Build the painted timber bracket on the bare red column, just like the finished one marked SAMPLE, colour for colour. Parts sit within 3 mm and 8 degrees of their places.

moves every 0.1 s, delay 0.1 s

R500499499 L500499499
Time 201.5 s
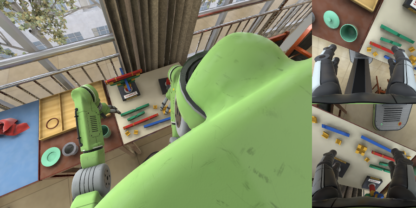C562 R523670339500600500430500429126t518426647i518574647m482574647r482426647e523633267 L429670313500600500570500571126t518574647i518426647m482426647r482574647e446623240 E454562

B500497496
B502490487
B503480474
L503500502 B504470462
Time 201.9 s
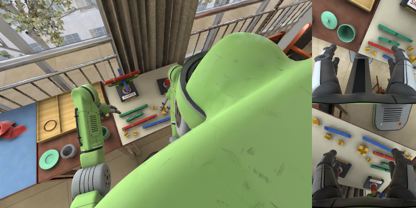C562 R524669341501600500430501429126t518426647i518574647m482574647r482426647e525633269 L429670315501600500570499571126t518574647i518426647m482426647r482574647e448623243 E454562

B505462450
B506455441
B505449434
B505445429
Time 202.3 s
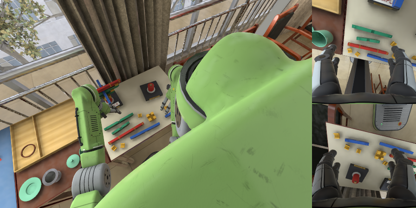C562 R524670340500600500430500429126t518426647i518574647m482574647r482426647e524632266 L429670314501600499570500571126t518574647i518426647m482426647r482574647e447623240 E454562

R502499497 B506443426
B506444427
B505445429
B505449434
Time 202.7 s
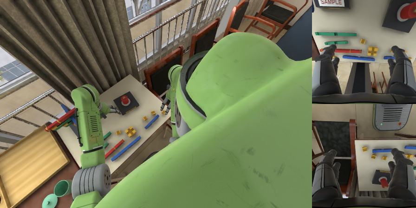C563 R523670339500600500430500429126t518426647i518574647m482574647r482426647e524632266 L429670313500600499570500571126t518574647i518426647m482426647r482574647e446623239 E454562

B505455441
B505462450
B504470460
B503480473
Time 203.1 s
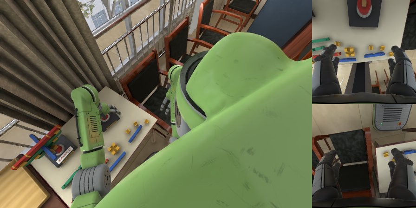C563 R522670338500600500430500429126t518426647i518574647m482574647r482426647e522632264 L428670312500600499570501571126t518574647i518426647m482426647r482574647e445623238 E454562

B501490486
hold
hold
hold
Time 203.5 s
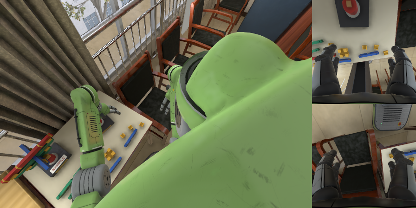C562 R523670339500600500430500429126t518426647i518574647m482574647r482426647e523632266 L428670313500600500570500571126t518574647i518426647m482426647r482574647e446623240 E454562

hold
hold
hold
hold
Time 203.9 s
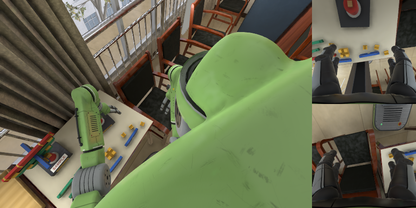C562 R523670339500600500430500429126t518426647i518574647m482574647r482426647e523632266 L429670313500600499570500571126t518574647i518426647m482426647r482574647e446623240 E454562

hold
hold
hold
E509501
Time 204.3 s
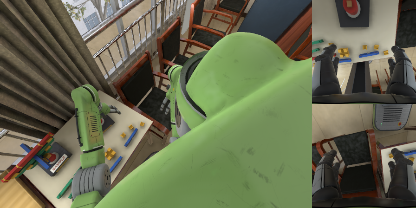C562 R523670340500600500430500429126t518426647i518574647m482574647r482426647e524632267 L429670314500600500570500571126t518574647i518426647m482426647r482574647e446623240 E454562

E533502
E566505
E599507
E624509
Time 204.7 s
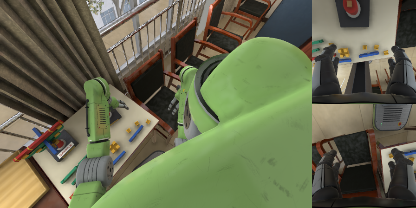C563 R547670331500600500416500446126t518426647i518574647m482574647r482426647e530632260 L449670327500600499584500554126t518574647i518426647m482426647r482574647e449623252 E467563

E635510
E631510
E613509
E582506
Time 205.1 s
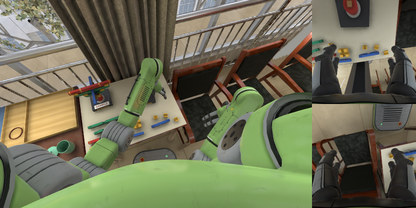C566 R592669291500600500400500499126t518426647i518574647m482574647r482426647e540631239 L507669339500600500600500501126t518574647i518426647m482426647r482574647e467622275 E499565

hold
hold
hold
hold
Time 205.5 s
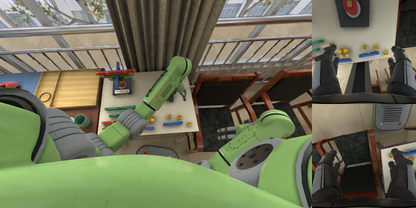C566 R600669275500600500401500515126t518426647i518574647m482574647r482426647e541631232 L524669337500600500599500485126t518574647i518426647m482426647r482574647e474622280 E508566

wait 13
R499499500 L498500499t500499500i500501500m500501500r500499500
R501499507t500506500i500494500m500494500r500506500 L491502498500497500500t500494500i500506500m500506500r500494500
R502500515t500512500i500489500m500489500r500511500 L483505497500494500500t500488500i500512500m500512500r500488500
R500502522500499500500t500511500i500489500m500489500r500511500e512497507 L474508496500490500500t500489500i500511500m500511500r500488500
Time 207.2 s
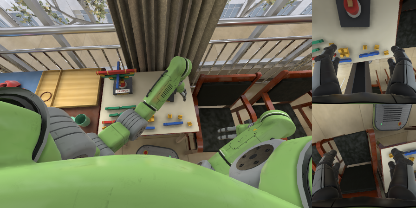C566 R600669278500600500401500515124t518430647i518570647m482570647r482430647e543632234 L521670336500600500599500488124t518570647i518430647m482430647r482570647e472623279 E509566

R495503527t500509499i500489499m500489499r500511499e510495507 L466511495500486500500t500491500i500511500m500511500r500489500
R487504527t500506500i500489500m500489500r500511500e506496504 L463512494500483500500t500494500i500511500m500511500r500489500
R479506524501499500500t500505500i500489500m500489500r500511500e502500500 L463512494500482500500t500495500i500511500m500511500r500489500
R471507521t500505500i500488500m500488500r500512500 L465511495500482500500t500495500i500511500m500511500r500489500
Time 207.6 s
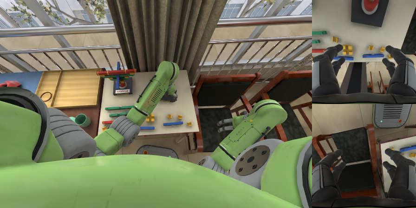C566 R597671289500600499401500514097t518442647i518555647m482555647r482445647e546631235 L508675334501600500600500510097t518558647i518445647m482445647r482555647e463629272 E509566

R463509518501499500500t500507500i500489500m500489500r500511500 L467511495500482501500t500493500i500511500m500511500r500489500
R457511515501498500500t500508500i500496500m500496500r500504500 L469510495500482501500t500492500i500511500m500511500r500489500
R452513512t500509500i500497500m500497500r500503500 L470510495500482501500t500492500i500511500m500511500r500488500
R450513510501498500500t500499500i500498500m500498500r500502500 L471509495500482501500t500491500i500512500m500512500r500488500
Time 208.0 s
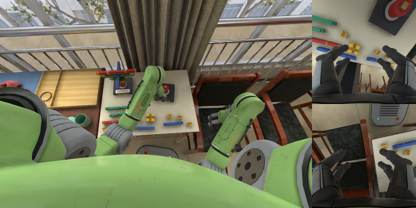C566 R581676297501600499401501512078t518451647i518545647m482545647r482455647e545634231 L494679333501600500593500536075t518549647i518458647m482458647r482542647e457632265 E509566

R450512510501498501500t500505500i500484498m500484498r500516498 L472509495500482500500t500491500i500512500m500512500r500488500
R450512509500498501500t500500499i500499500m500499500r500501500 L472510495500483500500t500491500i500512500m500512500r500488500
R450513509500498501500t500505500 L473509496500483501500t500489500i500506500m500506500r500494500
R450513509501498501500 L473509496500482501500t500488500i500506500m500506500r500494500
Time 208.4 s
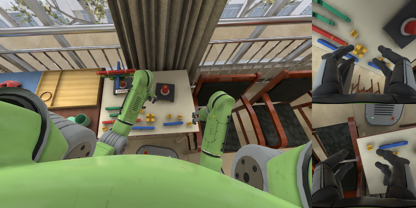C566 R559681302501600499400501509068t518454646i518538646m482538646r482462646e547637228 L482684331501600500580500560050t518538647i518472647m482472647r482527647e453634260 E509566

R450513510501498501500 L473509496500482500500t500488500i500504500m500504500
R449512510500497502500 L473509495500482500500t500496499i500509498m500509498r500491498
R450512509 L473509495500482501500t500487496i500522493m500522493r500479493
R450512509501498501500 L472509496500482501500t500497499i500503499m500503499r500498499
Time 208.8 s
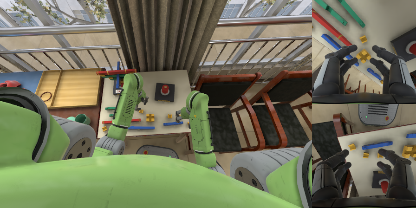C566 R538687306501600499400501506070t518457647i518543647m482543647r482457647e549639233 L470688330501600499561500579031t518526646i518479646m482479646r482520646e451636255 E509566

R450513509501498501500 L472509496501482501500t500490498i500507498m500507498r500493498
R450513510501498502500 L472509495500482501500t500503502i500488503m500488503r500511503
R450512510500498502500 L472509495500482500500
R450512510500498501500 L471510495500482500500
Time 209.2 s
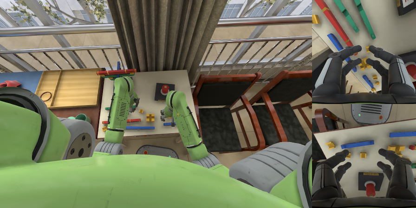C566 R516693311501600500400501503070t518457647i518543647m482543647r482457647e546641243 L458692328501600500537500593021t518520646i518483645m482483645r482516645e451637252 E509566

R451513510501498501500 L470510495500482501500r500504501
R453515509 L468511495500482501500
R458518508500499501500 L467512495500482501500
R469520506500499501500 L467515494500483501500
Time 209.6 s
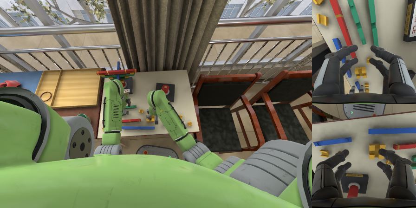C566 R495700315501600500400501501070t518457647i518543647m482543647r482457647e537640253 L444697326501600500510500599030t518523647i518477646m482477646r482522646e451638250 E509566

R481520503 L468518494501483501500
R492516501501499502500 L475520495501486501500
R499510500 L485520496500490501500
R502505500 L494515498500494501500
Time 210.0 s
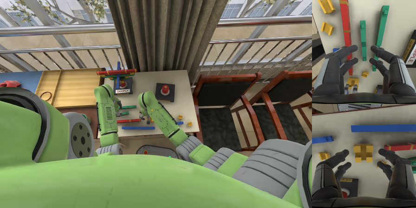C566 R488707317501600500400501499070t518457647i518543647m482543647r482457647e535640256 L432705325501600500487500599030t518523647i518477646m482477646r482522646e452640250 E509566

L498509499
R501500499 L500504499
L501501499
hold
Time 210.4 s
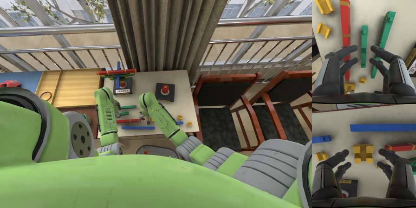C566 R488708317500600500400500499070t518457647i518543647m482543647r482457647e535640256 L431709325500600500484500599030t518523647i518477646m482477646r482522646e452640251 E509566

hold
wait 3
R501499498
L501498499
R501499499
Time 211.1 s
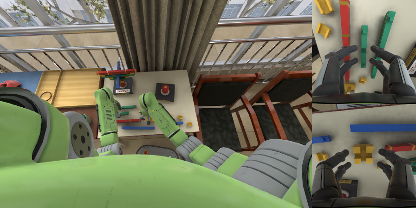C566 R488708317500600500400500499070t518457647i518543647m482543647r482457647e535640255 L431709324500600500484500599030t518523647i518477646m482477646r482522646e452640250 E509566

hold
hold
R501503500
R501507500
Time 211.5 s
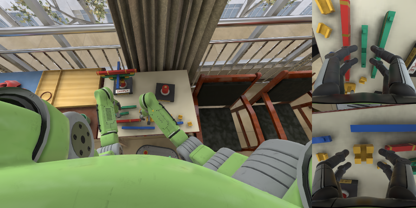C566 R488709317500600500400500499070t518457647i518543647m482543647r482457647e535640256 L431709325500600500484500599030t518523647i518477646m482477646r482522646e452640250 E509566

R501509500
R501509500
R501508499
R501507499t500503500i500497500m500497500r500503500
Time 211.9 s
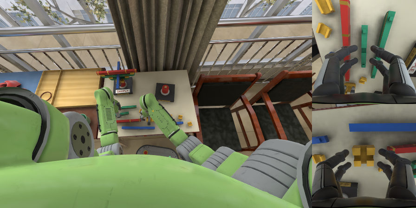C566 R488713317500600500400500499070t518457647i518543647m482543647r482457647e535641256 L431709324500600500484500599030t518523647i518477646m482477646r482522646e452640250 E509566

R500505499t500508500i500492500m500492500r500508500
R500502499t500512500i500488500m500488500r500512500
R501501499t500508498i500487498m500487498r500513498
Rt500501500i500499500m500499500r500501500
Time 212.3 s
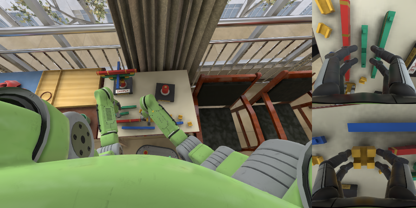C566 R488715317500600500400500499053t518466647i518535647m482534647r482466647e535641256 L431709325500600500484500599030t518523647i518477646m482477646r482522646e452640250 E509566

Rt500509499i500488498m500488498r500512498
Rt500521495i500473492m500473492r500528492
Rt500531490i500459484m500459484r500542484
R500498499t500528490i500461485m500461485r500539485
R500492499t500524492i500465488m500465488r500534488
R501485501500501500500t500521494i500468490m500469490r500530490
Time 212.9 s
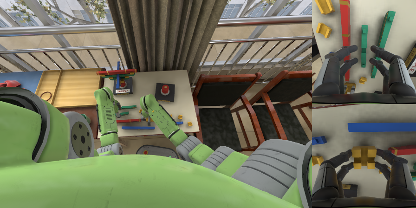C566 R488713317500600500400500499049t518468646i518533646m482533646r482468646e535641256 L431709324500600500484500599030t518523647i518477646m482477646r482522646e452640250 E509566

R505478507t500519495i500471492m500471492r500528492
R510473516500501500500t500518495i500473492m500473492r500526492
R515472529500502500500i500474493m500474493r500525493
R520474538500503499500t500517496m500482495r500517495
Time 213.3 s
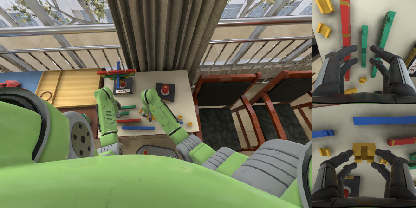C566 R492703325499600500400499501017t518482643i518515641m482512641r482488641e534639260 L431709325500600500484500599030t518523647i518477646m482477646r482522646e452640251 E509566

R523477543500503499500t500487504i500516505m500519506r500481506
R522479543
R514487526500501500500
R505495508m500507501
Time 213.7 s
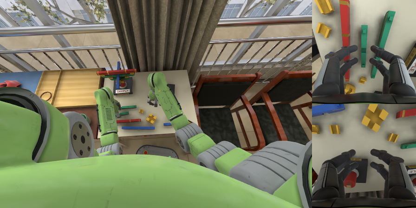C567 R500695341500600500400500504042t518470646i518528646m482529646r482471646e533634270 L431709324500600500484500599030t518523647i518477646m482477646r482522646e452640250 E509566

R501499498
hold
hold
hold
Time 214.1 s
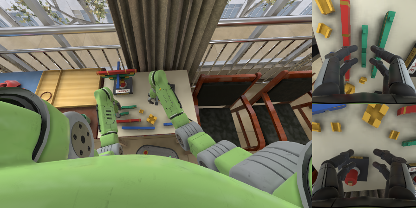C566 R501695341500600500400500505045t518469647i518530646m482530647r482469647e533634271 L431709324500600500484500599030t518523647i518477646m482477646r482522646e452640250 E509566

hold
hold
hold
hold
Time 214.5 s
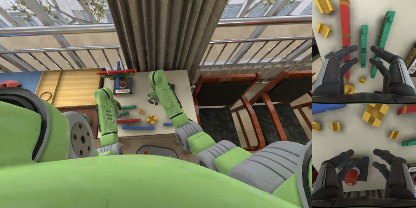C566 R501695341500600500400500505045t518469647i518530646m482530647r482469647e533634270 L431709324500600500484500599030t518523647i518477646m482477646r482522646e452640250 E509566

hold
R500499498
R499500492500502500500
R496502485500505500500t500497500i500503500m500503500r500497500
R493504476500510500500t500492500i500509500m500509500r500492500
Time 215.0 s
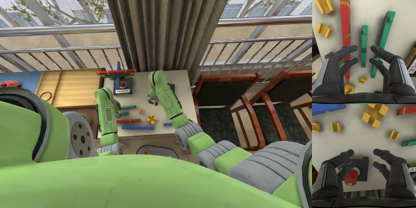C566 R500695339500600500400500507045t518469647i518530646m482531647r482469647e533635268 L431709324500600500484500599030t518523647i518477646m482477646r482522646e452640250 E509566

R492505470500513500500t500489500i500512500m500512500r500488500
R491507468500515500500t500491500
R490508468500517500500
R491511468500517500500
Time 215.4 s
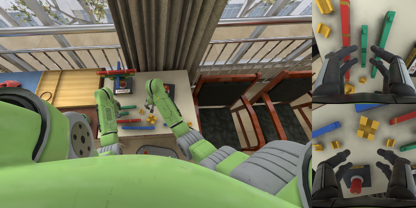C566 R496698327500600500404500527067t518458647i518541646m482542647r482458647e535639259 L431709324500600500484500599030t518523647i518477646m482477646r482522646e452640250 E509566

R492514470500516501500
R494517476500513501500
R496518484500510500500
R498515492
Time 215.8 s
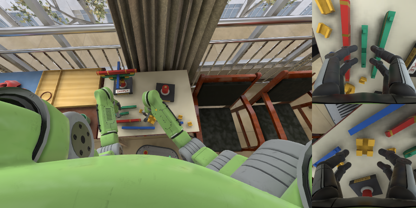C566 R492704315500600500412500547069t518457647i518542646m482543647r482457647e538641253 L431709325500600500484500599030t518523647i518477646m482477646r482522646e452640251 E509566

R499510497500502501500
hold
R501501499
hold
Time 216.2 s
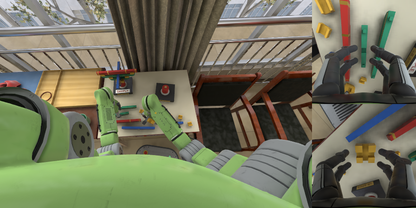C566 R492708314500600500414500551069t518457647i518542646m482543647r482457647e538642252 L431709325500600500484500599030t518523647i518477646m482477646r482522646e452640250 E509566

R501499499
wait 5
R500500499
hold
hold
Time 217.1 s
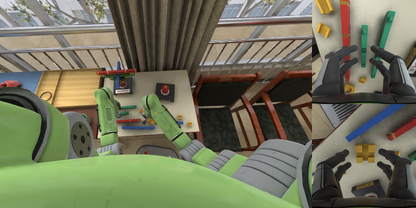C566 R492708314500600500414500550069t518457647i518542646m482543647r482457647e538642252 L431709325500600500484500599030t518523647i518477646m482477646r482522646e452640251 E509566

hold
R499503499
R498507499
R498509500500501500500
R499510499
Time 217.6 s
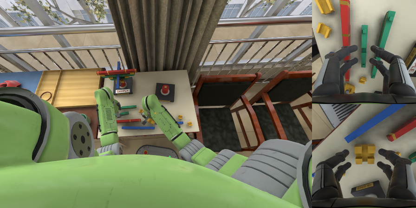C566 R491710314500600500414500551069t518457647i518542646m482543647r482457647e537642253 L431709325500600500484500599030t518523647i518477646m482477646r482522646e452640251 E509566

R500509499
R500507499t500503500i500497500m500497500r500503500
R500505499t500508500i500491500m500492500r500508500
R501503499t500505500i500497500m500497500r500504500
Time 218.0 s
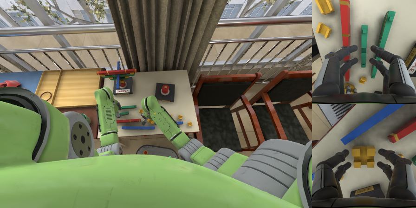C566 R491714314500600500414500551067t518459647i518541646m482541647r482458647e537642253 L431709325500600500484500599030t518523647i518477646m482477646r482522646e452640250 E509566

R501501499t500509498i500486498m500486498r500514498
Rt500502500i500498500m500498500r500502500
Rt500505500i500495500m500495500r500505500
Rt500512498i500484497m500484497r500517497
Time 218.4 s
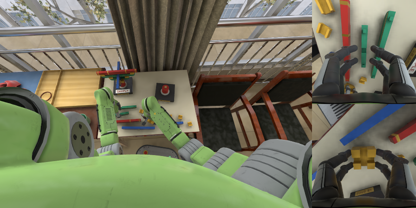C566 R491715314500600500414500551054t518465646i518535646m482535646r482465646e537642253 L431709325500600500484500599030t518523647i518477646m482477646r482522646e452640250 E509566

Rt500524493i500466489m500466489r500535489
Rt500532488i500455480m500455480r500545480
R500494499t500529490i500459483m500459483r500541483
R501487500t500525492i500463486m500463486r500537486
R503480505500498500500t500523493i500466488m500466488r500534488
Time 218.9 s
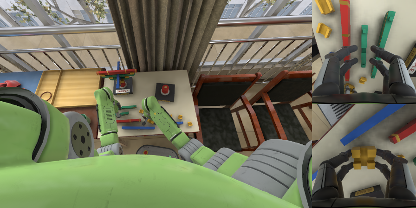C566 R490713314500600500414500551049t518468646i518533646m482533646r482468646e537642253 L431709324500600500484500599030t518523647i518477646m482477646r482522646e452640250 E509566

R506476512500496500500t500522494i500468490m500468490r500532490
R511474523500495500500t500521494i500469490m500469490r500530490
R515475532500493500500t500520495i500470491m500470491
R518478538500492499500r500529491
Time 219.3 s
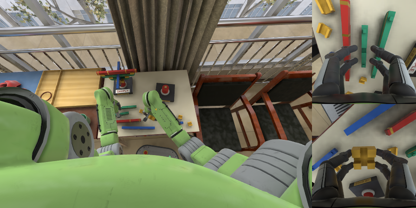C566 R494703322499600500411499546050t518467646i518533646m482533646r482467646e536640258 L431709325500600500484500599030t518523647i518477646m482477646r482522646e452640251 E509566

R519480541500491499500t500519495m500471491
R519481542500490500500
R519480542501490500500
R520480541501490499500
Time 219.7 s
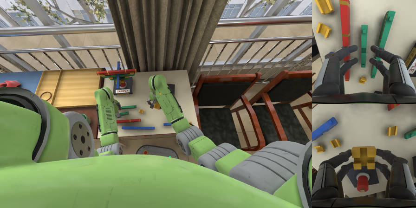C566 R502695340499600500405500533050t518467646i518533646m482533646r482467646e534634271 L431709324500600500484500599030t518523647i518477646m482477646r482522646e452640250 E509566

R520481541501490499500
R520482541500491500500
R519484541500492500500
R517489537501493500500
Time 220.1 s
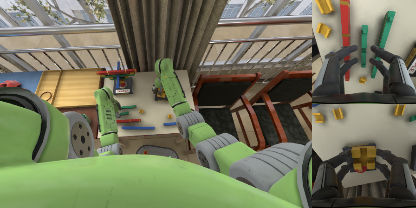C566 R511687359500600500402500519050t518467646i518533646m482533646r482467646e534625287 L431709324500600500484500599030t518523647i518477646m482477646r482522646e452640250 E509566

R515496530501495500500
R510504519501497500500
R505509509501498500500
R502510501
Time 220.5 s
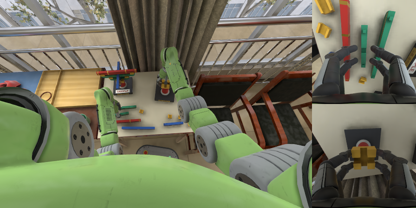C567 R516687370500600499401500512050t518467646i518533646m482533646r482467646e534619295 L431709324500600500484500599030t518523647i518477646m482477646r482522646e452640250 E509566

R501506499
R500503498
hold
hold
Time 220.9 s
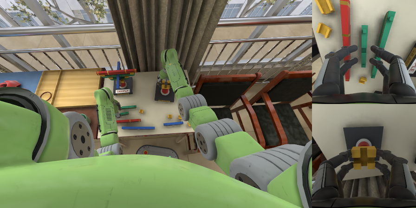C566 R516690370500600500401500511050t518467646i518533646m482533646r482467646e534619296 L431709324500600500484500599030t518523647i518477646m482477646r482522646e452640250 E509566

hold
R501499499
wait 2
R501501499
R502503499
R502504498
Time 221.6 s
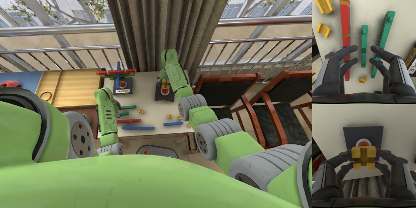C566 R516691371500600500401500511050t518467646i518533646m482533646r482467646e534619296 L431709324500600500484500599030t518523647i518477646m482477646r482522646e452640250 E509566

R501503499
R501502499
R501502499
R501503498
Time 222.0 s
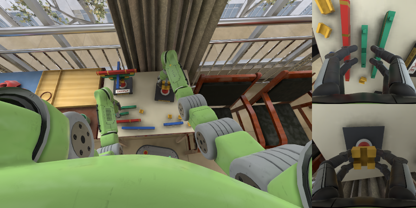C566 R516692371500600500401500511050t518467646i518533646m482533646r482467646e534619296 L431709324500600500484500599030t518523647i518477646m482477646r482522646e452640250 E509566

R500502499
R500502499
hold
hold
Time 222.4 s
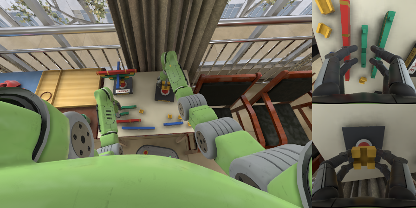C566 R516693371500600500401500511050t518467646i518533646m482533646r482467646e534619296 L431709324500600500484500599030t518523647i518477646m482477646r482522646e452640250 E509566

hold
hold
Rt500510498i500485497m500485497r500515497 L501503499
Rt500501500i500499500m500499500r500501500 L502507499
Rt500499500i500501500m500501500r500499500 L503510499
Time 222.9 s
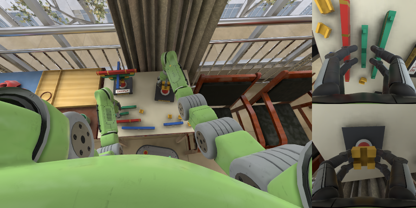C566 R516693371500600500401500511051t518466646i518534646m482534646r482466646e534619296 L431711324500600500484500599030t518523647i518477646m482477646r482522646e452640250 E509566

Rt500499500i500501500m500501500r500499500 L502511499
Rt500498500i500501500m500501500r500499500 L501510499
Rt500498500i500502500m500502500r500498500 L501508499t500497500i500502500m500502500r500498500
R501493499t500492500i500508500m500508500r500492500 L501505499t500492500i500507500m500507500r500492500
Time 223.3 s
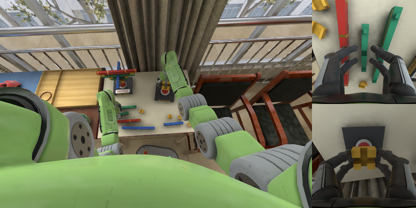C566 R516694371500600500401500511056t518464646i518536646m482536646r482464646e534619296 L432715324500600500484500599029t518522647i518477646m482477646r482522646e452641250 E509566

R501485497500499500500t500494500i500507500m500507500 L501503499t500489500i500511500m500511500r500489500
R502481492500495500500r500495500 Lt500495500i500510500m500510500r500493500
R504482485500490500500t500504500i500496500m500496500r500504500 Lt500495500i500504500m500504500r500495500
R506488476500485500500t500510500i500490500m500489500r500511500 Lt500494497i500507497m500506497r500492497
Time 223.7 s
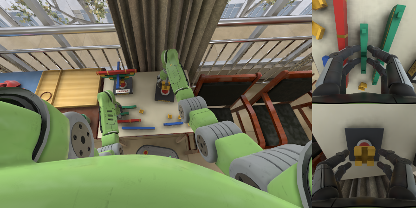C566 R517687367500600500400500504067t518459646i518542646m482542646r482459646e535622292 L432716324500600500484500599013t518515647i518485647m482485647r482515647e452641250 E509566

R507493470500482500500t500512500i500488500m500488500r500512500 Lt500482491i500522489m500521489r500476488
R507497468499481500500t500512500i500488500m500488500r500512500 Lt500475486i500534480m500534480r500465479
R506500470499481500500r500507500 L500498500m500532482r500467481
R506502472499481500500t500508498i500488497m500488497r500512497 L500493500m500533481r500468481
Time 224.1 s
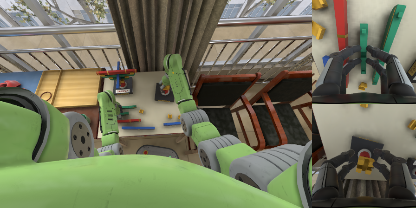C566 R519685355499600501403500476039t518473646i518528646m482528646r482472646e538629280 L432716324500600500484500599010t518512646i518486646m482486645r482512646e451641251 E509566

R506502473499481499500t500501500i500499500m500499500r500501500 L502486500r500468481
R506502473500481500500t500501500i500498500m500498500r500502500 L509478504500501500500i500534480
R505502474500481500500t500512497i500484495m500484495r500516495 L517474508500502500500
R506503474499481500500t500501501i500500501m500500501r500500501 L529474515500502500500
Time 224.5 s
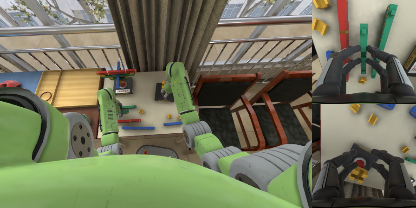C566 R522686344500600501414500450026t518479645i518521645m482521645r482479645e541634269 L435708326500600500485500599010t518512646i518486646m482486645r482512646e451640251 E509566

R506502475499481500500t500504499i500493499m500493499r500507499 L539477521500503500500
R505502476500481500500t500494502i500507503m500508503r500492503 L544480524500504499500
R505502476500481500500t500497501 L546482525500504499500
R505503475499481500500 L547482525500504499500
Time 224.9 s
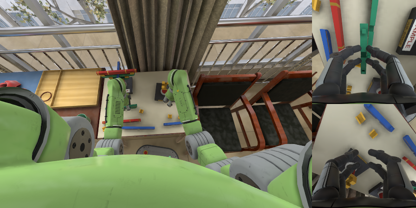C566 R524687333499600501432500427026t518478646i518520646m482521646r482479646e543636259 L453699336500600500490500600010t518512646i518486646m482486645r482512646e451639259 E509566

R505504475499481500500 L547483525500505499500
R505504475500481500500 L546483525500505499500
R505505475500482500500i500501500 L546482525500505499500
R505507475500482500500 L547482525500505499500
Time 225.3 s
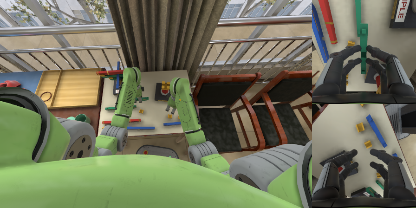C566 R526689323499600500455500411029t518477646i518522646m482523646r482477647e545637249 L473692347500600500498500600010t518512646i518486646m482486645r482512646e456636273 E509566

R506510475500481500500 L546482525500504499500
R506513476500481500500 L546482525501505499500
R505516477500481500500 L546483525501505499500
R504521478500481499500 L546483525500504500500
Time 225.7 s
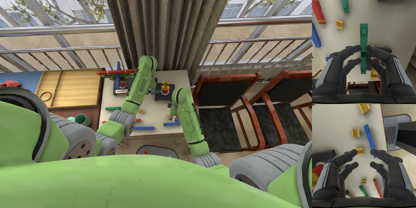C566 R528695313499600500483500402030t518477646i518523646m482523646r482477647e548638238 L494685358500600500505500600010t518512646i518486646m482486645r482512646e465630287 E509566

R503525481500482500500 L545483524500504500500
R502526487500485500500 L542488523501503499500
R501524492500488500500 L538494520501503499500
R500518496500492500500 L526503514
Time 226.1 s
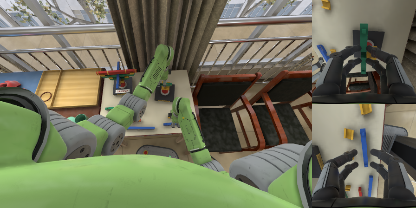C566 R529706307500600500506500400030t518477646i518523646m482523646r482477647e549640233 L512680368499600499510501600010t518512646i518486646m482486645r482512646e476620301 E509566

R500512498 L514510508501501499500
L504512502
R499501499 L499509500
L498504499
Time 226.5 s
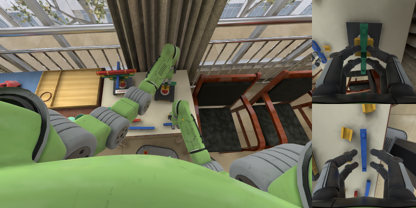C566 R529709307500600500509500400030t518477646i518523646m482523646r482477647e549640232 L516684371500600500511500599010t518512646i518486646m482486645r482512646e479619303 E509566

hold
hold
hold
hold
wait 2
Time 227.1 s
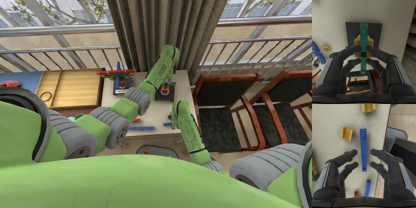C566 R529709307500600500509500400030t518477646i518523646m482523646r482477647e549640232 L516685371500600500511500599010t518512646i518486646m482486645r482512646e478619303 E509566

R499499499 L498500499
hold
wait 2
L499501499500501500500
L498503498499501501500
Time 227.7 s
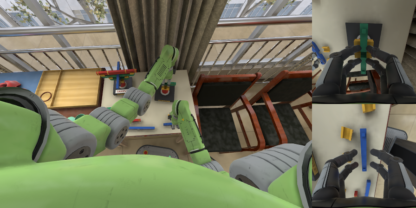C566 R529709307500600500509500400030t518477646i518523646m482523646r482477647e549640233 L516685371500600500511500599010t518512646i518486646m482486645r482512646e478619303 E509566

L499504498
L500504499500501500500
L499505498
L499504498
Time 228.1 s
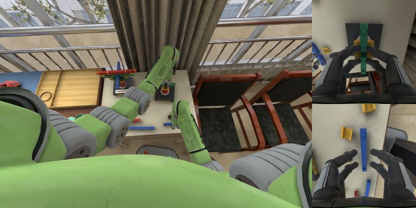C566 R529709307500600500509500400030t518477646i518523646m482523646r482477647e549640232 L515687371499600499513501599010t518512646i518486646m482486645r482512646e479619303 E509566

L499504499
L500504499
hold
L500501499
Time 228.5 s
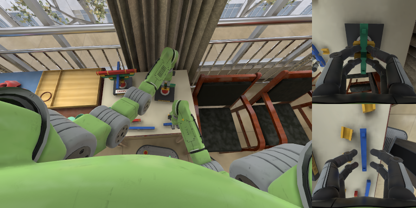C566 R529709307500600500509500400030t518477646i518523646m482523646r482477647e549640233 L515689370499600499513501599010t518512646i518486646m482486645r482512646e479619303 E509566

L499500499
hold
hold
hold
R499503499 L500500499
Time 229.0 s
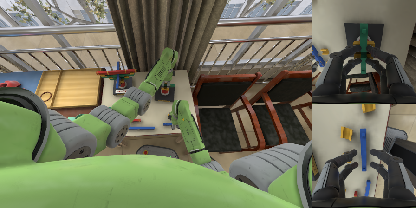C566 R529709307500600500509500400030t518477646i518523646m482523646r482477647e549640233 L515690370499600499513501599010t518512646i518486646m482486645r482512646e479619303 E509566

R498507499 Lt500483492i500527486m500526487r500475487
R498510499 Lt500494498i500510497m500510497r500491497
R499511499 L500500499t500501500i500499500m500499500r500501500
R500510499 Lt500501500i500499500m500499500r500501500
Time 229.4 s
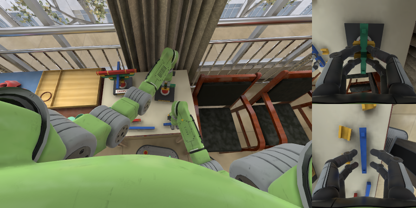C566 R528713307500600500509500400030t518477646i518523646m482523646r482477647e549641233 L516689371499600499513501599012t518513646i518485646m482485646r482513646e479619304 E509566

R500508499t500503500i500498500m500498500r500503500 Lt500501500i500498500m500499500r500501500
R499505500t500508500i500492500m500492500r500508500 Lt500502500i500498500m500498500r500502500
R499503500t500511500i500488500m500488500r500512500 L500499498t500506500i500495500m500495500r500506500
Rt500503499i500495499m500495499r500505499 L499493498t500509500i500492500m500492500r500509500
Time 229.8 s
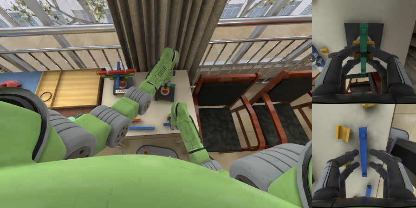C566 R528716307500600500509500400016t518485647i518517647m482517647r482483647e549641234 L516689370499600499513501599018t518516646i518482646m482483646r482516646e479619304 E509566

R500500499t500513495i500481492m500481492r500519492 L499486499500499500500t500508500i500494500r500509500
R500500498t500523488i500468482m500468482r500532482 L498481498500495499500t500504500i500498500m500497500r500504500
Rt500530483i500461475m500461475r500540474 L495479495500492499500t500503500i500498500m500497500r500504500
Ri500461474m500461475r500539474 L490480492500490499500t500506500i500494500m500494500r500506500
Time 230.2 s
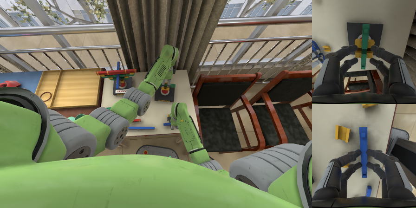C566 R528716306500600500509500400009t518488645i518513645m482513645r482488645e549641233 L515682369501600500506500600031t518524646i518477646m482476646r482523646e477620302 E509566

R499498499 L485485487500488498500
R499493499 L480493483500485498500
R500487500500499500500m500462475r500538475 L477500481500483498500
R500480501500496500500 L477506482500483498500
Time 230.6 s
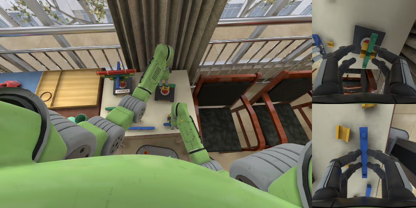C566 R528714306500600500509500400009t518488645i518513645m482513645r482488645e549641233 L507679363504600501484500599042t518529646i518471646m482471646r482529646e471626294 E509566

R499473502500493500500 L479509482500483498500
R498467505500488500500 L480510483500483497500
R498463509500485500500 L481511483500482497500
R497463515500483500500 L481511484501482498500
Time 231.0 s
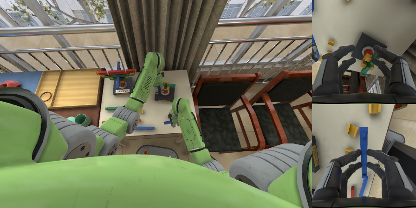C566 R528700309499600500525501403009t518488645i518513645m482513645r482488645e549639235 L498683357508600503459500591042t518529646i518471646m482471646r482529646e464632284 E509566

R495467519499482500500 L482512485501483498500
R494471524499482500500 L482512485501483498500
R494475528500481500500 L482512485501482498500
R494480530500481500500 L483512485502482499500
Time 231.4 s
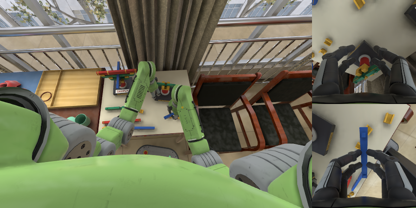C566 R526687319499600500551500414009t518488645i518513645m482513645r482488645e546635246 L491688350509599507436501577042t518529646i518471646m482471646r482529646e459637274 E509566

R494484531500481499500 L483512484502483499500
R494488531500481499500 L482512483502483498500
R493490532500481500500 L482512483502483498500
R493492533501481501500 L481514483502483499500
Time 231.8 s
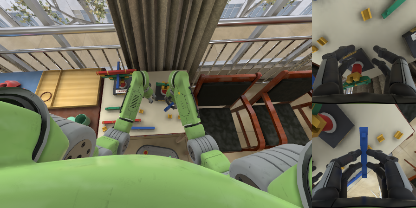C566 R523682334500600499573499432009t518488645i518513645m482513645r482488645e542631260 L483694344509599512418500558042t518529646i518471646m482471646r482529646e454641263 E509566

R493492533501481501500 L481515483502482499500
R493492533501481500500 L481518483502482499500
R493492535501481500500 L481521484503484499500
R493493536501481500500 L486522487503487499500
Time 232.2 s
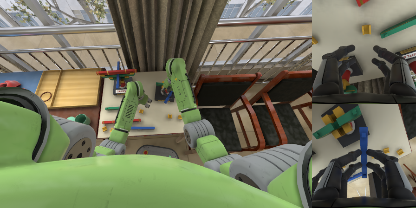C566 R520679351500600499591499459009t518488645i518513645m482513645r482488645e539625275 L474703336507598518405500533042t518529646i518471646m482471646r482529646e451642251 E509566

R493493539501482500500 L491520491502489500500
R492496540501482500500 L496515495
R492500539501484501500 L499511497500498500500
R494507529501488501500 L500505499
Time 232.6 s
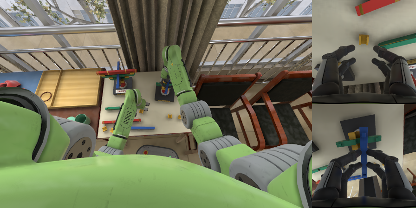C566 R517678366500600498598499481009t518488645i518513645m482513645r482488645e535615292 L472709335505598520403500525042t518529646i518471646m482471646r482529646e450643248 E509566

R497512516502492500500
R499512505502496500500
R500509500
R501504498
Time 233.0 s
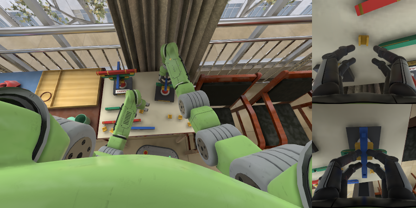C567 R516682371501600499599499489009t518488645i518513645m482513645r482488645e534613296 L472709335505598520403500525042t518529646i518471646m482471646r482529646e450643247 E509566

hold
hold
hold
hold
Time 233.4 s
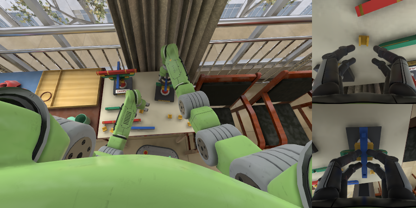C566 R516683371500600499599500489009t518488645i518513645m482513645r482488645e534613296 L472709335505598520403500525042t518529646i518471646m482471646r482529646e450643248 E509566

hold
hold
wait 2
R501499498 L502500499
hold
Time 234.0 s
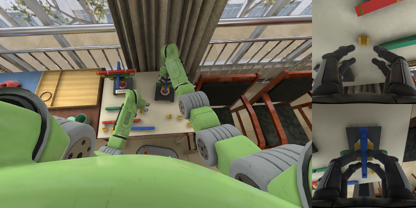C566 R516683371500600500599500489009t518488645i518513645m482513645r482488645e534614296 L472709335505598520403500525042t518529646i518471646m482471646r482529646e450643248 E509566

R501499499
hold
hold
R500502498
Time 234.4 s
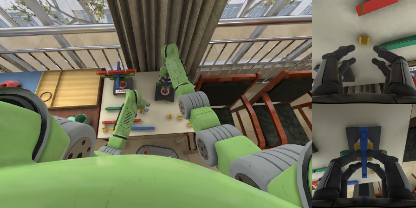C566 R516683371500600500599500489009t518488645i518513645m482513645r482488645e534614296 L472709335505598520403500525042t518529646i518471646m482471646r482529646e450643248 E509566

R500505498501499500500
R500506498
R500505498
R500504499501500501500
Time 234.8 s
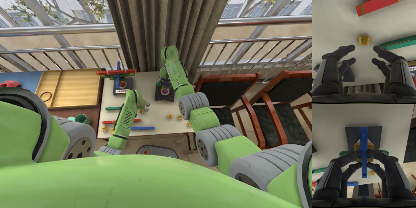C566 R516685370501600500599499489009t518488645i518513645m482513645r482488645e534615295 L472709335505598520403500525042t518529646i518471646m482471646r482529646e450643248 E509566

R500504499
R501504499
R501504499
R501504499
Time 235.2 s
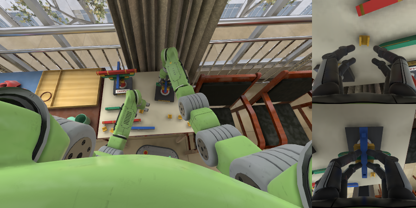C566 R516688370500600501599500490009t518488645i518513645m482513645r482488645e534615295 L472709335505598520403500525042t518529646i518471646m482471646r482529646e450643248 E509566

R500504499
R500502499
R501501498
hold
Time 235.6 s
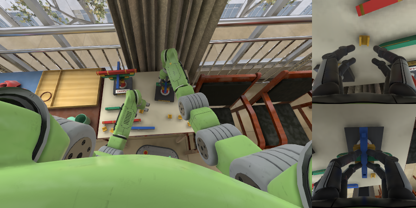C566 R516689370500600501599500489009t518488645i518513645m482513645r482488645e534616295 L472709335505598520403500525042t518529646i518471646m482471646r482529646e450643248 E509566

hold
R500499499
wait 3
Rt500515493i500478490m500479490r500521490 L500504499
Rt500499500i500499500m500499500r500501500 L500509498500501500500
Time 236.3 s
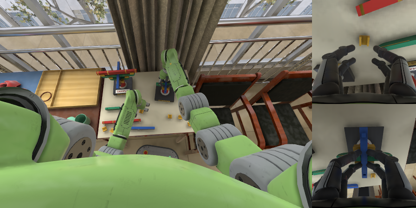C566 R516689370500600501599500490009t518488645i518513645m482513645r482488645e534616295 L472709335505598520403500525042t518529646i518471646m482471646r482529646e450643248 E509566

Ri500501500m500501500r500499500 L501512498
Rt500499500i500501500m500501500r500499500 L501512499501501500500
Rt500499499i500501499m500501499r500499499 L500512499
Rt500498500i500502500m500502500r500498500 L500509499t500498500i500502500m500502500r500498500
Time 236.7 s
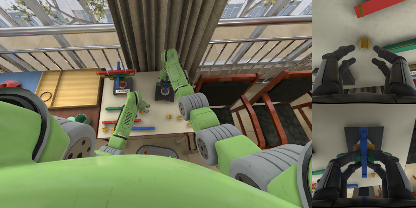C566 R516689370500600501599500490014t518485646i518516646m482516646r482485646e534616295 L472715334505598520404500526042t518529646i518471646m482471646r482529646e450643248 E509566

R501492499t500493500i500506500m500506500r500493500 L501506499t500492500i500508500m500508500r500493500
R501485498500501500500i500506501m500506501 L501504499t500489500i500511500m500511500r500489500
R504482492500503500500t500495501r500495501 Lt500495500i500504500m500504500r500496500
R508483485500506500500t500497501i500504501m500504501r500496501 L500500499t500492498i500512497m500512497r500488497
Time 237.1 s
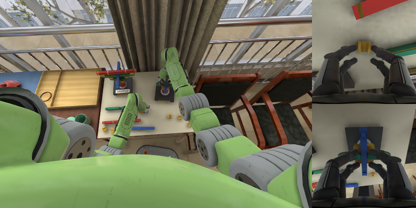C566 R516685370500600501599500488026t518479646i518521646m482521646r482479646e535616293 L473718334506598520404500526026t518521646i518478646m482479646r482522646e450643248 E509566

R515489475500510500500t500493500i500508500m500507500r500492500 Lt500481492i500528487m500527488r500473488
R520495467499513500500t500493500i500507500m500507500r500493500 Lt500471485i500541476m500539477r500461477
R523501462499516499500t500495500 Lt500471485i500540476m500530481r500470481
R523504461499517499500 L500498499i500539479m500523487r500477487
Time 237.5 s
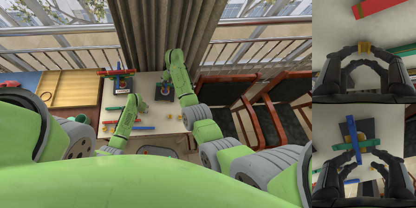C566 R523681359500600502596501473040t518472646i518528647m482528646r482472646e540624280 L472718334506598520404500526021t518519645i518481645m482495640r482505640e450643248 E509566

R522506462499518500500 L500493499t500474488i500537481m500521489r500480490
R521506464499518500500 L501486500t500475488i500536482m500519490r500481490
R520506466499518500500 L505477504t500476489i500534483m500518490r500482490
R520506466498518500500 L509470510500499500500t500478491i500532485m500516492r500484492
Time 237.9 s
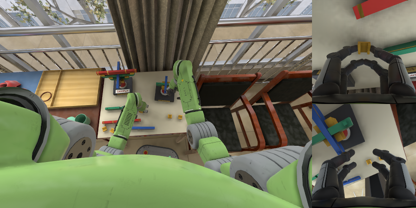C566 R532684343500600502586501448042t518471646i518529647m482529646r482471646e544630265 L473714335506598520404500526021t518518645i518481646m482495641r482505641e450643249 E509566

R520505467499518500500 L516466519500498500500t500479492i500531486m500514493r500486493
R520505467499518499500 L522465526499498500500t500480492i500529487m500513493r500487493
R520506467499518499500 L525465530499497500500t500481492i500528488m500512494r500488494
R519508467499518500500 L526467531500497500500t500483493i500525490m500509496r500491496
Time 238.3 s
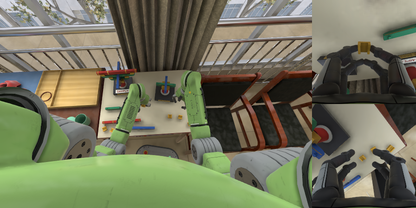C566 R541686329500600501569501427042t518471646i518529647m482529646r482471646e547633251 L480699344505598520403500524022t518518646i518481646m482495641r482505641e454642261 E509566

R519510467499518500500 L527468532500497500500t500484494i500523491m500508497r500492497
R519512467499517500500 L527468532500497500500t500485494i500522491m500507497r500493497
R518516469499516500500 L528469532500497500500t500486494i500521492m500506497r500494497
R516520472500515500500 L528471533500497500500t500487495i500520493m500505498r500495498
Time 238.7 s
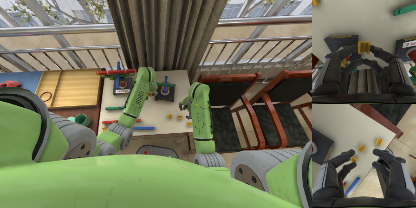C566 R549691315499600500547501412042t518471646i518529647m482529646r482471646e548636237 L492686358504598520402500519022t518519646i518480646m482494642r482506642e461637278 E509566

R512524477500513499500 L529474534500497500500i500519493m500504498r500496498
R509528482499512499500 L530478535500497499500t500488495
R506528488500510500500 L530484535500497499500t500488496i500518494m500503499r500497499
R503525493500507500500 L529491534500497500500
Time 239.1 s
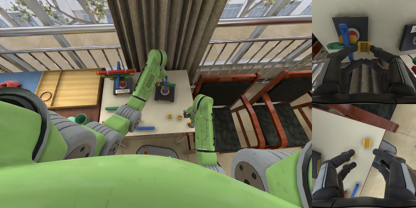C566 R554702306500600500529500404042t518471646i518529647m482529646r482471646e547638229 L505675374503598520401500514023t518519646i518480646m482494642r482506642e471627295 E509566

R501518496500504500500 L527500532
R500511499 L524508528501499499500t500488496i500517494
R500505499 L516514518501499499500t500489496m500502499r500498499
L507516508501499499500i500515495m500501499r500499499
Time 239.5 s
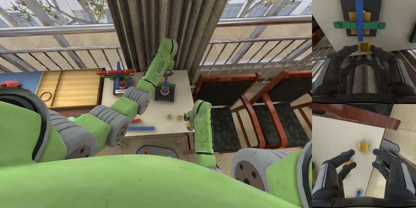C566 R554709305499600500524500403042t518471646i518529647m482529646r482471646e547639228 L516677387502598519401500511023t518519646i518480646m482494643r482507642e479616307 E509566

L502513501t500490496
L499509499i500514495m500500499r500500499
Li500515495m500501499r500499499
Lt500488496i500517494m500503499r500497499
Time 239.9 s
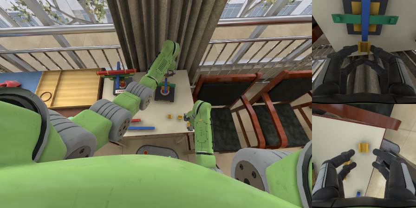C566 R554709305500600500524500403042t518471646i518529647m482529646r482471646e547639228 L518682388502598520401500511023t518519646i518480646m482493642r482507642e480616308 E509566

L499500499t500487495i500519493m500505498r500495498
Lt500486495i500520493m500506498r500494498
Li500519493m500505498r500495498
Lt500487495
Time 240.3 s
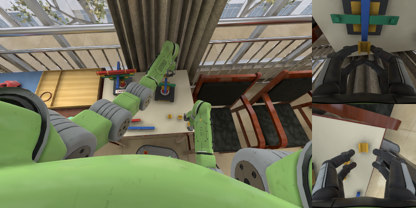C566 R554709305499600500524500403042t518471646i518529647m482529646r482471646e547639228 L518682388502598520401500511023t518519646i518480646m482494642r482506642e480616308 E509566

Li500518493m500504498r500497498
Lt500488496i500517494m500503499r500497499
hold
Lr500497499
R499500500 Lm500502499r500498499
L498499499
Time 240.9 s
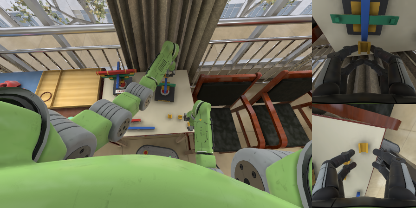C566 R554709305499600500524500403042t518471646i518529647m482529646r482471646e547639229 L518682388502598520401500511023t518519647i518480646m482493642r482507642e480616307 E509566

Lt500489496i500515495r500499500
R499499499 Lm500501500
hold
Lt500490496
L499500499
L499502500i500514495m500501499r500500499
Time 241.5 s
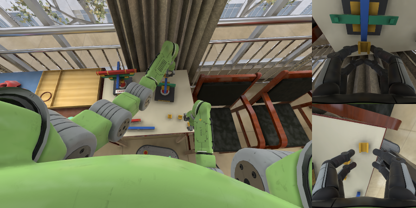C566 R554709305499600500524500403042t518471646i518529647m482529646r482471646e547639229 L517682388502598520401500511023t518519646i518480646m482493643r482507643e480617307 E509566

L499503500501499500500
L500503500i500515495r500499499
L500503499t500488496i500517494m500503499r500497499
L500502499t500487495i500518493m500505498r500495498
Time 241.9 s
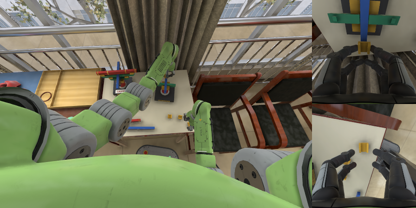C566 R554709305499600500524500403042t518471646i518529647m482529646r482471646e547639229 L517684389502598521400500510023t518519646i518480646m482493642r482508642e480616308 E509566

L499502499i500519493r500495498
L499501499i500518493m500504498
Lr500496499
hold
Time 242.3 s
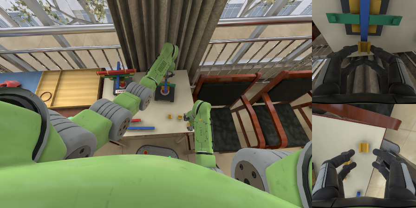C566 R554709305499600500524500403042t518471646i518529647m482529646r482471646e547639229 L517685389502598521400500510023t518519646i518480646m482494642r482507642e480617308 E509566

hold
Lt500488496i500517494m500503499r500497499
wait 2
R499504499500501500500 Lt500494498i500509497m500501499r500499499
R498510499 Lt500500499i500501500m500501500r500499500
R498513499 L499500499t500501500i500499500m500499500r500501500
R498514500 Lt500501500i500499500m500498500r500502500
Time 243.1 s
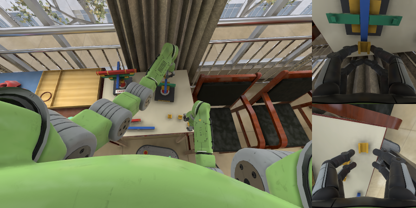C566 R554712305499600499523500403042t518471646i518529647m482529646r482471646e547639229 L517685389502598521400500510025t518520646i518479647m482493643r482507642e480617308 E509566

R499513499 Lt500502500i500498500m500498500r500503500
R500510499t500502500i500497500m500498500r500502500 L499498499t500503500i500498500m500497500r500503500
R500506500t500508500i500492500m500492500r500508500 L499491498t500508500i500492500m500486502r500514502
R499504499t500512500i500488500m500488500r500512500 L498484498500499500500t500502500i500498500m500489503r500511503
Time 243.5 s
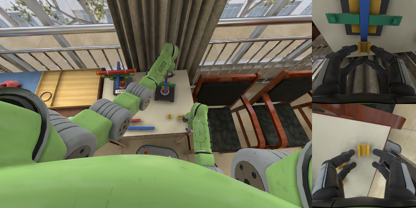C566 R554718305499600499523500403039t518472646i518528647m482528646r482472646e547640230 L517685389502598521401500510030t518523646i518477647m482490643r482510643e480617307 E509566

R499502499t500503499i500495499m500495499r500505499 L493482493499496499500t500502500i500497500m500487503r500512503
Rt500513495i500480493m500480493r500520493 L485485486499493499500i500500499m500492502r500508502
Rt500523489i500466483m500468484r500532484 L473491478499490500500m500494501
Rt500530484i500459476m500463477r500537477 L464498471498486500500i500500499r500503501
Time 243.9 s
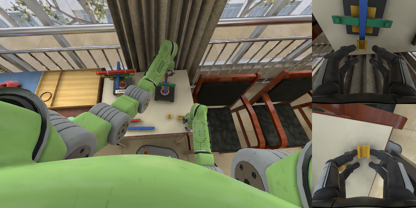C566 R553719305499600500523500403023t518480645i518519646m482512643r482489643e547640230 L513678385502598520400501503037t518526647i518474646m482476646r482524646e475622302 E509566

Rt500529485i500461477m500476485r500524485 L460505467498483499500i500500501
R499498499t500528487i500462479m500477487r500523487 L459508466498481499500i500500501
R499493499t500527488i500463480m500479488r500521488 L460509467498481499500
R499487500t500526489i500464481m500480489r500520489 L462509469498481499500
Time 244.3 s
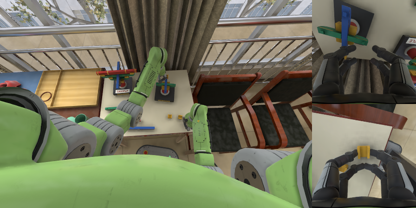C566 R554718305499600500523500403021t518481645i518519645m482505640r482495641e548640230 L496680371499598518403503478037t518527647i518473647m482474646r482526647e466632288 E509566

R497480506500501500500t500524490i500465483m500481490r500519490 L464508470498481499500
R495474513500503499500t500523490i500467484m500483491r500517491 L465508471498480498500
R490472523500504500500t500521491i500470486m500486493r500514493 L466508472498480498500
R485472532500505500500t500519492i500472487m500488494r500512494 L467508472498481499500
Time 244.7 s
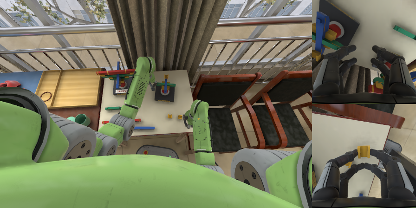C566 R552709309500600500520500402022t518482646i518519646m482505641r482495641e548639234 L481683359497599516413505451037t518527647i518474647m482474646r482526647e458638276 E509566

R482474538500506500500t500517493i500474489m500490495r500510495 L468508473498481499500
R482476541500506500500t500516494i500476490m500491496r500509496 L468508474499481498500
R481477541500506500500m500492496r500508496 L468507474499481498500
R481477541500506500500t500515494i500477491r500507496 L469507473499481498500
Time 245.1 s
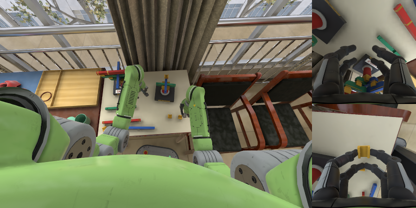C566 R545698326500600500512500401022t518481646i518519646m482506642r482495642e548637251 L467687347496599513431507428037t518527647i518474647m482474646r482526647e453641264 E509566

R482477540500507500500i500479492m500493497r500506497 L469507473499481498500
R482477540500507501500t500514495m500494497 L469507473500481499500
R481476541500507501500i500480492 L470506474500481499500
R481476541501506500500r500506497 L470506474500481499500
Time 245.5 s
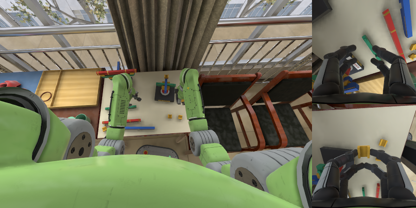C566 R535687347500600499500499400022t518481646i518519646m482506642r482494642e545631271 L452690335496599511458509410037t518527647i518474647m482474646r482526647e451642252 E509566

R482477541501506500500 L469507473500481498500
R483480539501506500500i500480493m500495498r500505498 L468507472501481498500
R485485536501505500500i500481493 L467507472501481499500
R487493529501503500500 L467507472500481499500
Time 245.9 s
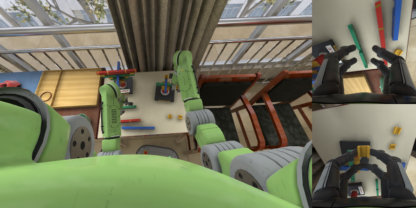C566 R529679362500600499492499400022t518481646i518519646m482506642r482494642e540621288 L439693325497599511482511402037t518527647i518474647m482474646r482526647e453641241 E509566

R491502519501502501500t500513495m500496498r500505498 L466507470501481499500
R496509509i500481493r500504498 L465507469501481499500
R499510502 L464508468501481499500
R501507499501500500500 L462509466501482500500
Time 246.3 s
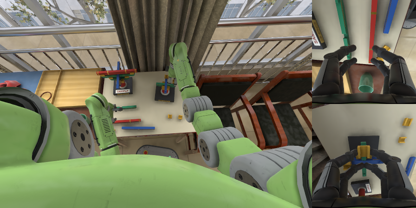C566 R525681370500600499490499401022t518481646i518519646m482506642r482494642e539618294 L424696312497599512511512401037t518527647i518474647m482474646r482526647e460640235 E509566

R501504499 L461511466501482500500
L462514468501484500500
L470518475501487500500
L481521483500491500500
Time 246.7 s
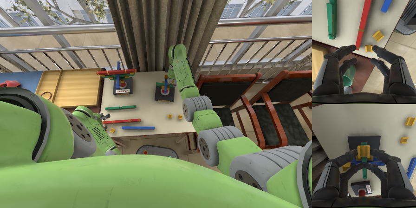C566 R525683370500600500490500401022t518481646i518519646m482506642r482494642e539618294 L408702299496599513536514408037t518527647i518474647m482474646r482526647e467640238 E509566

L491518491499495501500
R501499498 L496511497
L500505499500499501500
hold
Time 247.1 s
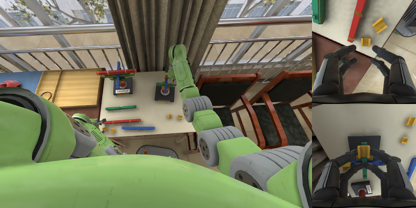C566 R526683370500600500490500401022t518481646i518519646m482506642r482494642e539619294 L404708295495599512542513410037t518527647i518474647m482474646r482526647e468641239 E509566

hold
hold
hold
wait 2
R501499499 L501500499
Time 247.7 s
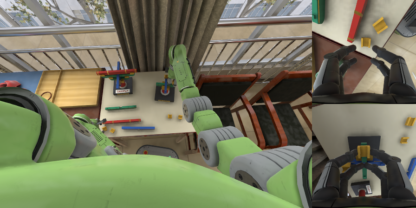C566 R526683370500600500490500401022t518481646i518519646m482506642r482494642e539618294 L404709296494599512542514410037t518527647i518474647m482474646r482526647e468641239 E509566

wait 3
R500501498
R500503498
R500504498
R500503499
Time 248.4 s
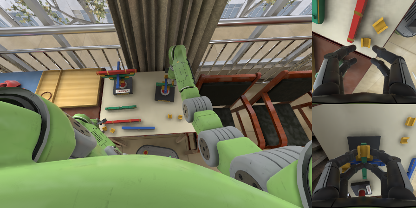C566 R525684370500600500490500401022t518481646i518519646m482506642r482494642e539619294 L404709296494599512542514410037t518527647i518474647m482474646r482526647e468641239 E509566

R500503499
R501503499
R501503498
hold
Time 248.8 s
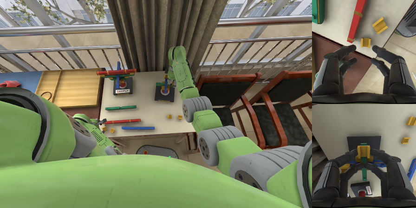C566 R525685370500600500490500401022t518481646i518519646m482506642r482494642e539619294 L404709296494599512542514410037t518527647i518474647m482474646r482526647e468641239 E509566

hold
hold
hold
Rt500506498i500491497m500498499r500502499 L501505499
Rt500499500i500499500m500499500r500501500 L501510499
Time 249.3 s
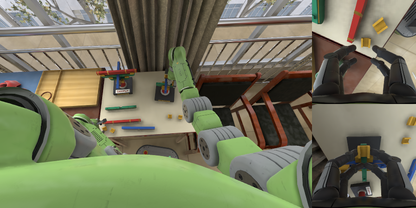C566 R525686370500600500490500401023t518481646i518519646m482506642r482494642e539619294 L404709296494599512542514410037t518527647i518474647m482474646r482526647e467641239 E509566

Ri500501500m500501500r500499500 L501514499500501500500
Rt500499500i500502500m500502500r500498500 L500516499
Rt500499500i500502500m500502500r500498500 L500515500
R500499499t500498500i500502500m500503500r500497500 L500512499t500497500i500503500m500502500r500497500
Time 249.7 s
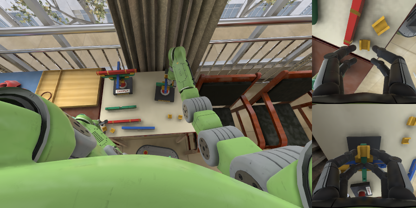C566 R525686370500600500490500401027t518479646i518522647m482508642r482492642e539619294 L404715296494599512542513410037t518527647i518474647m482474646r482526647e467642240 E509566

R501493499t500492500i500508500m500514503r500485503 L501508499t500495500i500506500m500504500r500495500
R501485499t500498500i500502500m500511503r500489503 L501504499t500495500r500495500
R501480496500495499500t500494500i500506500m500515503r500485503 Lt500495500i500506500m500504500r500495500
R500478493500491500500t500498500i500502500m500510502r500490502 L500500499t500495500i500505500m500504501r500495500
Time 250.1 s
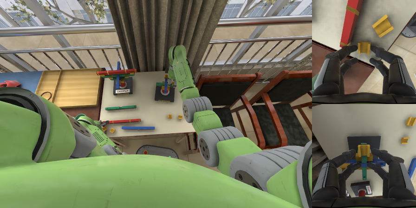C566 R526682370500600500490500400036t518474647i518526647m482519645r482481645e539619293 L405719296494599512541513410027t518522647i518478647m482478646r482522647e467642240 E509566

R500482486500488500500m500508501r500492501 Lt500500499i500501500m500504501r500496500
R500487479500486500500i500501500 Lt500499500i500503499m500501500r500499500
R499496473499483500500 Lt500488496i500518493m500515494r500485494
R499504472499482500500 L500498499t500477491i500532485m500528486r500472486
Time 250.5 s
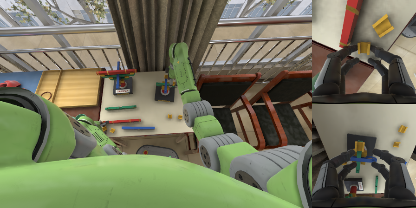C566 R525675363500600501510501400041t518471647i518529647m482528646r482472646e539622286 L404719296494599512542514410026t518521647i518480647m482481647r482517647e466642240 E509566

R499509472500481500500 L501493499t500474488i500536481m500530483r500469483
R500511474500481500500 L502486500t500477490i500531485m500516492r500484492
R500512476499481500500 L507479505500501500500t500481492i500527488m500510495r500489495
R500512477499481500500 L515475512500503500500t500484493i500523490m500507497r500493496
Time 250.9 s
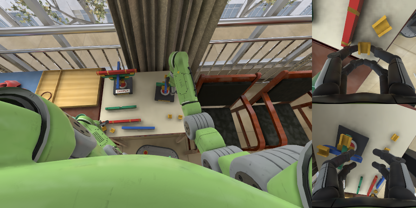C566 R525679352500600501538501407042t518471647i518529647m482528646r482472646e541627275 L405715296494599512541514410022t518519646i518481646m482494641r482504641e467641239 E509566

R500512478499481500500 L526475521500504500500t500485494i500521492m500505498r500495498
R500513478500481500500 L535478527500505500500t500487495i500519493m500504499r500496499
R500513478500481500500 L539481531500506499500i500518493m500503499r500497499
R500513478500482500500 L540484533501507499500t500488496i500517494m500502499r500497499
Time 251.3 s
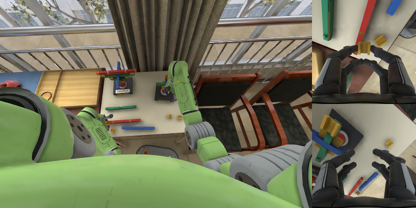C566 R524685343500600500563500422042t518471647i518529647m482528646r482472646e542630266 L417705306494599512535513407022t518519646i518481647m482493642r482505642e462641234 E509566

R500513478500482500500 L541485534501507499500m500502499r500498499
R499513478500481500500 L542484534500507499500t500489496i500516494m500501499r500499499
R499513478500481500500 L542484534500507499500i500515495
R500514477499481500500 L541484534501508499500t500489496i500514495m500501500r500500499
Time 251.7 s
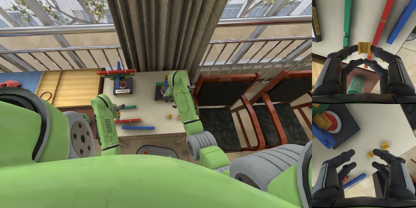C566 R524690334500600501582500443042t518471647i518529647m482528646r482472646e543633258 L435698321495599512526513404023t518520647i518481647m482492642r482506642e453642239 E509566

R500515476499481500500 L541484534501508498500i500515495r500499500
R500516476500482500500 L541484534500508498500i500516494m500502499r500498499
R500519476500482500500 L541484534500508499500t500488495
R499522476500482501500 L541484534500508499500t500488496
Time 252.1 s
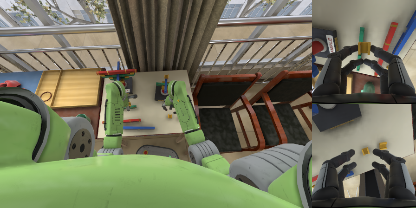C566 R524697324501600500595500468042t518471647i518529647m482528646r482472646e545635248 L453691336497599513515513402023t518520647i518481647m482492642r482506642e451642254 E509566

R500523480500484501500 L541484534500508499500
R500522486500487500500 L541484533500508499500t500488495i500517494m500503499r500497499
R500517493500493500500 L541484533500508499500
R500511497500497500500 L541483534501507499500
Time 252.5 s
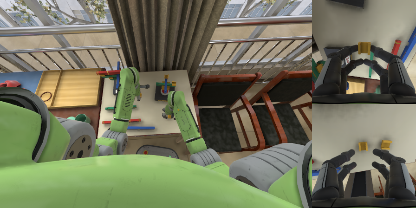C566 R523708316500600500600500490042t518471647i518529647m482528646r482472646e546637243 L473684352499599513501513401023t518520646i518481647m482492642r482506642e455640272 E509566

R500505499 L540483534501506499500
L540485533500506499500t500487495i500518493m500504498r500496498
L538489530500506499500t500486495i500519493
L533495527501505499500
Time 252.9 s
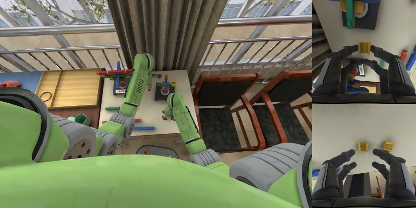C566 R523709316500600499600500491042t518471647i518529647m482528646r482472646e546637243 L488679365500599512494512401023t518520646i518481647m482493642r482506642e464633288 E509566

L523504519501503499500r500496498
L513511510501502499500
L504511503
L500508500
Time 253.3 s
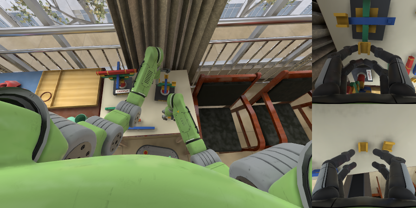C566 R523709316500600500600500491042t518471647i518529647m482528646r482472646e546637243 L497681372501599512489512401023t518520646i518481647m482493642r482505642e467630293 E509566

hold
L499501499
hold
hold
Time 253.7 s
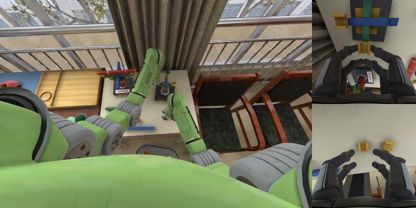C566 R523709316500600500600500491042t518471647i518529647m482528646r482472646e546637243 L497683372502599513489513401023t518520646i518481647m482493642r482505642e467631293 E509566

hold
L500502499501501500500
L499504499501502499500
L499504498
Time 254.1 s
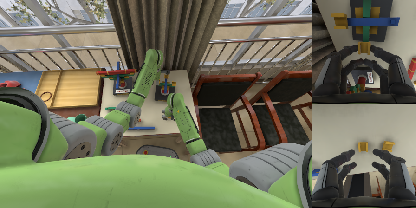C566 R523709316500600500600500491042t518471647i518529647m482528646r482472646e546637243 L497684372503599514488514402023t518520646i518481647m482493642r482505642e467631293 E509566

L500503499
L500503499
L500502499
L500502499
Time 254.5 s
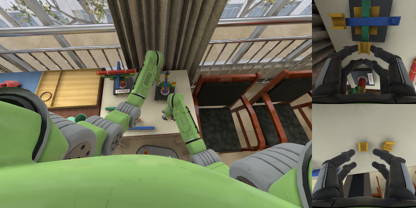C566 R523709316500600500600500491042t518471647i518529647m482528646r482472646e546637243 L497686372503599514488514402023t518520646i518481647m482493642r482505642e467632292 E509566

L500501499
hold
hold
hold
R500505499 Lt500493498i500510497m500502499r500498499
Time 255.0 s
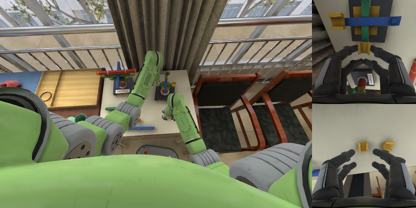C566 R523709316500600500600500491042t518471647i518529647m482528646r482472646e546637243 L497686372503599514488514402023t518520646i518481647m482493642r482505642e467632292 E509566

R499510499 Lt500501500i500501500m500501500r500499500
R499513499 Li500499500m500499500r500501500
R499514499 Lt500501500i500499500m500498500r500502500
R500513499 Lt500502500i500498500m500497500r500503500
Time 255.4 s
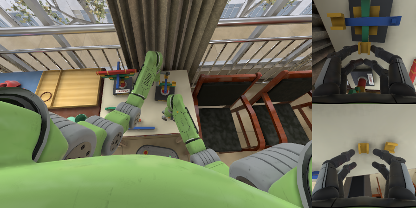C566 R523714316500600499600500491042t518471647i518529647m482528646r482472646e546638244 L497686372503599514488514402026t518521647i518479647m482492642r482506642e467632292 E509566

R500510499t500503500i500497500m500498500r500502500 L499499499t500503500i500498500m500497500r500503500
R500507498t500508500i500491500m500492500r500508500 L499493499t500508500i500492500m500487503r500515503
R500504499t500511500i500488500m500489500r500511500 L500486499500502500500t500506500i500493500m500485504r500517504
Rt500508498i500489497m500489498r500511498 L499482498500506500500t500503500m500486503r500515503
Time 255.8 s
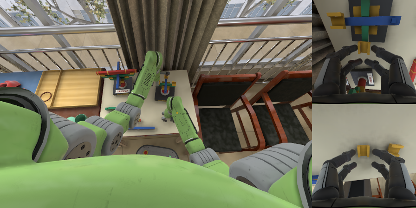C566 R523718316500600499600500491031t518477647i518524647m482524646r482476646e546639244 L497684372503599514487514402037t518527647i518474647m482484644r482515644e467631292 E509566

R500500499t500501500i500498500m500499500r500501500 L497481496499510501500t500496500i500504499m500496502r500505502
Rm500498501r500502501 L493482491499514501500t500495500r500500501
Rt500512496i500484494m500487495r500513495 L489485487499516500500t500499499i500503499m500501500r500500501
Rt500523490i500468485m500471486r500529486 L486493484499518500500t500493498i500510498m500510498r500490498
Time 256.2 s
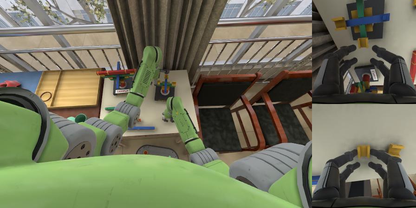C566 R523718316500600499600500491026t518479647i518521647m482518646r482482646e546639244 L495677370505599513471513405033t518525647i518476646m482476646r482524646e465631291 E509566

Rt500528487i500462479m500467481r500533481 L485500482499519501500t500498500i500501500m500501500r500499500
R500493499t500524489i500466483m500481490r500519490 L485505482499519501500t500496500i500505499m500506499r500494499
R499485501t500522490i500468485m500485492r500516492 L486507484499519501500t500502501i500497501m500496501r500504501
R498475506t500520492i500471487m500487494r500513494 L487509485499519501500
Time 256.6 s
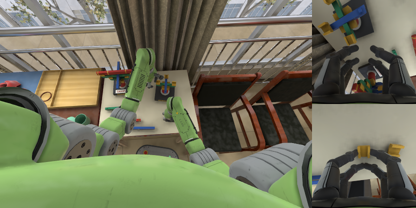C566 R523716316500600500600500491022t518482646i518519646m482505641r482495641e546638244 L489677363507599510445512417025t518521646i518480646m482481646r482519646e461634285 E509566

R497467513t500518493i500473489m500489495r500511495 L488509486499519501500
R494462524t500517494i500475490m500491496r500509496 L489509487499519501500
R492461532t500516494i500477491m500492497r500508497 L489510487499518501500
R491461536t500515495i500478492m500494498r500506498 L489511488499519501500
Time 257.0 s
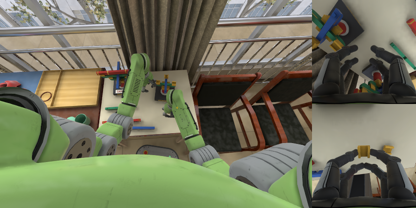C566 R521702324500600500600500491022t518481646i518519646m482506642r482494642e544635252 L484681357509599507424511436030t518523646i518478646m482477646r482523646e458636280 E509566

R490462538t500513495i500480493m500496498r500505498 L489510488499519501500
R490462538t500512496i500482494m500497499r500503499 L490509488499519501500
R491464537t500511496i500484494m500499499r500501499 L490509487500519501500
R492471534t500509497i500486495m500501500r500499500 L490509488500518501500
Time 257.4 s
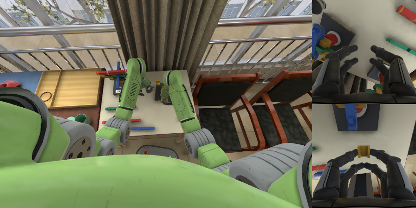C566 R517686340500600500600500491023t518481647i518520647m482506642r482494643e539627269 L479686352509600503409509461030t518523646i518477646m482477646r482523646e456637275 E509566

R493480528501500500500i500487496r500499500 L490509488500518501500
R495494519t500508497m500501501 L490509488500519502500
R498505510t500509497 L490509488500519502500
R499508504 L490508489500519501500
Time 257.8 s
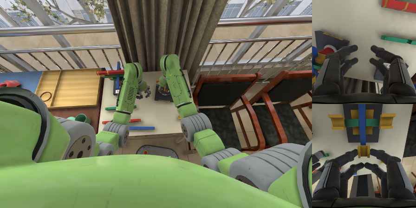C566 R514680351500600500600499491023t518481647i518520647m482508643r482492643e536623278 L475690347508600501401508488030t518523646i518477646m482477646r482523646e455638271 E509566

R500507500 L490508489500519501500
L489508489500519501500
L488508490500519501500
L487507490500519501500
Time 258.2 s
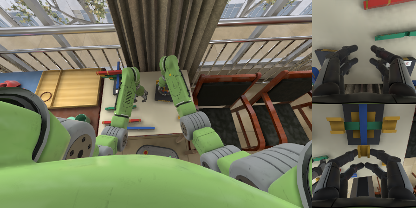C566 R514682352500600500600500491023t518481647i518520647m482508643r482492643e536624278 L470694343507600499402507517030t518523646i518477646m482477646r482523646e453639267 E509566

L487508490500518502500
L487507491501518502500
L486507491501519501500
L485506492501519501500
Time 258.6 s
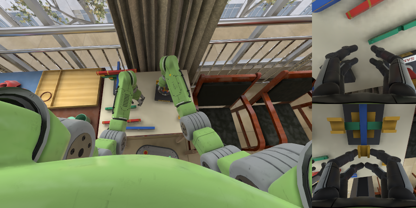C566 R514682352500600500600500491023t518481647i518520647m482508643r482492643e536624278 L464697339504600498410505544030t518523646i518477646m482477646r482523646e452639263 E509566

Ri500488496r500499501 L485506493500519501500
L484505494500519501500
L483505494501519501500
Rt500508497 L482503496501519501500
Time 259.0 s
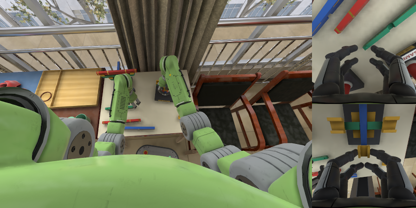C566 R514682352500600500600500491023t518481647i518520647m482508643r482492644e536624278 L457700337503600497427504568030t518523646i518477646m482477646r482523646e451639261 E509566

L481502498501519501500
L480501499501519501500
L479501499501518501500
L478501501501518501500
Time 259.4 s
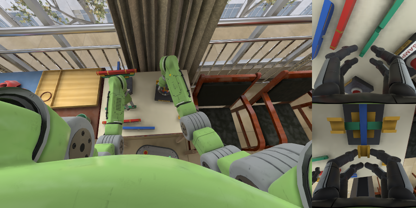C566 R514682352500600500600500491023t518481647i518520647m482508643r482491644e536624278 L448701336502600498449502586030t518523646i518477646m482477646r482523646e450639260 E509566

L478501501501519501500
L477503502501519501500
L477507501501519501500
L481511501501516501500
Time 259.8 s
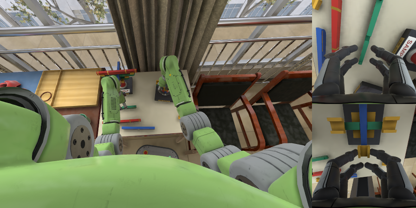C566 R514682352500600500600500491023t518481647i518520647m482508643r482491644e536624278 L438703337501600499475501597030t518523646i518477646m482477646r482523646e449639262 E509566

L488514500501513501500
L494512500501508501500
L499509499
hold
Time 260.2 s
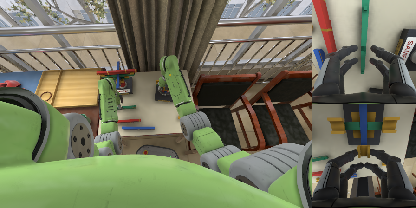C566 R514682352500600500600500491023t518481647i518520647m482508643r482491644e536624278 L433708338500600500492500600030t518523646i518477646m482477646r482523646e449639262 E509566

hold
L501499499
hold
hold
hold
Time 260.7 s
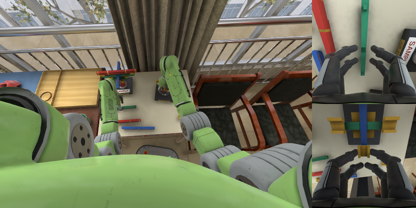C566 R514682352500600500600500491023t518481647i518520647m482508643r482491644e536624278 L433709338500600500491500600030t518523646i518477646m482477646r482523646e449639262 E509566

R501502498
R501504498
R501504498
R501503498
R501503499
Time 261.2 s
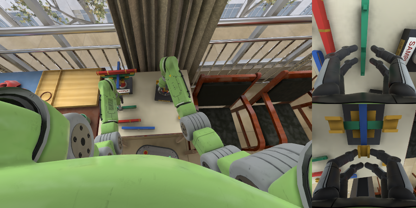C566 R514684352500600500600500491023t518481647i518520647m482508643r482491644e536624278 L433709338500600500491500600030t518523646i518477646m482477646r482523646e449639262 E509566

R500503499
hold
R501501499
R501500499
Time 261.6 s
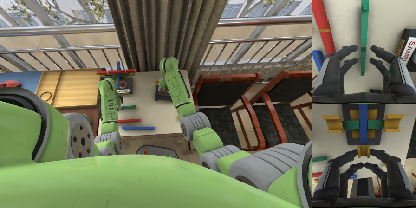C566 R514685352500600500600500491023t518481647i518520647m482508643r482491644e536625278 L433709338500600500491500600030t518523646i518477646m482477646r482523646e449639262 E509566

hold
hold
Rt500507498i500490497 L500504499500501500500
Rt500502499i500497499 L500509498500501499500
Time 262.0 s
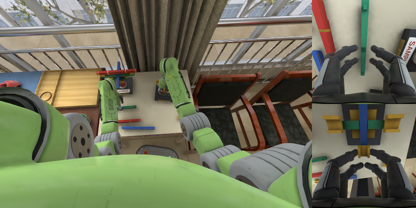C566 R514685352500600500600500491023t518481647i518520647m482508643r482491644e536625278 L433709338500600500491500600030t518523646i518477646m482477646r482523646e449639263 E509566

Rt500499500i500501500m500501500 L500512498
Rt500499500i500501500m500502500r500498500 L500512498
Rt500498500i500502500m500503500r500497500 L500511499
R501499499t500498500i500502500m500503500r500496500 L501509499t500498500i500502500m500502500r500498500
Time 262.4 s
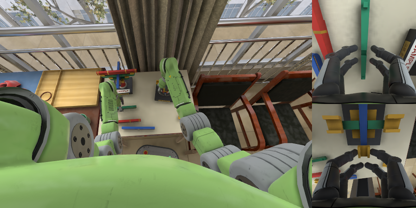C566 R514685352500600500600500491027t518479647i518522647m482509643r482491644e536625278 L433715337501600500492500600030t518523646i518477646m482477646r482523646e449640263 E509566

R501493499t500495500i500505500m500508501r500491501 L501506499t500492500i500508500m500508500r500492500
R501487498500501500500t500493500i500507500m500515502r500485502 L501503499t500488500i500512500m500512500r500488500
R501485494500504500500t500495500i500505500m500514503r500486503 Lt500496499i500506499m500506499r500494499
R500486488500507500500t500503500i500497500m500505502r500496502 L501500498t500487494i500520491m500520491r500480491
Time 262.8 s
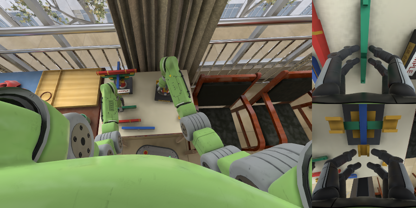C566 R514682352500600500599500489038t518473647i518527647m482520645r482479645e537624277 L433717337501600500492500600014t518515647i518485647m482485647r482515647e449640263 E509566

R500492481500512500500m500500501r500500501 Lt500477488i500533481m500533481r500468481
R501498474499515500500 Lt500471483i500539474m500539474r500461474
R501503472499517500500 L500499499m500539474r500461474
R501506474500517500500 L500498499i500539474
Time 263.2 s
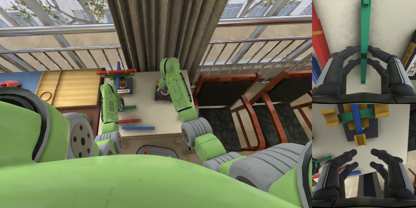C566 R514679343500600500596500471031t518477647i518523647m482523646r482477647e538627269 L433718337501600500492500600009t518513645i518487645m482487645r482513645e449640263 E509566

R501508475500518500500 L501493500
R501509477499518500500m500501500 L502486500
R501509478499517500500 L508476500500501500500
R500508478500517500500 L516469501
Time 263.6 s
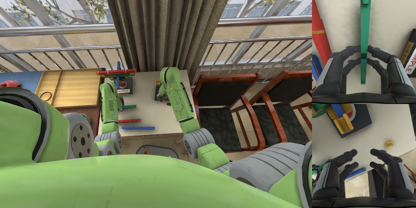C566 R515683333500600500584500446030t518477647i518523647m482523646r482477647e541631260 L434714338501600500492500600009t518513645i518487645m482487645r482513645e449640262 E509566

R500507478500518500500 L528467502500502500500
R501507478500518500500 L538467502
R502508478500518500500 L543469503500502500500
R501508479499517500500 L545470503500503499500
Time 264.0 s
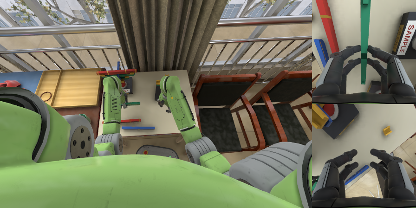C566 R514686324500600500567500426030t518477647i518523647m482523646r482477647e543634251 L447700339500600500495500600009t518513645i518487645m482487645r482513645e451638261 E509566

R500508479499517500500 L546471504499503499500
R500508478500518500500 L546471504499503499500
R501508478500518500500 L546472504500503499500
R501508477500517500500 L546472504500503499500
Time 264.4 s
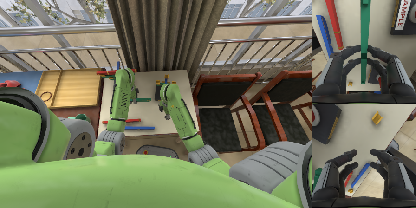C566 R514690315500600500545500411030t518477647i518523647m482523646r482477647e546637244 L466687340500600500499500600009t518513645i518487645m482487645r482513645e453635265 E509566

R500509477500517500500 L546472507499503499500
R500512476500518500500 L546474510500503499500
R501514477500518500500 L544477514500503499500
R501516477500517501500 L542481517500503499500
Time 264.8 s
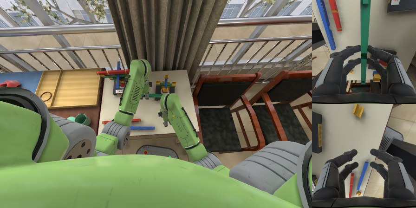C566 R514695305501600500519500402030t518477647i518523647m482523646r482477647e549638236 L486676344501600500504500600009t518513645i518487645m482487645r482513645e460631276 E509566

R500518482500514501500 L539485522500502499500
R500518488500511500500 L536489526500502500500
R500514493500506500500 L533494531500502499500
R500510497 L530498534501503499500
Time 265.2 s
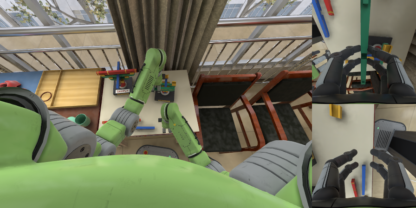C566 R514702299500600500500500400030t518477647i518523647m482523646r482477647e552640231 L502671355500600499507501600009t518513645i518487645m482487645r482513645e470624290 E509566

R500505500500501500500 L527504534
L525509531501501499500
L517513521501501499500
L509515511
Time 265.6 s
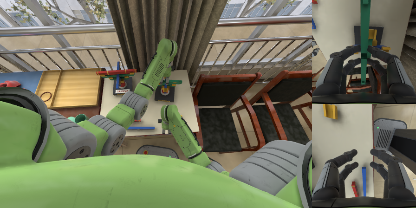C566 R514704298500600500499500400030t518477647i518523647m482523646r482477647e552640231 L514673368501600499510501600009t518513645i518487645m482487645r482513645e478618302 E509566

R499499498 L502513504
L499508500
L498504499501500499500
hold
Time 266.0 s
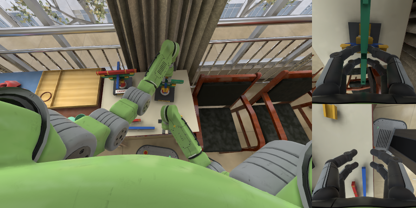C566 R514704298500600500499500400030t518477647i518523647m482523646r482477647e552640231 L516678370501600500510500599009t518512645i518487645m482487645r482513645e478618303 E509566

hold
hold
hold
hold
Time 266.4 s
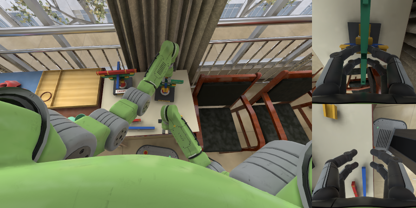C566 R514704298500600500499500400030t518477647i518523647m482523646r482477647e552640231 L516679370502600500510500599009t518512645i518487645m482487645r482513645e478618302 E509566

hold
hold
R499500499
L499499499
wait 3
L499501498500501501500
L499503499
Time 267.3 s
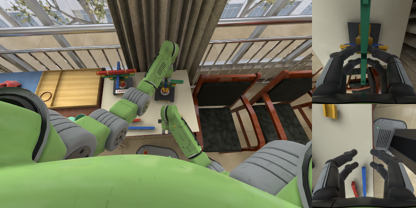C566 R514704298500600500499500400030t518477647i518523647m482523646r482477647e552640231 L515679370501600500511500599009t518512645i518487645m482487645r482513645e478619302 E509566

L499504499500500501500
L499504499
L499503499
L500503499
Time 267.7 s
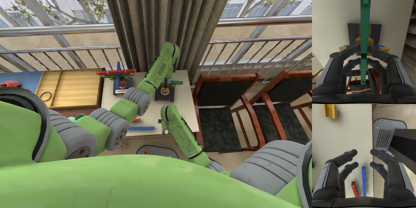C566 R514704298500600500499500400030t518477647i518523647m482523646r482477647e552640231 L515681370500600500511500599009t518512645i518487645m482487645r482513645e478619302 E509566

L500502499
L499501499
L499500499
hold
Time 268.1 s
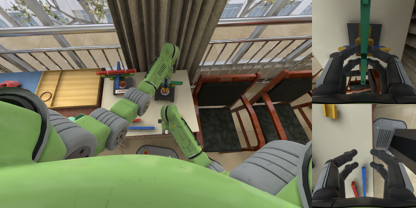C566 R514704298500600500499500400030t518477647i518523647m482523646r482477647e552640231 L515682370500600500511500599009t518512645i518487645m482487645r482513645e478619303 E509566

hold
Lt500485494i500522490m500522490r500479490
Lt500501500i500501500m500501500r500499500
Li500499500m500499500r500501500
Lt500501500i500499500m500499500r500501500
Lt500501499i500499499m500499499r500501499
Lt500502500i500498500m500498500r500502500
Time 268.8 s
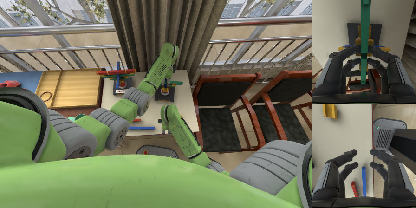C566 R514704298500600500499500400030t518477647i518523647m482523646r482477647e552640231 L515682370500600500511500599015t518516645i518485645m482485645r482516645e478619303 E509566

Lt500506500i500494500m500494500r500506500
Lt500506501i500493501m500493501r500506501
Lm500495501
Lt500502501
L499495499
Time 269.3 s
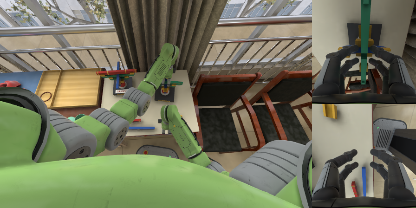C566 R514704298500600500499500400030t518477647i518523647m482523646r482477647e552640231 L515682370500600500511500599027t518522646i518478646m482479646r482521646e478619303 E509566

L499487499500501500500m500499500
R497500498 L496481494t500506500i500494500m500493500r500507500
R493500495 L491479486500501500500t500507500i500493500
R490499492 L483483475499502500500
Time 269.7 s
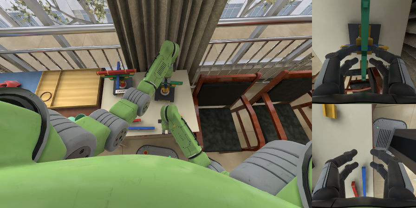C566 R513704298500600500499500400030t518477647i518523647m482523646r482477647e552640231 L514676368500600500512500599034t518525647i518475646m482475646r482525646e476620300 E509566

R488499491 L475489464498504500500t500502500
R489499492 L470496457497505501500
R491499494 L468501455497505501500
R495500497 L468505455497505501500
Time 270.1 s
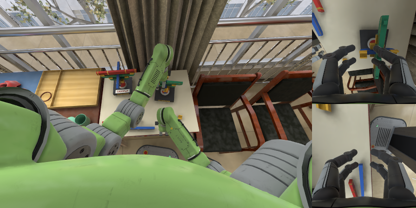C566 R509704295500600500499500400030t518477647i518523647m482523646r482477647e553640231 L503672354500600499518501598042t518529647i518471646m482471646r482528646e467627285 E509566

R498500499 L469509454497505501500
L469512455496506502500
L469514455496506502500
L469516456497506501500
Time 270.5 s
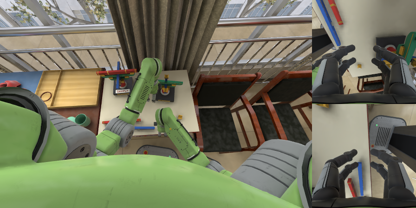C566 R508704295500600500499500400030t518477647i518523647m482523646r482477647e553640232 L490676335499600495526505597042t518529647i518471646m482471646r482528646e457631267 E509566

L469517456497506501500
L469518456497506502500
L470519456497506502500
L470519457497505501500
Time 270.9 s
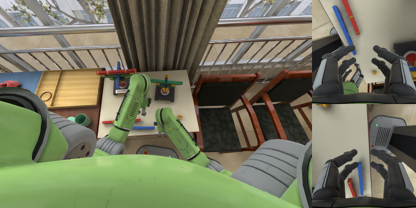C566 R508704295500600500499500400030t518477647i518523647m482523646r482477647e553640232 L476683316497600492534508594042t518529647i518471646m482471646r482528646e449633248 E509566

L470519457497505501500
L471520458497505502500
L472523460498504502500
L477524467499503501500
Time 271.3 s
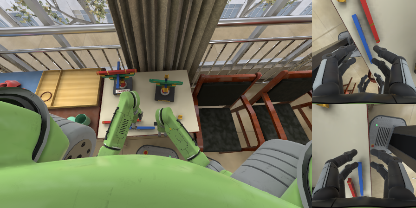C566 R508704295500600500499500400030t518477647i518523647m482523646r482477647e553640232 L463692298495599489541512591042t518529647i518471646m482471646r482528646e444632229 E509566

L484524477499503501500
L492521487
L497516494
L499509499
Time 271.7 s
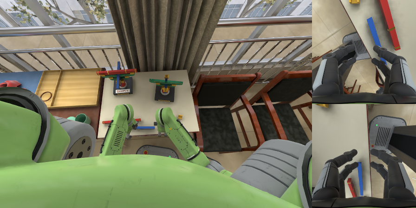C566 R508704295500600500499500400030t518477647i518523647m482523646r482477647e553640232 L457702290494599488543514589042t518529647i518471646m482471646r482528646e444631223 E509566

L500503500
hold
hold
hold
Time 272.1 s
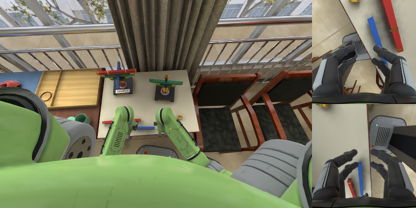C566 R508704295500600500499500400030t518477647i518523647m482523646r482477647e553640232 L457703289494599488543514589042t518529647i518471646m482471646r482528646e444632223 E509566

L500500500
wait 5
R501500500 L501500500
hold
hold
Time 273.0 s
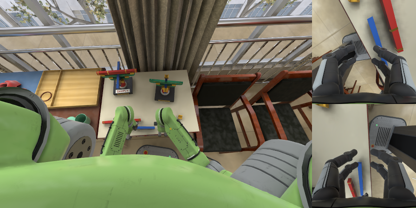C566 R508704295500600500499500400030t518477647i518523647m482523646r482477647e553640232 L457704290494599488543514589042t518529647i518471646m482471646r482528646e444632223 E509566

hold
B500504500
B500514500
B500527501
L496501501 B500539501
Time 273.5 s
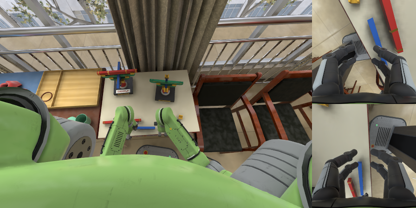C566 R507704295499600500499500400030t518477647i518523647m482523646r482477647e548640233 L456703290493599488543514589042t518529647i518471646m482471646r482528646e439632224 E508566

B501546501
B501548501
B501543501
B500534501
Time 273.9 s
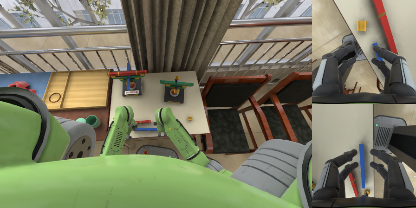C566 R509704295501600500499500400030t518477647i518523647m482523646r482477647e552640232 L458704290494599488543514589042t518529647i518471646m482471646r482528646e443632223 E509566

B500520501
hold
hold
hold
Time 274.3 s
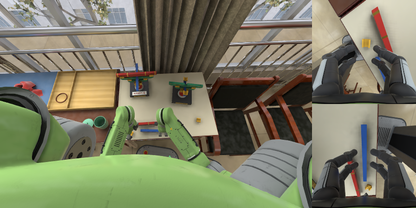C566 R510704295500600500499500400030t518477647i518523647m482523646r482477647e554640231 L459704290494599488543514589042t518529647i518471646m482471646r482528646e444632223 E509566

hold
hold
hold
hold
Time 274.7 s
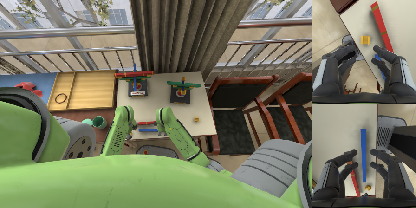C566 R508704295500600500499500400030t518477647i518523647m482523646r482477647e552640232 L457704290494599488543514589042t518529647i518471646m482471646r482528646e443632223 E509566

hold
hold
hold
R501505499
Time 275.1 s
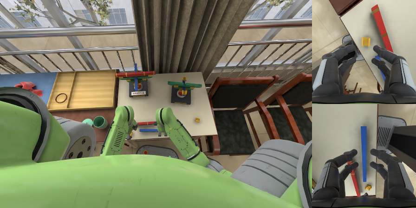C566 R508704295500600500499500400030t518477647i518523647m482523646r482477647e553640232 L457704290494599488543514589042t518529647i518471646m482471646r482528646e444632223 E509566

R500512499
R500518500
R500522500500501501500
R500519500
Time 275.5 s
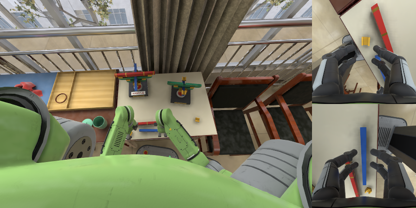C566 R509710295500600500499500400030t518477647i518523647m482523646r482477647e552641232 L457704290494599488543514589042t518529647i518471646m482471646r482528646e444632223 E509566

R501514499t500503500i500496500m500498500r500503500
R501509499t500509500i500491500m500492500r500508500
R500506499t500512500i500488500m500489500r500512500
Rt500506500i500494500m500490500r500505500
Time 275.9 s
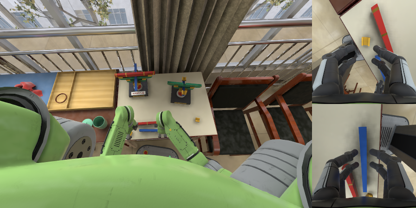C566 R508716295499600500498500400015t518485647i518516647m482517646r482483647e552642232 L457704290494599488543514589042t518529647i518471646m482471646r482528646e444632223 E509566

R500501500i500495499m500495500r500505500
Rt500506498i500491497m500495498r500507498
Rt500515494i500480491m500483492r500519492
Rt500522489i500470484m500473486r500528485
R500499499t500520490i500472485m500475487r500526486
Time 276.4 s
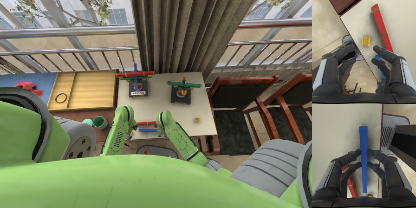C566 R509717295499600500498500400010t518488647i518514647m482514646r482487646e552642233 L457704290494599488543514589042t518529647i518471646m482471646r482528646e444632223 E509566

R500494499t500518491i500474487m500477488r500523488
R501487500t500517492m500477489r500522489
R502481503500503500500m500478489
R503477506500508500500
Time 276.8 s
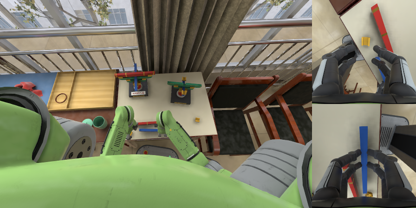C566 R509712295499600500496500400010t518488646i518514647m482514646r482487646e552641232 L457704290494599488543514589042t518529647i518471646m482471646r482528646e444632223 E509566

R508472513500513500500
R512469519500516500500
R513470523500518500500t500516492i500475487
R513473523500518499500
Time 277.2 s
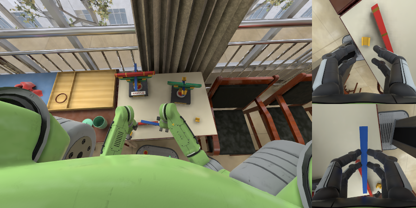C566 R513699303499600501474500403010t518488646i518514647m482514646r482488646e550640234 L457704290494599488543514589042t518529647i518471646m482471646r482528646e444632223 E509566

R514475523500519499500
R514477522499519500500
R513478521499519500500t500518491i500473486m500476488r500523488
R512478521500518499500
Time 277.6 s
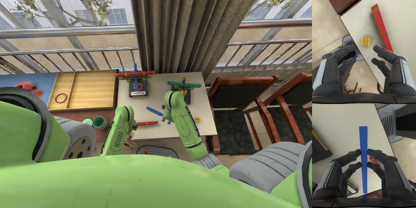C566 R519689312499600500448500415010t518488646i518513647m482514646r482487646e547638241 L457704290494599488543514589042t518529647i518471646m482471646r482528646e444632223 E509566

R512479520500518499500
R512479519500519500500
R512480519500519500500
R512480520500518500500
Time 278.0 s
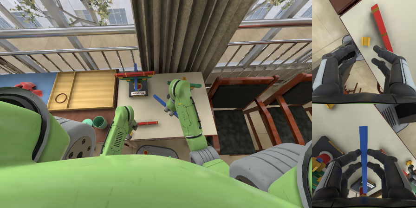C566 R525680321499600500426500433010t518488646i518513647m482514646r482487646e545636249 L457704290494599488543514589042t518529647i518471646m482471646r482528646e444632223 E509566

R513481520500518499500
R513481521500519499500
R514482522500519500500
R515484523501518500500
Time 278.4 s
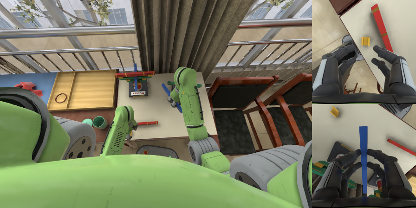C566 R531672330500600500410500456010t518488646i518513647m482514646r482487646e545633258 L457704290494599488543514589042t518529647i518471646m482471646r482528646e444632223 E509566

R516485524501518500500
R516486526500519500500e501487524
R518490528500519499500
R520495530501518499500
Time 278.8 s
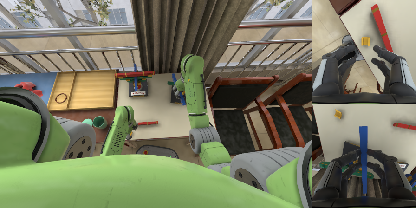C566 R538667342500600500401500483010t518488646i518513647m482514646r482487646e545628269 L457704290494599488543514589042t518529647i518471646m482471646r482528646e444632223 E509566

R520501531501517500500
R519507529501516500500
R514513520501513500500
R508516510501509500500
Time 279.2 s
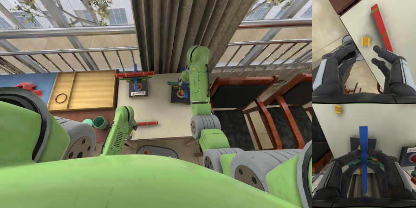C566 R546670354500600500400500507010t518488646i518513647m482514646r482487646e547627279 L457704289494599488543514589042t518529647i518471646m482471646r482528646e444632222 E509566

R503513503
R500508499
R499504498501500500500
hold
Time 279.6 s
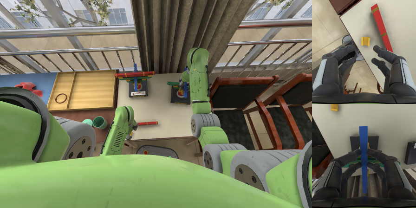C566 R546675355500600500401500511010t518488646i518513647m482514646r482487646e548629280 L457704289494599488543514589042t518529647i518471646m482471646r482528646e444632223 E509566

hold
hold
hold
hold
hold
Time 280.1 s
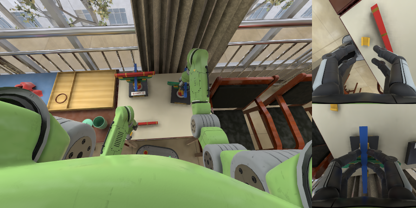C566 R546675355500600500401500511010t518488646i518513647m482514646r482487646e548629280 L457704289494599488543514589042t518529647i518471646m482471646r482528646e444632223 E509566

hold
hold
R500498499
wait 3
R500502498
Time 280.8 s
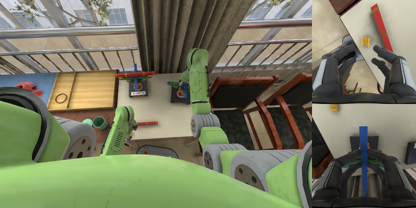C566 R546675355500600500401500511010t518488646i518513647m482514646r482487646e548629279 L457704289494599488543514589042t518529647i518471646m482471646r482528646e444632223 E509566

R500505498
R499507499
R500507500
R500505499
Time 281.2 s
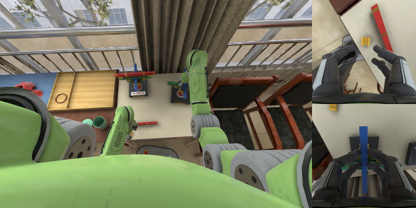C566 R546678355500600500401500511010t518488646i518513647m482514646r482487646e548629279 L457704289494599488543514589042t518529647i518471646m482471646r482528646e444632223 E509566

R500504499
R500504499r500524488
R500505498m500475487
R500506499
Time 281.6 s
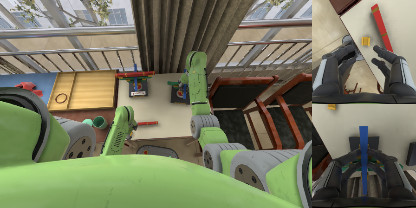C566 R546679356500600501401500511010t518488646i518514647m482513646r482488646e548630279 L457704290494599488543514589042t518529647i518471646m482471646r482528646e444632223 E509566

R501507499t500519491i500472485r500525487
R501508499499501500500
Ri500471484m500474486r500526487
Rt500520490i500470484m500473486
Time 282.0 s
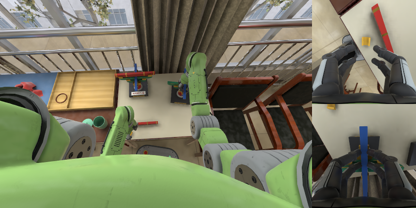C566 R546679356501600502401500512010t519488646i518514647m482514645r482488645e548630279 L457704290494599488543514589042t518529647i518471646m482471646r482528646e444632224 E509566

R501507499t500521490i500469483m500472486r500527487
Rt500521489i500468482m500471485
hold
hold
R501504499
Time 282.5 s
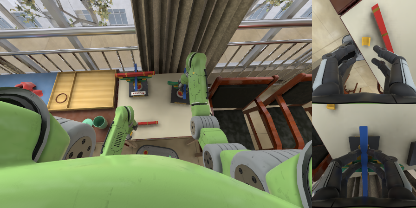C566 R546680356501600502401500512010t519488646i518513647m482513645r482488645e548631279 L457704290494599488543514589042t518529647i518471646m482471646r482528646e444632224 E509566

R501502499
R501500499
R501498499
R501497499
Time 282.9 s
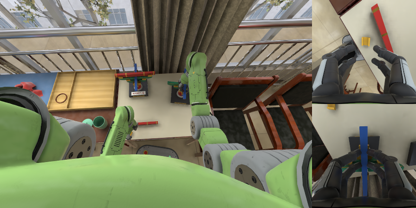C566 R546679355500600501401500512010t519488646i518513647m482513645r482488645e548630279 L457704290494599488543514589042t518529647i518471646m482471646r482528646e444632223 E509566

R501495498
hold
hold
R500499499
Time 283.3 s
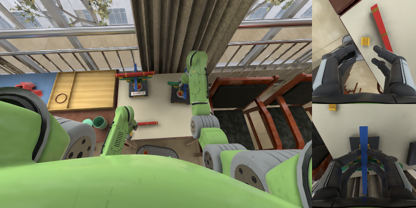C566 R546678355500600500401500512010t519488646i518513647m482513645r482488646e548630279 L457704289494599488543514589042t518529647i518471646m482471646r482528646e444632223 E509566

Rt500521490i500469483m500472486
hold
hold
R500499500499499500500
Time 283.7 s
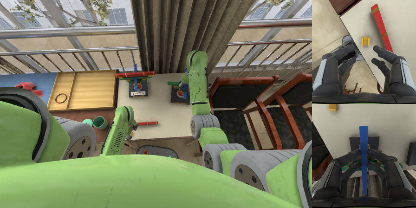C566 R546678355500600500401500512010t519488646i518513647m482513646r482488646e548630279 L457704289494599488543514589042t518529647i518471646m482471646r482528646e444632223 E509566

R499500501498499500500t500520490i500470484m500473486r500526487
R499501500
R500503499
R500504499t500519491i500471485m500474487r500525488
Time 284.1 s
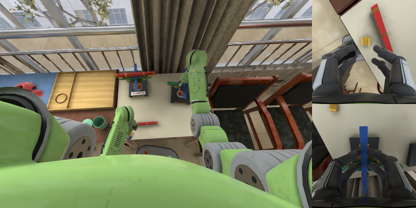C566 R546678355500600498401501511010t519488646i518513647m482513646r482488646e548629280 L457704289494599488543514589042t518529647i518471646m482471646r482528646e444632223 E509566

R500504499
R500506499
R501507499
R501507499
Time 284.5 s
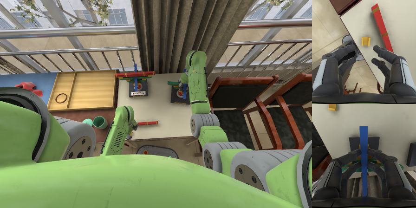C566 R546679356501600499401501511010t519488646i518514647m482513645r482488646e548629281 L457704290494599488543514589042t518529647i518471646m482471646r482528646e444632224 E509566

R501508499
hold
hold
Rt500520490i500470484r500525488
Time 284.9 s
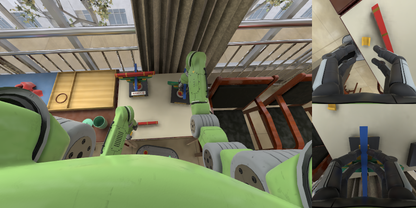C566 R546679356501600500401501511010t519488646i518514647m482513645r482488645e548630281 L457704290494599488543514589042t518529647i518471646m482471646r482528646e444632224 E509566

R501506499
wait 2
R501504499
R501501499
R501500499
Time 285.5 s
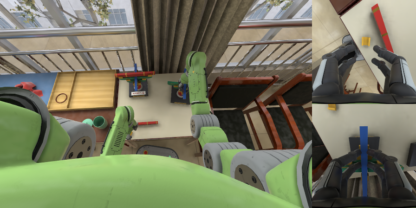C566 R546679356501600500401501511010t519488646i518514647m482513645r482488646e548630280 L457704290494599488543514589042t518529647i518471646m482471646r482528646e444632223 E509566

R501498499
R501496499
R501495499
R500495499
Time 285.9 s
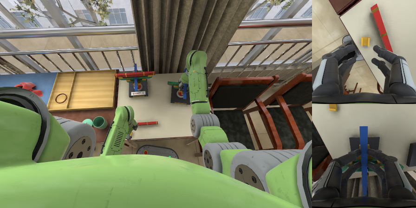C566 R546678355500600499401501511010t519488646i518514647m482513645r482487646e548629280 L457704289494599488543514589042t518529647i518471646m482471646r482528646e444632223 E509566

hold
hold
hold
hold
R500500499499500500500
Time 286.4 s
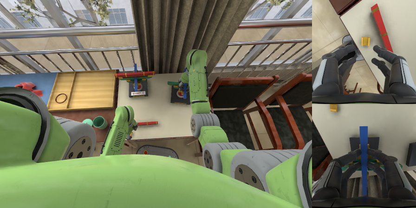C566 R546677355500600498401501511010t519488646i518514647m482513645r482487646e548629280 L457704289494599488543514589042t518529647i518471646m482471646r482528646e444632223 E509566

R500501500498499500500
R500502500
R500503499
R500504499
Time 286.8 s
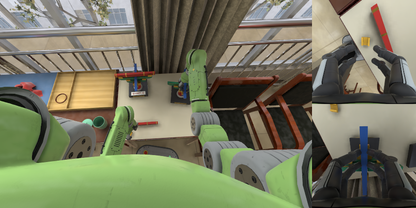C566 R546679355500600496400501510010t519488646i518514647m482513645r482487646e548628281 L457704289494599488543514589042t518529647i518471646m482471646r482528646e444632223 E509566

R500504499
R500505498
R500507498500501500500
R500507498
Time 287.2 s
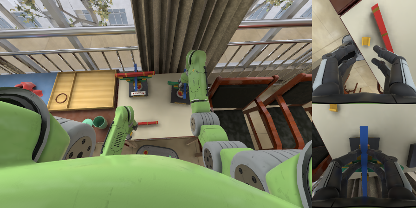C566 R546679356501600498401501511010t519488646i518514647m482513645r482488646e548629282 L457704290494599488543514589042t518529647i518471646m482471646r482528646e444632223 E509566

R500507498
hold
hold
R500506499498500501500
Ri500469483
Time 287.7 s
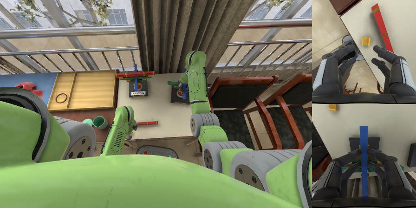C566 R546679356501600498401501511010t519488646i518514647m482513645r482488645e548629281 L457704290494599488543514589042t518529647i518471646m482471646r482528646e444632224 E509566

hold
hold
R501504498
R501502498
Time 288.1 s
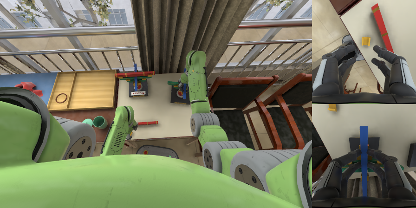C566 R546679356500600498401501511010t519488646i518514647m482513645r482488646e548629281 L457704290494599488543514589042t518529647i518471646m482471646r482528646e444632223 E509566

R500500499
R500498499
R501496499
R501495498
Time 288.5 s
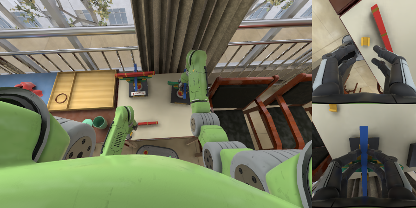C566 R546678355500600497401500511010t519488646i518513647m482513645r482487646e548628281 L457704289494599488543514589042t518529647i518471646m482471646r482528646e444632223 E509566

hold
R500498499
hold
Ri500470484m500475488
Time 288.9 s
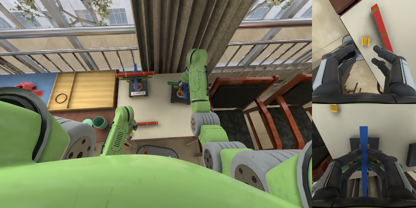C566 R546677355500600497401500511010t519488646i518513647m482513646r482487646e548628281 L457704289494599488543514589042t518529647i518471646m482471646r482528646e444632223 E509566

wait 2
R499500499
R499501499
R499502499500499500500
R500503499
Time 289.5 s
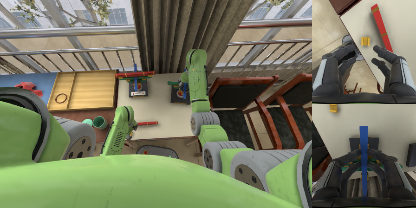C566 R546678355500600496401500510010t519488646i518514647m482513646r482487646e548628282 L457704289494599488543514589042t518529647i518471646m482471646r482528646e444632223 E509566

R500504500500500500500
R500504500
R500503499
R501503498
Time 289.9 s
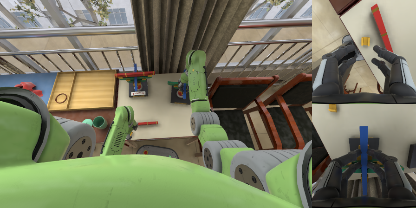C566 R546680355500600496401500510010t519488646i518514647m482513646r482487646e548628282 L457704289494599488543514589042t518529647i518471646m482471646r482528646e444632223 E509566

R501503498
hold
R500500498
hold
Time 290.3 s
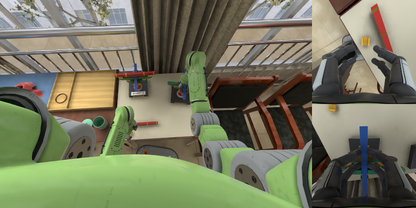C566 R546681355500600496401500510010t519488646i518514647m482513646r482487646e548629281 L457704289494599488543514589042t518529647i518471646m482471646r482528646e444632223 E509566

hold
hold
Rt500510496i500484493m500487495r500513495 L501506498
Rt500500501i500499500m500499500r500501500 L501514497
Rt500499500i500501500m500501500r500499500 L501522497
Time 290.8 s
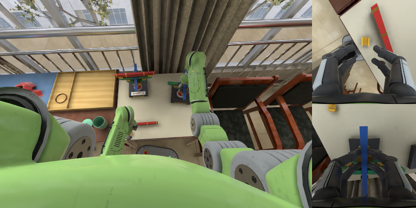C566 R546681355500600496401500510011t519487647i518514647m482514646r482487646e548629281 L457706289494599488543514589042t518529647i518471646m482471646r482528646e444632223 E509566

Rt500499500i500501500m500501500r500499500 L501526497
Rt500499499i500502500m500502500r500499500 L501523499
R500498499t500498499i500502499m500502499r500498499 L501518499t500497500i500502500m500503500r500498500
R500492499t500492499i500508499m500508500r500492499 L500512499t500492500i500508500m500508500r500492500
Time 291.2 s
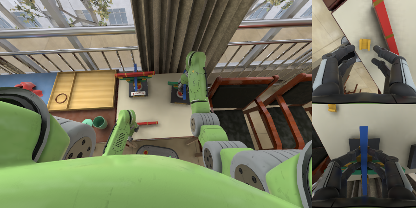C566 R546681355500600496401500510015t519485647i518516647m482516646r482485647e548629281 L458716289494599487543514589042t518529647i518471646m482471646r482528646e444635224 E509566

R501486498t500493500i500506500r500493500 L500507499t500488500i500511500m500511500r500489500
R504483493500496500500m500504501 L500503499t500497499i500504499m500505499r500496499
R507483486500491500500t500497500i500503500m500502500r500497500 Lt500487495i500519493m500519493r500481493
R512488478500486500500t500493500i500507499m500506500r500493500 Lt500477489i500534483m500532483r500468484
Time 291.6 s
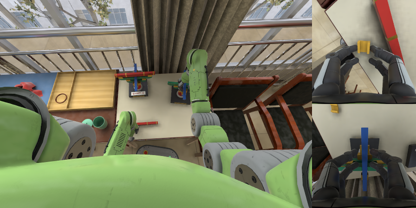C566 R547675353500600497400500506028t519478646i518522647m482523646r482478646e548628279 L458719289494599487543514589027t518521646i518478646m482481646r482520646e444635224 E509566

R516493472500483500500i500506500 Lt500470485i500541477m500538477r500462478
R517498470500482500500 Li500539478m500525485r500475485
R516501471500481500500 L500498499i500538480m500523487r500477487
R515503473500481500500i500501500m500501500 L500493499t500473487i500536481m500521488r500479488
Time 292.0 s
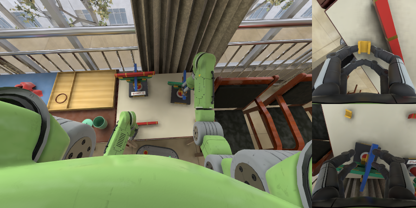C566 R554673342501600498402500481041t519471646i518528647m482528646r482472646e550630268 L458719289494599488543514589021t518519645i518481645m482495640r482505640e444635225 E509566

R514504474500482500500 L501486501t500475488i500534483m500520489r500481489
R513505475500481500500 L506478507500499500500t500476489i500533484m500518490r500482490
R513506476500481500500 L513472514500498500500t500478491i500531486m500516492r500484492
R513508477500482500500 L521471524500497500500i500530487m500515492r500485493
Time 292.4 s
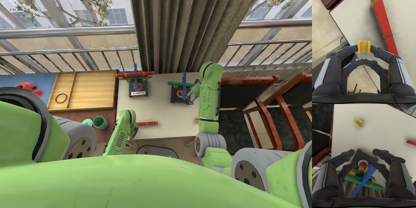C566 R560675331501600499411500454042t519471646i518529647m482529646r482471646e551632257 L460712291494599488542513590022t518518645i518481645m482495641r482505641e443634227 E509566

R512511478500482500500 L528474533499496500500t500479491i500529487m500514493r500486493
R511515480500481500500 L532476537499496500500t500481492i500528488m500513494r500487494
R510517482500481500500 L534478539500496500500t500482493i500526490m500511495r500489495
R509520483500482500500 L534478539500495500500t500483493i500524490m500510495r500491495
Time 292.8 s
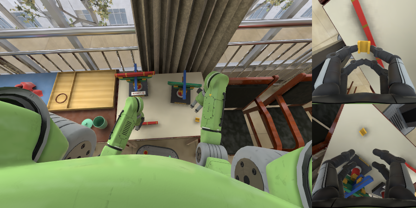C566 R565680322501600499428500431042t519471646i518529647m482529646r482471646e550634248 L472701305494599487537514592022t518518646i518480646m482495641r482506642e447637244 E509566

R508523485500482500500 L533478538500495500500t500484494i500523491m500508496r500492496
R506526488500482500500 L533478538500495500500t500485494i500521492m500507497r500493497
R504528490501482500500 L533478538500494499500t500486494i500520492m500506497r500494497
R503531492501481500500 L533478538500494499500t500486495i500519493
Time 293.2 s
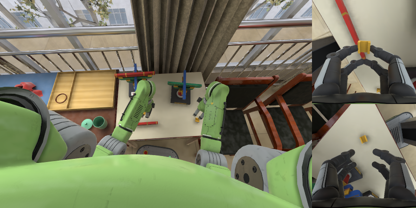C566 R568691317500600499449499414042t519471646i518529647m482529646r482471646e549637242 L487691322495599487530514594022t518519646i518480646m482494642r482506642e457635264 E509566

R503533494501482500500 L532478538500495500500t500487495m500505498r500495498
R501531497500485500500 L532478538501495500500
R500526498500489500500 L533478538501495499500
R499519499501493500500 L533478538501495499500i500518494m500504498r500496498
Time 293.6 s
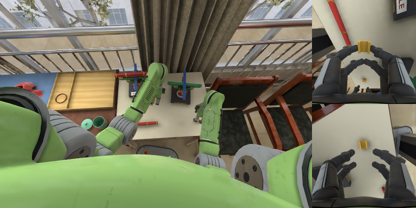C566 R569705315500600499472499404042t519471646i518529647m482529646r482471646e549639241 L501682339496599486522515596023t518519646i518480646m482494642r482506642e468628283 E509566

R500511499 L533478538501495499500
R500504499 L532478537501495499500i500517494
R499501498 L532479537501495499500
L530483535501496499500
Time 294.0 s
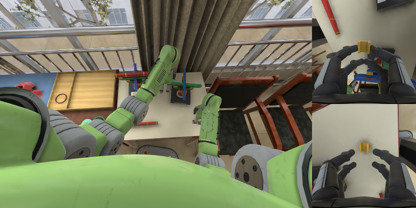C566 R569709315500600500476500403042t519471646i518529647m482529646r482471646e549639240 L516673355497599485515515598023t518519646i518480646m482494642r482507642e480616301 E509566

L526490531
L518501522501498499500
L510509512
R499499499 L504511504
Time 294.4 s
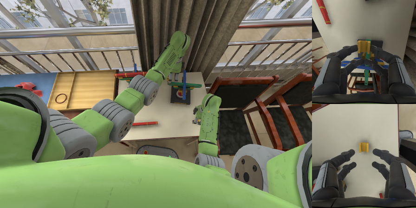C567 R568709314500600500476500403042t519471646i518529647m482529646r482471646e548639239 L526671367498599485511516598023t518519646i518480646m482494642r482507642e487606311 E509566

L500509500
L498505498
hold
L499500499501500500500
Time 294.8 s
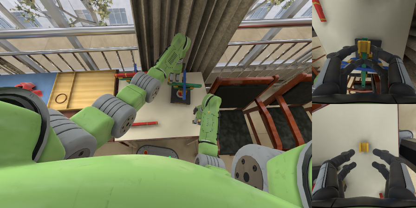C566 R568709314500600500476500403042t519471646i518529647m482529646r482471646e549639240 L527674368498599486511514598023t518519646i518480646m482494642r482507642e487606311 E509566

hold
hold
hold
hold
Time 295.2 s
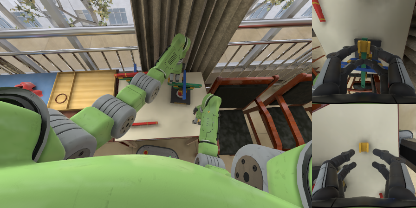C566 R568709314500600500476500403042t519471646i518529647m482529646r482471646e549639240 L527674368498599486511514598023t518519646i518480646m482494642r482507642e487606311 E509566

hold
L497499498
hold
R499499500 L497499498
L498498499
hold
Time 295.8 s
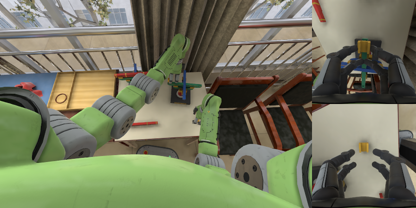C566 R568709315500600500476500403042t519471646i518529647m482529646r482471646e549639240 L526674368498599486511514598023t518519646i518480646m482494642r482507642e487607311 E509566

hold
L500500498
L501501497
L501501497500501500500
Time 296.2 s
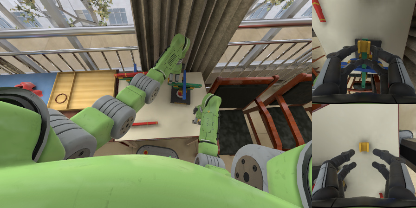C566 R568709315500600500476500403042t519471646i518529647m482529646r482471646e549639240 L527675368498599486511514598023t518519646i518480646m482494642r482507642e487607311 E509566

L500501497
L499502498
L499502498
L499502499
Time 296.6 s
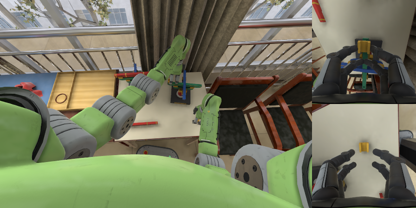C566 R568709315500600500476500403042t519471646i518529647m482529646r482471646e549639240 L527676367498599486512514598023t518519646i518480646m482494642r482507642e487607311 E509566

L499503499
hold
L499501498
hold
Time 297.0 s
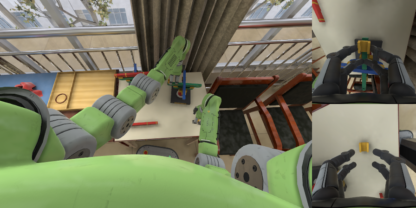C566 R568709315500600500476500403042t519471646i518529647m482529646r482471646e549639240 L527677367498599486512514598023t518519646i518480646m482494642r482507642e487607311 E509566

hold
L499500499
R499500499
hold
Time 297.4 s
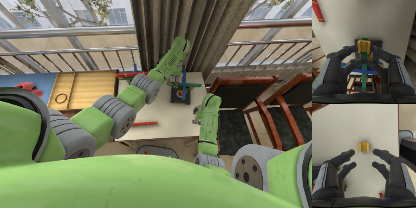C566 R568709315500600500476500403042t519471646i518529647m482529646r482471646e549639240 L527677367498599486512514598023t519519646i518480646m482494642r482507642e487607311 E509566

hold
R499504499 L498499499
R499509499 Lt500491497i500513496m500503499r500497499
R499513499500499500500 Lt500497499i500505499m500501500r500499500
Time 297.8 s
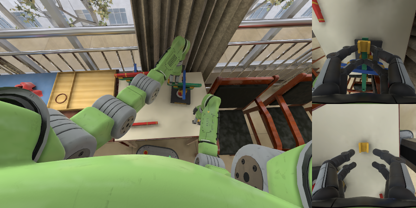C566 R568712314500600500476500403042t519471646i518529647m482529646r482471646e549640240 L527677367498599486512514598023t519519646i518480646m482494642r482507642e487607311 E509566

R499514499 Lt500501500i500499500m500499500r500501500
R499513499 Lt500501500i500499500m500499500r500501500
R499510499t500502500i500497500m500498500r500502500 Lt500502500i500498500m500498500r500502500
R499507499t500508500i500491500m500492500r500508500 L498499498t500502500i500498500m500497500r500503500
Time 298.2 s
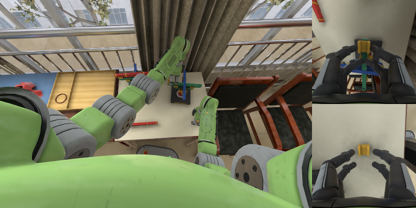C566 R568717314500600500477500403041t519472646i518529647m482528646r482472646e549640241 L527677367498599486512514598027t519521646i518478647m482492643r482508643e487607311 E509566

R499504500t500512500i500488500m500489500r500512500 L498498498t500505500i500495500m500491501r500509501
Rt500504499i500493498m500494499r500506499 L498491499t500507500i500493500m500484503r500515503
Rt500514495i500479492m500479493r500521493 L498484498t500499500i500501500m500490503r500510503
Rt500524489i500465482m500467483r500532483 L493481493501500500500t500497500m500494502r500506502
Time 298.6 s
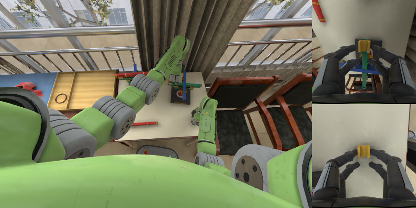C566 R568719314500600500477500403024t519479646i518519646m482516645r482484645e549641241 L527674367498599486512514598038t519526647i518473647m482480645r482520645e487608310 E509566

R500500499t500530485i500460477m500464478r500536478 L487481485501499500500m500498501r500502501
Rt500528486i500462479m500477486r500523486 L477485475501498500500m500498501
R499498499t500527487i500463480m500479488r500521488 L469491467501498500500r500501501
R498493499t500525488i500465482m500481490r500519490 L465499463501498500500
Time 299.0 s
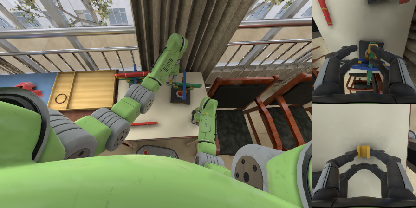C566 R568719314500600500477500403021t519481646i518518645m482505640r482495640e549641241 L518667358499599489509511599030t519523646i518477647m482478646r482522646e479617299 E509566

R499486500t500524489i500467484m500483491r500518491 L464505463500498500500
R499478504t500523490i500468485m500484492r500516492 L464512463500497501500
R499471511500499500500t500522491i500469486m500485492r500515492 L466517464501497501500
R499466521500498500500t500521492i500470487m500486493r500514493 L467520464501497501500
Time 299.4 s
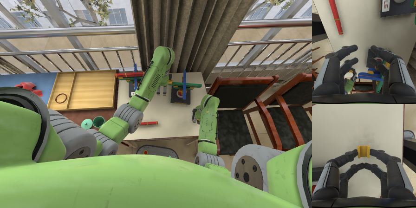C566 R568710317500600501478500403022t519481646i518519646m482505641r482495641e549639242 L503672343500600492506508600030t519523646i518477647m482477646r482523647e467627282 E509566

R499464529499498500500t500520492i500471487m500487494r500513494 L467523465501497501500
R499464533499498500500t500518493i500472488m500489495r500511495 L467526466501497501500
R499465536500497500500t500517493i500475489m500491495r500509495 L468527467502497501500
R498466537500497500500t500515494i500477491m500493497r500507497 L468527467502497500500
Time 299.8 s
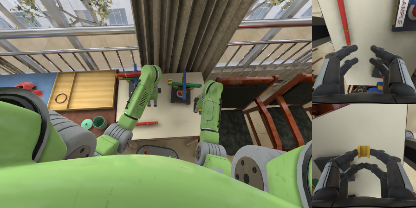C566 R568695331500600500481500402022t519481646i518519646m482506642r482494642e552636255 L489682329500600495501505600030t519523646i518477647m482477646r482523647e456635264 E509566

R499466537500497500500t500514495i500479492m500494498r500506498 L469527466502497500500
R499465537500497500500m500495498r500505498 L469527467502497501500
R499466536500497500500t500513495i500480493m500495498 L470527468502497501500
R499467536500498500500i500482493m500496498r500504498 L472529470
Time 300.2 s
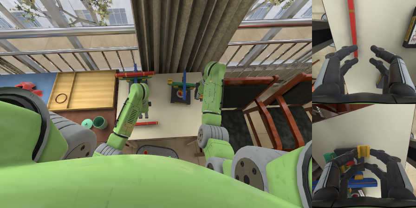C566 R568680348500600500486500401022t519481646i518519646m482506642r482494642e554628272 L476694315500600498496502600030t519523646i518477647m482477646r482523647e447638245 E509566

R499470535500498500500t500512496i500483494m500497499r500503499 L475530473501498500500
R499477531m500498499r500502499 L482528481501498500500
R499487525500499500500t500511496i500484494 L490524488
R499498516501499500500i500484495m500498499r500502499 L495517494501499500500
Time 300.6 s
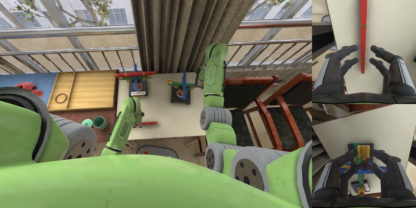C566 R567671361500600499488499401023t519481646i518519646m482507642r482493643e556619287 L468706307500600499494501600030t519523646i518477647m482477646r482523647e445638234 E509566

R499507507i500485495m500499499r500501499 L498511497
R500509501
R500506499 L501501499
Ri500484494m500498499r500502499
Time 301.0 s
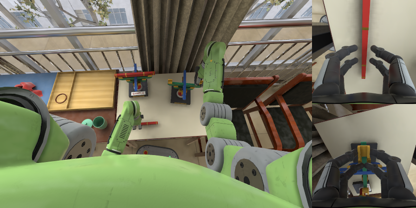C566 R567674363500600500488500401023t519481646i518519647m482507642r482493642e556620288 L468709306500600500493500600030t519523646i518477647m482477646r482523647e444639233 E509566

R500500499t500512496i500482494m500497499r500504499
Rm500496498r500504498
Rt500513495
Rt500512496m500497499r500503499
hold
Ri500483494r500502499
hold
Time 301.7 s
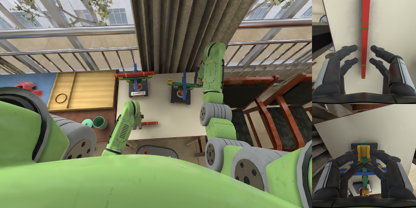C566 R567674363500600500488500401023t519481647i518519647m482507642r482493642e556620288 L468709306500600500493500600030t519523646i518477647m482477646r482523647e444639233 E509566

Rt500511496i500485495m500499500r500501500
R500500499
Rt500510496r500501500
Ri501486495r500501499 L501500500
Rm500500499
hold
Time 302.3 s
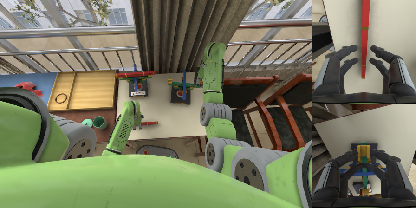C566 R567674363500600500488500401023t519481646i518519647m482507643r482493643e556620288 L468709306500600500493500600030t519523646i518477647m482477646r482523647e445639233 E509566

Ri501485494m500499499
Rt500512496i501483494m500496499r500503499
R500500499500499500500t500513495i501481493m500495498r500505498
R500501498500499501500i501481493m500495498
R500502498500499501500i501482493r500504498
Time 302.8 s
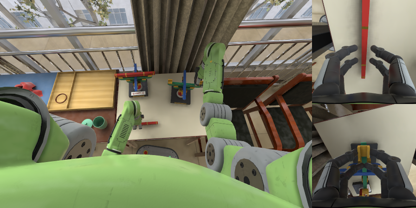C566 R567674363499600500489500401023t519481646i518519647m482507642r482494642e556620287 L468709306500600500493500600030t519523646i518477647m482477646r482523647e445639233 E509566

R500503498i501482493
R500503499
R500503499i501483494m500497499r500503499
R500503499
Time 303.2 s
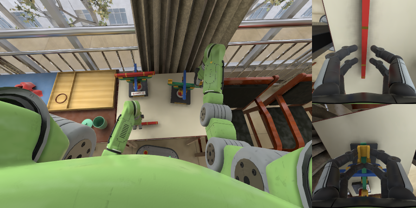C566 R567676363499600500490500401023t519481646i518519647m482507642r482494642e556620287 L468709306500600500493500600030t519523646i518477647m482477646r482523647e444639233 E509566

hold
R500500499
hold
Rt499512496i501483494r500503499
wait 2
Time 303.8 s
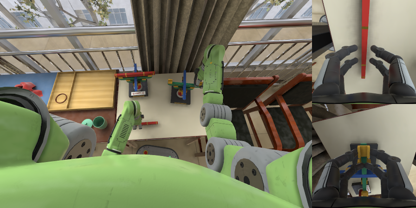C566 R567677363499600500490500401023t518481646i518519647m482507642r482494642e556621287 L468709306500600500493500600030t519523646i518477647m482477646r482523647e445639233 E509566

Rt500506498i500492497m500499499r500501499 L500504499
Rt501500500i500499500m500499500r500500499 L500508499
Rt501499500i500501500m500501500r500499500 L500511499
Rt500498500i500501500m500502500r500498500 L499513499
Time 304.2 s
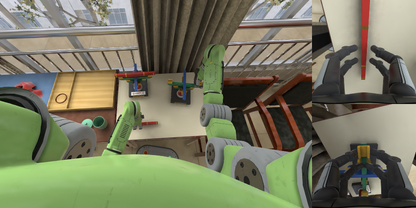C566 R567677363499600500490500401025t518480647i518520647m482507642r482493642e556621287 L468712306500600500493500600030t519523646i518477647m482477646r482523647e445639234 E509566

Ri500502499m500503500r500498500 L499512499
R499498499t500498499i500502499m500503500r500497500 L500509499t500498500i500503500m500502500r500497500
R500492499t500492500i500508500m500514503r500486503 L500506499t500492500i500508500m500508500r500491500
R501484499t500497500i500502500m500511503r500489503 L500503499t500493500i500506500m500506500r500494500
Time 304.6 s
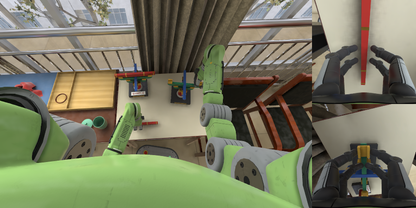C566 R567676363499600500490500401029t518477646i518523646m482510642r482490642e556620287 L468717306500600499493501600027t519521646i518478647m482478646r482521647e445640234 E509566

R508479498t500494500i500506500m500515503r500485503 L500501499t500492497i500512496m500513496r500487496
R517476496t500491500i500509500m500516502r500484502 L500501499t500499500i500502500m500501500r500498500
R530477494m500514501r500486501 Lt500501501r500501501
R540479493500500500500t500495500r500490501 Lt500489496i500515494m500515494r500484493
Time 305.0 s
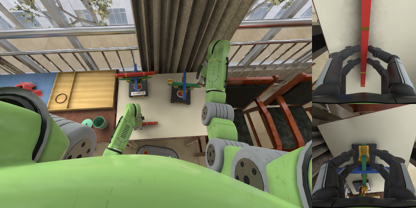C566 R572667362499600500490500401048t518467646i518531646m482529646r482472646e559617287 L468717306500600500493500600015t519515646i518485646m482485646r482515646e445640234 E509566

R546482492i500503500 Lt500477489i500532483m500532483r500467482
R548485492m500502500 L500498499t500471483i500540473m500541473r500459472
R546490492 L500492499
R541494493500500499500 L501485500m500539474
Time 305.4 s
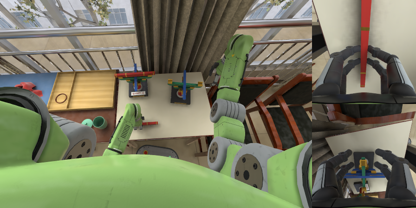C566 R592660359499600500490500401054t518465646i518535646m482535646r482465647e568612288 L468717306500600500493500600009t519513645i518487645m482487645r482512645e445640234 E509566

R530503494 L506476504500501500500
R519509496 L513468510
R509511498 L522464517500501500500
R502509499 L529464523500502500500
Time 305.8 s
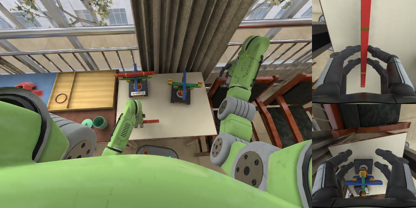C566 R604662358499600500490500401055t518465646i518535646m482535646r482465647e572612289 L472706309500600500494500600009t519513645i518487645m482487645r482512645e445639239 E509566

R499505499 L533466526500503500500
L535467526
L535467526499502500500
L535467526499503500500
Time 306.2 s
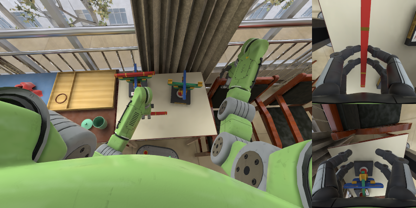C566 R604664357499600500490500401055t518465646i518535646m482535646r482465647e572613288 L487691320500600500498500600009t519513645i518487645m482487645r482512645e452638255 E509566

L535467526500503499500
L535468526500503499500
L535468526500503500500
L536469527500503500500
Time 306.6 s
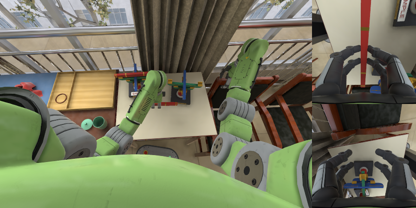C566 R604664357500600500490500401055t518465646i518535646m482535646r482465647e572613288 L502677332500600500502500600009t519513645i518487645m482487645r482512645e463632271 E509566

L537472528500502499500
L538474529501502499500
L539478529501503499500
L540483529
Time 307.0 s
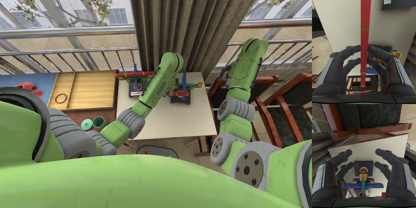C567 R604664357500600500490500401055t518465646i518535646m482535646r482465647e572613288 L519666344500600500506501600009t519513645i518487645m482487645r482512645e477623287 E509566

L541489530501502499500
L541495531501503499500
L539502529
L534508525501501498500
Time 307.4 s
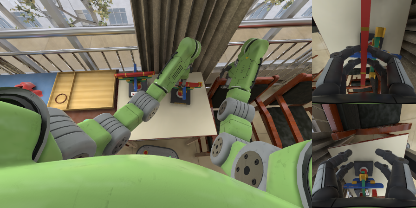C567 R604664357500600500490500401055t518465646i518535646m482535646r482465647e571613287 L537663358499600499510501600009t519513645i518487645m482487645r482512645e491611301 E509566

L523513517
L512516509502501498500
L504514503
L500509500
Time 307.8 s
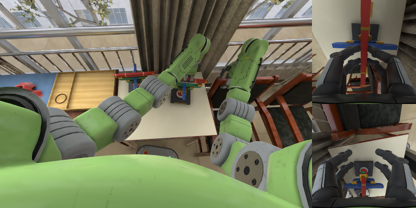C567 R604664357499600500490500401055t518465646i518535646m482535646r482465647e571613287 L546668364499600499511501599009t519512645i518487645m482487645r482512645e496604306 E509566

L498505498
hold
hold
L498499499
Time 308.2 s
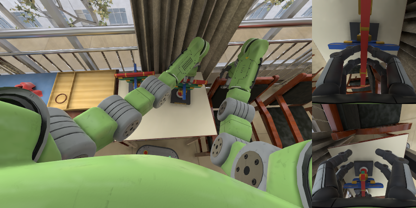C567 R604664357499600500490500401055t518465646i518535646m482535646r482465647e571613287 L547670365500600500511500599009t519512645i518487645m482487645r482512645e496605306 E509566

hold
hold
hold
hold
hold
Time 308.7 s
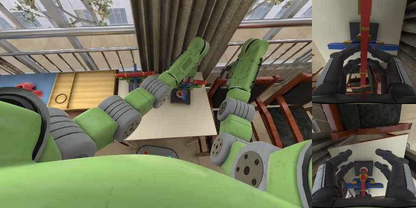C567 R604664357499600500490500401055t518465646i518535646m482535646r482465647e571613287 L547670365500600500511500599009t519512645i518487645m482487645r482512645e496605305 E509566

L497498498
hold
hold
Lr500461474
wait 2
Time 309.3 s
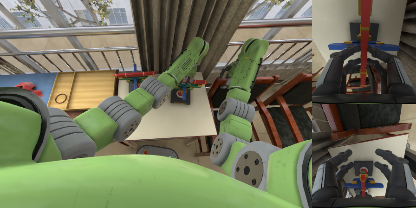C567 R604664357499600500490500401055t518465646i518535646m482535646r482465647e571613287 L546670365500600500511500599009t519513645i518487645m482487645r482512645e496606305 E509566

L499501499
L499503499500500501500
L499504498
L499503498
L499503499
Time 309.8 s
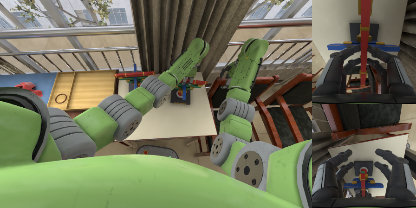C567 R604664357499600500490500401055t518465646i518535646m482535646r482465647e571613287 L547672364499600500511500599009t519513645i518487645m482487645r482512645e496605306 E509566

L498503499
L498502499
L498501498
hold
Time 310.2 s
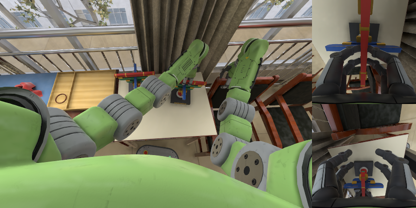C567 R604664357499600500490500401055t518465646i518535646m482535646r482465647e571613287 L547674365499600500511500599009t519512645i518487645m482487645r482512645e496605306 E509566

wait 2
Lt500479489i500531482m500531482r500469482
Lt500493497i500512495m500512495r500489495
Lt500501500i500500501m500500501r500500501
L498499499t500501500i500499500m500499500r500501500
Lt500501500i500498500m500498500r500501500
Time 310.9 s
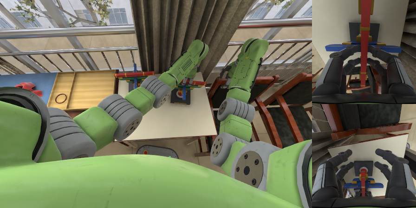C567 R604664357499600500490500401055t518465646i518535646m482535646r482465647e571613287 L547674365500600500511500599014t519515646i518485646m482485646r482515646e496605306 E509566

Lt500501499i500498499m500498499r500501499
Lt500505500i500495500m500495500r500506500
Lt500506500i500493500m500494500r500507500
Lt500505501i500495501m500495501
Li500497501
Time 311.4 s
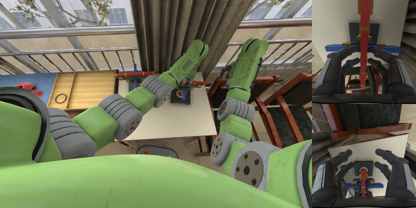C567 R604664357499600500490500401055t518465646i518535646m482535646r482465647e571613287 L547674365499600500511500599025t519520646i518480646m482480646r482520646e496605306 E509566

L498497498
L498491498
L497484499t500504500i500497500m500496500r500503500
L490478500t500509500i500491500m500491500r500509500
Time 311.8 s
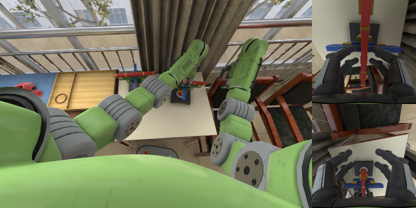C567 R604664357499600500490500401055t518465646i518535646m482535646r482465647e571613287 L546671365500600500511500599028t519522646i518478647m482478646r482522646e496605305 E509566

L481476501t500513500i500487500m500487500r500513500
L469477503
L458479505
L451482506
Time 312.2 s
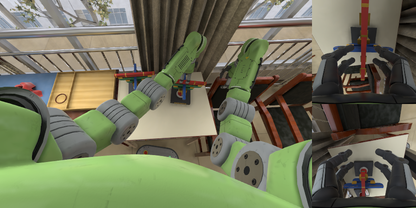C567 R604664357499600500490500401055t518465646i518535646m482535646r482465647e571613287 L537662366500600500511500599053t519535646i518466647m482466646r482534646e488609304 E509566

L450485506
L452490506
L456495505
L467503504
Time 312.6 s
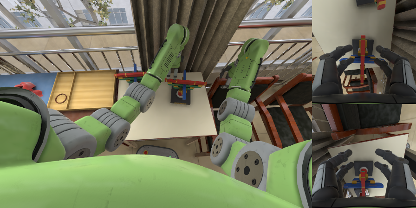C567 R604664357499600500490500401055t518465646i518535646m482535646r482465647e572613287 L517656369501600501511499599055t519535646i518465647m482465646r482535646e479612303 E509566

L479510502
L489511501
L495509500
L499505499
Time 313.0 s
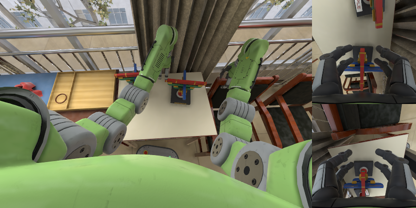C567 R604664357499600500490500401055t518465646i518535646m482535646r482465647e572613287 L510660370500600500511500599055t519535646i518465647m482465646r482535646e476615303 E509566

hold
hold
hold
hold
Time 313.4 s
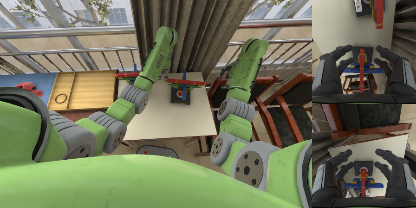C567 R604664357499600500490500401055t518465646i518535646m482535646r482465647e572613287 L510661370500600500511500599055t519535646i518465647m482465646r482535646e476615303 E509566

hold
hold
hold
hold
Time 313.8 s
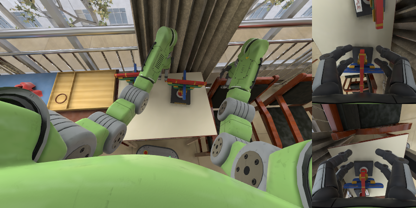C567 R604664357499600500490500401055t518465646i518535646m482535646r482465647e572613287 L510661370500600500511500599055t519535646i518465647m482465646r482535646e476615303 E509566

hold
hold
hold
hold
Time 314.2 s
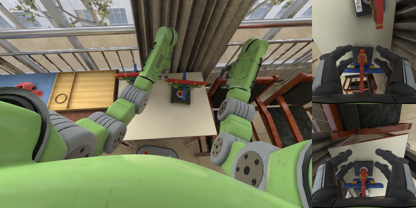C567 R604664357499600500490500401055t518465646i518535646m482535646r482465647e572613287 L510661370500600500511500599055t519535646i518465647m482465646r482535646e476615303 E509566

done
